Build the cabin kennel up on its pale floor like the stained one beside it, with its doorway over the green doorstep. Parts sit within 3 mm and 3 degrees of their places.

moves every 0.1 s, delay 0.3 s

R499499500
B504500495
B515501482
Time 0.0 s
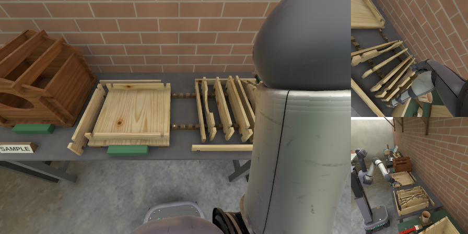C553 R583588330500600500488500599080t513490603i518589604m503590605r489590602e528514280

B530501465
B544502450
B553501440
R499501502 B558501433
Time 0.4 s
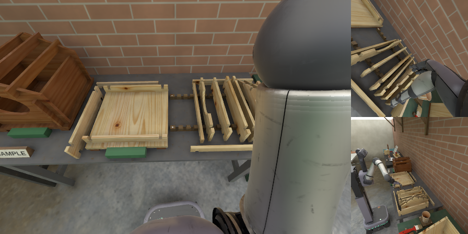C553 R583588330500600500488500599080t513490603i518589604m503590605r489590602e528514282

B559501432
B555501436
B547501446
B535501459
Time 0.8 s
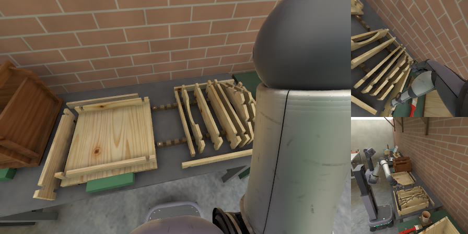C553 R584588330500600500488500599080t513490603i518589604m503590605r489590602e528514280

B521501475
hold
hold
hold
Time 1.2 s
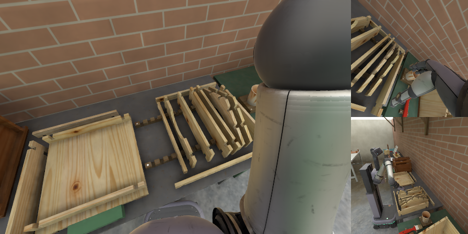C554 R584589329500600499488500599080t513490603i518589604m503590605r489590602e528514278

hold
hold
hold
hold
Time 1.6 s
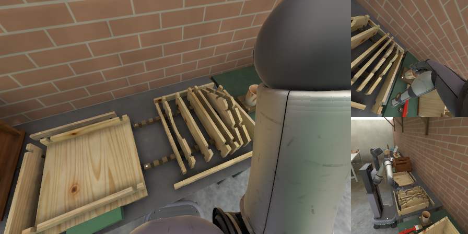C553 R583588330500600500488500599080t513490603i518589604m503590605r489590602e528514280

hold
hold
R500502502
R502507507500501499500e505501502
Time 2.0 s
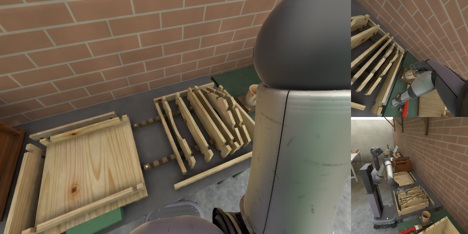C553 R583588330500600500488500599080t513490603i518589604m503590605r489590602e528514280

R504514513499503498500e510501504
R505521519499504497500e515502506
R506527525500506496500e520503508
R506533531500508496500e525505510
R504536536501510496500e529507511
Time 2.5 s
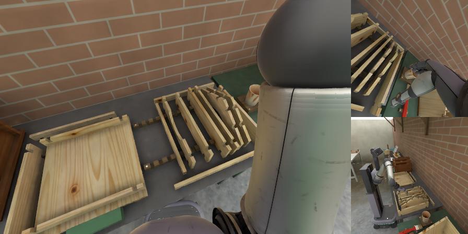C553 R585592333501600499490501599080t513490603i518589604m503590605r489590602e531514282

R502538539502512496500e533509511
R498538541503514496500e536511510
R495536542504517497500e539514509
R492532541504520499500e541516508
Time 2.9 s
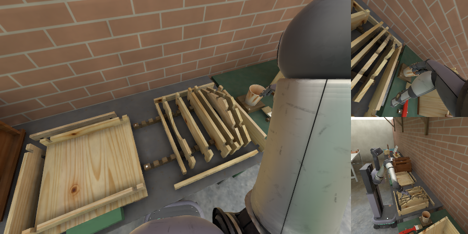C553 R587603344505600499500501600080t513490603i518589604m503590605r489590602e540517285

R491525538504523500500e542518507
R490518534503526502500e543519505
R491510528502528504500e543521502
R493503521501530506500e541522500
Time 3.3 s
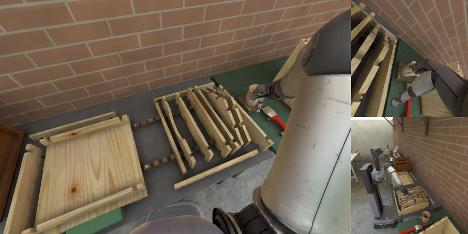C553 R585616358508600501520497598080t513490603i518589604m503590605r489590602e554522289

R495498513499530507500e537522498
R497494506497530508500e534522497
R499491500495528509500e531521496
R502489494494526509500e528520494
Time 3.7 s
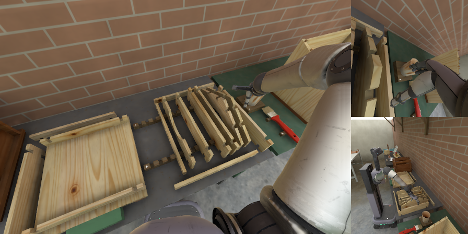C553 R582620368503600501552498585080t513490603i518589604m503590605r489590602e568529289

R503488490493523509500e525518493
R503488489493520509500e521516493
R503489489494517508500e517514494
R503491490495513506500e513511496
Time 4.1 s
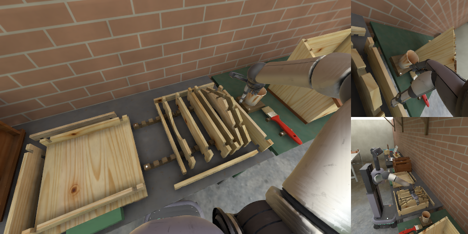C553 R582617368492600496577509564080t513490603i518589604m503590605r489590602e578536287

R502493492496509504500e509508497
hold
R499497498499502501500
R499498499
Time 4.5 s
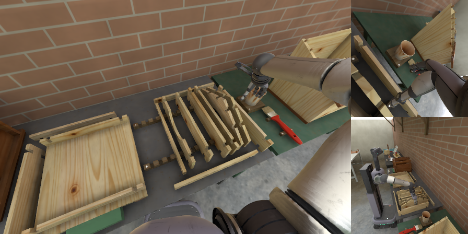C553 R583614364481598492586520546080t513490603i518589604m503590605r489590602e583540286

hold
hold
hold
hold
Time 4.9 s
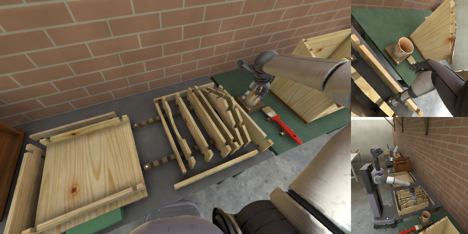C553 R583613363480597491587522543080t513490603i518589604m503590605r489590602e583541285

R498498499
hold
hold
R499499499
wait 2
R499504499t500508501i500492501m500492500r500492500
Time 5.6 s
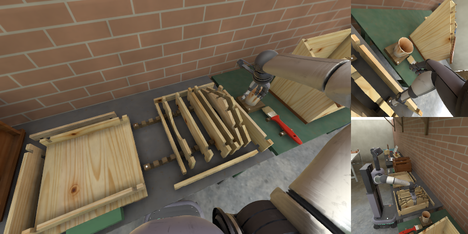C553 R583613363480597491587522543080t513490603i518589604m503590605r489590602e583541285

R499510499t500512501i500488501m500488500r500488500
R499521499t500512501i500487501m500488500r500488500
R500529499t500512500i500489500m500488500r500489500
R500532499t500512500i500489500m500488500r500488500
R499530499t500512500i500490500m500488500r500488500
R499523499t500512500i500489500m500488500r500488500
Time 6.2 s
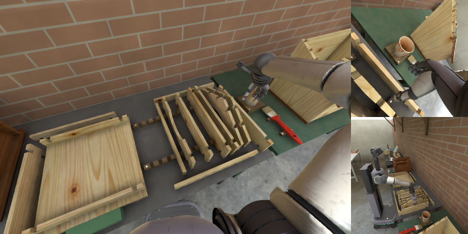C553 R583618363480597491587522543063t513501605i518576606m503578605r490578602e583542287

R499516499t500511500i500490500m500489500r500489500
R499508499t500505500i500494500m500495500r500495500
R499503500t500503500i500496500m500496500r500496500
Rt500502499i500497499
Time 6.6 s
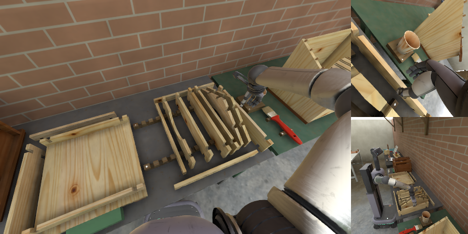C553 R583628363480597491587522543035t513515605i518563606m503563605r490564602e582545290

Rt501510498i500493498m500496499
Rt500503499i500498499m500499499
R500500499t500499501i500502501m500501500
R500504499m500501500
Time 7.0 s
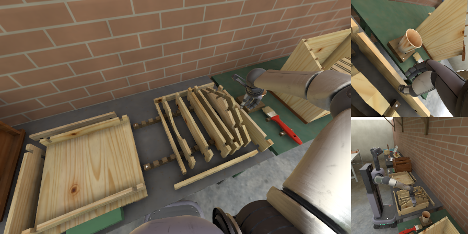C553 R583629363480597491587522543024t513520604i518557605m503558605r490558602e582546290

R501510499
R500518499e501511505
R500523499
R499523499
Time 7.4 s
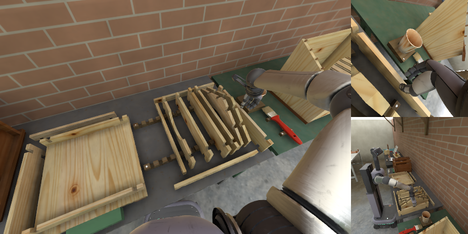C553 R583630363480597491587522544024t513521605i518557606m503558605r490558602e582546291

R499520500
R499514500
R499510499
hold
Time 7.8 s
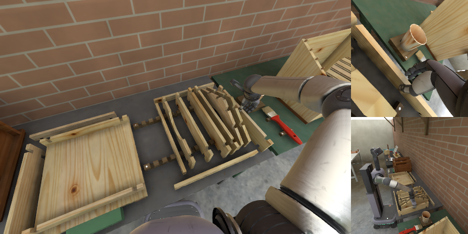C553 R583638363480597491587522543024t513521605i518558606m503557605r490558602e581550293

hold
hold
hold
R499499500t501515498i501495500m500495501r500496500
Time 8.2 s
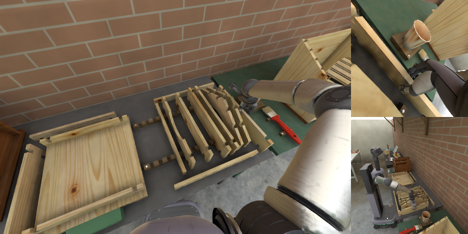C553 R583642363480597491587522543024t513521605i518558606m503557605r490558602e581551294

Rt502516498i500489497m500491497
Rt502516497i500489497m500490496
Rt502517495i500489496m500490495
Rt502520493i500489496m500490495
hold
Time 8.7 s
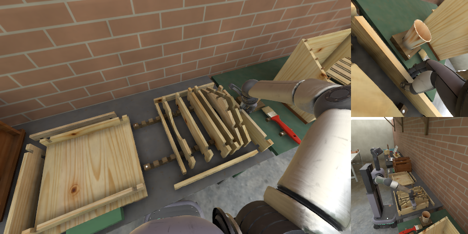C553 R583642363480597491587522543011t513530604i518553605m503553604r490555602e581552294

hold
Rt502519493
hold
hold
R500496499
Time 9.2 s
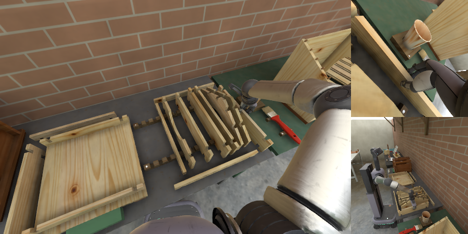C553 R583642363480597491587522544009t514530605i519552605m502551603r490554602e581552294

R499491499
R499483500
R499476500
R499472499
R499473498
R499478499
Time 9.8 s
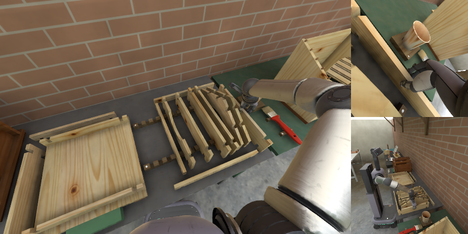C553 R583639363480597491587522544009t514530605i519552605m502551603r490554602e581549292

R499484499e504497495
R499490500
hold
hold
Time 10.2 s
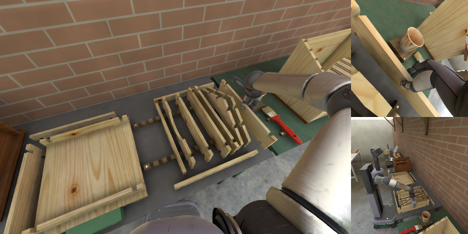C553 R583631363480597491587522543009t514530605i519552605m502551603r490554602e582546290

hold
R498491498500499500500
R497483498500498500500
R494468497500496500500
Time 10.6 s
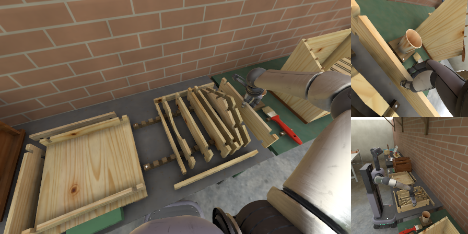C553 R583629363480597491587522544009t514530605i519552605m502551603r490554602e582546290

R491456496500495500500
R488444495500493500500e504481482
R487439495500492500500e504481481
R487440495500491500500e503483482
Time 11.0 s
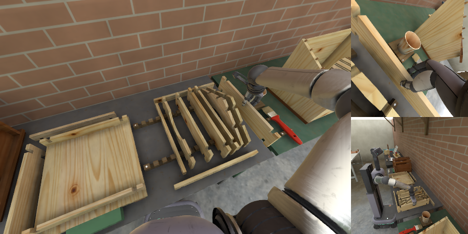C553 R582623363480597490586522546009t514530605i519552605m502551603r490554602e583542287

R486446495500491500500
R483459493500490500500
R479472492500487500500
R473484490500483500500
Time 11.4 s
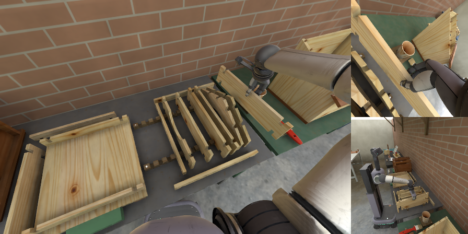C553 R578603361481597488581522554009t514530605i519552605m502551603r490554602e584536281

R468492489500480500500
R465497487500478500500e505499493
R464498487500477500500e505501494
R464498487500477500500e505501495
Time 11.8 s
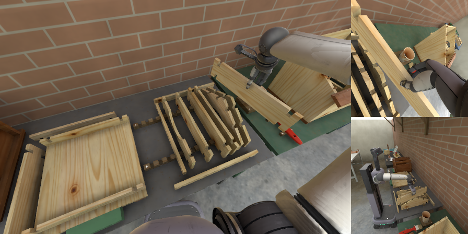C553 R571594359483597485571522567009t514530605i519552605m502551603r490554602e584533277

R464498487500477500500e503500496
R463498486500477500500e502500497
R463498486500477500500
R463498486500477500500
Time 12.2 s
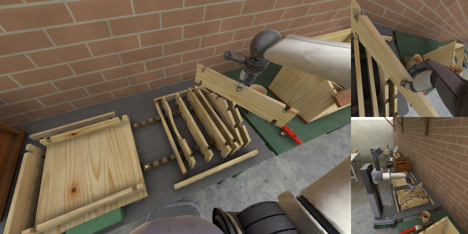C553 R559594354488598481550522584009t514530605i519552605m502551603r490554602e586533275

R463498487500477500500
R463498487500477500500
R463499487500477500500
R463499486500476500500
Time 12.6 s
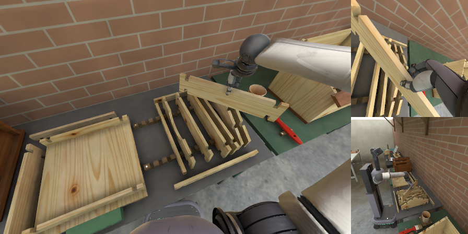C553 R546593349494598479525522594009t514530605i519552605m502550603r490554602e585532275

R463499486500477500500e498502506
R463498486500477500500e497502507
R463498486500477501500
R464498486500477501500
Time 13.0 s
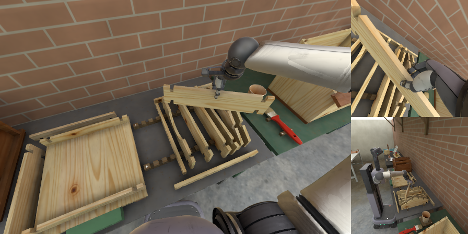C553 R534594345501598478498522598009t514530605i519552605m502550603r490554602e584531276

R464498486500477501500
R463498486500477500500
R463499486501477500500
R463501486501476500500
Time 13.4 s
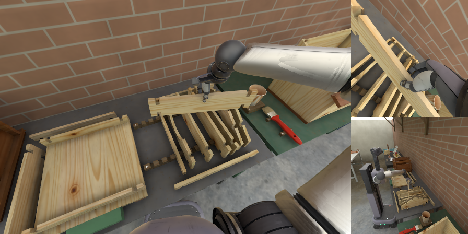C553 R522593340506598479471522593009t514530605i519552605m502550603r490554602e582531279

R464503486500477500500
R464505486500477500500e487504516
R463508486500477501500
R463510486500477501500
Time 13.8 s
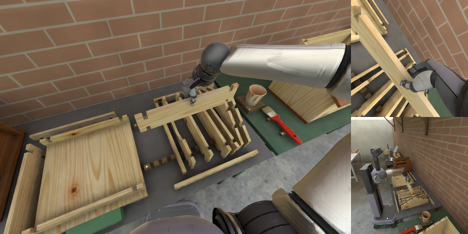C553 R510594336512598482446521582009t514530605i519552605m502550603r490554602e577531283

R463511486500477501500
R463510486500477500500
R464510485500477500500
R464511485500477500500
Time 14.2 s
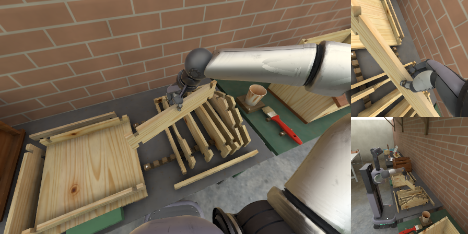C553 R497597331516598486426521564009t514530605i519552605m502550603r490554602e571532289

R464511485500477501500
R464511486500476501500e477513520
R464511486500476501500e476514519
R464511486501477500500e473515519
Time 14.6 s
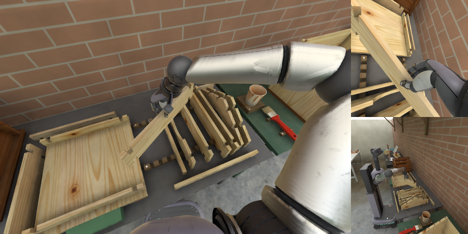C553 R485601326519598491411521541009t514530605i519552605m502550603r490554602e563534296

R464511485501477500500
R464511485501477500500
R464511485500477500500
R464510485500477501500
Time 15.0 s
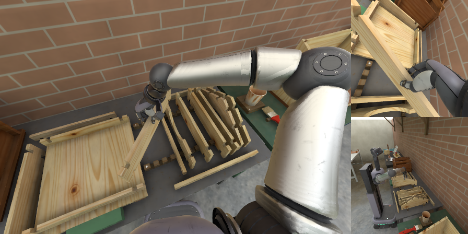C553 R473605322521598497403521514009t514530605i519552605m502550603r490554602e554539302

R464510485500477501500
R466510486500478501500
R467511486500479500500
R471512488500481500500
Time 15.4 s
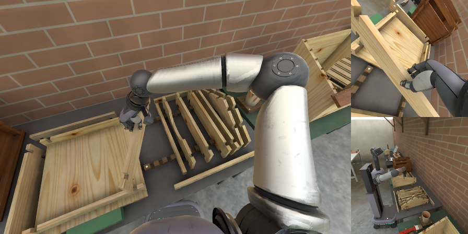C553 R461610317520598503403521487009t514530605i519552605m502550603r490554602e543545307

R476513490500484500500
R483514493500489501500e481518504
R489513495500493501500
R495508497
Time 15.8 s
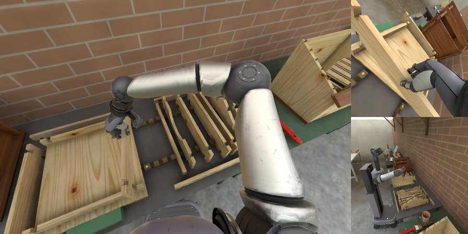C553 R450614313519598508409521463009t514530605i519552605m502550603r490554602e532551309

hold
R500500498
hold
R500499499
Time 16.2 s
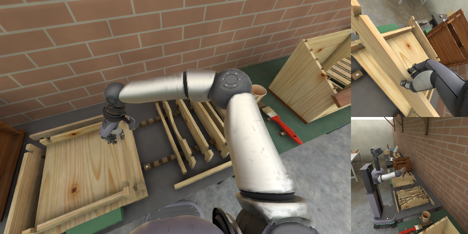C553 R446618312518598509413520455009t514530605i519552605m502550603r490554602e529554309

hold
hold
hold
R501499500
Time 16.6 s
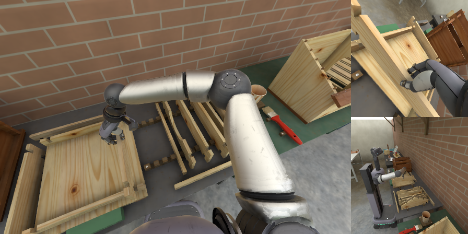C553 R446618311518598509413520455009t514530605i519552605m502550603r490554602e529554309

hold
hold
hold
hold
R499502501500499500500
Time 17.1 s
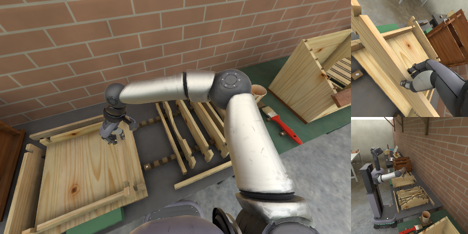C553 R446618312517598509413520456009t514530605i519552605m502550603r490554602e529554309

R499506503500498500500
R499511503
R500514502
R500515500
R500514499
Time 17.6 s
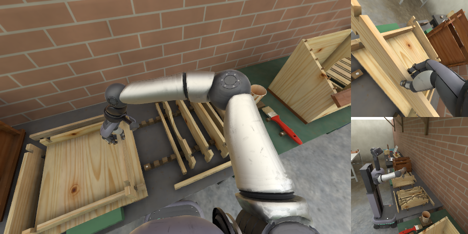C553 R446620312517598509413520454009t514530605i519552605m502550603r490554602e528556310

R500509499
hold
hold
hold
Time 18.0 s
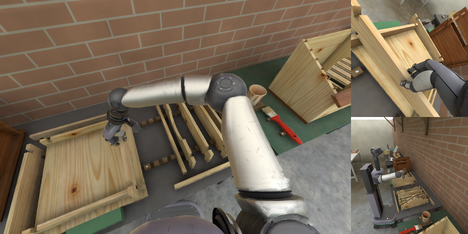C553 R446625313517598509413520454009t514530605i519552605m502550603r490554602e528558310

R499500498
R499501498
R499504499
R500507499
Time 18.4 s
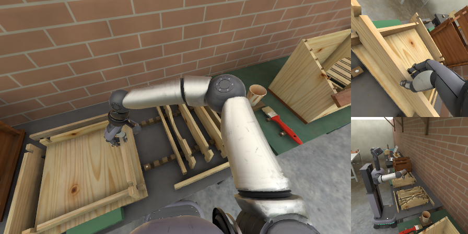C553 R446626313517598510413520454009t514530605i519552605m502550603r490554602e528558310

R500511499
R500513499
R500513499
R499511499
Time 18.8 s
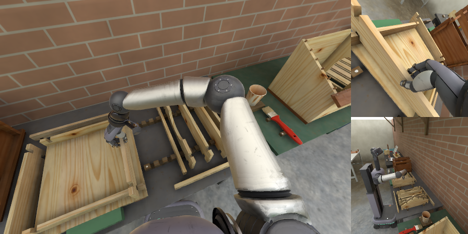C553 R446628313517598510413520454009t514530605i519552605m502550603r490554602e527559310

hold
R500502499
hold
hold
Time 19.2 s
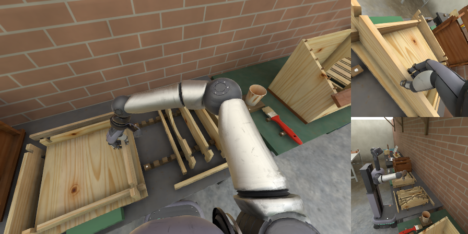C553 R446633313517598510413520454009t514530605i519552605m502550603r490554602e526561311

R500501499t500510497i499495498m500496498
R500500499t501500500i500499500m500499500
R500493499t500498500i500502500m500502500r500502500e503499500
R500483499t500498500i501503500m500503500r500503500e504496500
R503471501t500497500i500504500m500504500r500505500
R508464503t499492499i500505500m500506501r500504500
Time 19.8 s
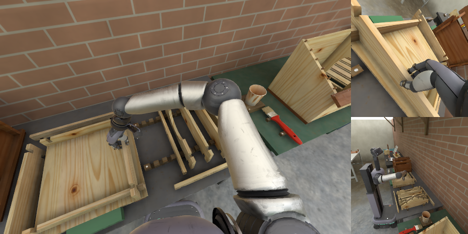C553 R446633313517598510413520454011t515528605i519553605m502550603r490554602e527561311

R519466508t499494499i499504500r500501500
R532473514500500501500t499496499i499502500m501502501
R545482520499501501500t499499500i499499501m501500502
R555489525499501502500m501500501
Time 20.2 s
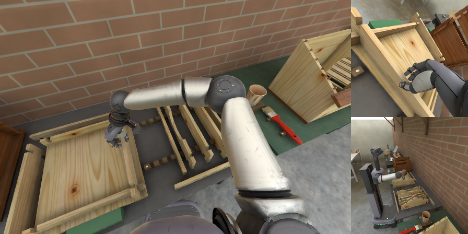C553 R448623314517598510413520454021t514523605i519558605m502556603r489559602e531557310

R560493527t499500500i499499500e553505496
R561496528499501501500e553509493
R562498527499501501500
R562499528499501501500
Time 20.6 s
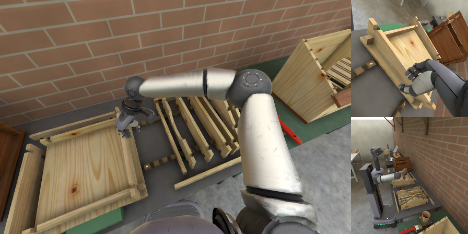C553 R463617321515598509413518455024t513521605i518558606m503557605r489558602e547555310

R562501527499501501500
R561502528499501501500
R560504528499501501500e533512486
R560505528499501501500
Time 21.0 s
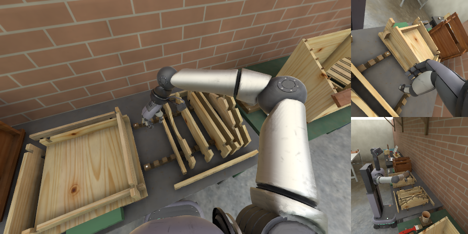C553 R485616331514599508412516455024t513521604i518558605m503557605r489558602e564558306

R561507527499501501500
R560508527499501501500
R559510526499501501500
R556511526499501501500
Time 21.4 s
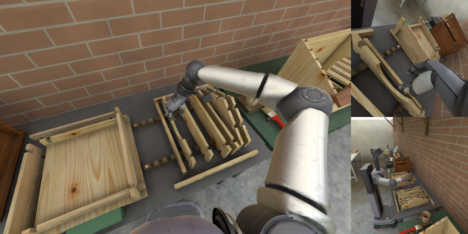C553 R506618341512599506411513456024t513521604i518558605m503557605r489558602e575562301

R549513522
R539514518
R527513512500500500500e501513501
R517511508e500511501
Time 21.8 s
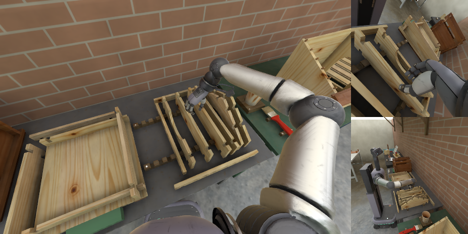C553 R526622350510599505410511457024t513521604i518558605m503557605r489558602e579565299

R509507504e500508501
R503503501e500502500
Re500498499
hold
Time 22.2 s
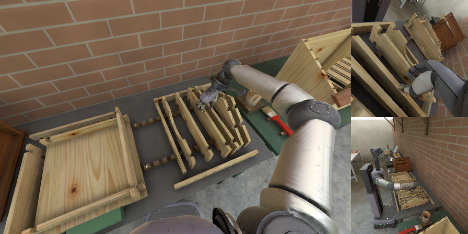C553 R536627355509599504410510457024t513521604i518558605m503557605r489558602e579569299

hold
hold
R499505499
R499511499500501500500
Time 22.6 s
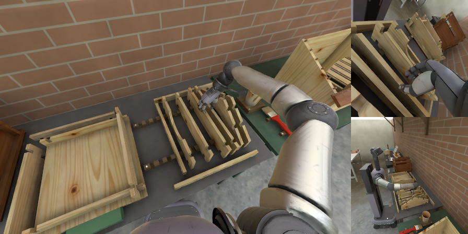C553 R536627355510599504410511457024t513521604i518558605m503557605r489558602e579568299

R499519499
R499523499
R499524499
R500521499
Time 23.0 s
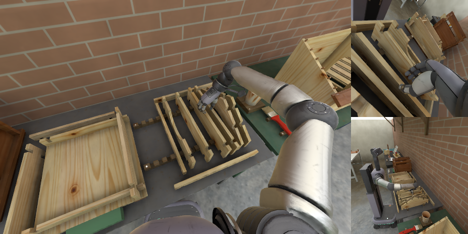C553 R536629355510599504410510458024t513521604i518558605m503557605r489558602e579569299

R500515499
R500510499
R499505499
hold
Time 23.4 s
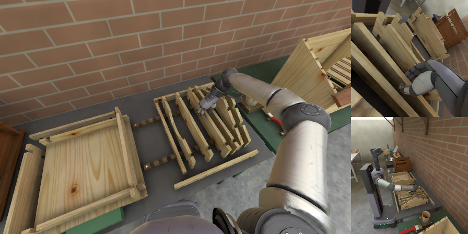C553 R536637355510599504410510458024t513521604i518558605m503557605r489558602e578572300

hold
hold
hold
hold
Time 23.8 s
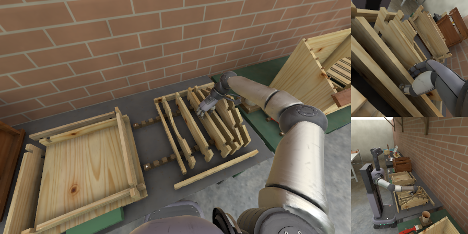C553 R536639355510599504410510458024t513521604i518558605m503557605r489558602e578573300

hold
R499499499
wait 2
Rt501511500i501495500m500495501r500496500
Rt501515499i500491498m500490497
Rt502515498i500490498m500490496
Rt502518495i499490497m500490495
Rt503522492i500490496m501490495
Rt502522492i500490496m501490495
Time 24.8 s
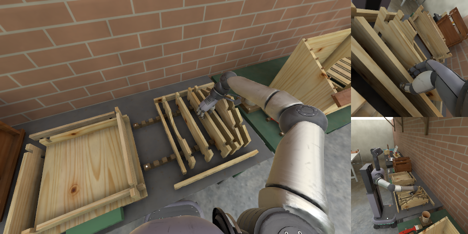C553 R536639355510599504410510458011t513529605i518553605m503552604r489555602e578573300

Rt501523491
hold
hold
R499495499
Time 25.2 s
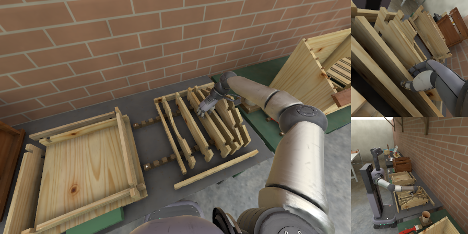C553 R536639355510599504410510458008t514530605i519552604m503551603r490554602e578573300

R499491499
R499483499
R499477499
R499473499
R499474499
R499478499e503496498
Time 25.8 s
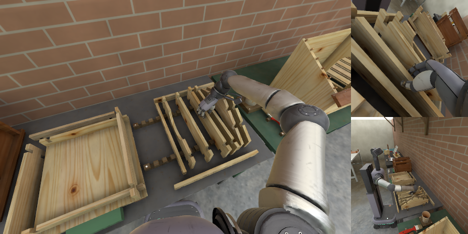C553 R536636355510599504410510458008t514530605i519552604m503551603r490554602e578571299

R499484499e503498497
hold
hold
hold
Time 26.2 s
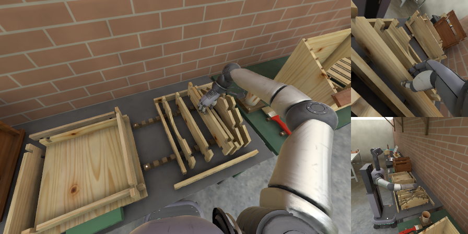C553 R536629355509599504410510458008t514530605i519552604m503551603r490554602e579569299

hold
R496492497
R492485494
R485474490
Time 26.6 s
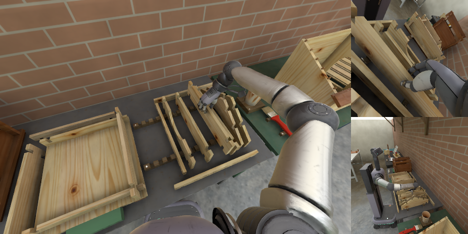C553 R536628355510599504410510458008t514530605i519552604m503551603r490554602e579569299

R479466486
R471460481
R464459476
R456465471
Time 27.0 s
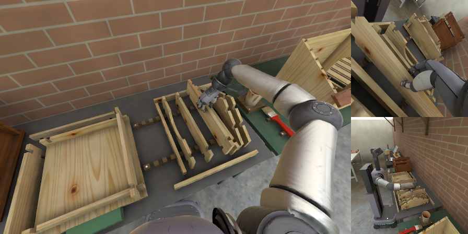C553 R533622353510599504410510458008t514530605i519552604m503551603r490554602e580565298

R451472468
R449479467e493490503
R451483468
R456486471
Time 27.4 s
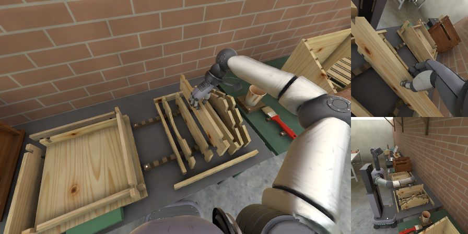C553 R521610345510599505410511458008t514530605i519552604m503551603r490554602e580559297

R464488476
R473491481
R481493487
R489496492
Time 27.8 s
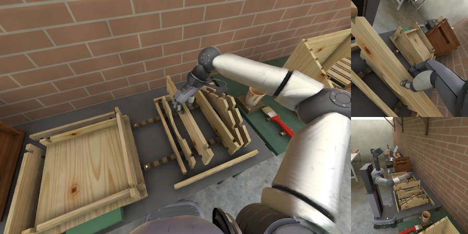C553 R505604334510599504410511458008t514530605i519552604m503551603r490554602e576556298

hold
hold
hold
hold
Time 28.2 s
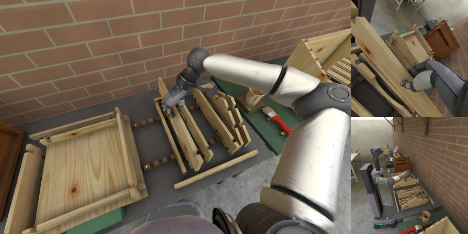C553 R499602330510599504410511458008t514530605i519552604m503551603r490554602e575554299

B499505500
B498514500
B496526499
B495536499
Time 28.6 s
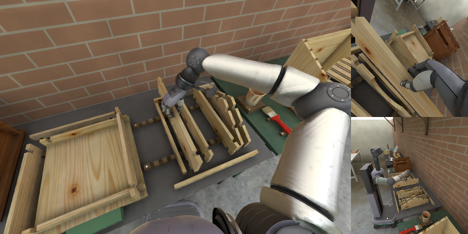C553 R498602330509599504410510458008t514530605i519552604m503551603r490554602e574554299

B494545499
B493552499
B492558499
B492563499
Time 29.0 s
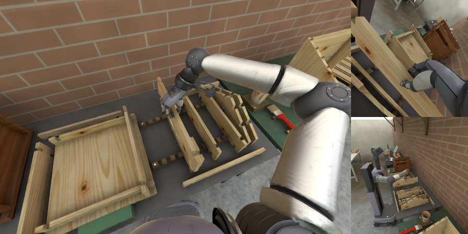C553 R498602330509599504410510458008t514530605i519552604m503551603r490554602e574554299

B491567499
B491568499
B491568499
B492565499
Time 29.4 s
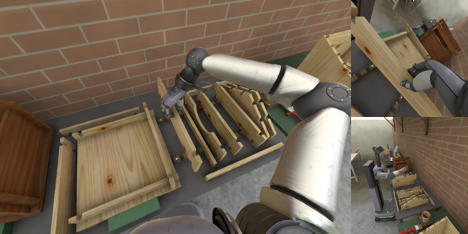C553 R498602330509599504410510458008t514530605i519552604m503551603r490554602e574554299

B492562498
B492556499
B493550499
B494542499
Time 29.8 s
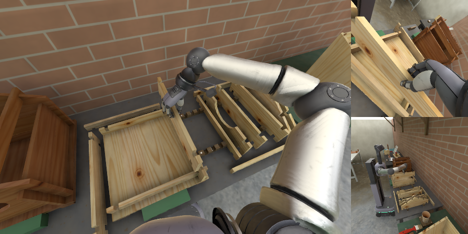C553 R499602330510599504410511458008t514530605i519552604m503551603r490554602e575554299

B496533499
B497522500
B499512500
hold
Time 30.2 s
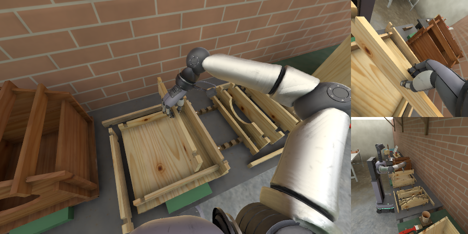C553 R499602330510599504410511458008t514530605i519552604m503551603r490554602e576554299

hold
hold
hold
hold
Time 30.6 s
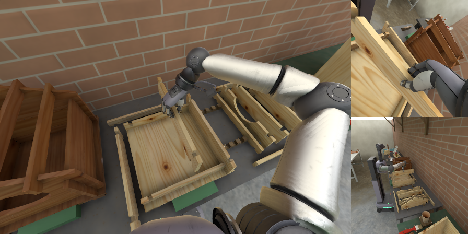C553 R499602330510599504410510458008t514530605i519552604m503551603r490554602e575554299

R494500496
R488502492
R478505485
R469508479
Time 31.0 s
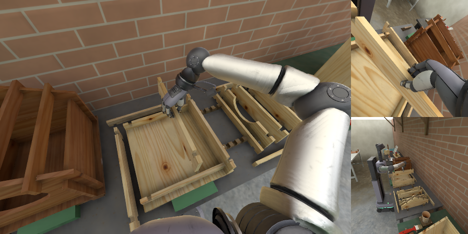C553 R498602330509599504410510458008t514530605i519552604m503551603r490554602e575554299

R459511473500499499500
R454512470
R450513468e468497514
R450514467
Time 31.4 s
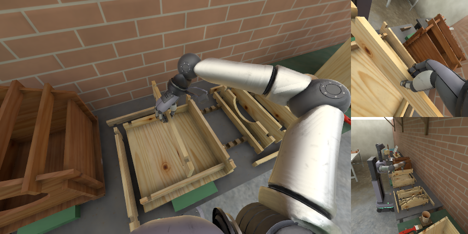C553 R489605324510599504410511458008t514530605i519552604m503551603r490554602e570553302

R451514467500500500500
R455514469
R462515474500499500500
R471516480
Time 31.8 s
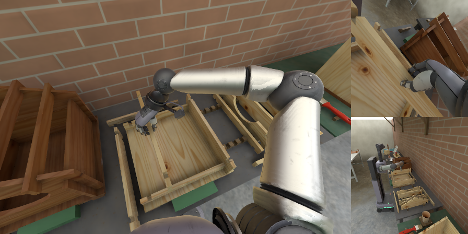C553 R472610313511599504410511457008t514530605i519552604m503551603r490554602e558552306

R480514486
R488512491500500500500
R494507495
hold
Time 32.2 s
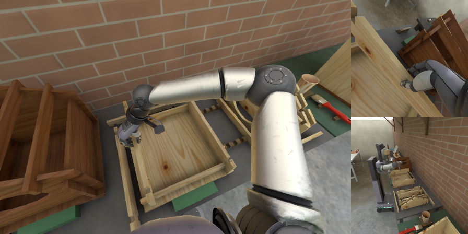C553 R461616305511599504411512457008t514530605i519552604m503551603r490554602e547551309

hold
hold
hold
hold
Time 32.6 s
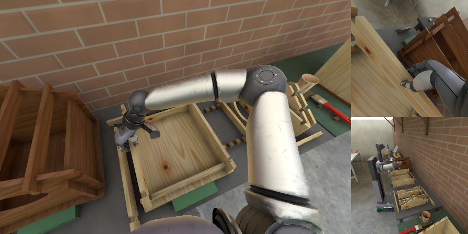C553 R460618304511599504411512457008t514530605i519552604m503551603r490554602e545551309

hold
R500499500
hold
hold
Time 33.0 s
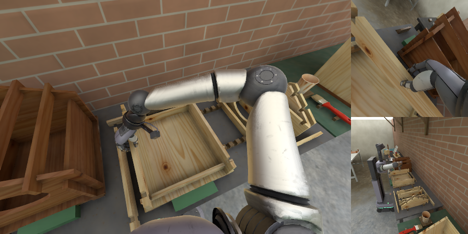C553 R460618304511599504411512457008t514530605i519552604m503551603r490554602e545552309

hold
R500502500501500499500
R500506501e499506502
R500511501e498509503
R500514500e498510503
R500515499e497508502
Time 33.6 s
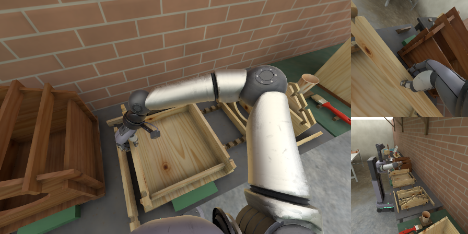C553 R460619305511599505411512457008t514530605i519552604m503551603r490554602e545552309

R500514499e497507502
R499510499e498504501
R499504499e499503501
Re499500500
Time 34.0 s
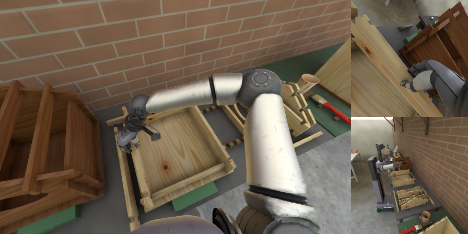C553 R460624305512599505411513457008t514530605i519552604m503551603r490554602e544555310

hold
hold
R500500499
R499501499
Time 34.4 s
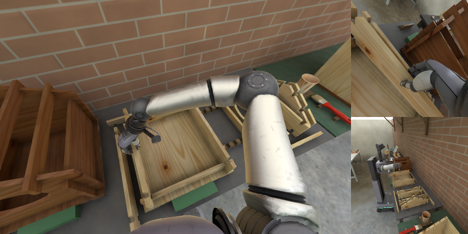C553 R460626305512599505411513457008t514530605i519552604m503551603r490554602e544556310

R499504499
R499507499
R500511499
R500513500
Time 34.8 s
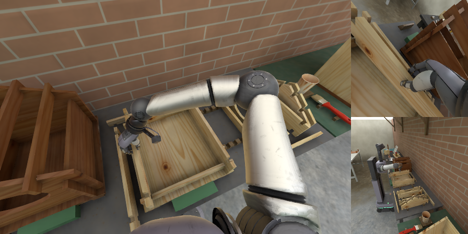C553 R460626305512599505411513457008t514530605i519552604m503551603r490554602e544556310

R500513500
R500511499
hold
R499502499
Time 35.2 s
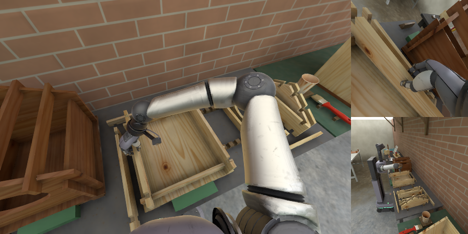C553 R460630305512599505411513457008t514530605i519552604m503551603r490554602e543558311

hold
hold
R500501499t500517494i499492498m500493497
R500499499t500506498i500497499m500497499
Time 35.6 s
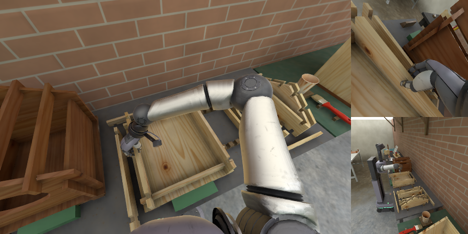C553 R460633305512599505411513457008t514530605i519552604m503551603r490554602e543558311

R500493499t500499500i500501500m500501500r500501500
R500485500t500498500i500502500m500502500r500503500
R499473501500501500500t500497500i500503500m500503500r500504500
R499466502500502500500t500496500i500504500m500504500r500505500
R499469506500505499500t500492499i500506500m500506501r500503500
R499477511500508499500t499494499i499504501m500504501r500501500
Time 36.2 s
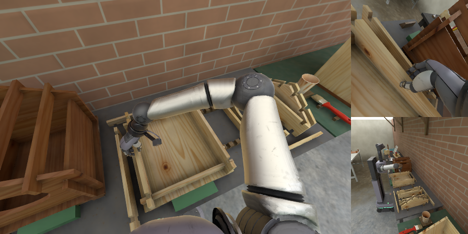C553 R460629305512599505411513457014t514527605i519554604m503553604r489556602e544556310

R499487519500513499500t499497499i499500501m500501501r500499500e503494498
R499494524501517499500
R499498528501519499500m500500501
R498499529501521499500i499500500
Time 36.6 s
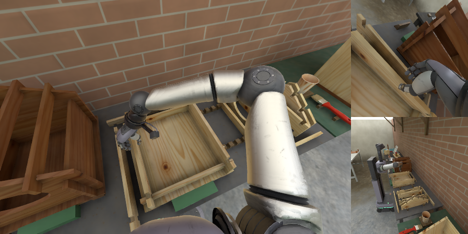C553 R460620309513599504407514465025t513521605i519559605m503558605r489559602e545551309

R498499530500521499500
R498499530500522499500
R499499530500521499500
R499500530501521498500
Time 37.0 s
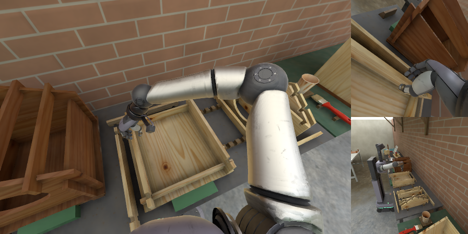C553 R459619319515599501402515488024t513521604i518557605m503558605r490558602e544549308

R498499531501521498500
R498500531500522498500e488496499
R498502531500522499500e488499500
R499504530500521499500
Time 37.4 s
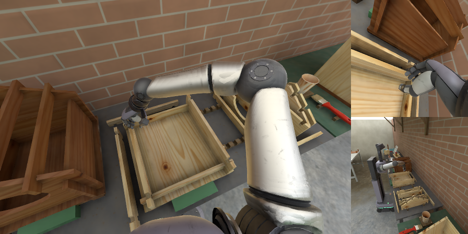C553 R459619329516599497402517513024t513521604i517558605m503558605r489558602e541546308

R499508530500521499500
R498510530500521499500
R498514530500522499500
R499515530500522499500
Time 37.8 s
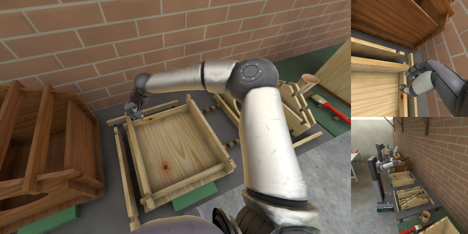C553 R458621340516598492409518538024t513521604i517558605m503558605r489558602e536547308

R499516530500521499500
R499516530500521499500
R499516530500521499500
R499516530500521499500
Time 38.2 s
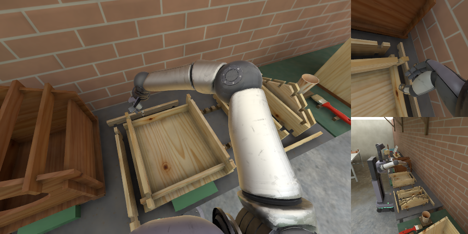C553 R458626351515598487423520560024t513521604i517558605m503558605r489558602e529549308

R499515529500521499500
R499515528499520499500
R499515524500518499500
R499515520500514499500
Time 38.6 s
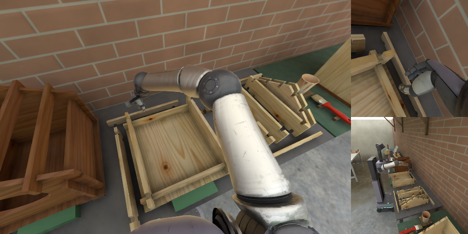C553 R458632361512598483440521577024t513521604i517558605m503558605r489558602e521556308

R499515513500510499500
R499513509500507500500
R500508504
hold
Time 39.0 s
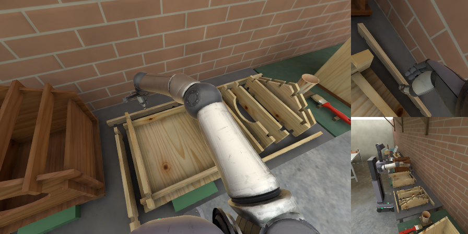C553 R457637369510597480456523587024t513521604i517558605m503558605r489558602e514565308

hold
R500500499
hold
hold
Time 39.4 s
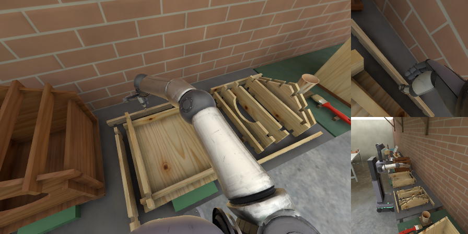C553 R457640370509597479459523588024t513521604i517558605m503558605r489558602e513567307

R498500501
R496502502
R494505503500499500500
R494510503
R496517502
R498524500
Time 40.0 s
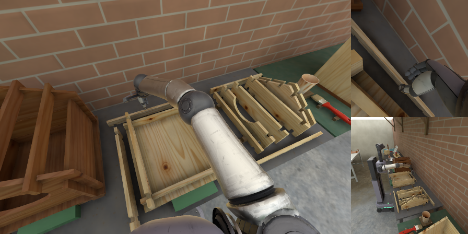C553 R457640371509597479459522588024t513521604i517558605m503558605r490558602e511570307

R499525499
R500522499
R500515499
R500510499
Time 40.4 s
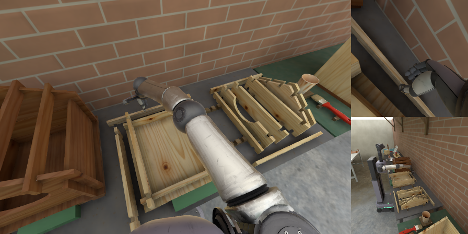C553 R455647372509597479458523588024t513521604i517558605m503558605r489558602e507578305

hold
R500502500
hold
hold
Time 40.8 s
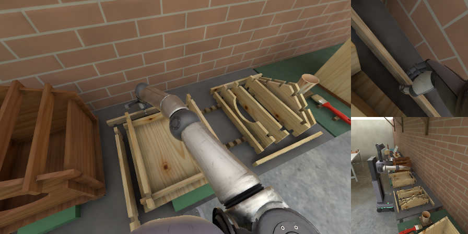C553 R455652372509597479458523588024t513521604i517558605m503558605r489558602e505583303

hold
Rt500506500i500494500m500494500r500496500
Rt501514499i501489497m500490496
Rt502515498i500489497m500490496
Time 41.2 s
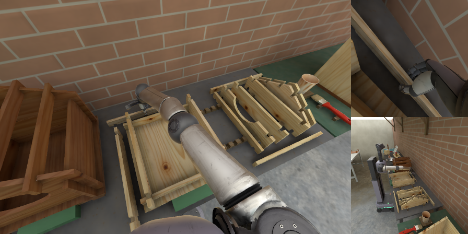C553 R455653372509597479458523588024t513521604i517558605m503558605r489558602e505584303

Rt502516497i500489496m501490495
Rt502519495i499490496m501490495
Rt502521493
Rt501523492m501490495
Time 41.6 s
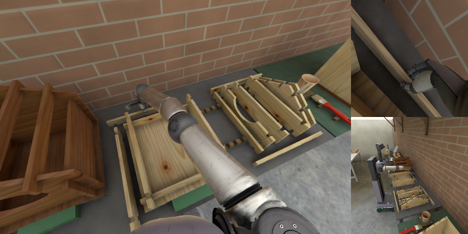C553 R455653372509597479458523588010t513528605i518551604m503550603r490554602e505584303

R500499499
Ri500490496
hold
hold
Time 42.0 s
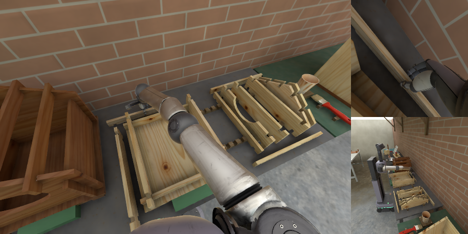C553 R455653372509597479458523588009t514529605i518551604m504550603r490554602e505584303

R500495499
R500489499
R500479499
R500473499
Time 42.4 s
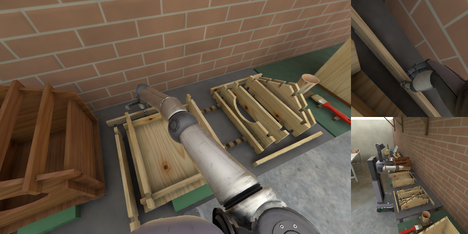C553 R455653372509597479458523588009t514529606i519551604m505550603r490554602e505584303

R500470499
R500471499
R500476499e507484504
R499483499
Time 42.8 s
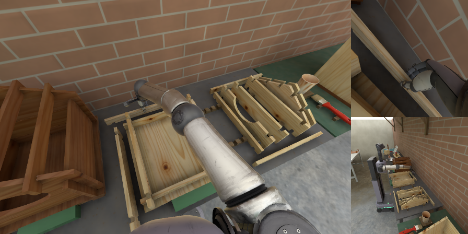C553 R455645372509597480458522588009t514529606i519551604m505550603r490554602e508575305

R500490499
hold
hold
hold
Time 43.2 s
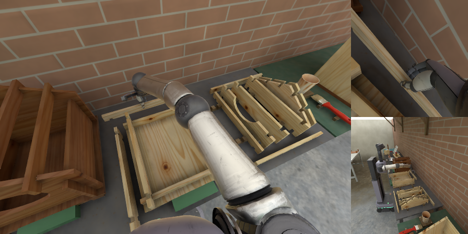C553 R455638372509597479458522588009t514529606i519551604m505550603r490554602e510570306

hold
Re503504502
Re504508502
Re506511502
Re506511502
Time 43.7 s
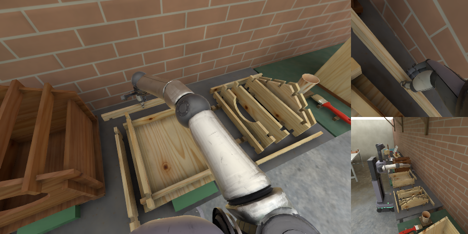C553 R455638371509597479458523588009t514529606i519551604m505550603r490554602e510570307

Re506511502
Re509520504
Re510522503
Re505518502
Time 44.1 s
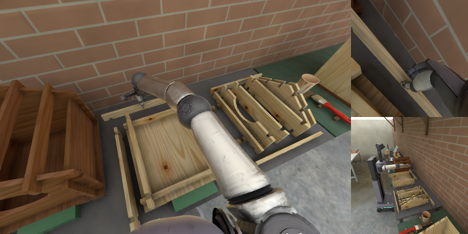C553 R455638371509597479458523588009t514529606i519551604m505550603r490554602e512573307

hold
hold
hold
hold
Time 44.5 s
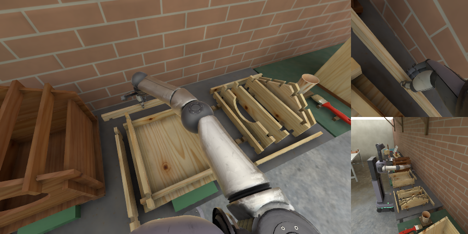C553 R455638372509597479458523588009t514529606i519551604m505550603r490554602e514579308

R502492498500501500500
R504484498500502500500
R509470498500504500500
R514459497500506500500e525478508
R518451496500507500500e528474508
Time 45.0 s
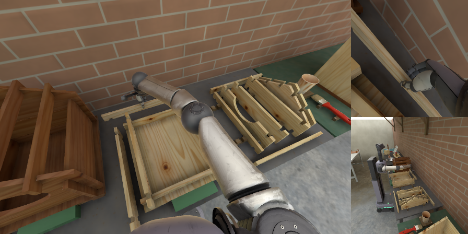C553 R456637371509597479459523588009t514529606i519551604m505550603r490554602e516578308

R521450495500509500500e529473506
R525459494500511500500e532478504
R531472493500514500500
R539486492500517500500
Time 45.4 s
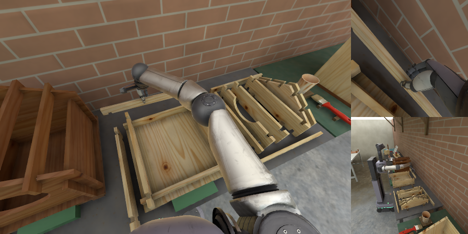C553 R460623371508597479465523591009t514529606i519551604m505550603r490554602e525569311

R547493490500520499500
R551498489500522499500
R553499489500523499500e545494495
R553499489500523500500e544496493
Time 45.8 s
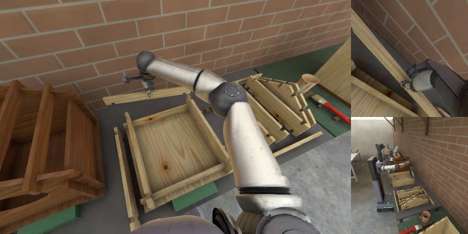C553 R472615369504597478481522596009t514529606i519551604m505550603r490554602e539564312

R553500489500523500500e542498491
R553499489500523500500e540497489
R553499489500523499500e538497487
R553499489499523499500e536499486
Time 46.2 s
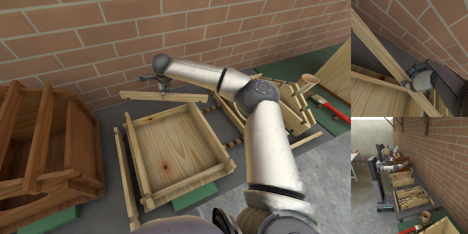C553 R490615365498598478508522597009t514529606i519551604m505550603r490554602e554562310

R552500488499523500500
R552500489500523500500
R552499489500523499500
R552499489500523499500
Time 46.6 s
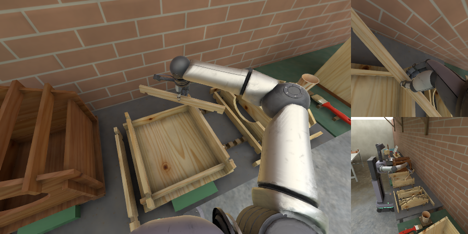C553 R508615362492597479535522591009t514529606i519551604m505550603r490554602e568562305

R552499489499523499500e530504480
R552500489500523500500e528505480
R550503489500522500500e526507480
R547512490500520500500
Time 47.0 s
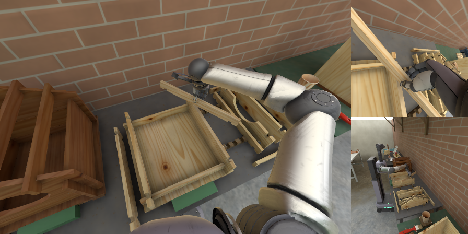C553 R527615359487598482558522578009t514529606i519551604m505550603r490554602e578561298

R542524490499519499500
R539536491499518499500
R537542492500516499500
R531542493500514500500
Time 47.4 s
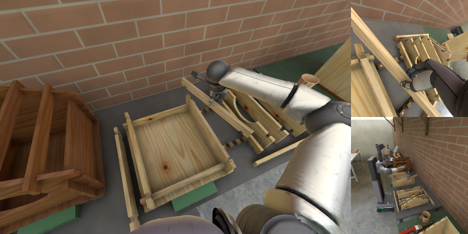C553 R544618356482597486577523560009t514529606i519551604m505550603r490554602e587564292

R524537495500510500500
R515528496500507500500
R508520497
R503511498
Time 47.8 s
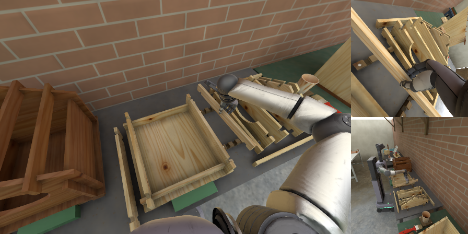C553 R556632353480597489587523545009t514529606i519551604m505550603r490554602e590569289

hold
hold
hold
R499498500
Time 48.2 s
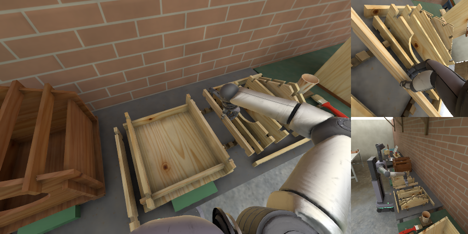C553 R559639353480597490589523541009t514529606i519551604m505550603r490554602e591570288

hold
R499500500500501500500
R498503499500501499500
R498509499
R498517499e498508504
R499517500e498508502
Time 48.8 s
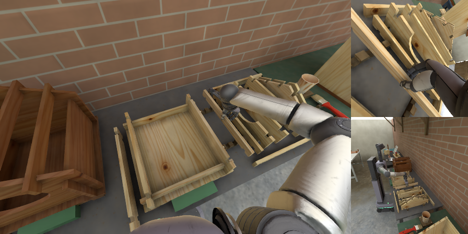C553 R559640353480597490589523540009t514529606i519551604m505550603r490554602e590570289

R499512500e499506501
Re500503499
hold
hold
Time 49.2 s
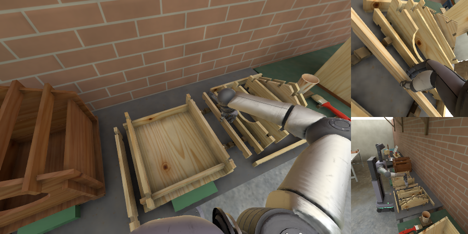C553 R559645353480598490589522540009t514529606i519551604m505550603r490554602e589572290

hold
R500500499
R500501498
R500504498
R499507499
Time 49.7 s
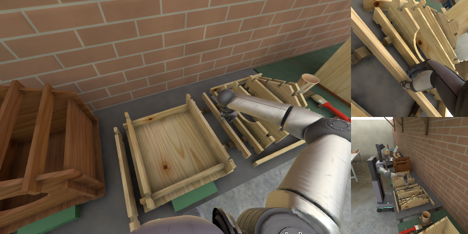C553 R559646353480598490589522540009t514529606i519551604m505550603r490554602e589573290

R499509499
R499509500
R499508499
R499506499
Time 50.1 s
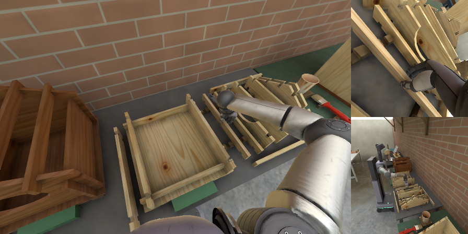C553 R559648353481598490589522540009t514529606i519551604m505550603r490554602e589574290

R499503499
hold
hold
hold
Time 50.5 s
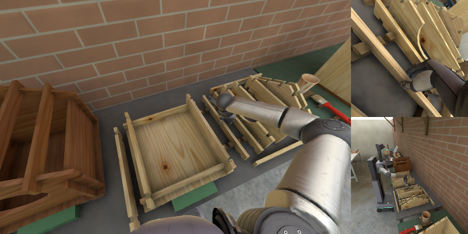C553 R559651352481598490589522540009t514529606i519550604m505550603r490554602e589574291

Rt500517494i499493497m500492496
Rt500506499i500497499m500497499
R500493499t500499500i500501500m500501500r500501500
R501484500t500498500i500502500m500502500r500503500
R503471501t500497499i500503500m500504500r500504500
R507463503501500499500t500496499i500504500m500504500r500505500
R519462507t500492499i499506501m499506501
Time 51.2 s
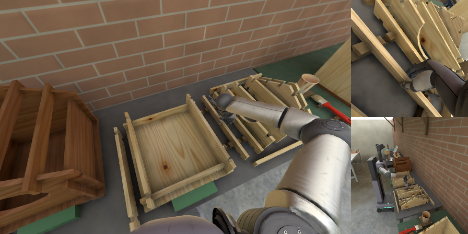C553 R559650352481598490589522540012t514527606i520552604m505551604r490554602e589574290

R532465512501499498500t499495499i499504501m499504501r500501500
R544470517501499497500i499501501m499501502r500499500
R551474520502499496500t499500500m499500501e507496491
R554478522502499496500i499500500e505499493
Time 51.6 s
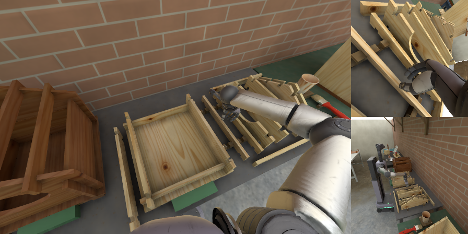C553 R563638354481598491589521540022t514522605i519557605m505556604r489560602e592569287

R555480522503499496500i499500500e503501497
R554483522503499496500
R552486521503500496500
R546492518502500497500
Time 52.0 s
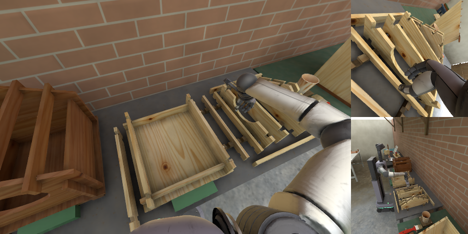C553 R581629362485599492589517542024t513521605i518557605m503557605r490558602e594568285

R538497515502500497500
R527502510
R518504507
hold
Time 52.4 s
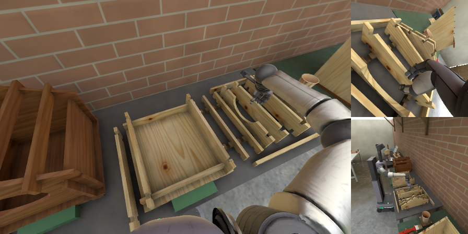C553 R599625369489599495590513542024t513521605i518557605m503557605r490558602e592568286

R503501501
hold
hold
R499505499
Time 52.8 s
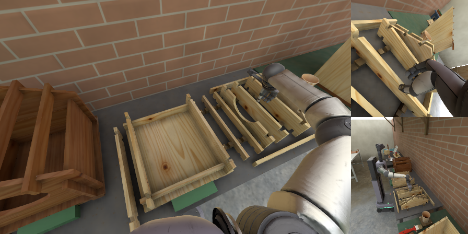C553 R605627371490599496590511543024t513521605i518557605m503557605r490558602e591569288

R499511499
R499520500
R499524500
R499525500500499499500
R499521499
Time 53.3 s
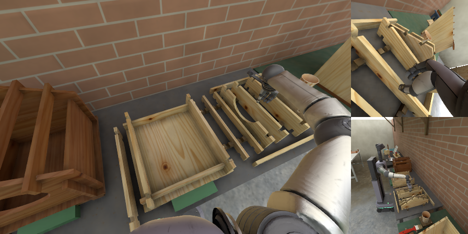C553 R605629372490599496590511543024t513521605i518557605m503557605r490558602e591570288

R499515499
R499509499
R499505499
hold
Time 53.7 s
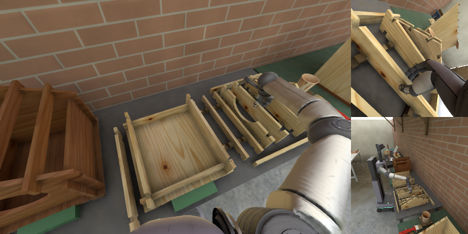C553 R605638372491599495590510543024t513521605i518557605m503557605r490558602e590572289

hold
hold
hold
hold
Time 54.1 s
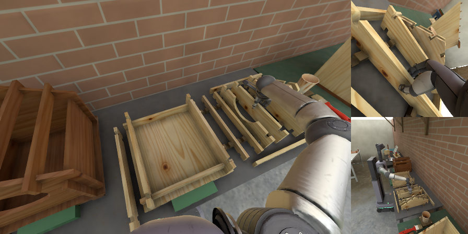C553 R605640372491599496590510543024t513521605i518557605m503557605r490558602e590573290

hold
R499498499
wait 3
Rt501508500i500494500m500494500r500496500
Rt502516498i500490497m500490496
Rt502516498i500489497m500490496r500496500
Rt502515496i500489496m500490495
Rt502520494i500490496m501490495
Rt502522492i500490496
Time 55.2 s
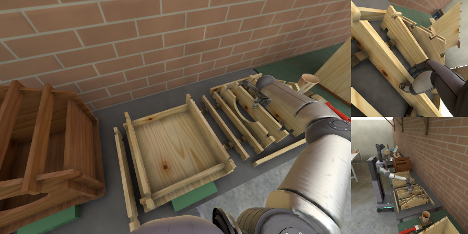C553 R605640372491599496590510543010t514528605i518552604m503551604r490555602e590573289

Rt501523492i500490496
Rt500523491m500491495
hold
hold
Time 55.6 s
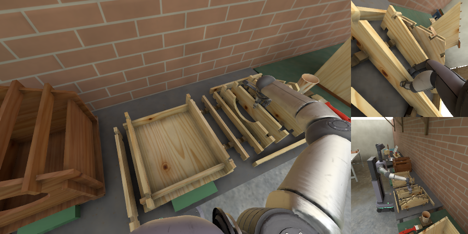C553 R605640372491599496590510543008t514529605i519551604m504550603r490554602e590573289

R499493500
R499487499
R499477499e504495496
R499471499e504493495
R499471499e504495496
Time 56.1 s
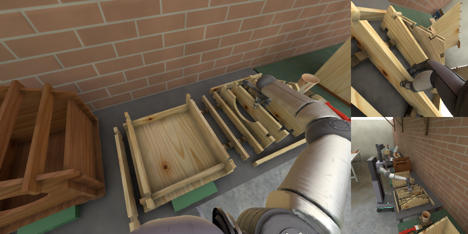C553 R605638372491599496590510543008t514529605i519551604m503550603r490554602e590572289

R499477499e502494498
R499486499
hold
hold
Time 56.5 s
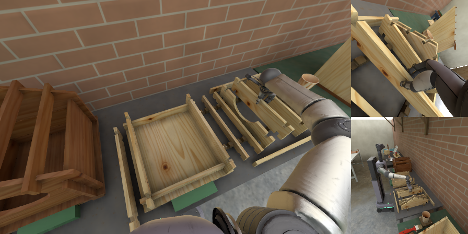C553 R605630371491599496590510543008t514529605i519551604m503550603r490554602e591570288

hold
R496491499500499500500
R491483499500497500500
R483469498500494500500
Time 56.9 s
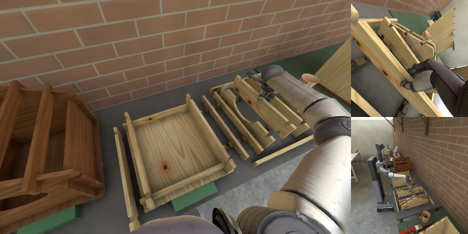C553 R605628371491599495590510543008t514529605i519551604m503550603r490554602e591569288

R476460497500492500500
R468457496500489500500
R461460495500486500500
R451470495500483500500e502494497
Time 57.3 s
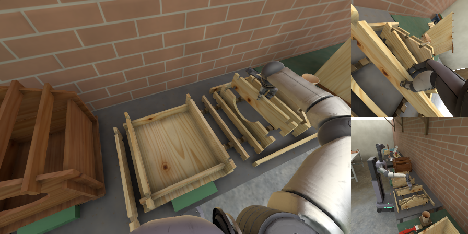C553 R600620371491599495587510548008t514529605i519551604m503550603r490554602e592566286

R442479494500480501500
R435486494499478501500
R433487494499476501500
R432488494499476501500
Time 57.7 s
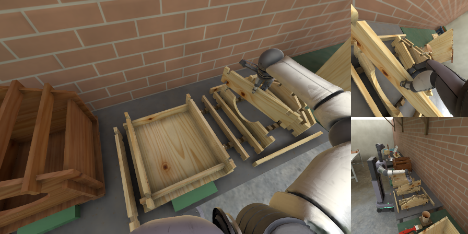C553 R585609370492599493576510564008t514529605i519551604m503550603r490554602e593563284

R433488493499476501500
R433490493500477501500e489496512
R433492493500477500500
R433495494500477500500
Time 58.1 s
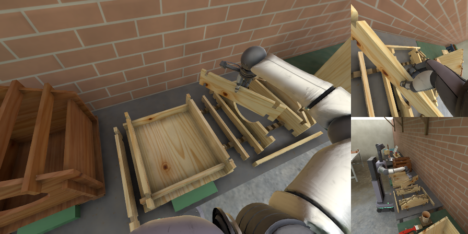C553 R562606368494599490555512583008t514529605i519551604m503550603r490554602e591560287

R433496494499476500500
R433497493499476501500e479497519
R434497493499476501500
R433498493499476501500
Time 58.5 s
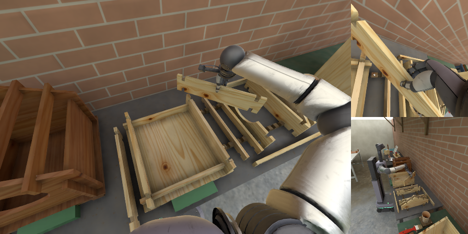C553 R539604365497599488530512595008t514529605i519551604m503550603r490554602e585559292

R433498493499477500500
R433498493500477500500e468497520
R433497493500477500500e465500520
R435498493500477500500
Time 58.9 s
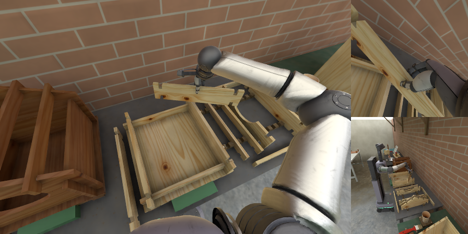C553 R516604363500599486502514599008t514529605i519551604m503550603r490554602e576557299

R437498494499478500500
R444500494500480500500
R453503495500484500500
R468507496500489500500e479507508
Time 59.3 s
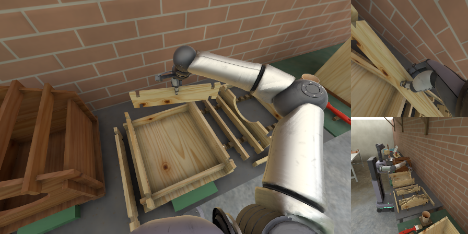C553 R494604361504599486475514596008t514529605i519551604m503550603r490554602e563557306

R481510497500493501500
R491507498
hold
hold
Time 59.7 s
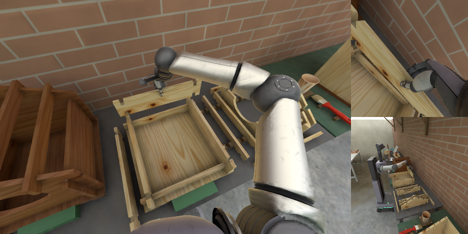C553 R481606360506599487460515590008t514529605i519551604m503550603r490554602e555558309

hold
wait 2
R500499499
hold
hold
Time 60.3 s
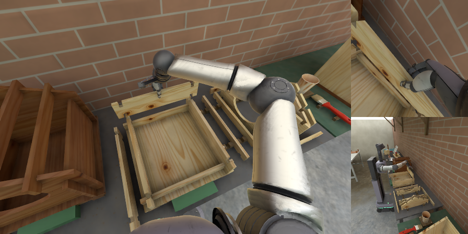C553 R480607360506599487459514590008t514529605i519551604m503550603r490554602e555559309

R501502498
R501505498
R501510498499500500500
R500514499
R500515499
R500515499
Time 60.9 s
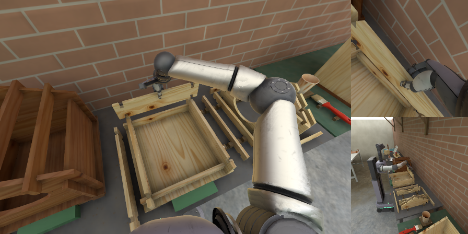C553 R481609360505599487459514590008t514529605i519551604m503550603r490554602e555560309

hold
R499504499
hold
hold
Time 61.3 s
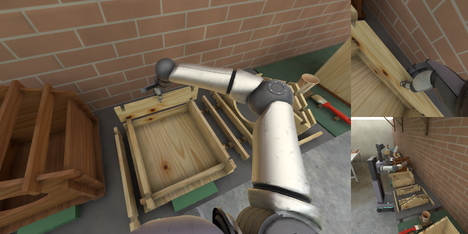C553 R481615360506599486459515590008t514529605i519551604m503550603r490554602e555562309

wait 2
R499500499
R499503499
R499507499
R499511499
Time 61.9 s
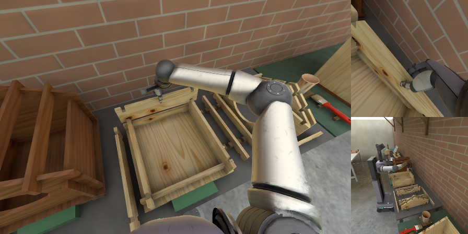C553 R481615360505599486459515590008t514529605i519551604m503550603r490554602e555562309

R499513499
R500513499e500508501
R500510499e500508501
R499506499
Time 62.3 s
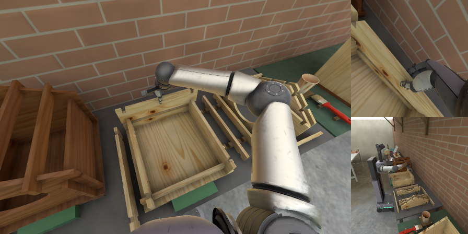C553 R481618360505599486459515590008t514529605i519551604m503550603r490554602e555563310

hold
hold
Rt500517494i499492497m500493497
R500499499t500506498i500497499m500498499
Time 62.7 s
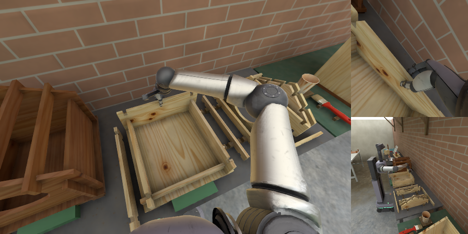C553 R481621360505599486459515590008t514529605i519551604m503550603r490554602e555565310

R500492499t500499500i500501500m500501500r500501500
R501483499t500498500i500502500m500502500r500503500
R502471499500501500500t500497500i500503500m500503500r500504500
R505464499500503500500t500496500i500504500m500504500r500505500
R513469499500506500500t500493499i499507501m500507501r500503500e511488495
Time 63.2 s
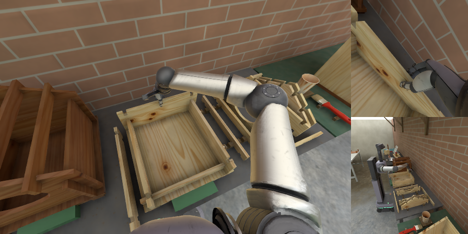C553 R481619360505599486459515590012t514527606i520552604m503551603r490555602e555564310

R522478500501510500500t499495499i499505501m500505502r500501500e516492494
R534488500501514500500i498501501m500502502r500499500e524494491
R544494501501518500500e530496488
R550498500500521500500t500501500e532497486
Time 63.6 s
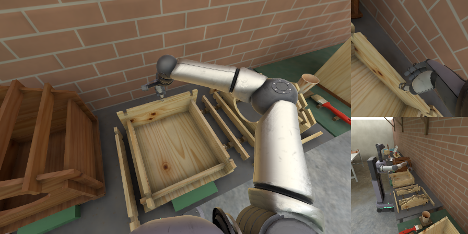C553 R485609360504599486464515592024t513521605i519558605m503558604r489559602e558560308

R553499501501522500500t500501500e532500485
R554500501500523500500e531501484
R554502501501523499500e530502483
R553506500500523499500e527502483
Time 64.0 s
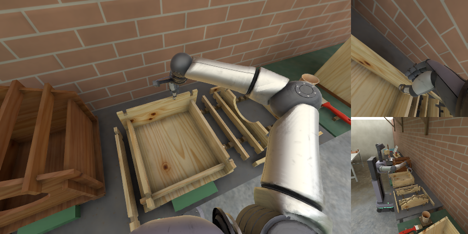C553 R501608361501599486487514598024t513521605i518557605m503557605r490558602e569558304

R553510501501523499500e526506483
R553515501501523500500
R554519501501523499500
R554522500500522499500
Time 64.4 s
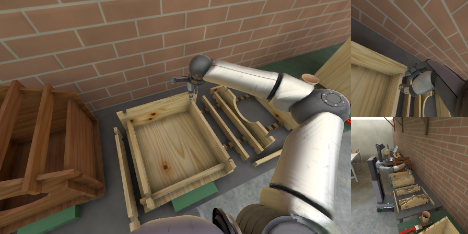C553 R520610361497599487514513598023t513521605i518557605m503557605r490558602e579559298

R553523500500522499500
R553523501501523499500
R553522501501523499500e515511486
R554522501501523499500e513513488
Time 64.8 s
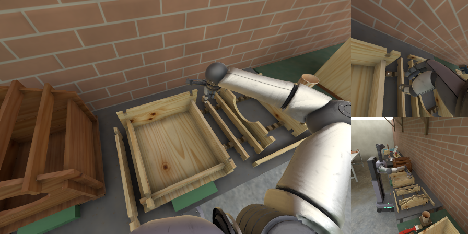C553 R539617362494599489540513591023t513521605i518557605m503557605r490558602e586563292

R554522501500523499500
R554522501500523499500
R553522501501522499500
R552521500501522499500
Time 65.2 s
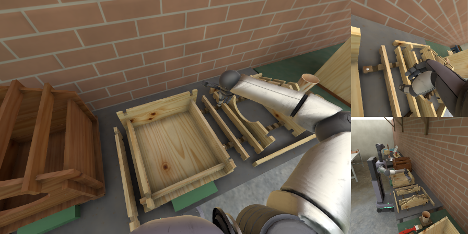C553 R557625363492599491564512576023t513521605i518557605m503557605r490558602e591567288

R550521500501521499500
R543521500500519499500
R535520501500515499500
R524518500500510499500
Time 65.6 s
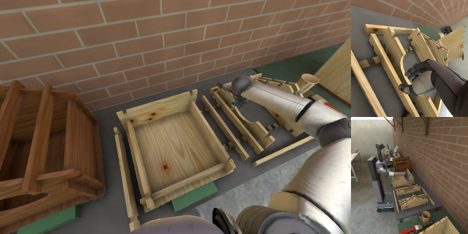C553 R576633364491599494582511557023t513521605i518557605m503557605r490558602e593569286

R515514500501506500500e500508501
R507509499501503500500e500506501
Re501505501
hold
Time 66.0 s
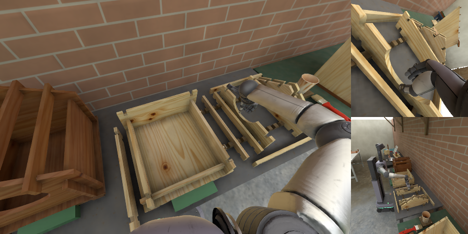C553 R586640364491599496589510544023t513521605i518557605m503557605r490558602e592571286

hold
hold
R499504500
R498510501
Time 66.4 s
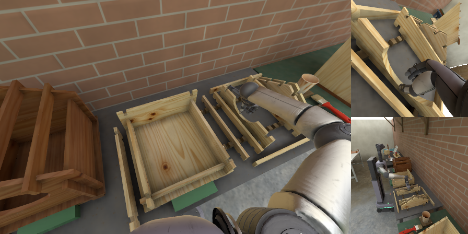C553 R587641364491599496590510543023t513521605i518557605m503557605r490558602e593572286

R498519500
R498524500
R499524499
R499521500
R499515499
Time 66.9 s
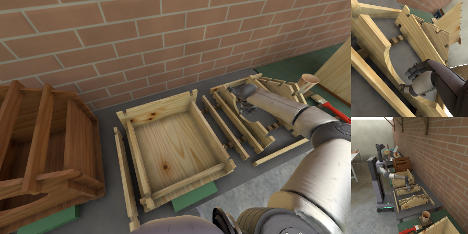C553 R587646364491599496590510543023t513521605i518557605m503557605r490558602e591574287

R499510499
R500505499
hold
hold
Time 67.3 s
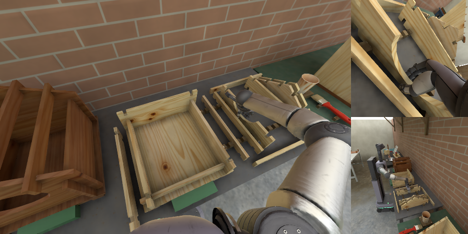C553 R586653364491599496590510543023t513521605i518557605m503557605r490558602e590576289

hold
Rt500507500i500494500m500494500r500496500
Rt501515498i500489497m501490496
Rt502515498i500489497m501490496
Rt502516496i500489496m501490495
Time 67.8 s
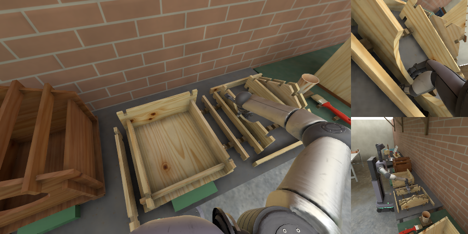C553 R587654364491599496590510543023t513521605i518557605m503557605r490558602e590576289

Rt502518495i500490496m500490495
Rt502521493i500490496
Rt501522492i500490496
Rt501523491i499490496
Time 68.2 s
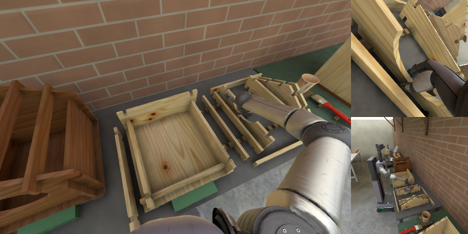C553 R587654364490599496590510543009t514528605i518550604m504550603r490554602e590576289

hold
hold
R499495500
R499489500
R499480500
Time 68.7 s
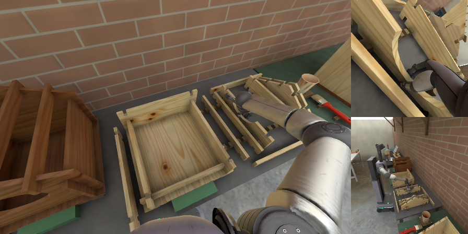C553 R587654364490599496590510543008t513529605i519550604m503549603r490554602e590576289

R499473499
R499470499
R499472499
R499477499
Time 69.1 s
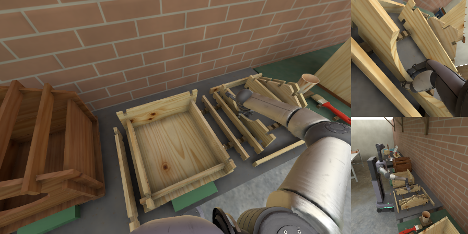C553 R586649364491599496590510543008t513529605i519550604m503549603r490554602e591574288

R499484499
R499490499
hold
hold
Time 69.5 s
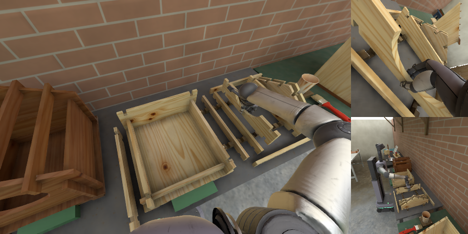C553 R586641364491599496590510543008t513529605i519550604m503549603r490554602e592571286

hold
hold
R499494500e501499500
R499485500e500490500
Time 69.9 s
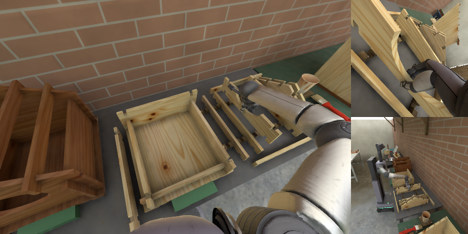C553 R586640364490599496590510543008t513529605i519550604m503549603r490554602e592571286

R499476499e501481499
R500472499e501475499
R499473499e500474500
R499480499e500481501
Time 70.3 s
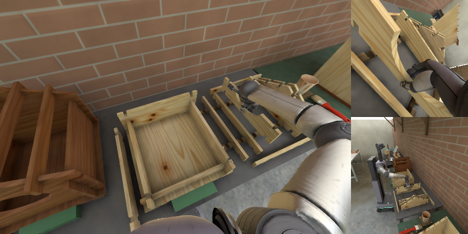C553 R586640364491599496590510543008t513529605i519550604m503549603r490554602e592572286

Re500490500
hold
hold
hold
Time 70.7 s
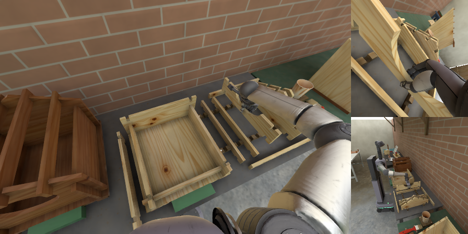C553 R586640364491599496590510543008t513529605i519550604m503549603r490554602e593572286

B494501500
B482503501
B468506501
B455508502
B446509502
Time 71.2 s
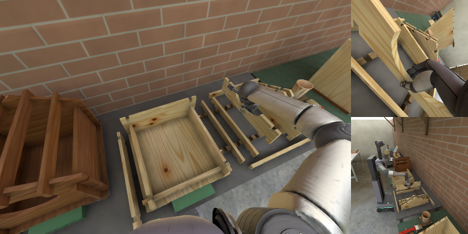C554 R586641364490599496590510543008t513529605i519550604m503549603r490554602e592572283

B441510502
R500499500 B442510502
B446510502
B454508502
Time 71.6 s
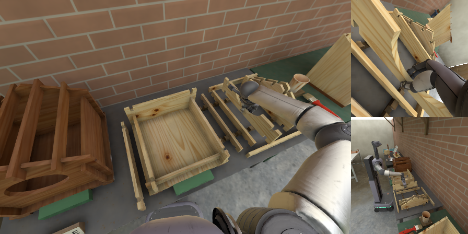C553 R586640364491599496590510543008t513529605i519550604m503549603r490554602e593572282

B465506502
B480503501
hold
hold
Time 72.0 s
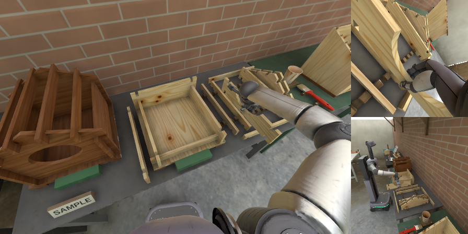C553 R586640365491599497590510543008t513529605i519550604m503549603r490554602e593572286

hold
hold
hold
R499497498
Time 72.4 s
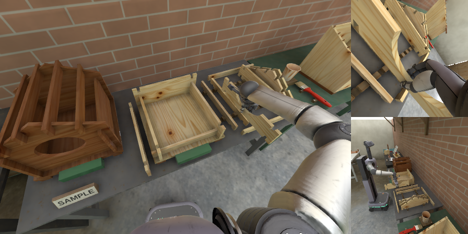C553 R586640364490599496590510543008t513529605i519550604m503549603r490554602e593572286

hold
hold
R496496498500498500500
R491493495500495500500
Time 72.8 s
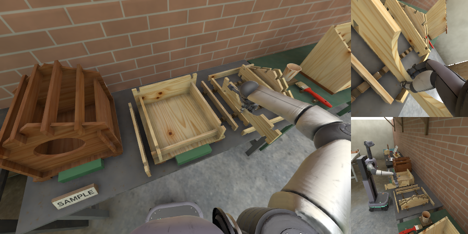C553 R586640364491599496590510543008t513529605i519550604m503549603r490554602e593572286

R484488491500490500500
R477484488500486501500
R471480486500482501500
R468477484500480501500
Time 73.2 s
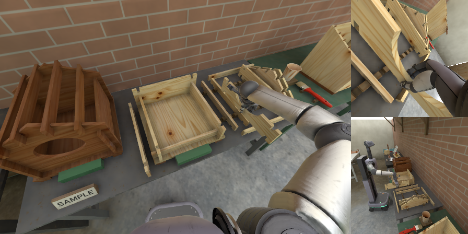C553 R585639363491599496588510546008t513529605i519550604m503549603r490554602e594571285

R466478483499479501500
R465482482499478501500
R465488482499478501500
R464494482500478501500
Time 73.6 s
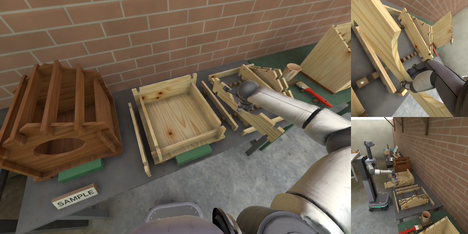C553 R575633359491599494576511564008t513529605i519550604m503549603r490554602e597569280

R465497482500478501500
R464498482499478501500
R465498482499478501500
R464499483499478501500
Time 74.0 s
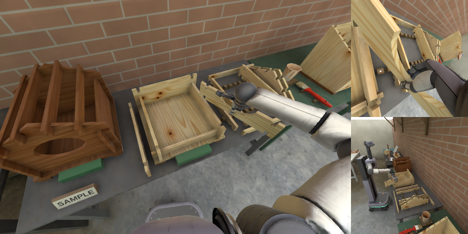C553 R563629353492599491557512582008t513529605i519550604m503549603r490554602e599569277

R465499483499478501500e501502499
R464499483499478501500e500503501
R464499482499478501500
R464499482499478501500
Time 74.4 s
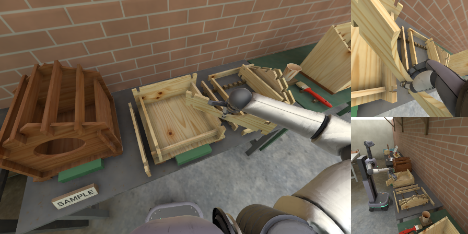C553 R551629346494599488533513593008t513529605i519550604m503549603r490554602e599569276

R464498482499478501500
R465499482499478500500
R465499482499478500500
R465499482499478500500
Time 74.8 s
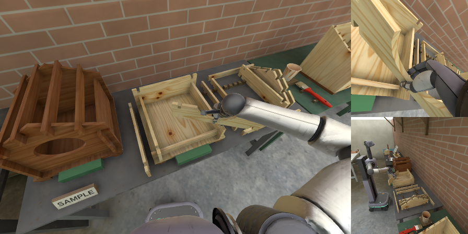C553 R539629340497599486507514599008t513529605i519550604m503549603r490554602e598569278

R465498483499479500500
R467499484499480501500
R471501486499482500500
R476505488499485500500
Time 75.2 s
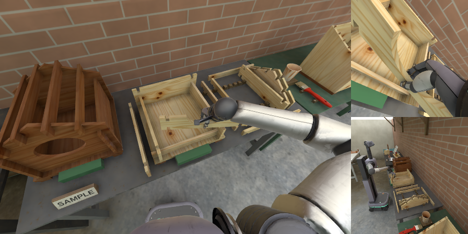C553 R528629334501599484481516597008t513529605i519550604m503549603r490554602e596568281

R482508491499489500500
R488510494499493500500
R494507496
hold
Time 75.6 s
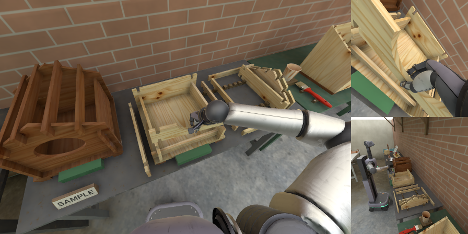C553 R518630329504599483461517591008t513529605i519550604m503549603r490554602e593567285

hold
hold
R499499500
hold
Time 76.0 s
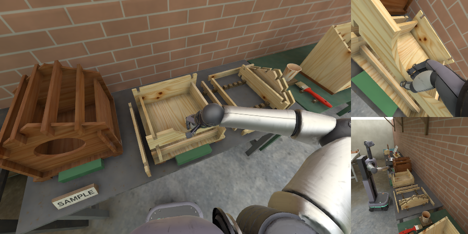C553 R516633328505598483457517589008t513529605i519550604m503549603r490554602e592568286

R499502500501500501500
R499505500
R499510499e500509500
R499514499e500509501
R499516499
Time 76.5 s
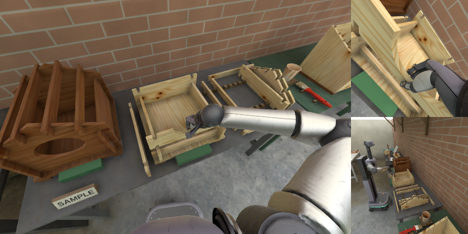C553 R516634328504599484457516589008t513529605i519550604m503549603r490554602e592568286

R499514500
R499509500
R499504499
hold
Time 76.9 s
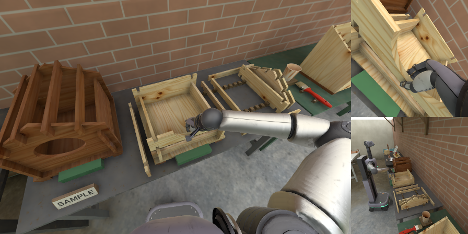C553 R516639328504599484457516589008t513529605i519550604m503549603r490554602e592571287

hold
hold
hold
hold
R499499500
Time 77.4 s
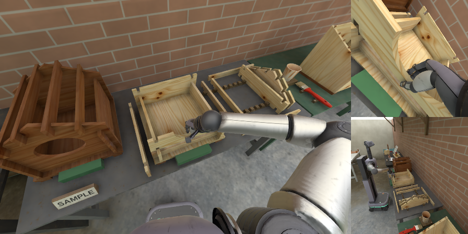C553 R516640328504599484457516589008t513529605i519550604m503549603r490554602e592572287

R498499501
hold
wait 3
R500499499501500499500
hold
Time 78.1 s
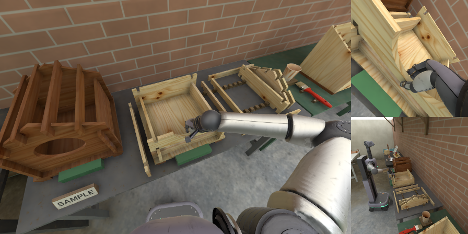C553 R516640329504599484457516589008t513529605i519550604m503549603r490554602e592572287

R500499498501500499500
hold
hold
hold
hold
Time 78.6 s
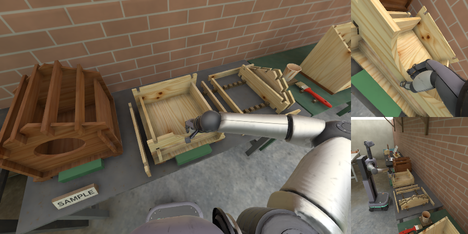C553 R516640328505599485457516589008t513529605i519550604m503549603r490554602e592572287

R500500500
R500504499499499500500
R500507499
R499511499
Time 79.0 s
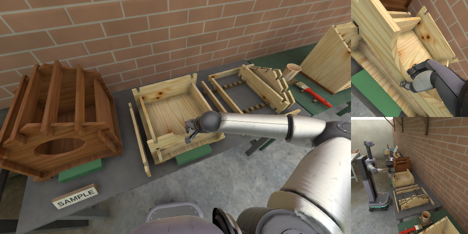C553 R516640328505599485457516589008t513529605i519550604m503549603r490554602e592572287

R499513500
R499514500
R499511500
R499506500
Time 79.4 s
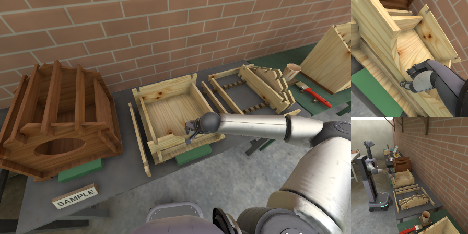C553 R516644328505599484456517588008t513529605i519550604m503549603r490554602e591573288

R499502499
hold
hold
hold
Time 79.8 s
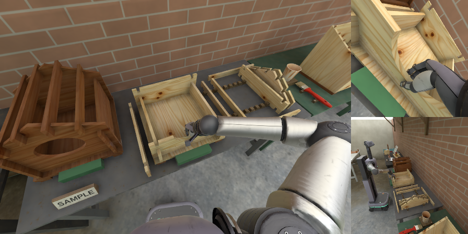C553 R516647328505599484456516588008t513529605i519550604m503549603r490554602e591574289

Rt501517494i499492497m501494497
Rt500506498i500497499m500498499
R499493500t500499500i500501500m500501500r500501500
R499483500t500498500i500502500m500502500r500503500
R498470500500499500500t500497500i500503500m500503500r500504500
R496463500500498500500t500496500i500504500m500504500r500505500
R490465500501494500500t500493499i500505500m500506501r500503500
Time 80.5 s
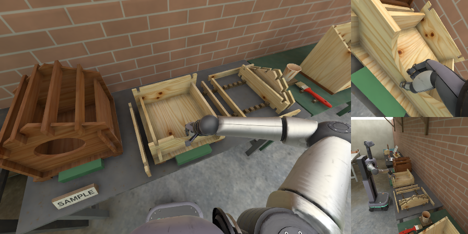C553 R516645328505599484456517588012t513526606i519552604m503551603r490555602e591573288

R485472501501490500500t499495499i499503501m500504502r500501500
R477481503501486500500t499498499r500499500
R472486504500482500500e485496516
R468489504501479500500m500501501
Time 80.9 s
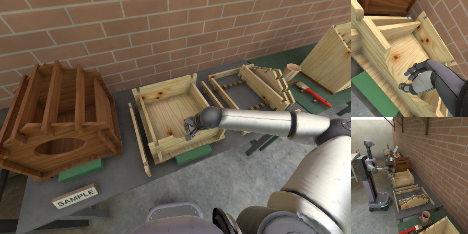C553 R514634329505599485451516586023t513521605i519557605m503556604r489559602e591568288

R466491504501478500500
R466493504501478500500i500501500
R466496504501478500500
R466498504501477501500
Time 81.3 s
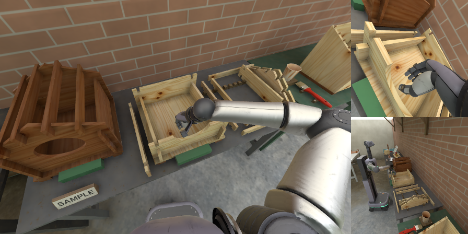C553 R504629330509599487433515572024t513521604i518557605m503557605r490558602e585566294

R466501504501477501500
R465502503501477501500
R466502503501478501500e472508517
R466502503501478501500
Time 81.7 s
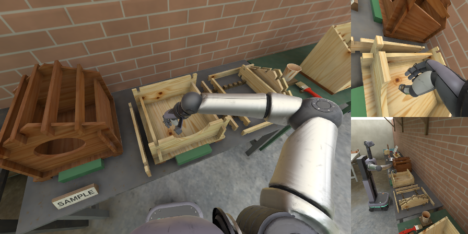C553 R492629332511599491416514552024t512521604i518558605m503557605r490558602e576565301

R466502504501478501500
R466503504501477500500
R466503504501477500500
R466502504501477501500
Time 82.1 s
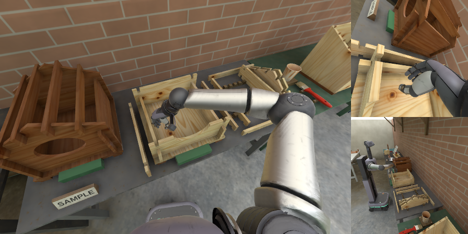C553 R481630333512599495405513527024t512521604i518558605m503557605r490558602e566568306

R466502503500477501500
R466502503500478501500e463515508
R467503503500478501500e463517506
R467506504501478501500
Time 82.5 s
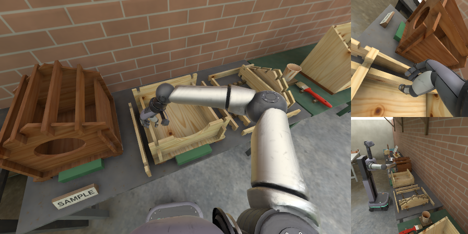C553 R469631335513599499401513500024t512521604i518558605m503557605r490558602e554571310

R469510503501479501500
R472515502501481501500
R477519501500484501500
R484519501500489501500
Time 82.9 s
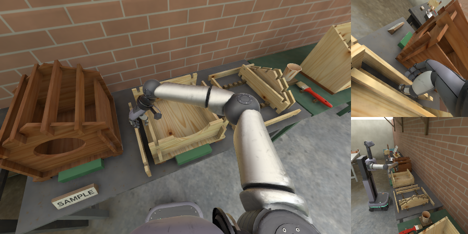C553 R458633336512599502404512474024t512521604i518558605m503557605r490558602e540576312

R490516501500493501500
R495510500
hold
hold
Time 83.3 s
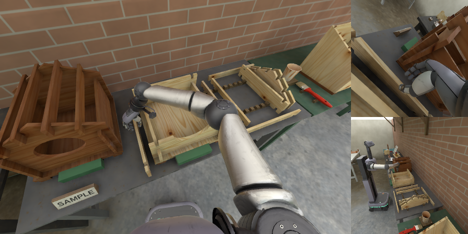C553 R452639337510599504409511460024t512521604i518558605m503557605r490558602e531581311

hold
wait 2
R501504500
R501511500
R501519500
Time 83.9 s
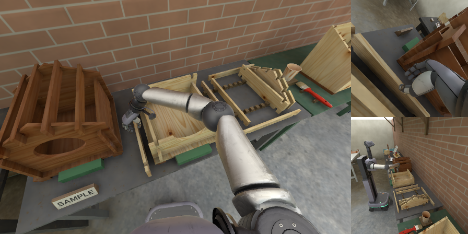C553 R451640337510599504410510459024t512521604i518558605m503557605r490558602e530582311

R500523500
R500524499
R499521499
R500515499
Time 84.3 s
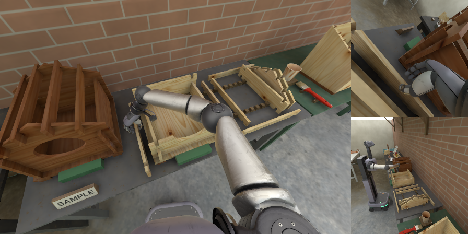C553 R451646338510599504410510459024t512521604i518558605m503557605r490558602e529584311

R500510499e498508498
Re499506499
hold
R499500499
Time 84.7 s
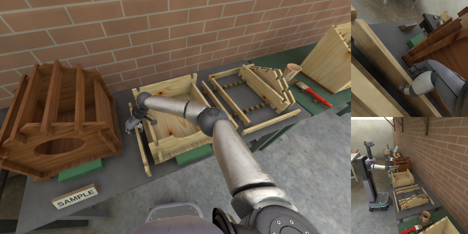C553 R451652337510599504410510459024t512521604i518558605m503557605r490558602e528588310

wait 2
Rt501507500i500494500m501494500r500496500
Rt501514499i500490498m501490496
Rt502515499i500489497m500490496
Rt502515497i500489496m500490495
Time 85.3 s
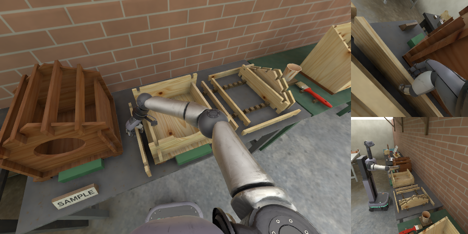C553 R451653337510599504409510459024t513521604i518558605m503557606r490558602e527589310

Rt502519495i500490496m500490495
Rt502522492i500490496
Rt501523492i499490496m501491495
hold
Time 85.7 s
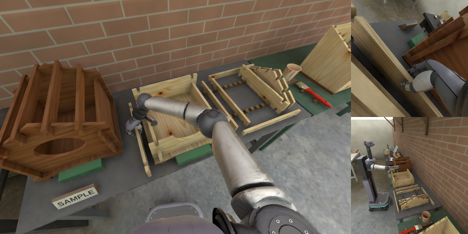C553 R451653337510599504410510459009t514529605i519550604m503549603r490554602e527589310

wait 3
R500500499
hold
hold
R500496499
R500491499
R500483499
R500476499
R500472499
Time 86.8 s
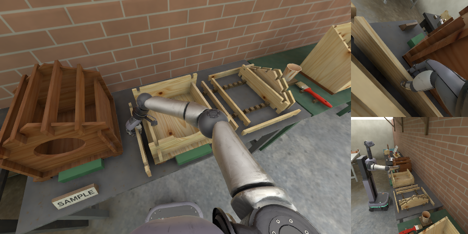C553 R451652337510599504410511459008t513529606i519551604m504550603r490554602e528588310

R500472499
R500477499
R499484499
R499491499
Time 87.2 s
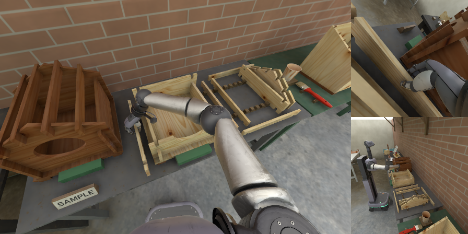C553 R452645337510599504409510459008t513529606i519551604m504550603r490554602e530584311

hold
hold
R500498499
hold
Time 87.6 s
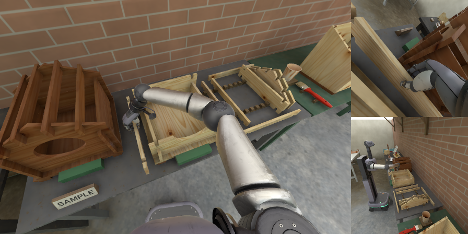C553 R451640337510599504409510459008t513529606i519551604m504550603r490554602e530581311

R500497499
R500491499
R501483499e504494501
R501469501e503488502
R502457502e504483502
R502445502501500499500
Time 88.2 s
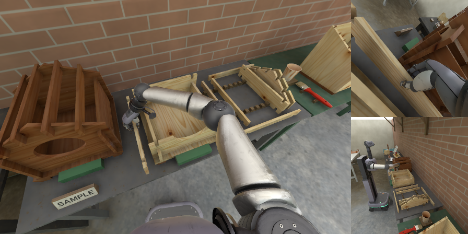C553 R451639337510599504410510459008t513529606i519551604m504550603r490554602e530580311

R503439502
R504438504
R507443507
R513456515500499499500
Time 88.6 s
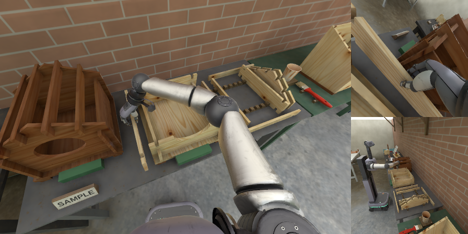C553 R452624338510599504410511459008t513529606i519551604m504550603r490554602e532573312

R519470522500499498500e496491499
R522486527e495497500
R522497526501500497500e497501499
R518504521
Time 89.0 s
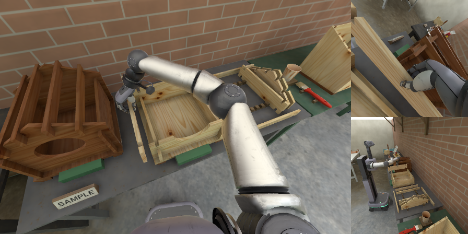C553 R455606342511599505410512458008t513529606i519551604m504550603r490554602e532565312

R512507513
R506506506
hold
R501500500
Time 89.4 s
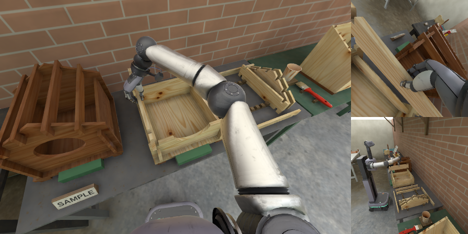C553 R463605351513599505410515458008t513529606i519551604m504550603r490554602e531565311

hold
hold
R499502499
R499506500500499500500
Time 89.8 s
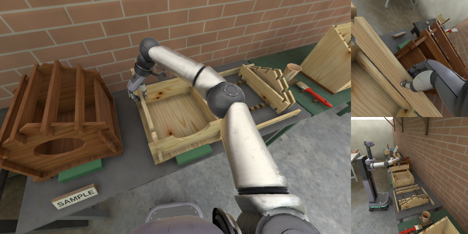C553 R464606352514599506410515458008t513529606i519551604m504550603r490554602e531566312

R499511500
R500514499
R500515499
R500514498
R500509499
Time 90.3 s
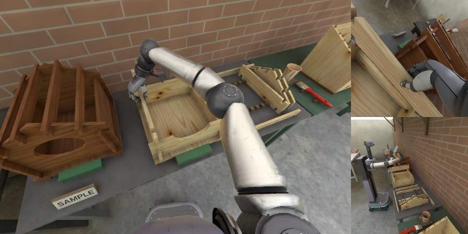C553 R464609353514599506411515458008t513529606i519551604m504550603r490554602e530567312

hold
hold
hold
R499500498
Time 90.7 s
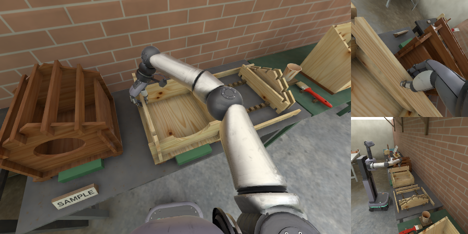C553 R464614352514599506411515457008t513529606i519551604m504550603r490554602e531569312

R499501498
R499504499
R499507499
R499511499
R500513499
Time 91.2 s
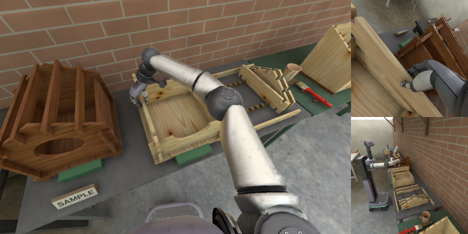C553 R464615352514599506411515457008t513529606i519551604m504550603r490554602e531569312

R500513499
R499510499
R499506499
hold
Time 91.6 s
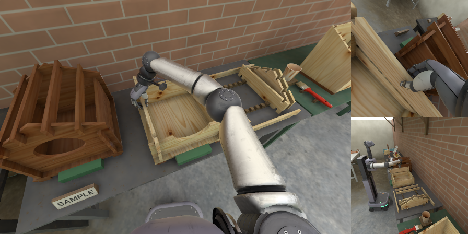C553 R464619352514599506411515457008t513529606i519551604m504550603r490554602e531571312

hold
Rt501517494i499492497m500493496
R500499499t500506499i500497499m500498499
R500492499t500499500i500501500m500501500r500501500
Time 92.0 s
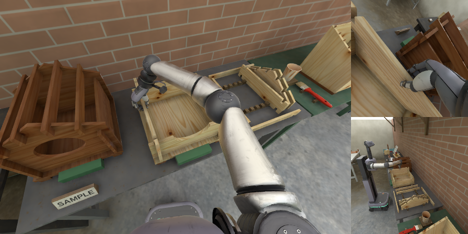C553 R463621353514599506411515458008t513529606i519551604m504550603r490554602e530572312

R500483499t500498500i500502500m500502500r500503500
R503471498t500497499i500503500m500503500r500504500
R509463498501501500500t500496499i500504500m500504500r500505500e512484500
R523467496t500492499i500507500m500507501e525487502
R537475496500503499500t499494500i499505501m500505502r500501500e539491500
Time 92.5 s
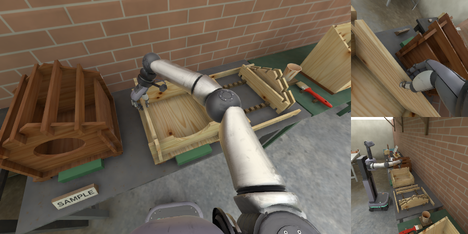C553 R464617352514599506411515458013t513526606i519553604m503552603r490556602e531570312

R552486495500504499500t499497500i499502501m500502502r500499500e554494497
R562491494500504499500i499499501e562496492
R567495493501504499500e563497488
R569498492500504498500e561501483
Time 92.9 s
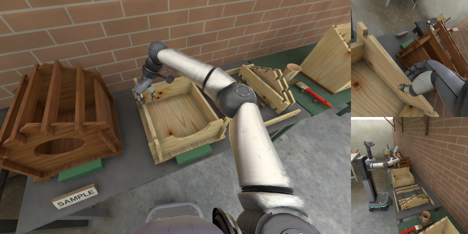C553 R475607352515599506410516460026t513520605i518559605m503558605r490559602e543566312

R569500492500505498500e556501480
R568501493500505498500e552502477
R568502493500505498500e549504474
R568503493500504498500
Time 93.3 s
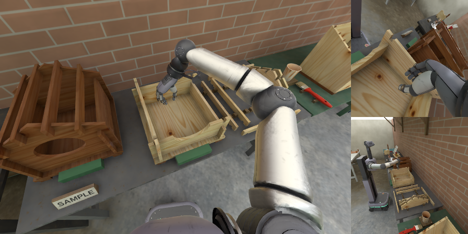C553 R499607350516598506408517465024t513520605i518558606m503557605r490558602e564566307

R568505492500504498500
R567507493500504499500
R567508493500505499500
R567510493500505498500e531507468
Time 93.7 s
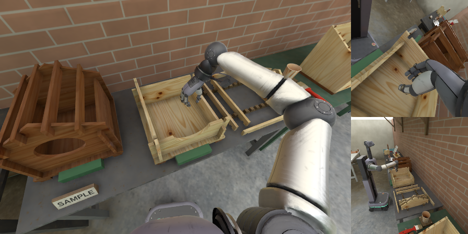C553 R523608348518598505406519470024t513520605i518558606m503557605r490558602e581567298

R567511493500505498500e526507471
R566512493500504498500e523507471
R565513494500504498500e519506474
R563514494501504498500
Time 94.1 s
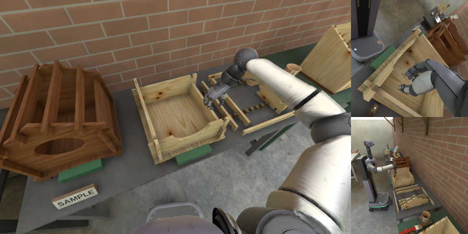C553 R546611346520598505405520476024t513520605i518558606m503557605r490558602e592569287

R556513495501504498500
R547511495
R534508496500502499500
R523506497
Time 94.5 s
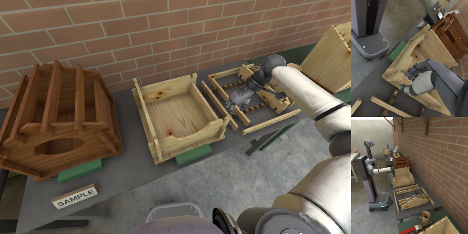C553 R568616344522598504404522481024t513520605i518558606m503557605r490558602e598570278

R512503498500501499500
R505501499
hold
hold
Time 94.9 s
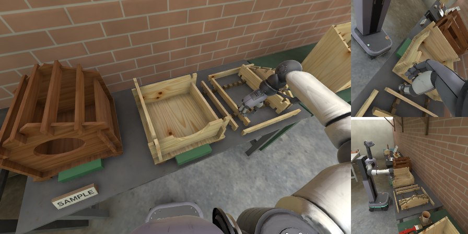C553 R579619343522597504404523483024t513520605i518558606m503557605r490558602e599571276

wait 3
R498499500
hold
hold
R499499500
hold
hold
B501498501
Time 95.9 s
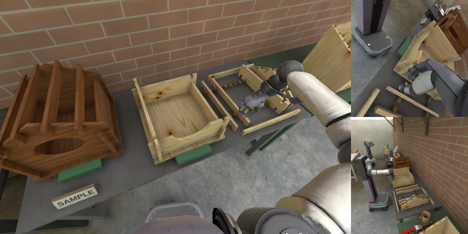C553 R579619343523597504404523483024t513520605i518558606m503557605r490558602e599571276

B503493503
B507484505
B510475508
B513467511
B516460514
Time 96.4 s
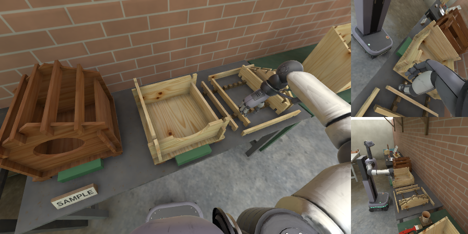C553 R579618344523597504404523483024t513520605i518558606m503557605r490558602e601571276

B520454517
B522448519
B524443520
B525440521
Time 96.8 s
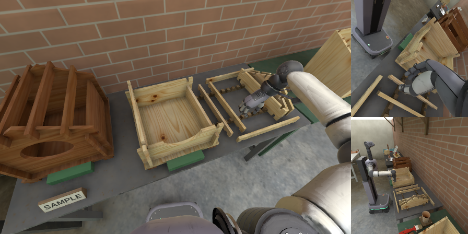C553 R579619344523597504404523483024t513520605i518558606m503557605r490558602e600571276

B527437522
B528435523
B528435524
B527436523
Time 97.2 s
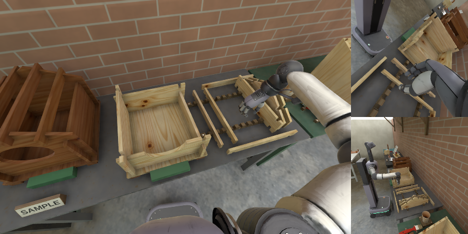C553 R579619343523597504404523483024t513520605i518558606m503557605r490558602e599571276

B526437522
B526439522
B524443521
B522448518
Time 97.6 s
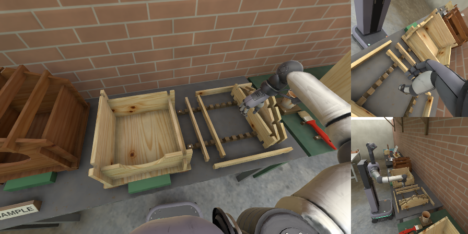C553 R579619343523597504404523483024t513520605i518558606m503557605r490558602e599571276

B519454516
B516461514
B513468512
B510475509
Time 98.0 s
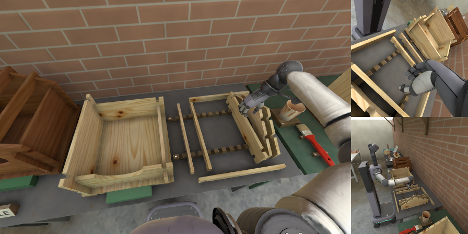C553 R578619343523597504404523483024t513520605i518558606m503557605r490558602e599571276

B507483506
B503492503
hold
hold
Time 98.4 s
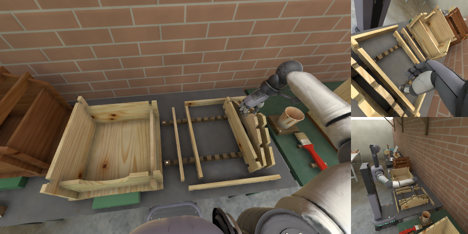C553 R578619343523597504404523483024t513520605i518558606m503557605r490558602e599571275

hold
hold
R500506501
R499513501
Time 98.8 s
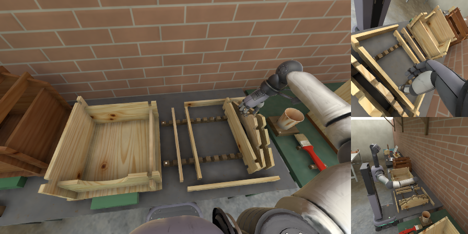C553 R579619344523597504404523483024t513520605i518558606m503557605r490558602e600571276

R499524501
R500533501500501500500
R500537501
R500536500
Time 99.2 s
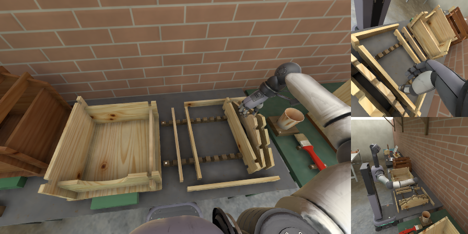C553 R579623344523597504404523483024t513520605i518558606m503557605r490558602e599572276

R499528499
R500520499
R500511499
hold
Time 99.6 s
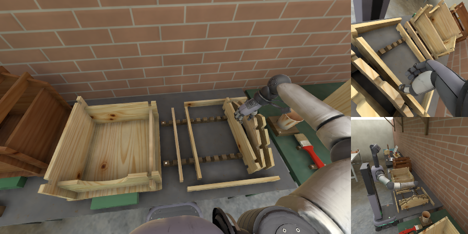C553 R579635344523597503404523484024t513520605i518558606m503557605r490558602e598574277

hold
hold
R498504499
R498511498
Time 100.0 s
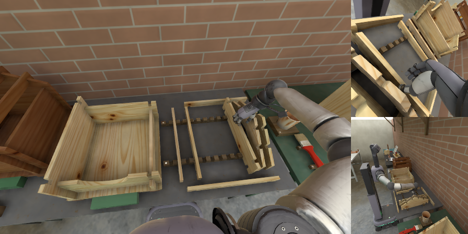C553 R579638344523597504404523484024t513520605i518558606m503557605r490558602e598575278

R498519498
R499524499
R499523499
R499521499
R499515499
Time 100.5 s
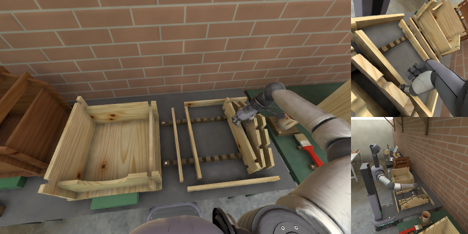C553 R579643344523597503404523484024t513520605i518558606m503557605r490558602e598576278

R499510499
R499505500
hold
hold
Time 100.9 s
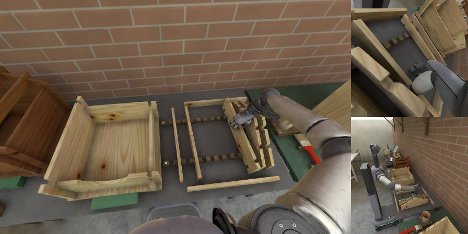C553 R579650343523597503404523484024t513520605i518558606m503557605r490558602e597578280

hold
Rt501508500i500495500m500494500r500496500
Rt502517498i500489497m500490496
Rt502517497i500489497m500490496r500496500
Rt502519495i500489496m500490495
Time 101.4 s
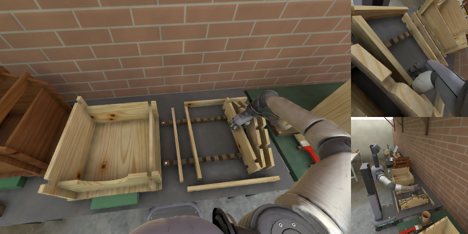C553 R579651344523597504404523484024t513520605i518557606m503557605r490558602e597578280

Rt502522492i500490496m501490495
Rt502522492i500490496
Rt501523491
Ri500490496
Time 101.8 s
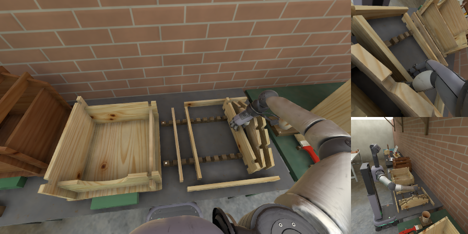C553 R579651344523597504404523484009t514529605i518551604m503550603r490554602e597578280

hold
hold
R499494499
R499488499
R499479500
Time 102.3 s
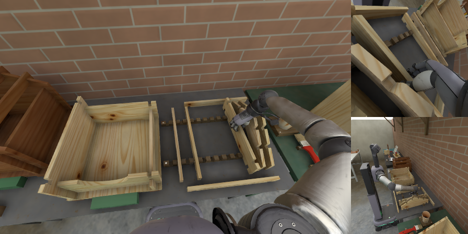C553 R579651344523597504404523484009t514529605i520551604m504550603r490554602e597578280

R499471500
R499462499
R499456499e504492493
R499457499e504493493
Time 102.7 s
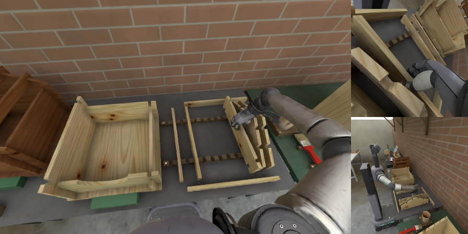C553 R579645344523597504404523484009t514530605i520551604m504551603r490554602e597576279

R499463499
R499473499
R499481500
R499489500
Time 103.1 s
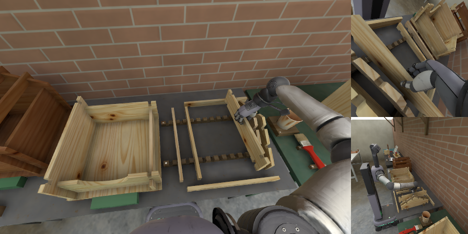C553 R579632344523597504404523484009t514530605i520551604m504551603r490554602e599574276

hold
hold
hold
R496491499
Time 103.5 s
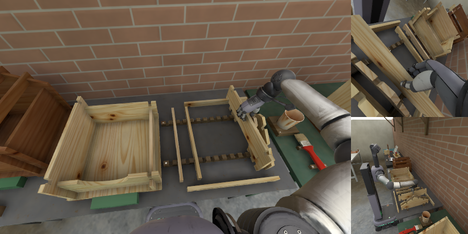C553 R579627344523597503404523484009t514530605i520551604m504551603r490554602e599572276

R492484498
R482478496
R469477494
R454479492
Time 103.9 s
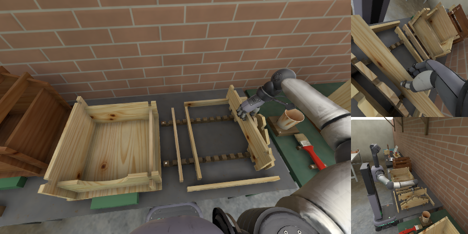C553 R578625344523597504404523484009t514530605i520551604m504551603r490554602e599572276

R443482490500500501500
R436485489
R433487488500501501500e493500513
R433487488500501501500e490499516
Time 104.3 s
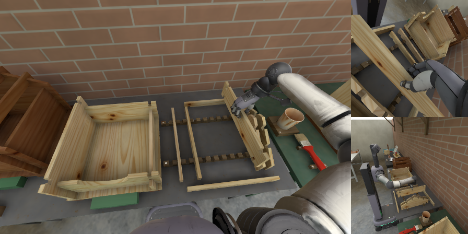C553 R565618341523597504404523484009t514530605i520551604m504551603r490554602e599570276

R433488488
R433487488
R433487488500500501500
R433487488500501502500
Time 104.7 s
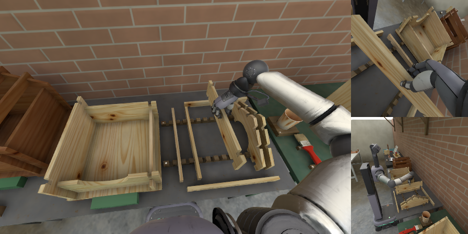C553 R542614337522597504404522485009t514530605i520551604m504551603r490554602e596569282

R433487488e474495528
R434487488e470495529
R433487488500500501500e466491529
R433488488e463490528
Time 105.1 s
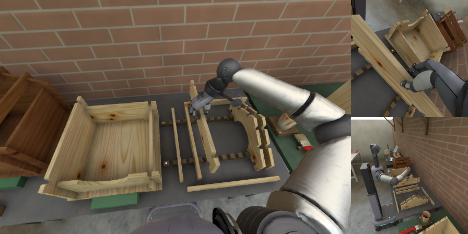C553 R519610333521598503403521485009t514530605i520551604m504551603r490554602e588566291

R433488488500500501500
R435489488
R438490489500501501500
R445495490e460494517
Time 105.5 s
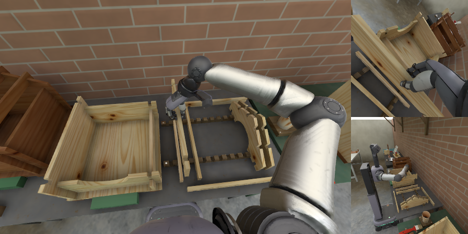C553 R496606329520598503403520485009t514530605i520551604m504551603r490554602e575563301

R454501491
R467506494501500501500
R479507496
R490505497500500501500
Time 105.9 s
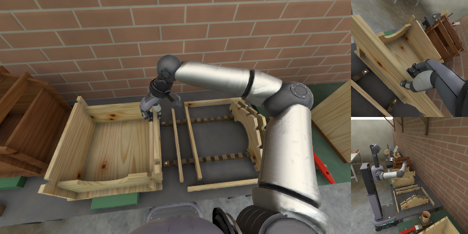C553 R477605326520598503403520486009t514530605i520551604m504551603r490554602e560560308

R496502498
hold
hold
hold
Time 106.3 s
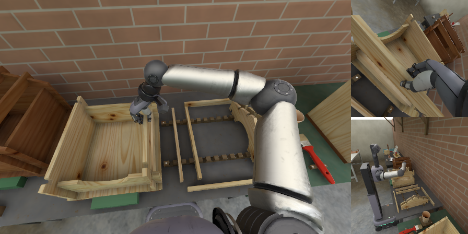C553 R471607325519598503403519486009t514530605i520551604m504551603r490554602e556561309

hold
hold
hold
R500499498
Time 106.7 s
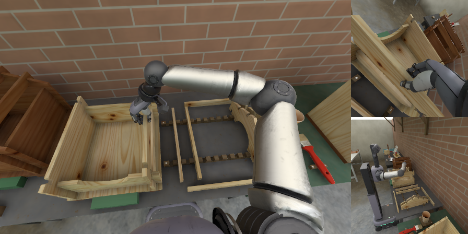C553 R471607325518598503403519486009t514530605i520551604m504551603r490554602e556561309

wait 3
R499501500
R499505501
R499511501
R499514500
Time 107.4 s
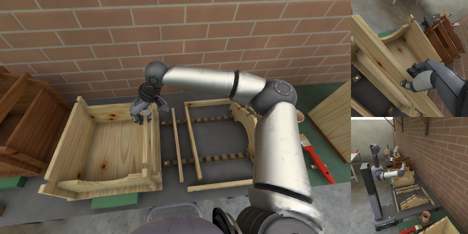C553 R471607325518598503403519486009t514530605i520551604m504551603r490554602e556561309

R499516499
R500515498
hold
R499503499501501500500
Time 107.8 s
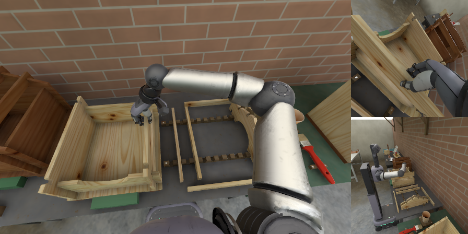C553 R471611326518598503403519486009t514530605i520551604m504551603r490554602e556563309

R499500499
hold
hold
R500500499
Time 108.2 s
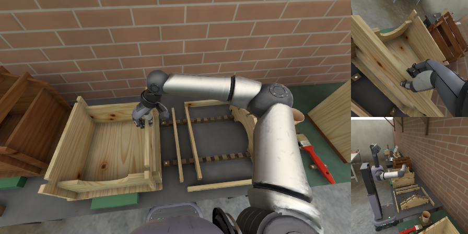C553 R471614325518598503403519487009t514530605i520551604m504551603r490554602e556563309

R499501499e502505500
R499504499
R499507499
R499511499
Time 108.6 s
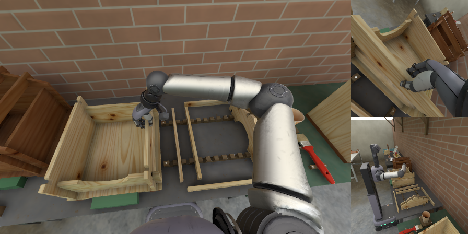C553 R471615325519598503403519487009t514530605i520551604m504551603r490554602e557564309

R499513499
R499513499
R499510500
R499506499
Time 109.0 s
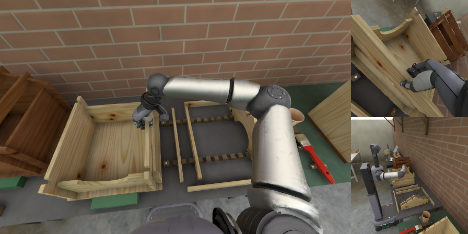C553 R471618325519598503403519487009t514530605i520551604m504551603r490554602e556566310

hold
R500500499
hold
hold
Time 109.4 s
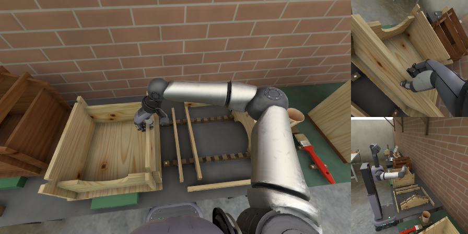C553 R471621326519598503403519487009t514529605i520551604m504551603r490554602e556567310

Rt500512496i499495498m500495497
R499499499t500501500i500499500m500499500
R499493499t500498500i500501500m500501500r500502500
R500484499t500497500i500503500m500503500r500503500
R502471500t500497500i500504500m500504500r500505500
R507464500t500492499i500506500m500506500r500505500e508487496
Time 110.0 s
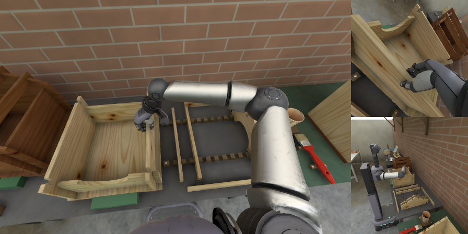C553 R471621326519598503403519487012t514528606i520552605m504552604r490554602e556567310

R518466502t499494499i499504501m499504501r500502500e518490493
R532475504500500501500t499496499i498502501m499501501e527496490
R547484507i498500501m499500502r500499500e540501484
R557491508500499501500m500500501
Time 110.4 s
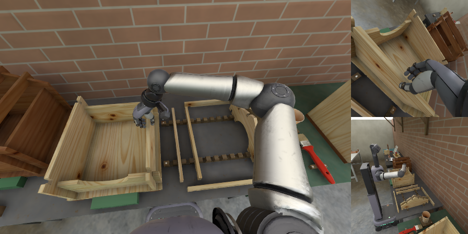C553 R474611326518598503403519487023t514522605i520557605m504557604r490559602e559563309

R563496509499499501500
R565498509
R566499509499499501500
R566500509e539511469
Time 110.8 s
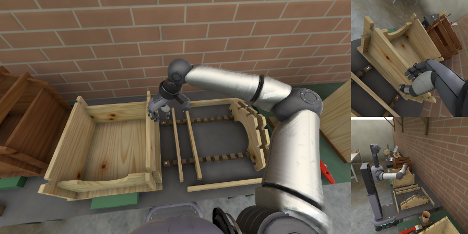C553 R492606329517599503402517486024t513521604i518558606m504557605r490558602e573563302

R565502509500500501500
R565504510500500501500
R565505510
R565505509499499501500
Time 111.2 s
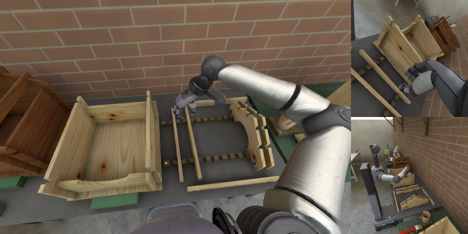C553 R515607333515599503402515485024t513521604i518558606m504557605r490558602e588567292

R565507509
R565508510
R564509510500500501500
R564510510
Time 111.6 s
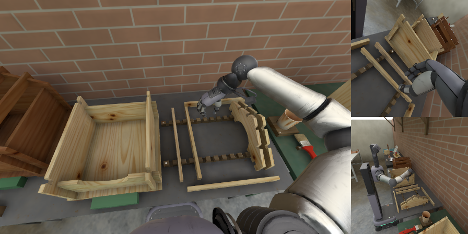C553 R538609336513599502402513485024t513521604i518558606m504557605r490558602e596568282

R564512509500499501500
R564513509e504506494
R562514509e502507498
R559515509500500500500
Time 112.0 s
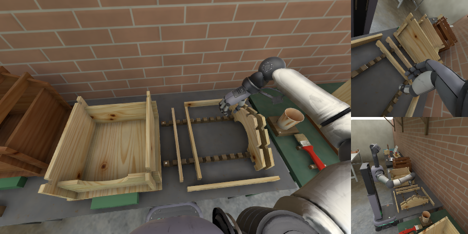C553 R560613340511599502402512484024t513521604i518558606m504557605r490558602e599570276

R551515508499500501500
R541516506
R528515504500499500500
R517512502
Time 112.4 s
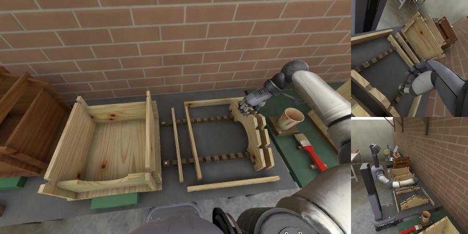C553 R581618343510599502402510484024t513521604i518558606m504557605r490558602e599572276

R508507501
hold
hold
hold
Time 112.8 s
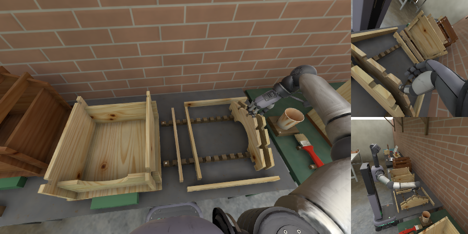C553 R589623345510600502402510483024t513521604i518558606m504557605r490558602e598573278

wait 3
R498499500
hold
hold
R499504499
R499511498
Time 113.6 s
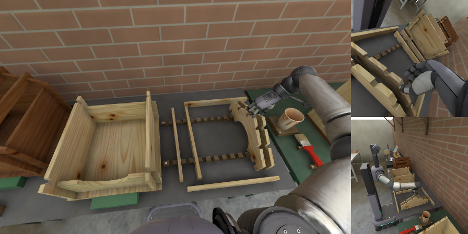C553 R589623345510599502402510483024t513521604i518558606m504557605r490558602e598573278

R499519498
R499524499
R499524500
R500521500
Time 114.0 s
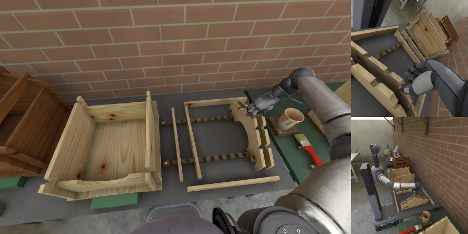C553 R589626345510599502402510483024t513521604i518558606m504557605r490558602e598573278

R500515499
R499510499
hold
hold
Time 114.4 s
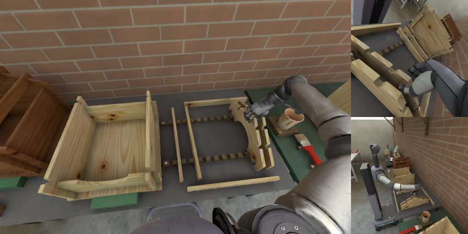C553 R589634345510599502402510483024t513521604i518558606m504557605r490558602e597575279

R499500500
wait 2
Rt500507500i500495500m500494500r500496500
Rt501515499i500489497m500490496
Rt501515499i500489497m500490496r500496500
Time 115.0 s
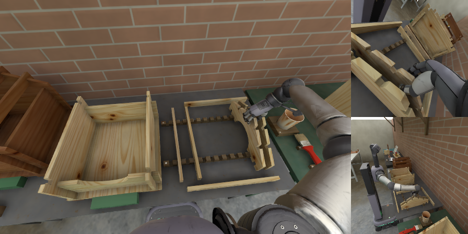C553 R589636345510599502402510483024t513521604i518558606m504557605r490558602e597576280

Rt502515497i499489496m500490495
Rt502520494i499490496m500490495
Rt502523492i499490496
hold
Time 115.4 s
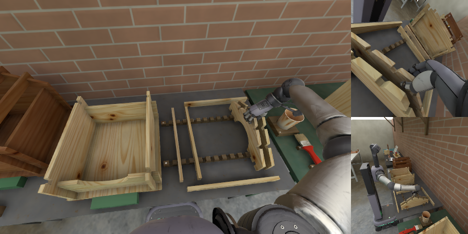C553 R589636345510599502402510483009t513528605i518550604m503550603r490554602e597576280

Rm501490494
Ri500490496
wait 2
R499495499
R499490499
R499481499
R499473499
R499469499
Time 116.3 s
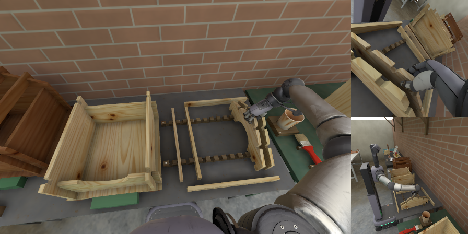C553 R589635345510599502402510483008t513529606i519550604m503549603r490554602e597575279

R499469499
R499475499
R499482499
R499490500
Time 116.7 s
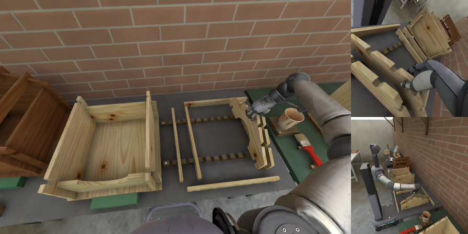C553 R589627345510599502402510483008t514529606i519551604m503549602r490554602e598573278

hold
hold
hold
R493495497500502500500
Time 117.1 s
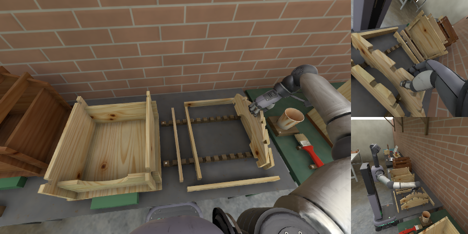C553 R589621345510599502402510483008t514529606i519551604m503549602r490554602e598572278

R485490493500504500500
R473483488500507500500
R463477483500510500500
R453472480500513500500
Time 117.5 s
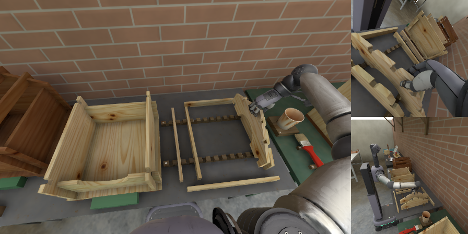C553 R588621344510599502402510484008t514529606i519551604m503549602r490554602e599571277

R447469477500515500500
R444467476500516500500
R443466476500516500500
R443466476499517500500
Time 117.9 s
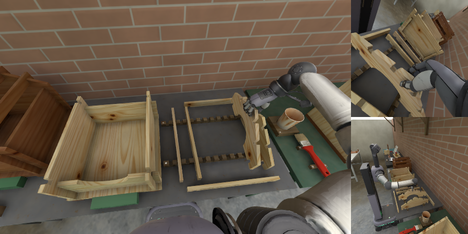C553 R575613339511599501401511496008t514529606i519551604m503549602r490554602e603570269

R443466476499517500500
R443467476499517500500
R443467476500516500500e498496508
R442467476500516500500
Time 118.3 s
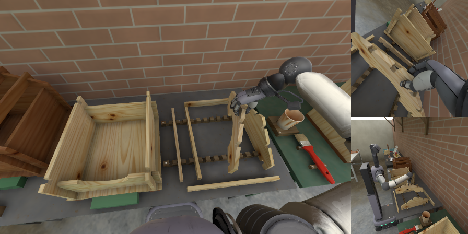C553 R556602331511599498402512516008t514529606i519551604m503549602r490554602e604569265

R443467476499516500500
R443467476499517501500
R443467476499517501500
R442470475499517500500
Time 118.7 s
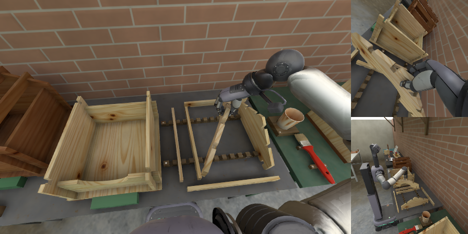C553 R537591322511599496407512534008t514529606i519551604m503549602r490554602e602566269

R441474475499517500500
R439482474499518500500e467470536
R437490473500518500500e460469537
R436496473500519500500e453467536
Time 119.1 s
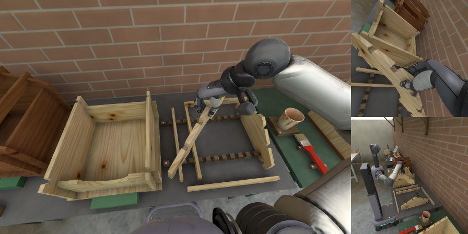C553 R517580314510599493415513552008t514529606i519551604m503549602r490554602e595557280

R435498473500519501500e445463532
R436499473499519501500e438461526
R436499473499519501500e432460520
R436499472499519501500e427462513
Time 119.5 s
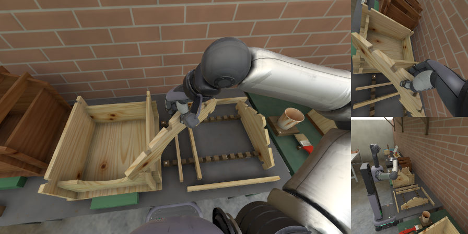C553 R496577305509599491429513569008t514529606i519551604m503549602r490554602e579545292

R436499472500519500500e423465505
R436499472500518500500e422469497
R436499472500518501500e422474490
R437499473499518501500e424480484
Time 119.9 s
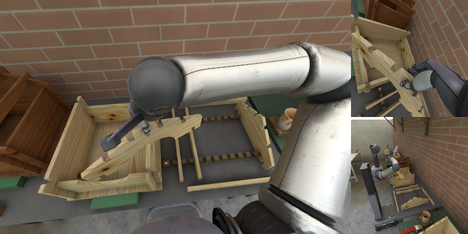C553 R474577295506599488446514583008t514529606i519551604m503549602r490554602e555532297

R440500474499517501500e428486479
R448502477500515500500e438492478
R458505481500512500500e449498481
R471508487500509501500
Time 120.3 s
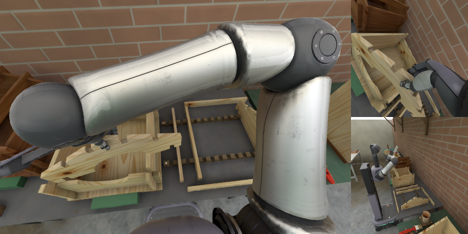C553 R452576286503599486465514593008t514529606i519551604m503549602r490554602e528524293

R482509492
R492507496500503501500
hold
hold
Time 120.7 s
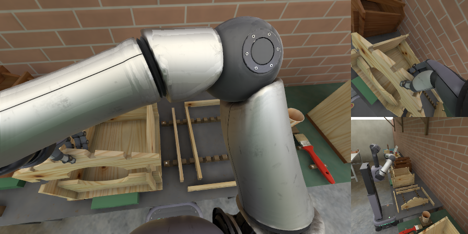C553 R438579280501599485479515597008t514529606i519551604m503549602r490554602e514524287

hold
hold
hold
R501499500
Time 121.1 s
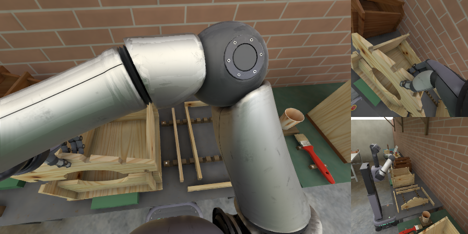C553 R437580279501599485480514597008t514529606i519551604m503549602r490554602e513524287

hold
hold
hold
R501503500500499500500
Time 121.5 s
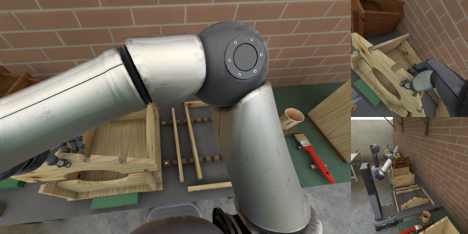C553 R437580279501599485480514597008t514529606i519551604m503549602r490554602e513524287

R501507500
R501512500
R501514500
R500516500
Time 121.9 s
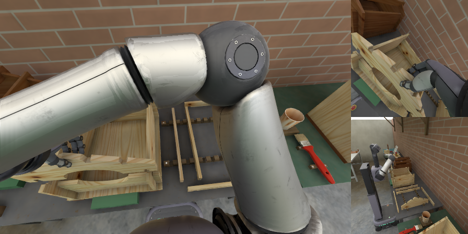C553 R437581279501599485480514597008t514529606i519551604m503549602r490554602e513524287

R500515499
hold
R500504499
hold
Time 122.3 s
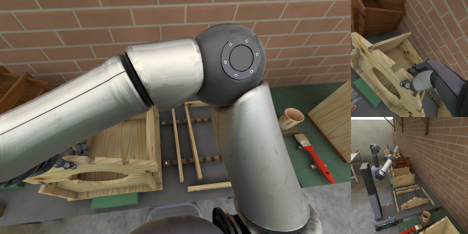C553 R437586279501599485479515597008t514529606i519551604m503549602r490554602e512525288

hold
hold
hold
hold
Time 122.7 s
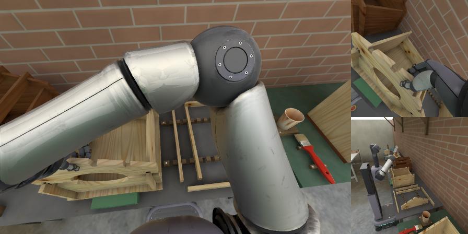C553 R437588279501599485479514597008t514529606i519551604m503549602r490554602e512526288

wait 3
R499500500
R499501500
R499504500e498505504
R500507500e498506504
R500511499
R500513499500499499500
R500513499
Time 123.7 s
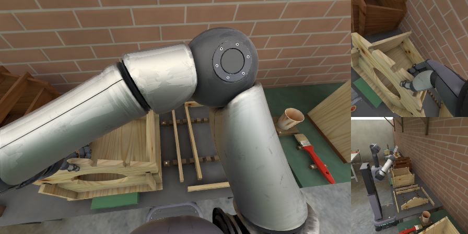C553 R437590279501599485479515597008t514529606i519551604m503549602r490554602e511527289

R500511500
R500507500
hold
hold
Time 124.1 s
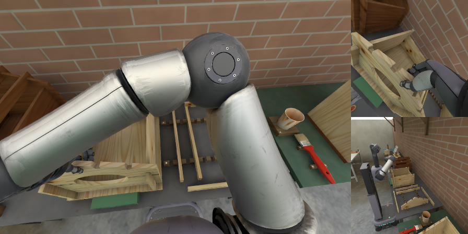C553 R437594279502599485479515597008t514529606i519551604m503549602r490554602e510528289

Rt501517494i499492497m501493496
R500499500t500506499i500497499m500497499
R500492500t500499500i500501500m500501500r500501500
R500483500t500498500i500502500m500502500r500503500
R501470500t500497499i500503500m500504500r500504500
R504462501500501500500t500496499i500504500m500504500r500505500e510490497
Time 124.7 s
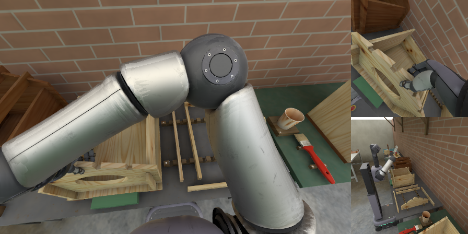C553 R437594279502599485479515597010t514527606i519551604m503549602r490554602e510528289

R511465504500504500500t499492499i500507501m500507502e515491499
R521474509500507500500t499495499i499504501m500505502r500501500e520492502
R535488514500513500500i499501500m500502502r500499500e530492505
R548498519500517500500t499500500i499499500m500500501e538493507
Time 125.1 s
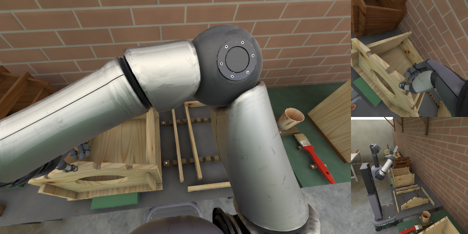C553 R438583280502599485480515597019t514523605i519556605m503554603r490559602e514525288

R558505523501520499500m500500501e545495508
R562507524501522499500e549497507
R564508525501523499500e551499505
R564509525501523499500t500501500e552501503
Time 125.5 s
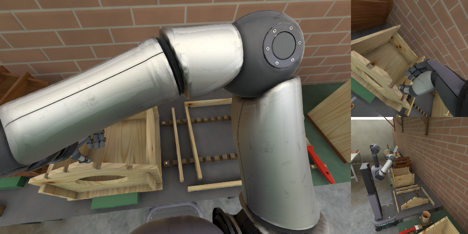C553 R453581286499599485498515599024t513520605i518557605m503557605r490558602e526522290

R563510525500522499500e552504501
R563511525500522499500e552507499
R563511525500523499500e552510497
R563512524501523499500e551513495
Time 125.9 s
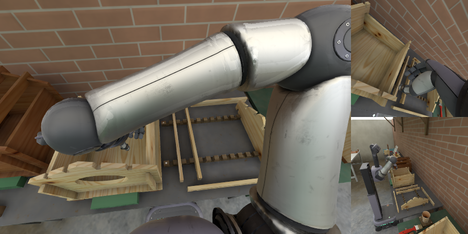C553 R475584295495599487524514596024t513521605i518557605m503557605r490558602e544523292

R563512524501523499500e551516492
R562513524501522499500e550519490
R562513524501522499500e548521488
R562514524500522498500e546524486
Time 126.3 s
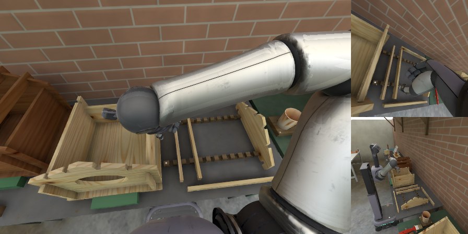C553 R497588304492599489550513586023t513521605i518557605m503557605r490558602e562527290

R562515524500522498500e543526485
R561515525500522498500e540528484
R561516525501522499500e537527481
R561516524501522499500e531521478
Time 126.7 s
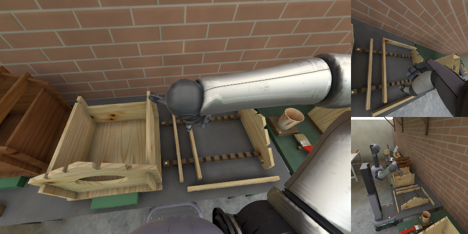C553 R518593313491599491571513570023t513521605i518557605m503557605r490558602e579535286

R561517524501522499500
R561517524501522498500
R561518525501522498500
R561518525500522498500
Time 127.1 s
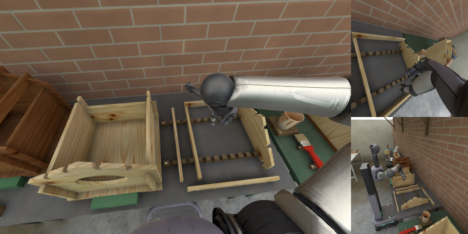C553 R540599321489599494586512549023t513521605i518557605m503557605r490558602e591544279

R561519525500519499500
R561519525500515499500
R561520526501509499500e512523489
R560520526
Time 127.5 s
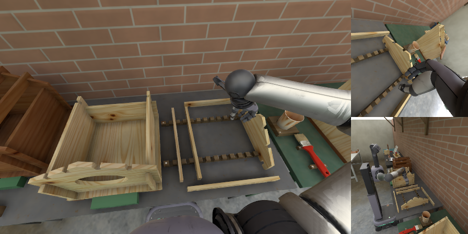C553 R561606330489599497596511525023t513521605i518557605m503557605r490558602e597551273

R559520525
R557520523
R550520520
R540519517501500499500
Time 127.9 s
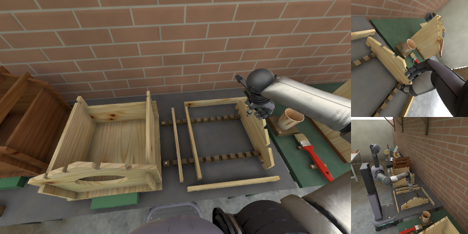C553 R582613339489599498598511517023t513521605i518557605m503557605r490558602e601558270

R528516513
R517512509
R509508504
hold
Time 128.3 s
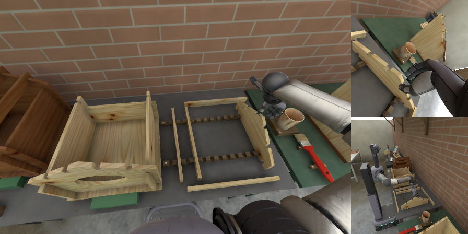C553 R597621345489599498598511517023t513521605i518557605m503557605r490558602e601561270

R500500500
hold
hold
hold
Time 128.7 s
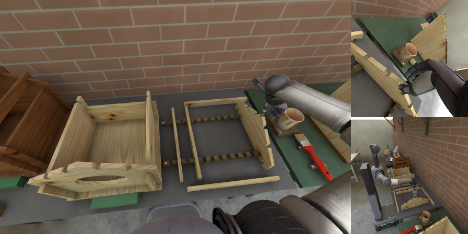C553 R600623346490599499598510517023t513521605i518557605m503557605r490558602e601561271

hold
R498499500
hold
R498499500
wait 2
R499504499
R500510499
R500519499
R500525499
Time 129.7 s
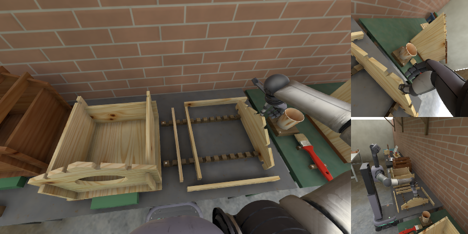C553 R599623346490599499598510517023t513521605i518557605m503557605r490558602e601561271

R499525499
R499521499
R499515499
R499510500
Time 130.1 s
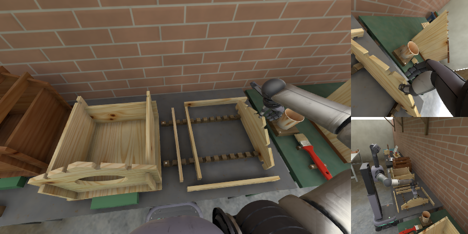C553 R599630346490599499598510517023t513521605i518557605m503557605r490558602e600562272

hold
hold
hold
hold
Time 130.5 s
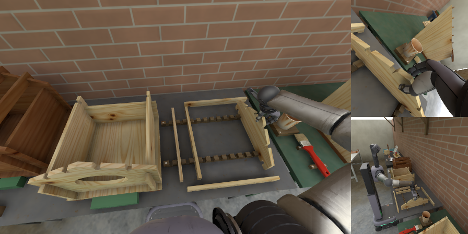C553 R599635346490599499598510517023t513521605i518557605m503557605r490558602e600562274

Rt501514499i500495500m500494501r500496500
Rt501516498i500491498m500490496
Rt502516497i500490497m500490495
Rt502517495i500489496m501490495
R499499499t503522492m501490495
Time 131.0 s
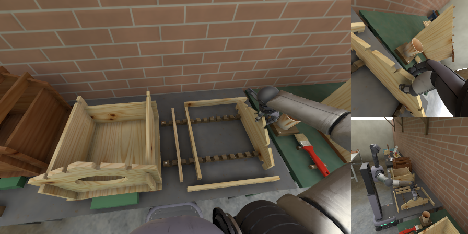C553 R599635346490599499598510517016t513527605i518555605m503555606r490556602e600562274

Ri499490496m501490495
hold
Rt502521492i499489496
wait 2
R499494500
R499488499
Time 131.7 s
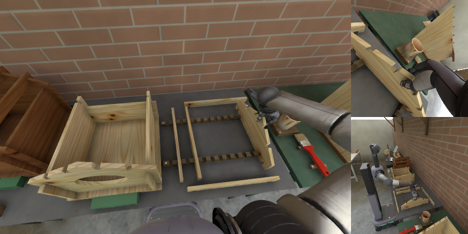C553 R599635346490599499598510517008t514530605i519552604m503551603r490554602e600562274

R499478499
R499470499e504500492
R499466499
R499468499
R499474500
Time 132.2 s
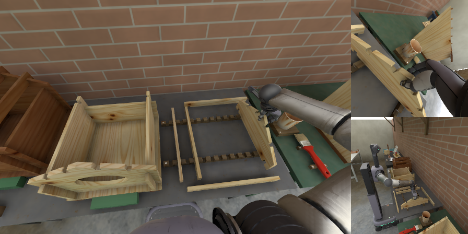C553 R599630346490599499598511517008t514530605i519552604m504551603r490554602e600562272

R499482500
R499489500
hold
hold
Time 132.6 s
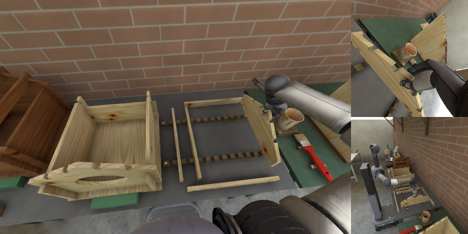C553 R599621346490599499598510517008t515530605i519552604m504550603r490554602e601561270

hold
R499498499 B500501500
B501508500
B504522500
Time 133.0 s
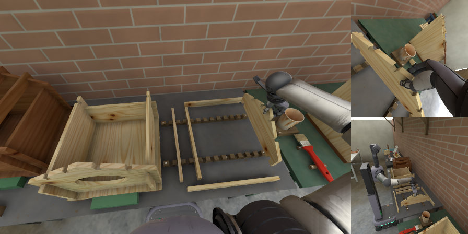C553 R599620346490599499598510517008t515530605i519552604m504550603r490554602e601561270

B507537499
B509549499
B510556499
B511557499
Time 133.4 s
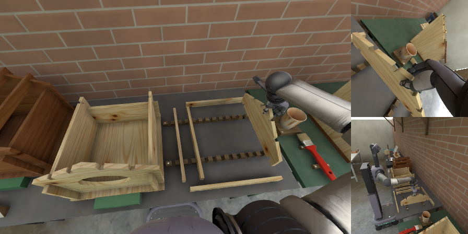C553 R598620346489599499598511517008t515530605i519552604m504550603r490554602e599561270

B511554499
B509546499
B506535500
B503520500
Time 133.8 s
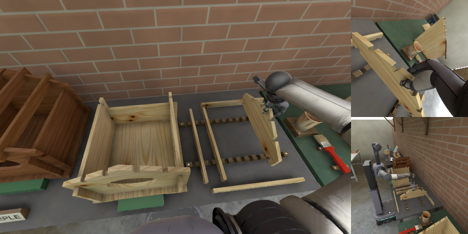C553 R599620346490599499598510517008t515530605i519552604m504550603r490554602e602561270

hold
hold
hold
hold
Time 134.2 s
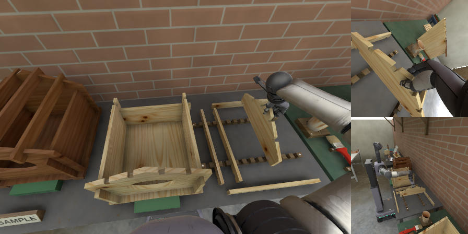C553 R600620346490599499598510517008t515530605i519552604m504550603r490554602e603561270

hold
hold
hold
hold
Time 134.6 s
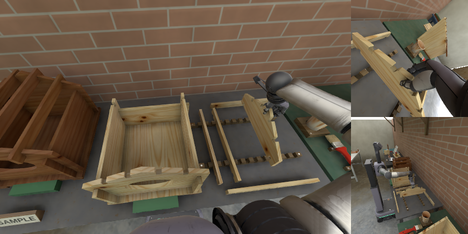C553 R599620346490599499598510517008t515530605i519552604m504550603r490554602e601561270

R493494500500498500500
R486489501500496500500
R474481502500491500500
R464474503500488500500
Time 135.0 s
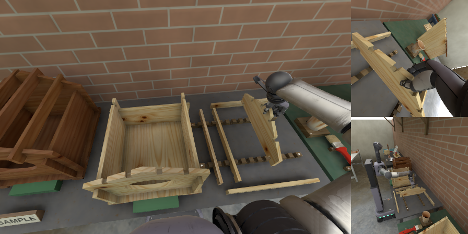C553 R599620346490599498598511517008t515530605i519552604m504550603r490554602e601561270

R455468504500484500500
R448463505500482500500
R445461506500481501500
R444460506500481501500
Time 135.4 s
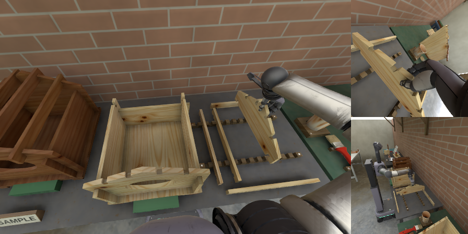C553 R588612347490599497595511530008t515530605i519552604m504550603r490554602e600557271

R444461506500480501500e485479513
R445461505500480501500
R445461505500480501500
R444460506500481501500
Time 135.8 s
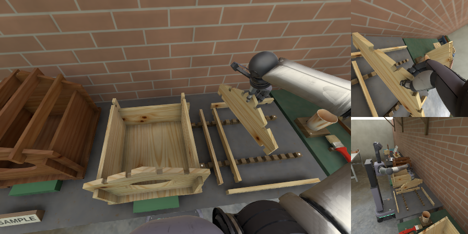C553 R569599349490599495585511551008t515530605i519552604m504550603r490554602e595549275

R444460506501481501500
R444462506500481501500e475478515
R442468506500480501500e474482516
R440476506500479501500
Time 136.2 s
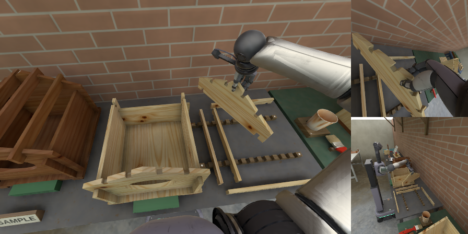C553 R550586351491599493571512569008t515530605i519552604m504550603r490554602e588541280

R438485506500478501500
R436492506500477500500
R436496506500477500500e467494521
R435498507500477501500
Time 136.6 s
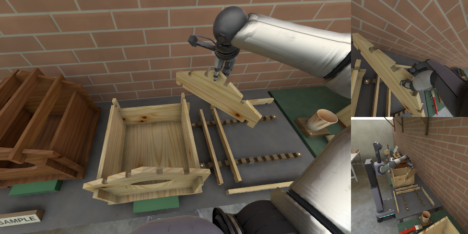C553 R530577353492599490552512585008t515530605i519552604m504550603r490554602e578535286

R436498507500478501500
R436498506500478501500
R435498506500478501500e461502519
R435498506500477501500e459506519
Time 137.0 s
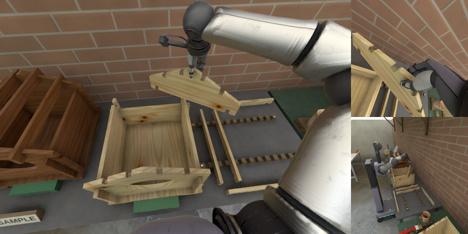C553 R508577356495599488526513596008t515530605i519552604m504550603r490554602e566532293

R437498506500478501500e458508517
R440498506500479501500e458508514
R448501504500482501500e462509512
R457504503500485500500
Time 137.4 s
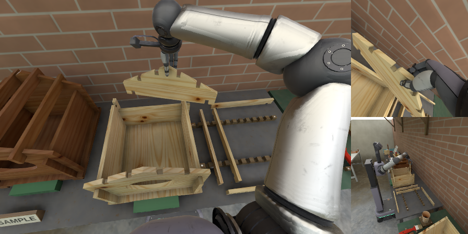C553 R487577358498599486500514599008t515530605i519552604m504550603r490554602e551534299

R471507502500489500500
R482508501
R492506499501497501500
hold
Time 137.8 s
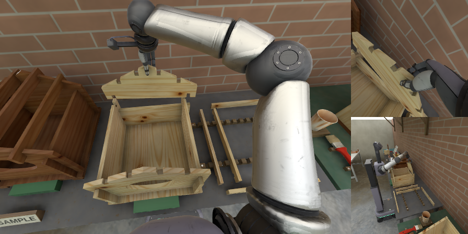C553 R471578360501599485481514597008t515530605i519552604m504550603r490554602e540537303

R500500498
R500498499500500500500
hold
hold
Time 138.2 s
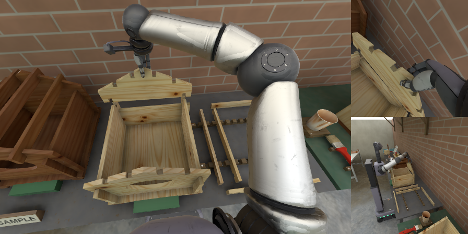C553 R469580360500599486478514597008t515530605i519552604m504550603r490554602e539538303

R500502499
R500506499500499499500
R500511499
R500514499
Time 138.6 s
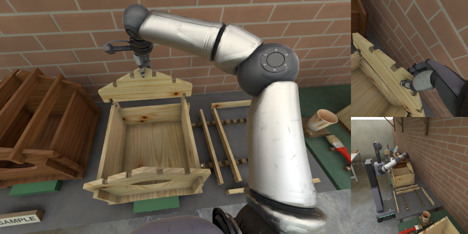C553 R469580360500599486478514597008t515530605i519552604m504550603r490554602e538538303

R500516498500500500500
R500514498
R500509498
hold
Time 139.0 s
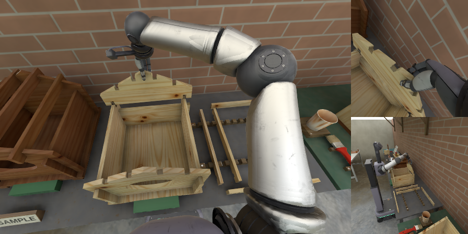C553 R469585360501599486477514596008t515530605i519552604m504550603r490554602e539539304

hold
R499498499
hold
hold
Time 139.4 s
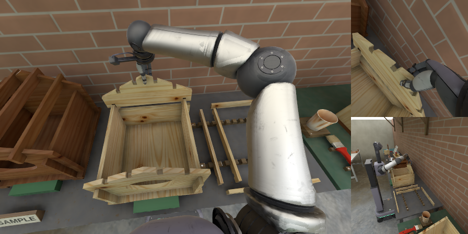C553 R469588360501599486477514596008t515530605i519552604m504550603r490554602e539540304

hold
hold
R500498498
R501498497
hold
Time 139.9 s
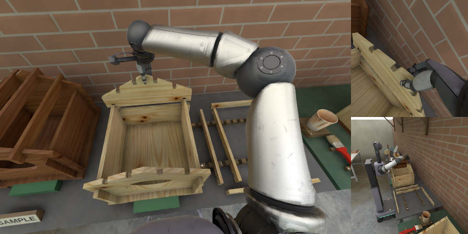C553 R469588360501599486477514596008t515530605i519552604m504550603r490554602e539540304

hold
hold
hold
R499499499
R499501500
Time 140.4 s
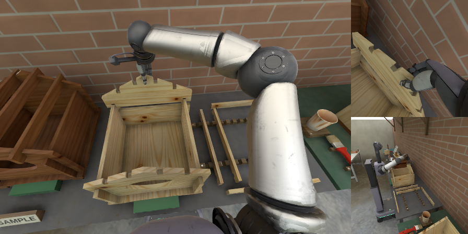C553 R469588360501599486477514596008t515530605i519552604m504550603r490554602e540539304

R499504500e499505503
R499507499e500506503
R499510499e501506503
R500513499
R500513498
R499510498
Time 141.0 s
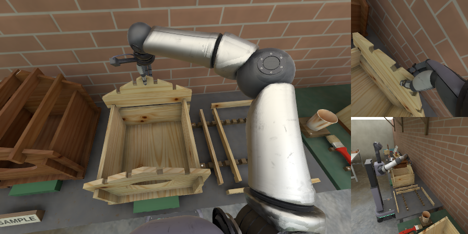C553 R469590360501599486477514596008t515530605i519552604m504550603r490554602e540541305

R499505498
hold
hold
R500500499
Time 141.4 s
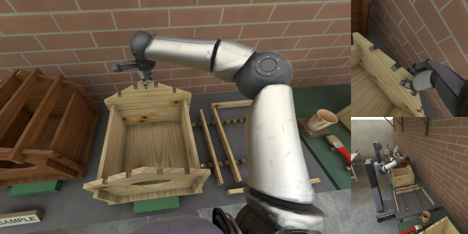C553 R469595360501599486477514596008t515530605i519552604m504550603r490554602e540542306

hold
R500501499t501516494i499492497m500493496
Rt500506498i500497499m500498499
R499499499t500499500i500501500m500501500r500501500
R499492499t500498500i500502500m500502500r500503500
R500483498t500497500i500503500m500503500r500504500
R501470498t500496499i500504500m500504500r500505500
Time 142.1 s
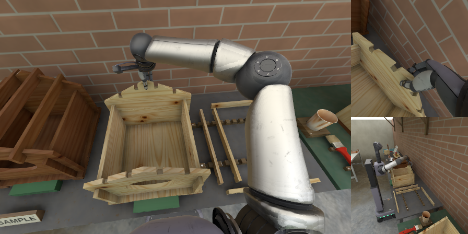C553 R469595360501599486477514596010t515529605i519553604m503551603r490554602e540542306

R503461497500499500500t499492499i500506500m500507501r500503500e502489494
R508464496500495500500t498494499i499505501m500504502r500501500
R516472494500492500500i499502501m500501502r500499500
R527486492501487500500i499498501
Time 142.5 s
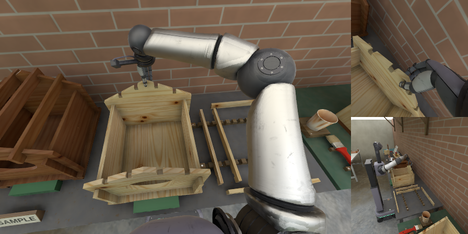C553 R469587360501599486477514596019t515525605i519557604m503556603r490559602e540539304

R537497489501483500500t499500500i499497500
R544508486501480500500m500501500e554511493
R547517485500478500500m500501500e557518492
R548524485500477500500e556523490
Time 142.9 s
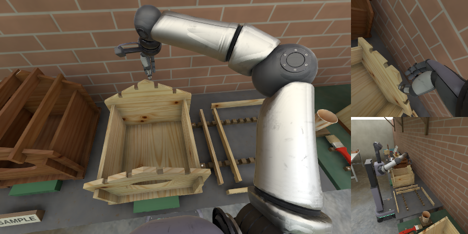C553 R478580358503599487464513592024t513521604i518558605m503557605r490558602e550538302

R548528485500477500500e552525487
R548532485500477500500e549528484
R548534484500477500500e546529481
R548536484501477500500e542529479
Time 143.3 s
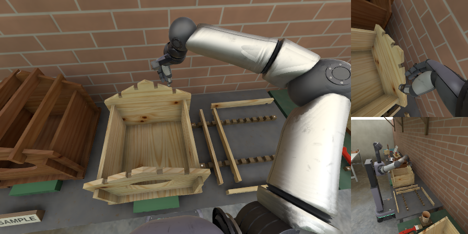C553 R494588353506599489441513580024t513521604i518557605m503558605r490558602e569545299

R548538485501477500500e539530477
R548539485501477500500
R548540485500477500500
R547542485500477500500
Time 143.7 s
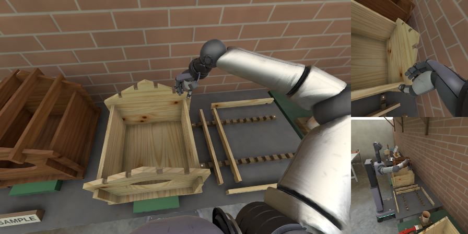C553 R511600348508599492421512560024t513521604i518557605m503558605r490558602e584555292

R547544485500477500500
R547545485501477500500
R547545485501477500500
R547546485501477500500
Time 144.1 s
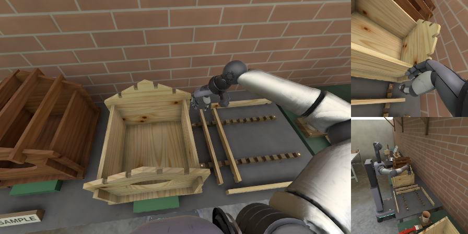C553 R528615343510599494408511537024t513521604i518557605m503558605r490558602e594564283

R546546486500477500500
R546545487501478500500
R544543487501479500500
R537538488501482500500
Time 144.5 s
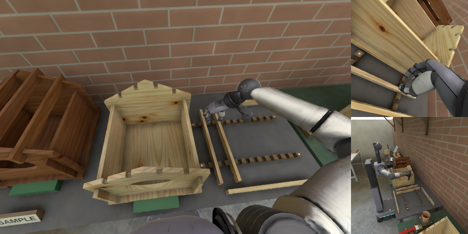C553 R545631339510599498401511511024t513521604i518557605m503558605r490558602e599570277

R529533490500485500500
R519526494500490500500
R511520496500494500500e498508503
R505511498e499506502
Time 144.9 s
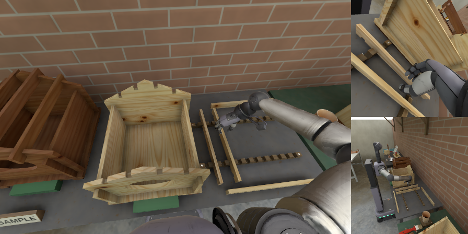C553 R559645335510600501401510488024t513521604i518557605m503558605r490558602e600574275

Re500505499
R500500500
hold
hold
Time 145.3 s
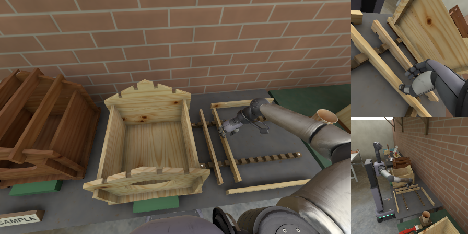C553 R562650334510600501402510483024t513521604i518557605m503558605r490558602e599575275

R499505500
R499511501500500499500
R499519501
R499523501
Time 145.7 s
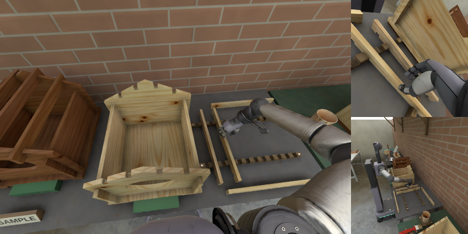C553 R562651334510600501402510483024t513521604i518557605m503558605r490558602e600576275

R499524500
R499521500
R499515499
R499510499
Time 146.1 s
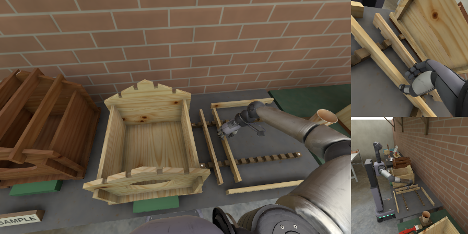C553 R562658334510599501402510483024t513521604i518557605m503558605r490558602e598578278

hold
hold
hold
hold
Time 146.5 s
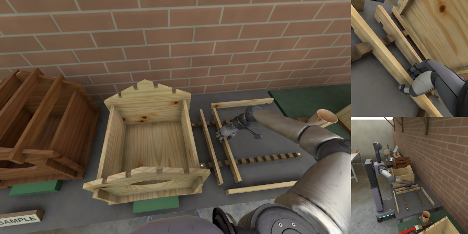C553 R562663334510599501402510483024t513521604i518557605m503558605r490558602e597579280

hold
hold
R499500501
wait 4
Rt501511500i501495500m500495501r500496500
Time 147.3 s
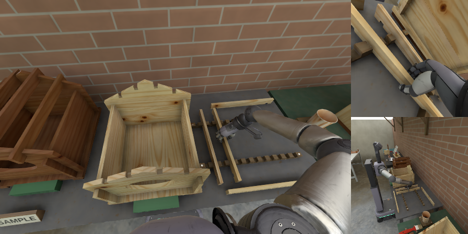C553 R562663335510599501402510483024t513521604i518557605m503558605r490558602e597580280

Rt501514499i500490498m500490497
Rt501515498i500490497m500490496
Rt502516496i499490496m500490495
Rt502520494i499490496m501490495
Rt502522492i499490496m501490495
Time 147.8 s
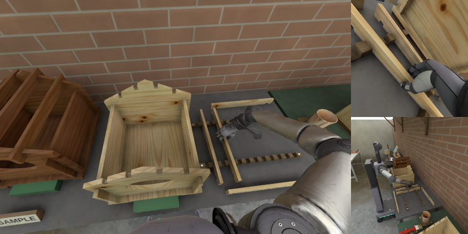C553 R562663335510599501402510483010t513529605i518552604m503551604r490554602e597580280

Rt501523491
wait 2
R499494500
R499487500
R499478500
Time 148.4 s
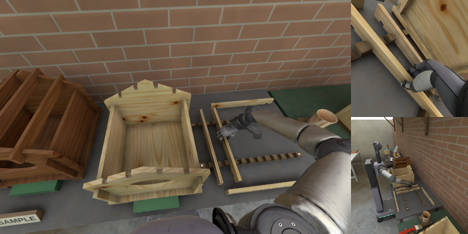C553 R562663335510599501402511483008t513530605i518551604m504550603r490554602e597580280

R499472499
R499473499
R500478499
R499487500
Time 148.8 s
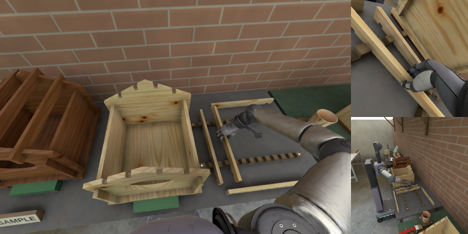C553 R562659335510599501402511483008t513530605i518551604m504550603r490554602e598577278

hold
hold
hold
R496493499
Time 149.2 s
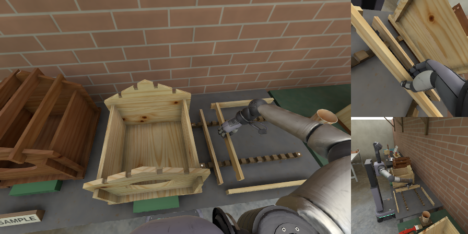C553 R562652335510599501402511483008t513530605i518551604m504550603r490554602e599576277

R492486498
R484475496
R478466495500500499500
R471457493
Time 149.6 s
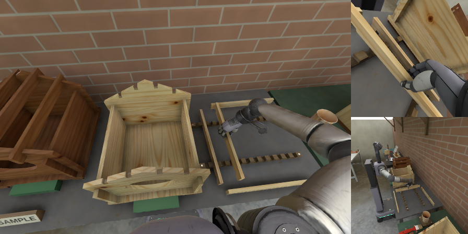C553 R561651335510599501402510483008t513530605i518551604m504550603r490554602e599575276

R467451492500499499500
R464448492
R463447492
R463447492499500499500
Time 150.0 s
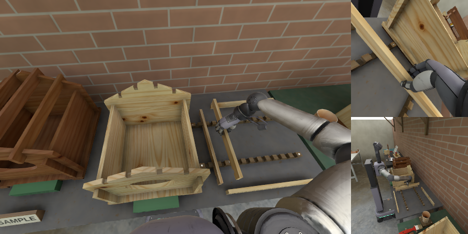C553 R554639333511599501402511483008t513530605i518551604m504550603r490554602e600572275

R463447492e494490510
R463446492499500499500e492487512
R463447491e490486514
R461449491500499499500
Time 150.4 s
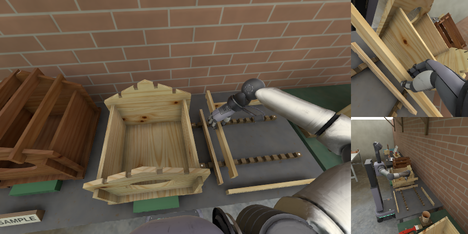C553 R541621330512599501402512483008t513530605i518551604m504550603r490554602e599567277

R458452490
R453458490500499499500
R449464489
R450471489499500499500
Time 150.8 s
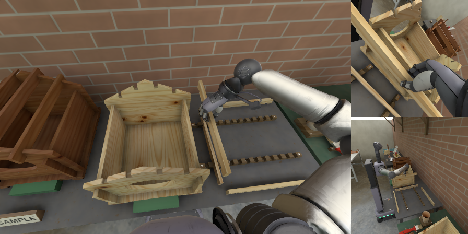C553 R528603327513599501403513482008t513530605i518551604m504550603r490554602e595562282

R454478490
R462489491500500499500
R471499493e483495514
R481507495
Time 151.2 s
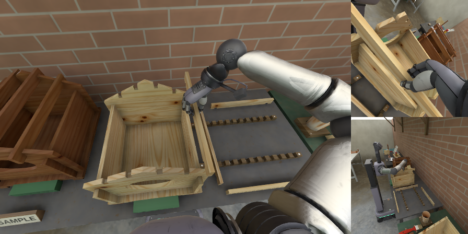C553 R512591324515599500403515481008t513530605i518551604m504550603r490554602e586554290

R489510497500500500500
R495508498
hold
R498501499
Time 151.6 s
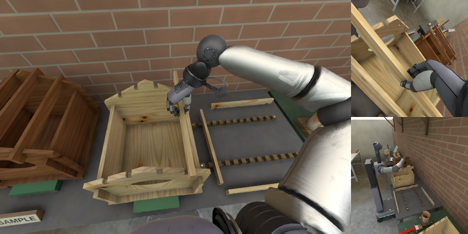C553 R503591322516599501403515481008t513530605i518551604m504550603r490554602e582553293

hold
hold
hold
R500503500
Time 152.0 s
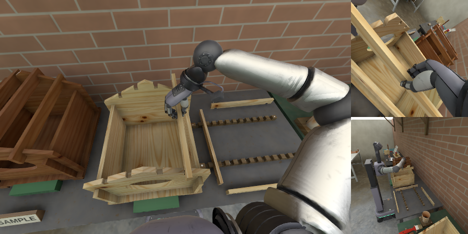C553 R502593321516599500403515481008t513530605i518551604m504550603r490554602e582553294

R500507500500499499500
R500510500
R499511499
R499508499
R499504499
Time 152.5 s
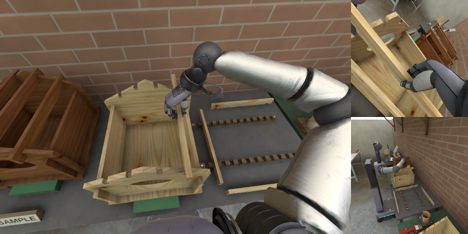C553 R502594322516599501403516481008t513530605i518551604m504550603r490554602e582554294

hold
hold
R499500499
R499502499
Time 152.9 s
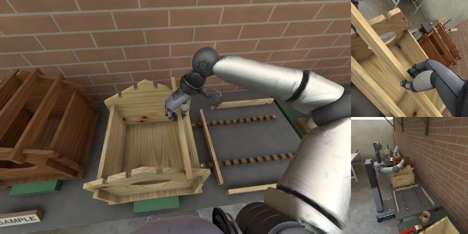C553 R502597322516599500403516480008t513530605i518551604m504550603r490554602e582554294

R499505499
R499508499
R499512499
R499515499
R499515499
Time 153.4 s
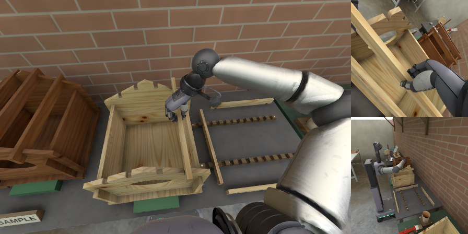C553 R502598322516599501403516480008t513530605i518551604m504550603r490554602e582555294

R499512499
hold
R498502499
hold
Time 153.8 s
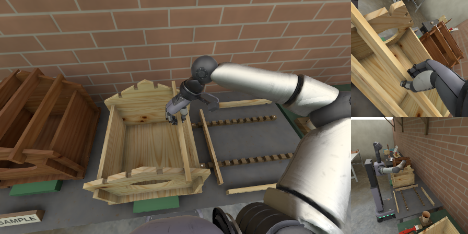C553 R502603321517599500403516480008t513530605i518551604m504550603r490554602e582556294

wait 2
R499501499t500512496i500495498m500495498
R499500499t500501500i500500501m500499500
R499493499t500498500i500502500m500502500r500502500
R500484500t500498500i500503500m500503500r500503500
R503472501t500497500i500504500m500504500r500505500e501494497
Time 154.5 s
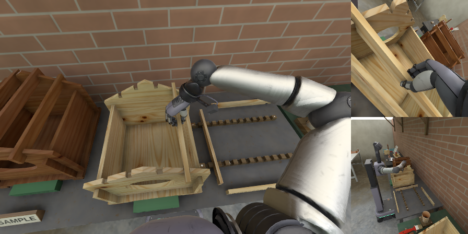C553 R502604321516599501403516481010t513529605i518552604m503550603r490554602e582556295

R508465502t500492499i500506500m500506500r500504500
R519471504500500501500t500493499i500504501m500504501r500501500
R531483507501501502500t499496499
R541504509i500499501m500500502
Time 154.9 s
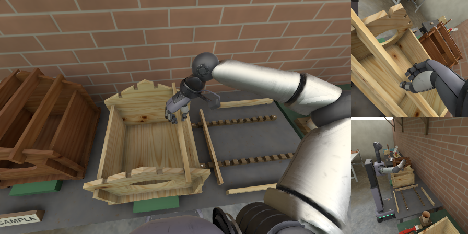C553 R503597322516599500403516480018t513525605i518556604m503555603r490558602e582554294

R546522511501501502500m500500501
R544539511i500499500
R539549510500500501500
R534556508500500501500
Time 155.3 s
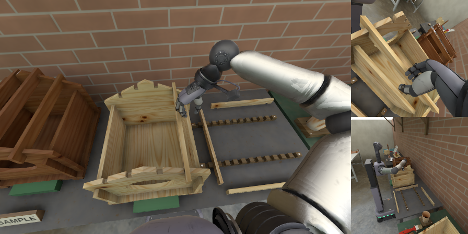C553 R516596325514599501403514482024t513521604i518558605m503557605r490558602e590557287

R531559507500501501500e514525485
R528561506501501501500
R526562506
R523561505501500501500
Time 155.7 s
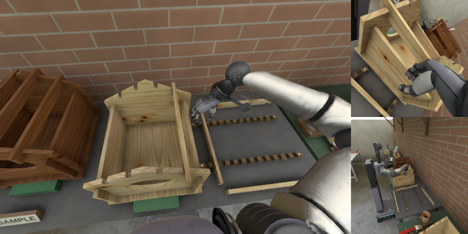C553 R529614328512599501402512482024t512521604i518557605m503557605r490558602e596565281

R521559505
R518553504
R514545503
R509534502
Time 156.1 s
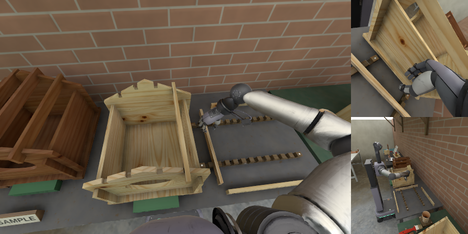C553 R537635331511599501402511482024t512521604i518557605m503557605r490558602e597571280

R505523501
R502512500
hold
hold
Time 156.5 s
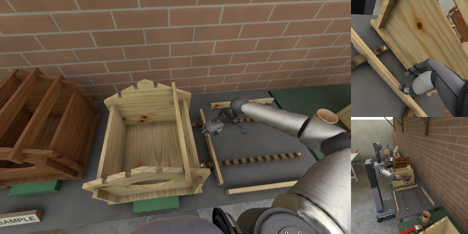C553 R541649332510599502402511482024t512521604i518557605m503557605r490558602e596574281

hold
R499505500
R500511500500501501500
R500519500
R500524499
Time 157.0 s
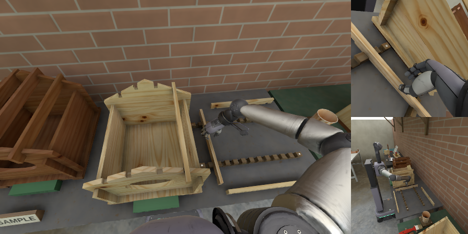C553 R542650332511599502402511482024t512521604i518557605m503557605r490558602e596575281

R499524500
R499521499e496509504
R499515500e496509504
R499510499e499507500
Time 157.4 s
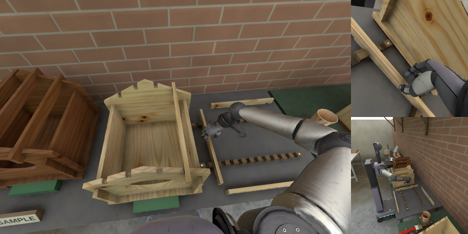C553 R542657332510600501402510483024t512521604i518557605m503557605r490558602e595577283

Re499504501
R499502500
hold
hold
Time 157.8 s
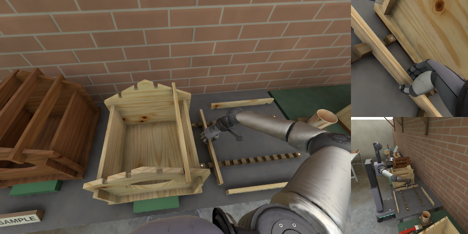C553 R542663332510600501402510483024t512521604i518557605m503557605r490558602e594580284

hold
R499499499t501507500i500495500m500494500r500496500
Rt502515498i500490497m500490496
Rt502515498i500490497m500490496
Rt502515497i500490497m500490495
Rt501516496i500490497m501490495
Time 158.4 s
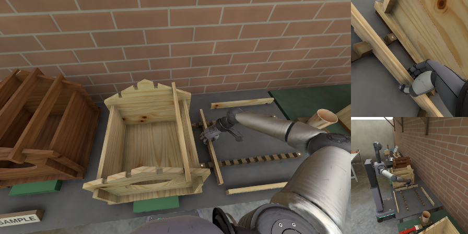C553 R542663332510600502402510483018t513524604i518555605m503554605r490556602e594580284

Rt501519495i499490496
Rt501522492i499490496
hold
hold
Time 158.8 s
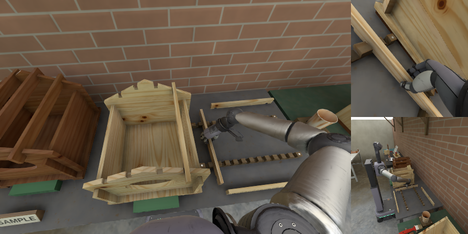C553 R542663332510600502402510483009t514528605i519550604m503549603r490554602e594580284

R499494499
R499487499
R499477500
R499472500
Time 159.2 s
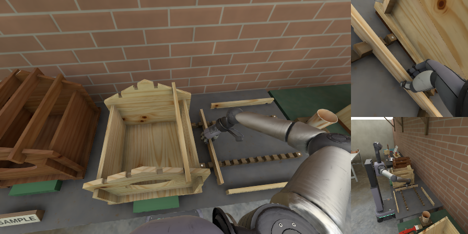C553 R542663332510600502402510483008t514528605i519550604m504549603r490554602e594580284

R499473499
R499479499
R500487499
hold
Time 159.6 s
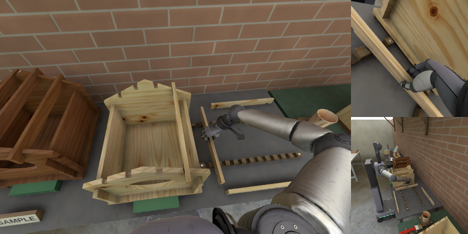C553 R542656332510600502402510483008t514529605i519550604m504549603r490554602e596577282

hold
hold
R497493499
R495484499
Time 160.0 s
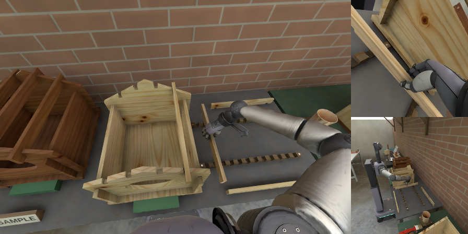C553 R542652332510600502402510483008t514529605i519550604m504549603r490554602e596576281

R491471498
R487460497
R484450496500500499500
R482443496
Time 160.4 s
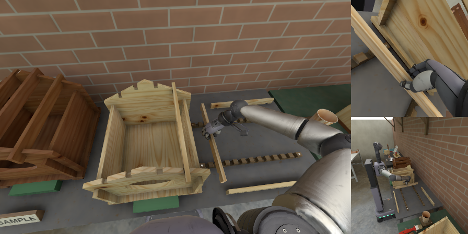C553 R541649331510600502402510483008t514529605i519550604m504549603r490554602e597574280

R481439496e501487498
R480437495
R480437495
R479438495499500499500
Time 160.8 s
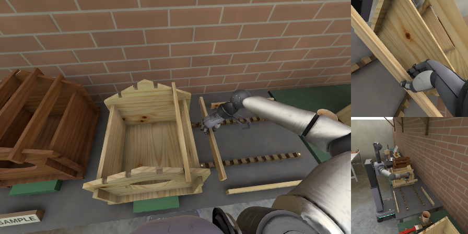C553 R536631330510599502402511483008t514529605i519550604m504549603r490554602e597569279

R477439495
R472442494
R464448492500500499500
R455456491500500498500e478479522
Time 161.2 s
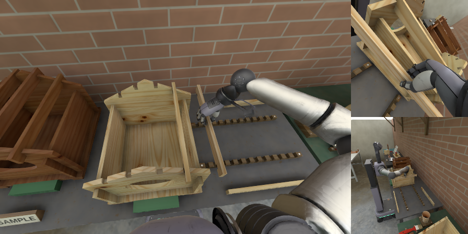C553 R529610329511599501402511483008t514529605i519550604m504549603r490554602e596563281

R448462489
R444467488500500498500
R443470488
R443473488500500498500
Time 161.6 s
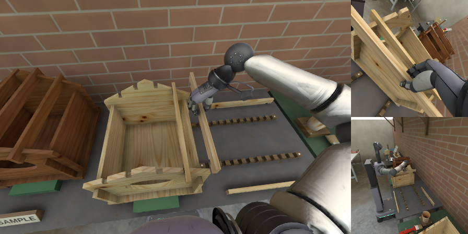C553 R517593326513599501402513483008t514529605i519550604m504549603r490554602e588556288

R446477488e462480520
R452482489
R461492491500500499500
R471502493
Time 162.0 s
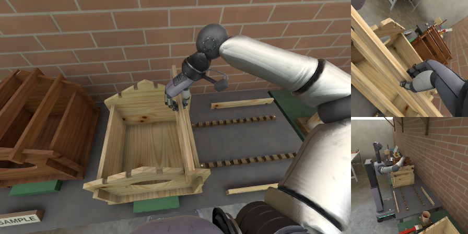C553 R497583322515599501403515483008t514529605i519550604m504549603r490554602e576547296

R481509496
R489512497
R495509498
hold
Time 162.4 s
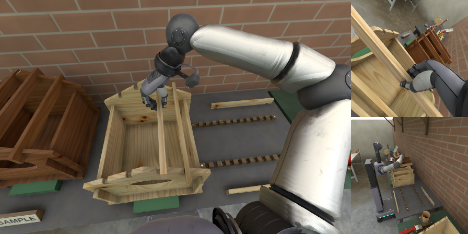C553 R485580319517599501403517483008t514529605i519550604m504549603r490554602e567544299

hold
hold
R500503499
R501506500
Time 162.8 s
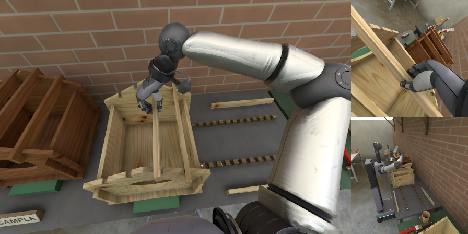C553 R483583319516599501403516483008t514529605i519550604m504549603r490554602e567544300

R501510500500500499500
R500511499
R499509499
hold
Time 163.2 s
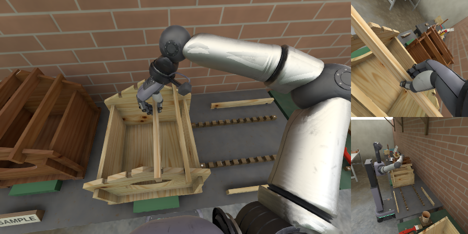C553 R483585319517599501403516483008t514529605i519550604m504549603r490554602e567545300

hold
hold
R499500499
R499501499
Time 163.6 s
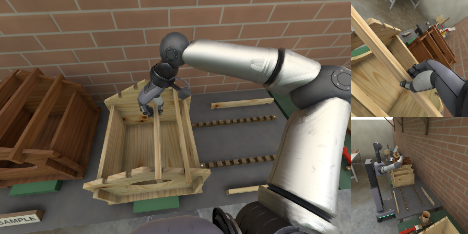C553 R483588319517599501403517483008t514529605i519550604m504549603r490554602e567545300

R499505499
R499508499
R499512499
R499515499
R499515499e501508503
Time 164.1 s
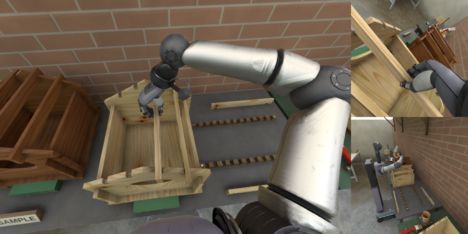C553 R483589319517599501403517483008t514529605i519550604m504549603r490554602e567546300

R499512499
R498507499
hold
R499501499
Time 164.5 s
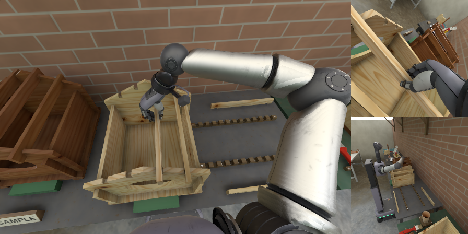C553 R483594319517599501403517483008t514529605i519550604m504549603r490554602e568548301

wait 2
Rt500511497i500495498m500496498
R499500499t500499500i500499500m500499500
R499496499t500498500i500501500m500501500r500502500
R499489499t500498500i500503500m500503500r500503500
R500479499t500497499i500504500m500504500r500505500
R500472499t500493499i500507501m500507501r500505500
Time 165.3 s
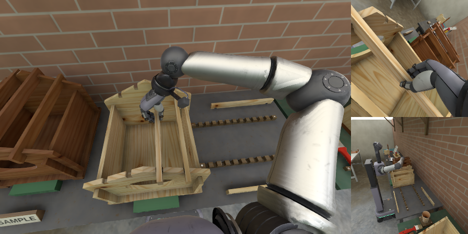C553 R483595319517599501403517483011t514527606i519551604m504550603r490554602e568548301

R499470499t499494499i499505501m500505502r500501500
R499472499t499497500i499502501
R499478499
R499484499
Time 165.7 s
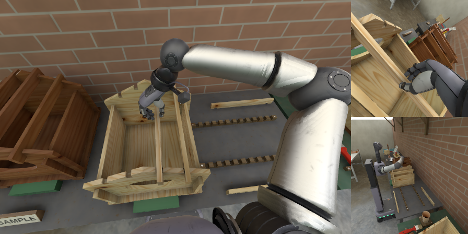C553 R483588319517599501403517483021t514522605i519556605m504555603r490559602e567545300

hold
Ri500501500
Rt500501499
R499499500
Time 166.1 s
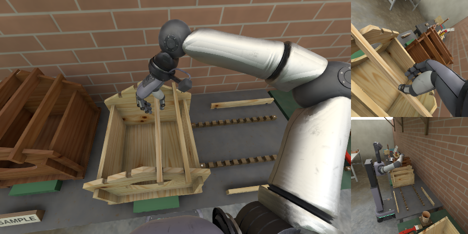C553 R483581319517599501403517483024t513520605i518557605m504557605r490558602e566543299

hold
hold
B499499500
B495495496
B488487489
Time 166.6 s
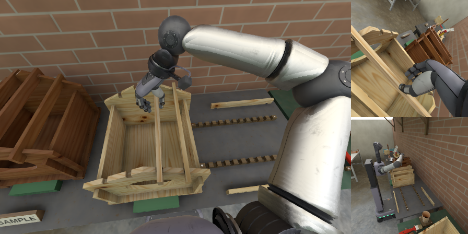C553 R483580319517599501403517483023t513521604i518558605m504557605r490558602e566543299

B478478481
B469470475
B462463469
B457459465
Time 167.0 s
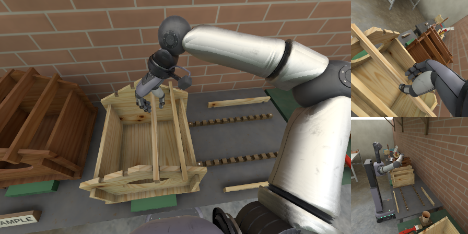C554 R484581319518598501403518483023t513521604i518558605m504557605r490558602e568542298

B454456462
B454455462
B455456463
B458460465
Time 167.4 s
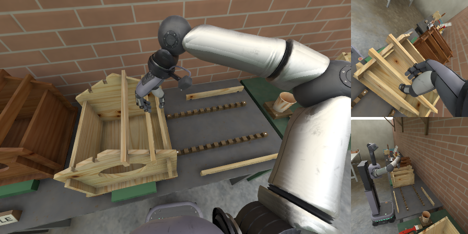C553 R483580319517599501403517483023t513521604i518558605m504557605r490558602e566543299

B463465469
B470471475
B478478482
B488487489
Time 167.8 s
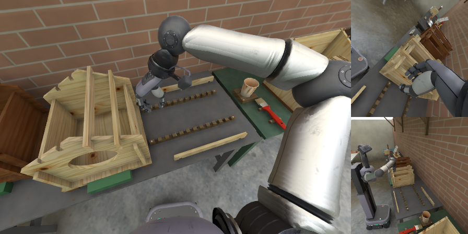C553 R483580319517599501403517483023t513521604i518558605m504557605r490558602e565543300

hold
hold
hold
hold
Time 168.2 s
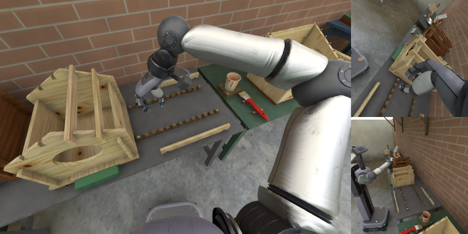C553 R482580319517599501403517483023t513521604i518558605m504557605r490558602e565543300

hold
hold
hold
hold
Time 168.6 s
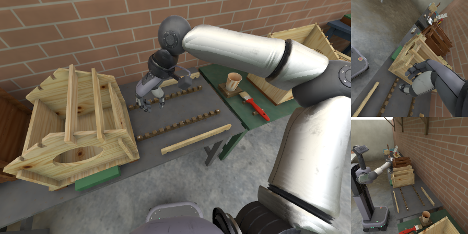C553 R483580319517599501403517483023t513521604i518558605m504557605r490558602e566543299

R502504501500502500500
R506509502500505500500
R512518504500510500500
R516525506500514500500
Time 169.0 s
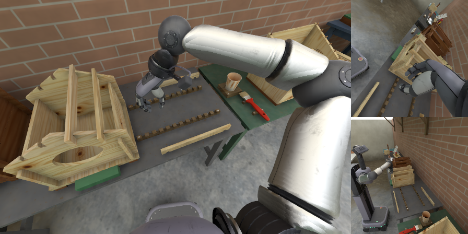C553 R483581319517599501403517484023t513521604i518558605m504557605r490558602e567543299

R521532508500518501500
R524537509501520501500
R525539510501521501500e528516488
R525540510501522501500
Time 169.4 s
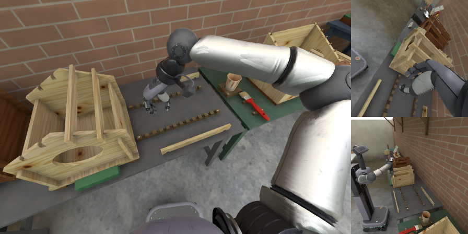C553 R489588321517599498401517498023t513521604i518558605m504557605r490558602e572545297

R525540510500522501500
R526540510500522501500
R526540510501522501500
R526540510501522501500
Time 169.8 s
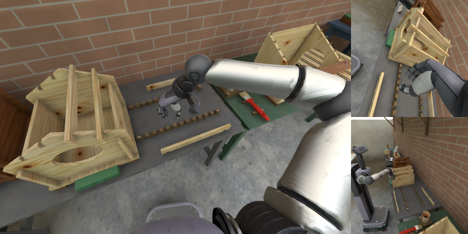C553 R497603325514599495404515524023t513521604i518558605m504557605r490558602e581550293

R526540510501522500500e516516490
R526540510501522500500
R526540510501522500500
R526540510502522501500
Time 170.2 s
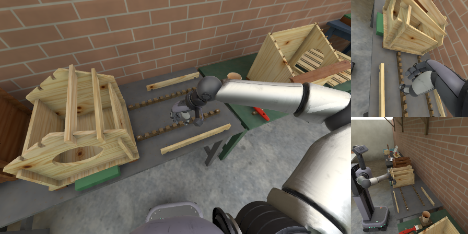C553 R507617329511599492414514549023t513521604i518558605m504557605r490558602e587555289

R526540510502522501500
R526540510502522500500
R525539510501521500500
R524538509501520500500
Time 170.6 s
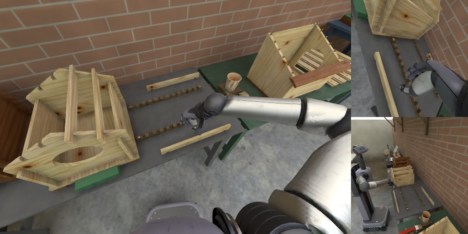C553 R516631333508599491430512570023t513521604i518558605m504557605r490558602e591561286

R521535508501518500500
R517532506501515500500
R511525504501510500500
R507519503501506500500
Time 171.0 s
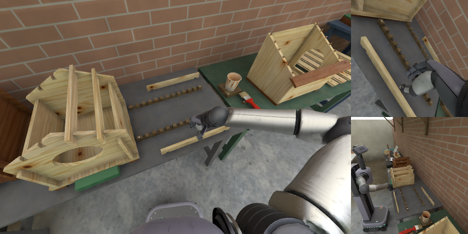C553 R525645336505599490449511585023t513521604i518558605m504557605r490558602e593566286

R503511501
hold
hold
hold
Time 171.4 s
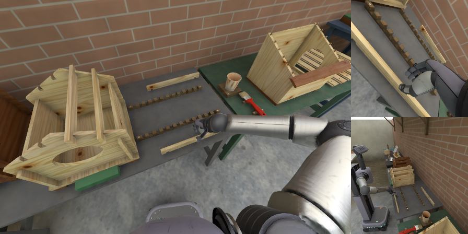C553 R528652337504599490457510590023t513521604i518558605m504557605r490558602e592569286

R499504500
R498510500500501500500e498508503
R498519500
R499524500
R499524500
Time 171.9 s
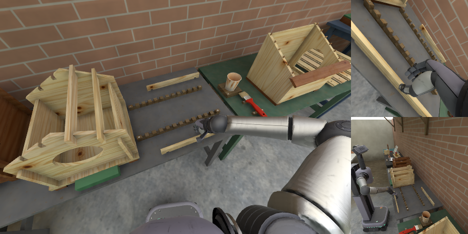C553 R528654338504599490457510590023t513521604i518558605m504557605r490558602e592570287

R499520500
R499515500
R499510499
hold
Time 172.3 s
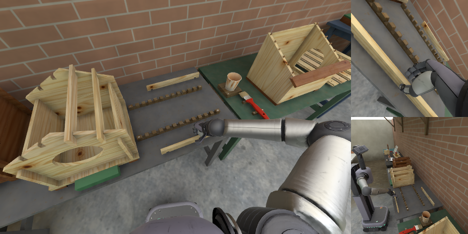C553 R528661338504599490458511590023t513521604i518558605m504557605r490558602e590574289

hold
R500500500
hold
hold
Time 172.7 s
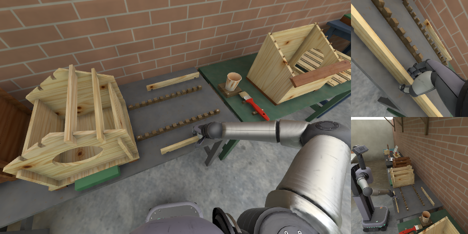C553 R528665338504599490458510590023t513521604i518558605m504557605r490558602e589576290

Rt500505500i500495500m499495501r500496500
Rt501513499i500490498m500491497
Rt501514499i500490497m500490496
Rt502514498i500489496m500490495
Rt502516496i500490496m500490495
Rt501520494i499490496m500490495
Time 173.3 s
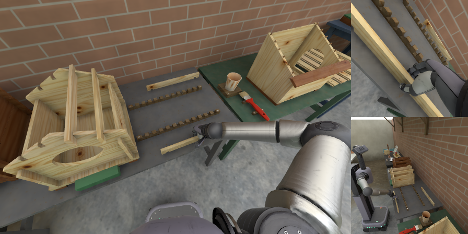C553 R528665338504599490458510590011t513528604i518552605m504551604r490555602e589576290

Rt501522492i499490496m501490495
Rt501522492
hold
hold
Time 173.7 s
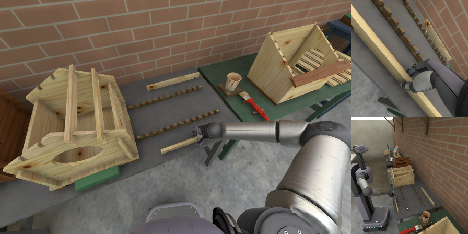C553 R528665338504599490458510590009t514528605i518550604m503549603r490554602e589576290

R499492500
R499483500
R499468500
R499456499
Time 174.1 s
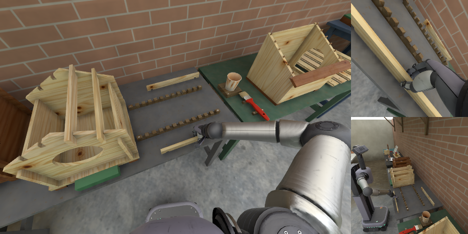C553 R528665338504599490458510590009t514528605i519550604m504549603r490554602e590575290

R499445499
R498439499
R498436500
R499435500e511483482
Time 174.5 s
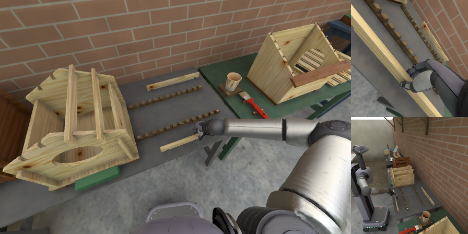C553 R528654338504599491458510590009t514528605i519550604m504549603r490554602e593569286

R499434499e507485485
R499434499e505485487
R499435499e503485490
R498435500e501485493
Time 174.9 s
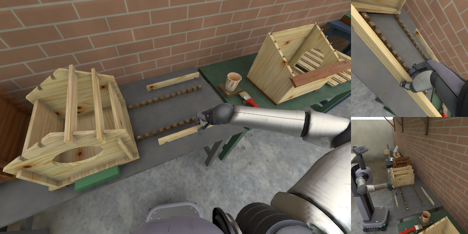C553 R528632338504599491458510590009t514528605i519550604m504549603r490554602e596563280

R498436500
R499439500
R499446499
R499454499
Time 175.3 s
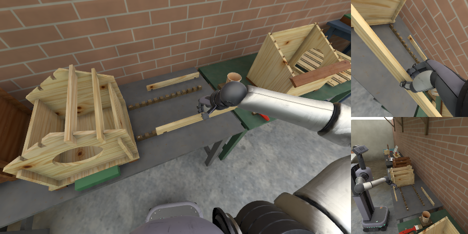C553 R528610338504599491458510590009t514528605i519550604m504549603r490554602e597558277

R498465500
R499475500
R499485500
hold
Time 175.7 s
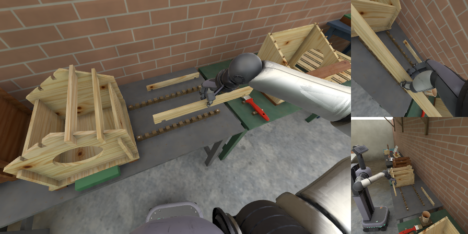C553 R528592338504599491458510590009t514528605i519550604m504549603r490554602e596552276

hold
hold
hold
hold
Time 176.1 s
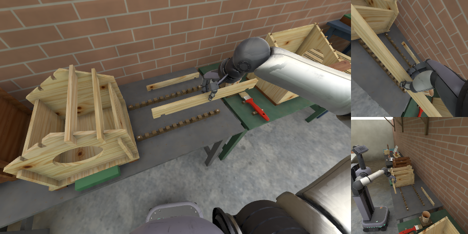C553 R528587338504599490458510590009t514528605i519550604m504549603r490554602e595551276

hold
R498500500
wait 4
B503500503
R499499499 B510500513
B521501528
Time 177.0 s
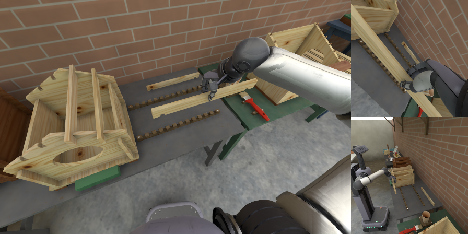C553 R527587338504599490458510590009t514528605i519550604m504549603r490554602e595551277

B532501543
B542502554
B549502564
B554503570
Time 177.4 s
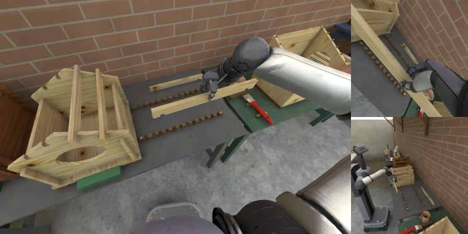C553 R527587338504600491458510590009t514528605i519550604m504549603r490554602e593551282

B556503574
B556504574
B554504572
B549503565
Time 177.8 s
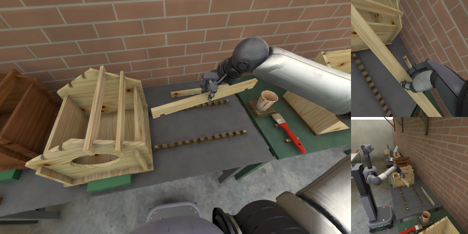C553 R527587338504599490458510590009t514528605i519550604m504549603r490554602e593551282

B542502556
B533501544
B523501531
B512500516
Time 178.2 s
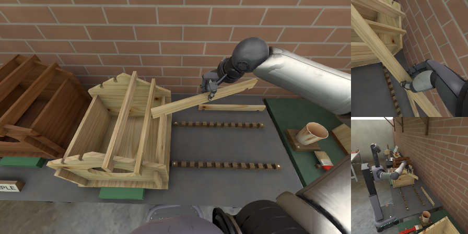C554 R527587338504599490458511590009t514528605i519550604m504549603r490554602e594551279

hold
hold
R500499498
hold
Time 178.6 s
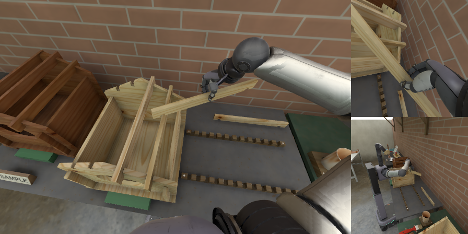C554 R527587337504599490458511590009t514528605i519550604m504549603r490554602e596551275

hold
hold
hold
R498498499
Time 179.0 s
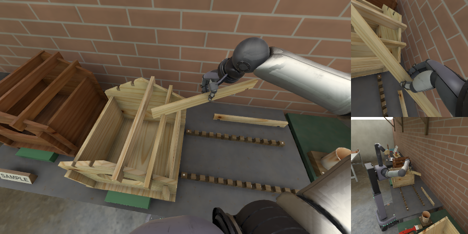C553 R527587338504599490458510590009t514528605i519550604m504549603r490554602e595551277

R494495498500498500500
R487490497500495500500
R477483495499491499500
R466477493499488499500
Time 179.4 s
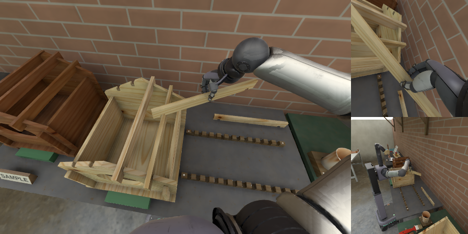C553 R527587338504599490458510590009t514528605i519550604m504549603r490554602e595551277

R455478492499484499500
R448484490499481499500
R444490490499479499500e469484525
R443494489499479499500e466487526
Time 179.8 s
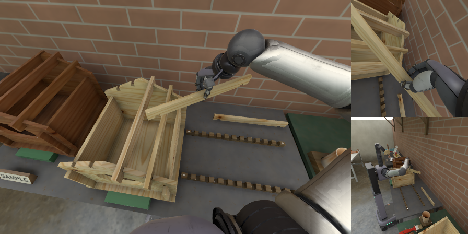C553 R519581336506599490448512585009t514528605i519550604m504549603r490554602e590545281

R442495489498479499500e464489526
R442496489498479499500e461490524
R442496489499479499500e458491523
R443496488499479499500e457494522
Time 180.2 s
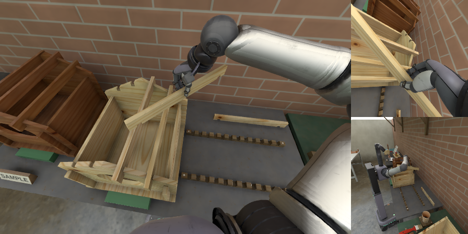C553 R500578333510599491429514569009t514528605i519550604m504549603r490554602e578539290

R443497488499479499500e454496521
R443498488499479499500e452499519
R443499489500479499500e449501517
R443499489500479499500e448503515
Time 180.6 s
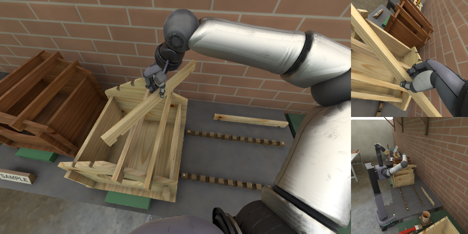C553 R481577329514599492414516549009t514528605i519550604m504549603r490554602e563537298

R447500489500480499500e450504511
R453502490500483499500e454506508
R464508491500486499500
R474514494500490499500
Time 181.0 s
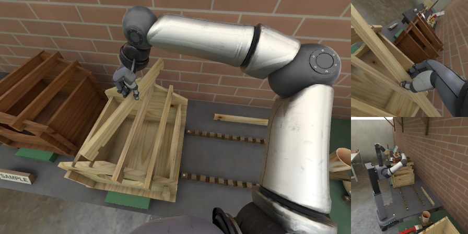C553 R462576326517598495405518526009t514528605i519550604m504549603r490554602e545537303

R484517496500494500500
R491516498500497500500
R497511498
hold
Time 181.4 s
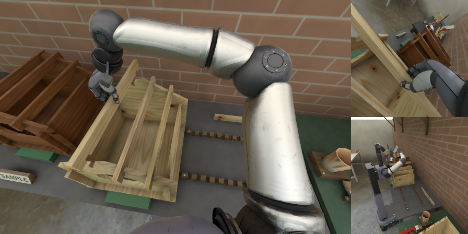C553 R450580323520598498402520510009t514528605i519550604m504549603r490554602e535540305

R500501499
hold
hold
hold
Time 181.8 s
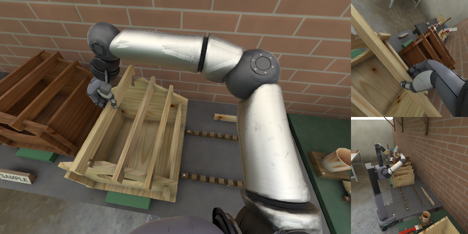C553 R448583323520598498402520508009t514528605i519550604m504549603r490554602e534541305

hold
R500498498
hold
hold
R500499499
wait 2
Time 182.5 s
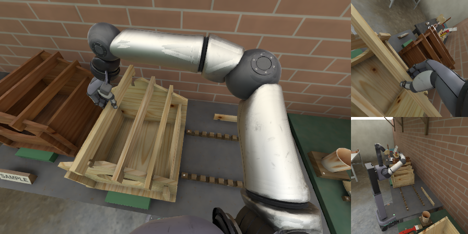C553 R448583323519598498402520508009t514528605i519550604m504549603r490554602e534541305

R500503500
R500507501500500499500
R500510501
R500511500
R500508499
hold
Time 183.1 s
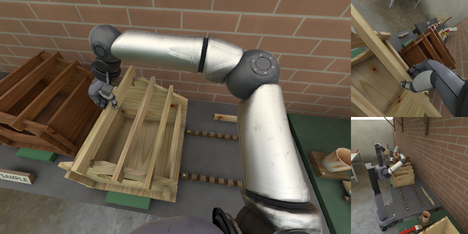C553 R448585323520598498402520508009t514528605i519550604m504549603r490554602e534542305

hold
hold
R499500499
R499502499
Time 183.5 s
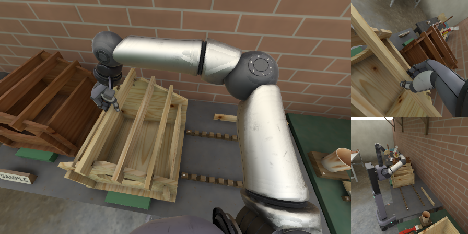C553 R449588323520598498402520508009t514528605i519550604m504549603r490554602e534542306

R499505499
R500508499
R500512499
R500515499e502509504
R499515499
R499512499
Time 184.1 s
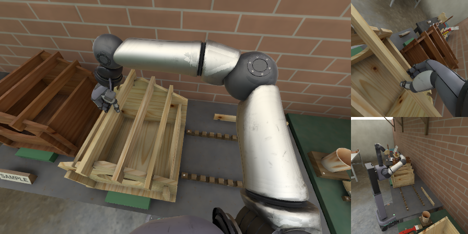C553 R448590323520598498402521508009t514528605i519550604m504549603r490554602e534543306

R499507499
hold
hold
Rt501517494i499492497m500492496
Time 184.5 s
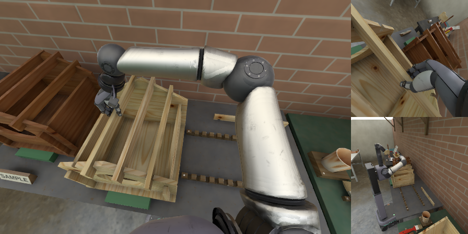C553 R448595323520598498402520508009t514528605i519550604m504549603r490554602e534545307

R500500499t500506499i500497499m500497499
R500493499t500499500i500501500m500501500r500501500
R500484499t500498500i500502500m500502500r500503500
R502472500500501500500t500497499i500503500m500504500r500504500
R506465501500502500500t500496499i500504500m500504500r500505500
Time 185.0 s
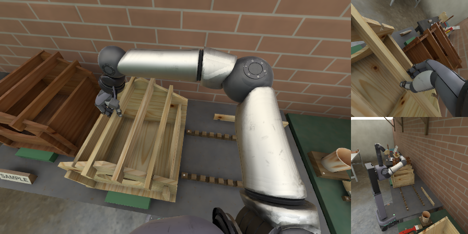C553 R448595323520598498402521508011t514527606i519551604m504550603r490554602e534545307

R517469504500505501500t500493499i500507501m500506501r500503500
R529478507500508501500t499495500i499505501m500504502r500501500e528491496
R544488511500512501500t499498500i499502501r500499500e542495495
R555495515501515501500e551498493
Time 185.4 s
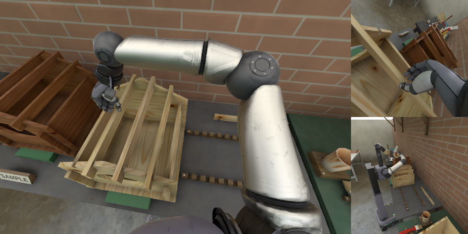C553 R451585324520598497403520511019t513523605i519555604m504555603r490559602e536541305

R562499516501518501500e556500489
R564502517500519500500
R564507516500518500500
R562514516500518500500
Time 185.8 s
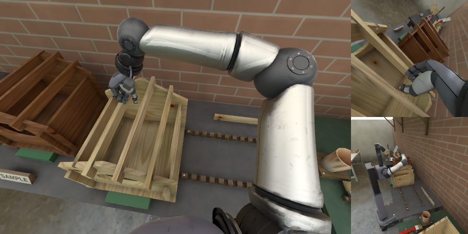C553 R468582329518598495405518527024t513521605i518558605m503557605r490558602e552540303

R560521516500517501500e549516482
R559525515500517501500
R559529515501517501500
R558529515501517500500
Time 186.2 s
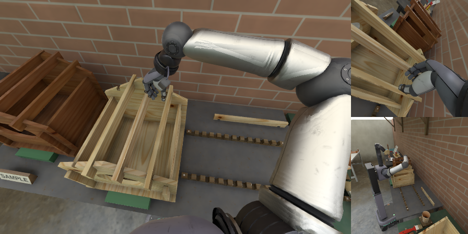C553 R489586335515598491413517547024t513521605i518557605m503557605r490558602e571542297

R557530515501517500500
R556530515501516500500e532524478
R556531515501516500500
R557532515501516500500
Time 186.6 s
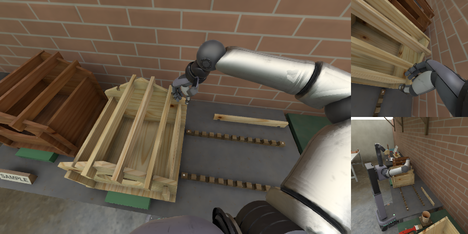C553 R510596340512599489425516564024t513521605i518557605m503557605r490558602e585549289

R557532515501517500500
R557531515501517500500
R557531515501516500500
R557531515501516500500
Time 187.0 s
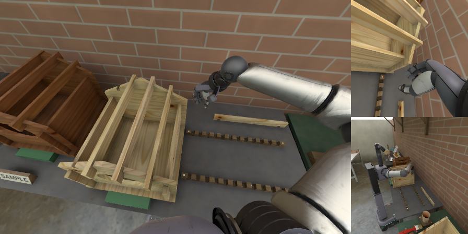C553 R530608346509599488438515577024t513521605i518557605m503557605r490558602e594557282

R557531514501516500500
R557531514501517500500
R556531515501517500500
R557531515501516500500
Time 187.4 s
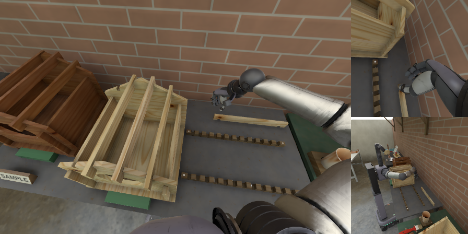C553 R550619351506599487455514588024t513521605i518557605m503557605r490558602e599563275

R557531515501516500500
R557530515501516500500e501510500
R557531515501517500500e499510504
R557530515502517499500e497509507
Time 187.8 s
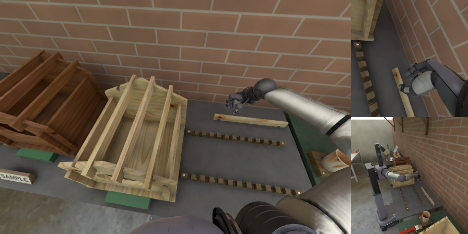C553 R570630357503599487473513595024t513521605i518557605m503557605r490558602e601567272

R555530514502516499500e495508511
R552529514502515499500e493509516
R545528511501513499500
R536525509501511500500
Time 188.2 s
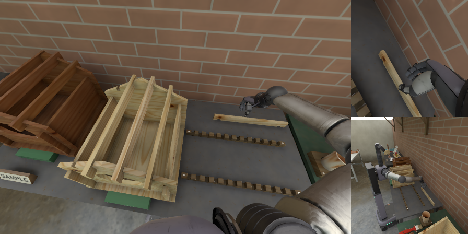C553 R589641362500599489493511599024t513521605i518557605m503557605r490558602e600570274

R525521506501507500500
R515516504501505499500
R507509502
hold
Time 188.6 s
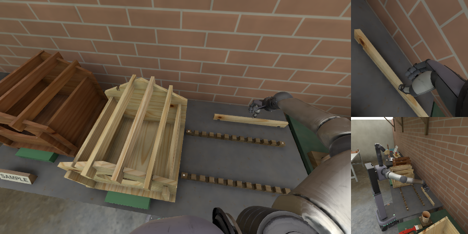C553 R603650366498599489506511599024t513521605i518557605m503557605r490558602e597573280

R499500499500500500500
R499499499
hold
hold
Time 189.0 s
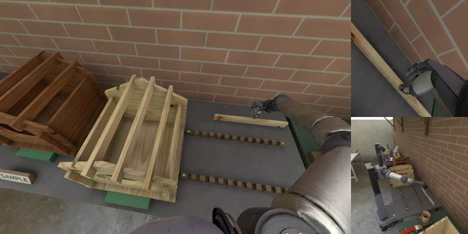C553 R605653367499599490508510599024t513521605i518557605m503557605r490558602e596574281

R499504500
R498510500
R498518500
R498523500
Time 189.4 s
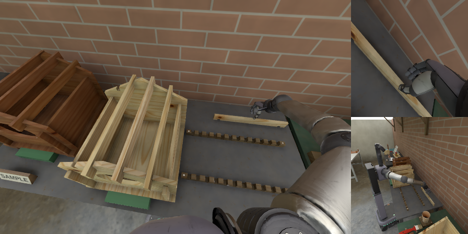C553 R605653367499599490508510599024t513521605i518557605m503557605r490558602e596575282

R499523500
R499520499
R499515499
R500510499
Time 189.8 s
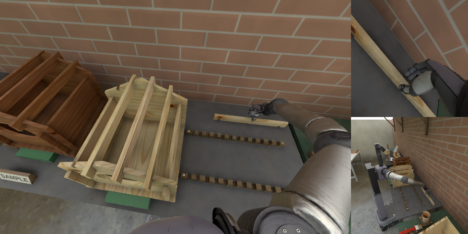C553 R605660367499599490508510599024t513521605i518557605m503557605r490558602e594578284

hold
R499501500
hold
hold
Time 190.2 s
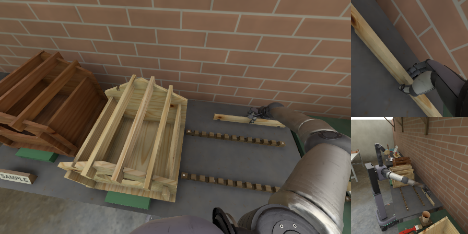C553 R605665367499599490508510599024t513521605i518557605m503557605r490558602e592581286

hold
Rt501513499i500495500m500495501r500496500
Rt502516498i500490498m500490496
Rt502516497i500490497m500490495
Rt502517495i500489496m500490495
Rt502520493i500490496m500490495
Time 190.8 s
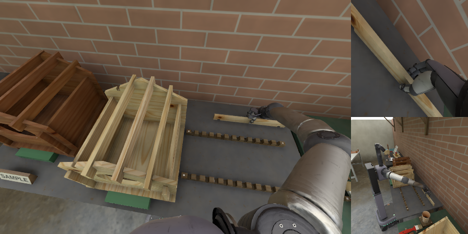C553 R605665367499599490508510599012t513529604i518553605m503553605r490555602e592581286

Ri500490496m501490495
Ri499490496
Rt501520493m501491495
hold
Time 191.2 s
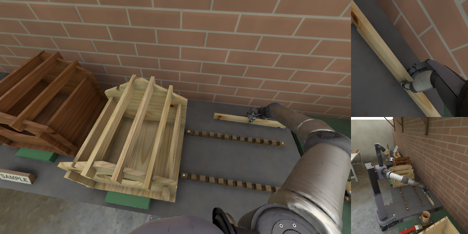C553 R605665367499599490508510599008t514529605i519551604m503550603r490554602e592581286

hold
hold
hold
R499498499
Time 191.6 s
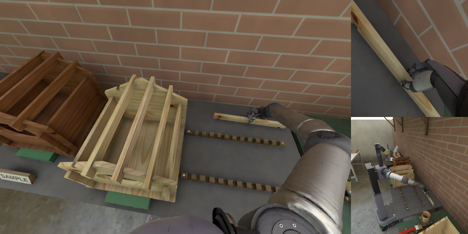C553 R605665367499599490508510599008t514529605i519551604m503550603r490554602e592581286

hold
hold
R499495499
R499490499
R499483499
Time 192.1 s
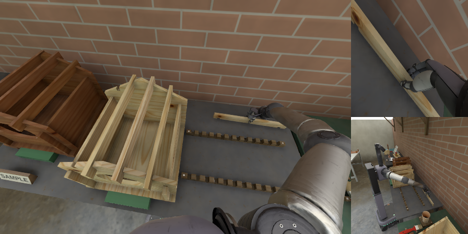C553 R605665367499599490508510599008t514529605i519551604m503550603r490554602e592581286

R498477499
R499474499
R499474499
R499478499
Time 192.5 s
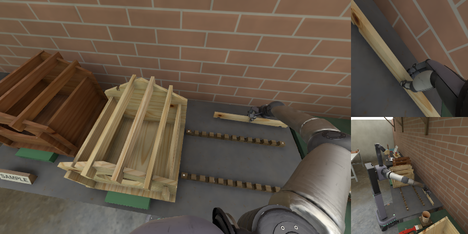C553 R605661367499599490508510599008t514529605i519551604m503550602r490554602e594578284

R499484499
hold
R499495500
hold
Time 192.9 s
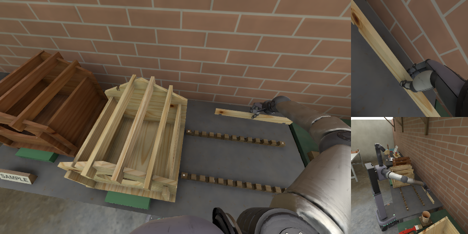C553 R605653367499599490508510599008t514529605i519551604m503550602r490554602e595574282

hold
hold
R494493498500499500500
R488486496500497500500e506496493
R477476494500494500500e509492486
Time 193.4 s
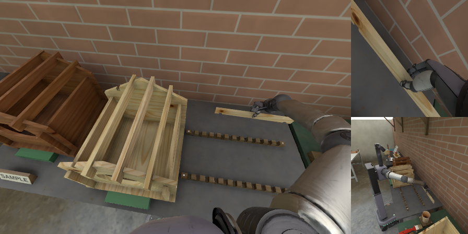C553 R605652367499599490508510599008t514529605i519551604m503550602r490554602e596574282

R468466492500492500500e510490484
R459458490499490500500e510488482
R454454489499488500500e509489482
R451452488499487500500
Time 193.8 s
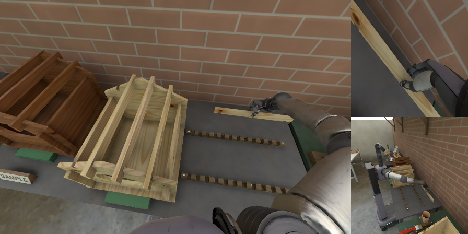C553 R600647366499599490504510599008t514529605i519551604m503550602r490554602e598571278

R450451488499487501500
R450451488499487501500
R449451488499487501500
R450452488499487500500
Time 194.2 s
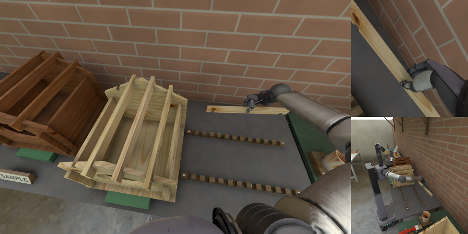C553 R585632362501599489490511599008t514529605i519551604m503550602r490554602e601567272

R450452488499487500500
R450452489499487500500
R449451489499487500500
R449452488499487500500e490484513
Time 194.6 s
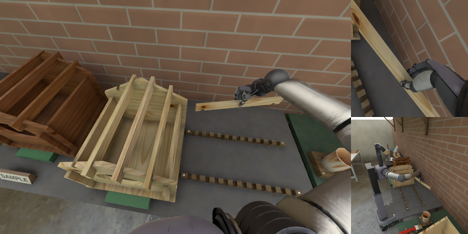C553 R568616358502599488475512596008t514529605i519551604m503550602r490554602e601563272

R449452488499487500500
R447455487499486500500
R445458487500485500500
R441465486500484500500
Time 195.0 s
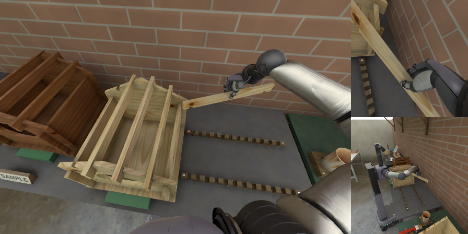C553 R551599354504599488460513591008t514529605i519551604m503550602r490554602e597557276

R438471485499484500500
R436476485499484500500
R435479485499483500500e471482523
R434484484499483500500e468485524
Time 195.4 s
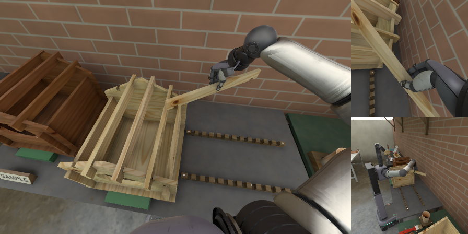C553 R532585350507599488445514582008t514529605i519551604m503550602r490554602e590549282

R433490484499482500500
R432494484499482500500
R431496484499482500500
R431497483499483500500e455492523
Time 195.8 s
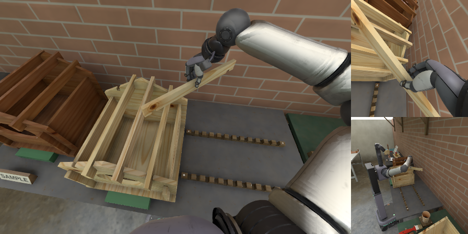C553 R510579344510599488429515569008t514529605i519551604m503550602r490554602e579543291

R431497483500482500500
R432497483500482500500
R432497483500482500500
R431497483499483500500e443501514
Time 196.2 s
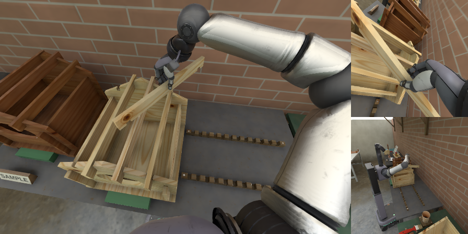C553 R486578339513599490416516552008t514529605i519551604m503550602r490554602e564539298

R431499483499483500500e440505512
R432501483499482500500e437508508
R433506484500482500500e436510504
R437514484500483500500e439515501
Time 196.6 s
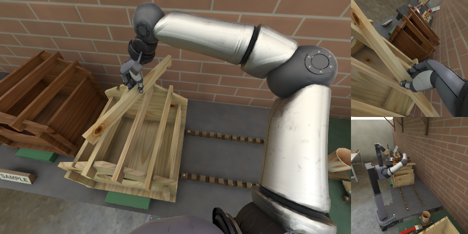C553 R463577333515599492407517533008t514529605i519551604m503550602r490554602e544538304

R443523485500485500500e444519498
R456531488500489500500e457521498
R470533492500492500500e471520499
R483528495e485516501
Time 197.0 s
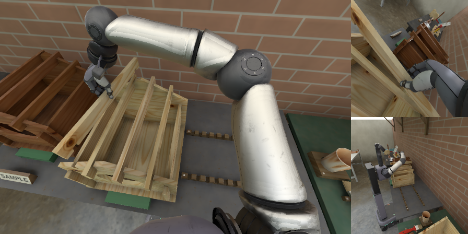C553 R440580328517598494402518512008t514529605i519551604m503550602r490554602e522543304

R492522497
R497513498
hold
hold
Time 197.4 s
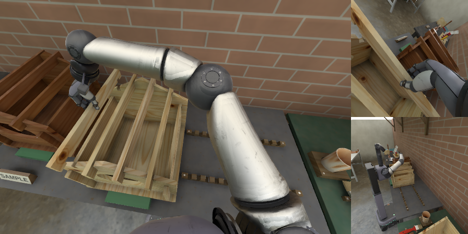C553 R430591325518598496402518503008t514529605i519551604m503550602r490554602e515549304

hold
hold
hold
R501499499
hold
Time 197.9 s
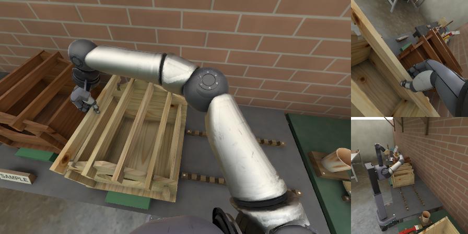C553 R429593325518598496402518503008t514529605i519551604m503550602r490554602e515550304

R501499500
hold
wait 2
R501502499501499500500
R501506499
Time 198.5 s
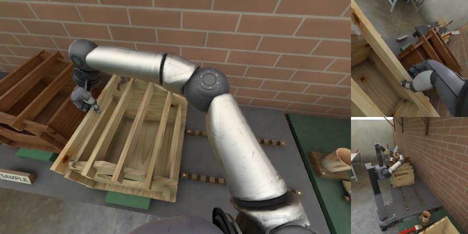C553 R430593326518598496402518503008t514529605i519551604m503550602r490554602e515549304

R501510499
R501511499
R500508499
hold
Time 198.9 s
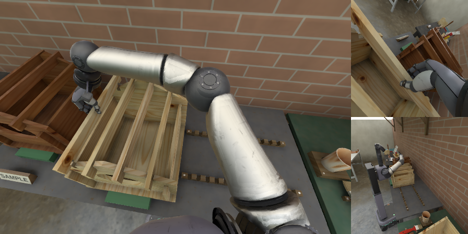C553 R430595326518598497402518503008t514529605i519551604m503550602r490554602e515550305

hold
hold
R500500499
R500501500
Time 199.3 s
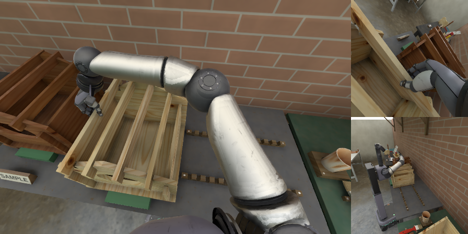C553 R430597326518598497402518503008t514529605i519551604m503550602r490554602e516551305

R500504500
R500507499
R500512499
R501515499
R500515499
R500512499
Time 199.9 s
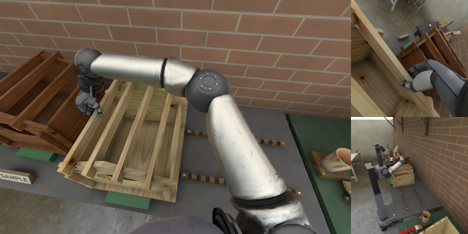C553 R430599326518598497402518503008t514529605i519551604m503550602r490554602e516552305

R500507499
hold
hold
Rt500515495i499493497m500493497
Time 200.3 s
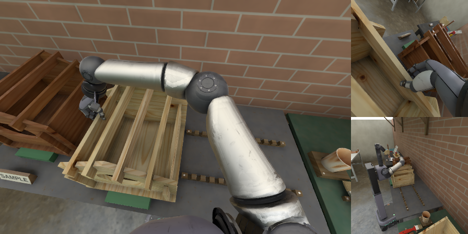C553 R430604326518598497402518503008t514529605i519551604m503550602r490554602e516553306

Rt500505499i500498499m500498499
Rt500499500i500501500m500501500r500501500
Rt500498500i500502500m500502500r500503500
Rt500497499i500503500m500503500r500504500
Rt500496499i500504500m500505500r500505500
Rt499485499i500514501m500514502r500511500
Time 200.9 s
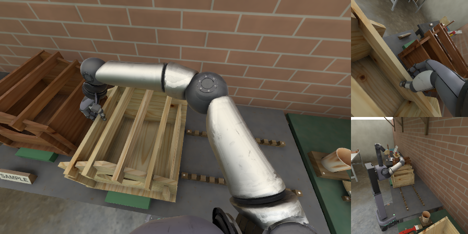C553 R430604326518598497402518503012t514527606i519552604m503551602r490555602e516554306

Rt499479500i500522502m500519503r500518500
Ri499517501m500517502r500513500
Rt499490499i499507500m500509501
Rt499497499
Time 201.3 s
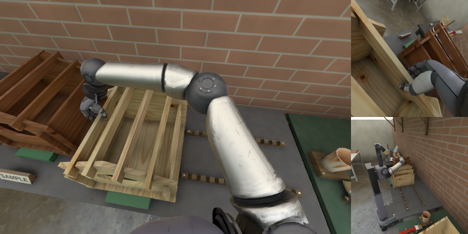C553 R430605326518598497402518503037t514515605i519566605m503563604r490566602e516554306

Rm500501500
R500498499
R500491499
R500482499
R500468497e499489497
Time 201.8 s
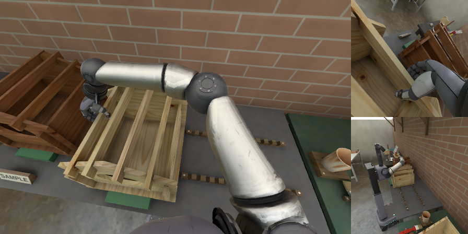C553 R430605326518598497402518503054t513506604i518573605m503572605r490573602e516554306

R499456493
R498446486
R496441478
R495442471
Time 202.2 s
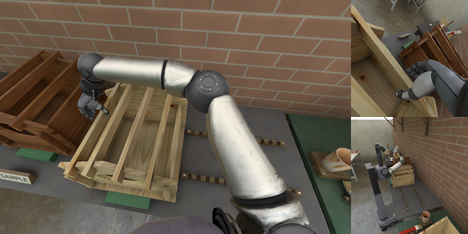C553 R430598325518598497402518503054t513506604i518573605m503573605r490573602e516550305

R495445467e495474485
R496452469
R497460474
R497470481
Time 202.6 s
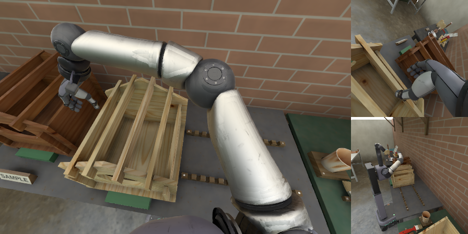C553 R429578318518598497402518503054t513506604i518573605m503573605r490573602e514540300

R498480486
R498489491
hold
hold
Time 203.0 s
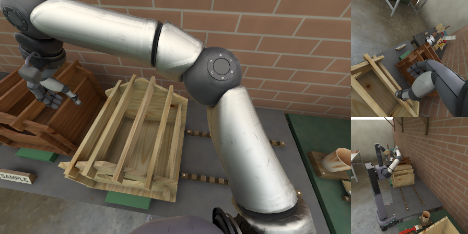C553 R428565310518598497402518503054t513506604i518573605m503573605r490573602e513535296

hold
hold
hold
hold
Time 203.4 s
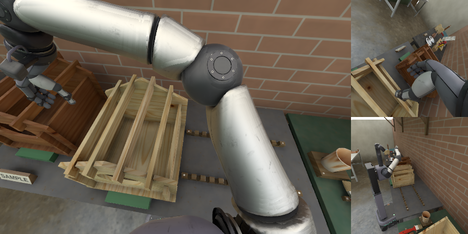C553 R428563308518598497402518503054t513506604i518573605m503573605r490573602e513534296

hold
hold
hold
hold
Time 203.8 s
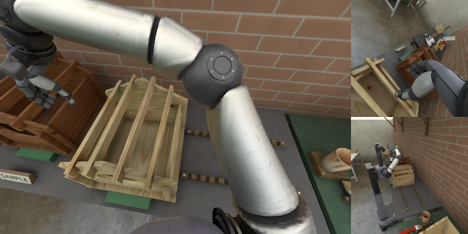C553 R428563308518598497402518503054t513506604i518573605m503573605r490573602e513534296

hold
hold
hold
hold
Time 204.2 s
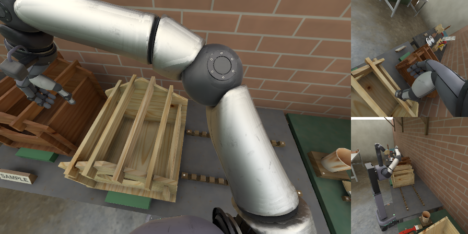C553 R428563308518598497402518503054t513506604i518573605m503573605r490573602e513534296

done
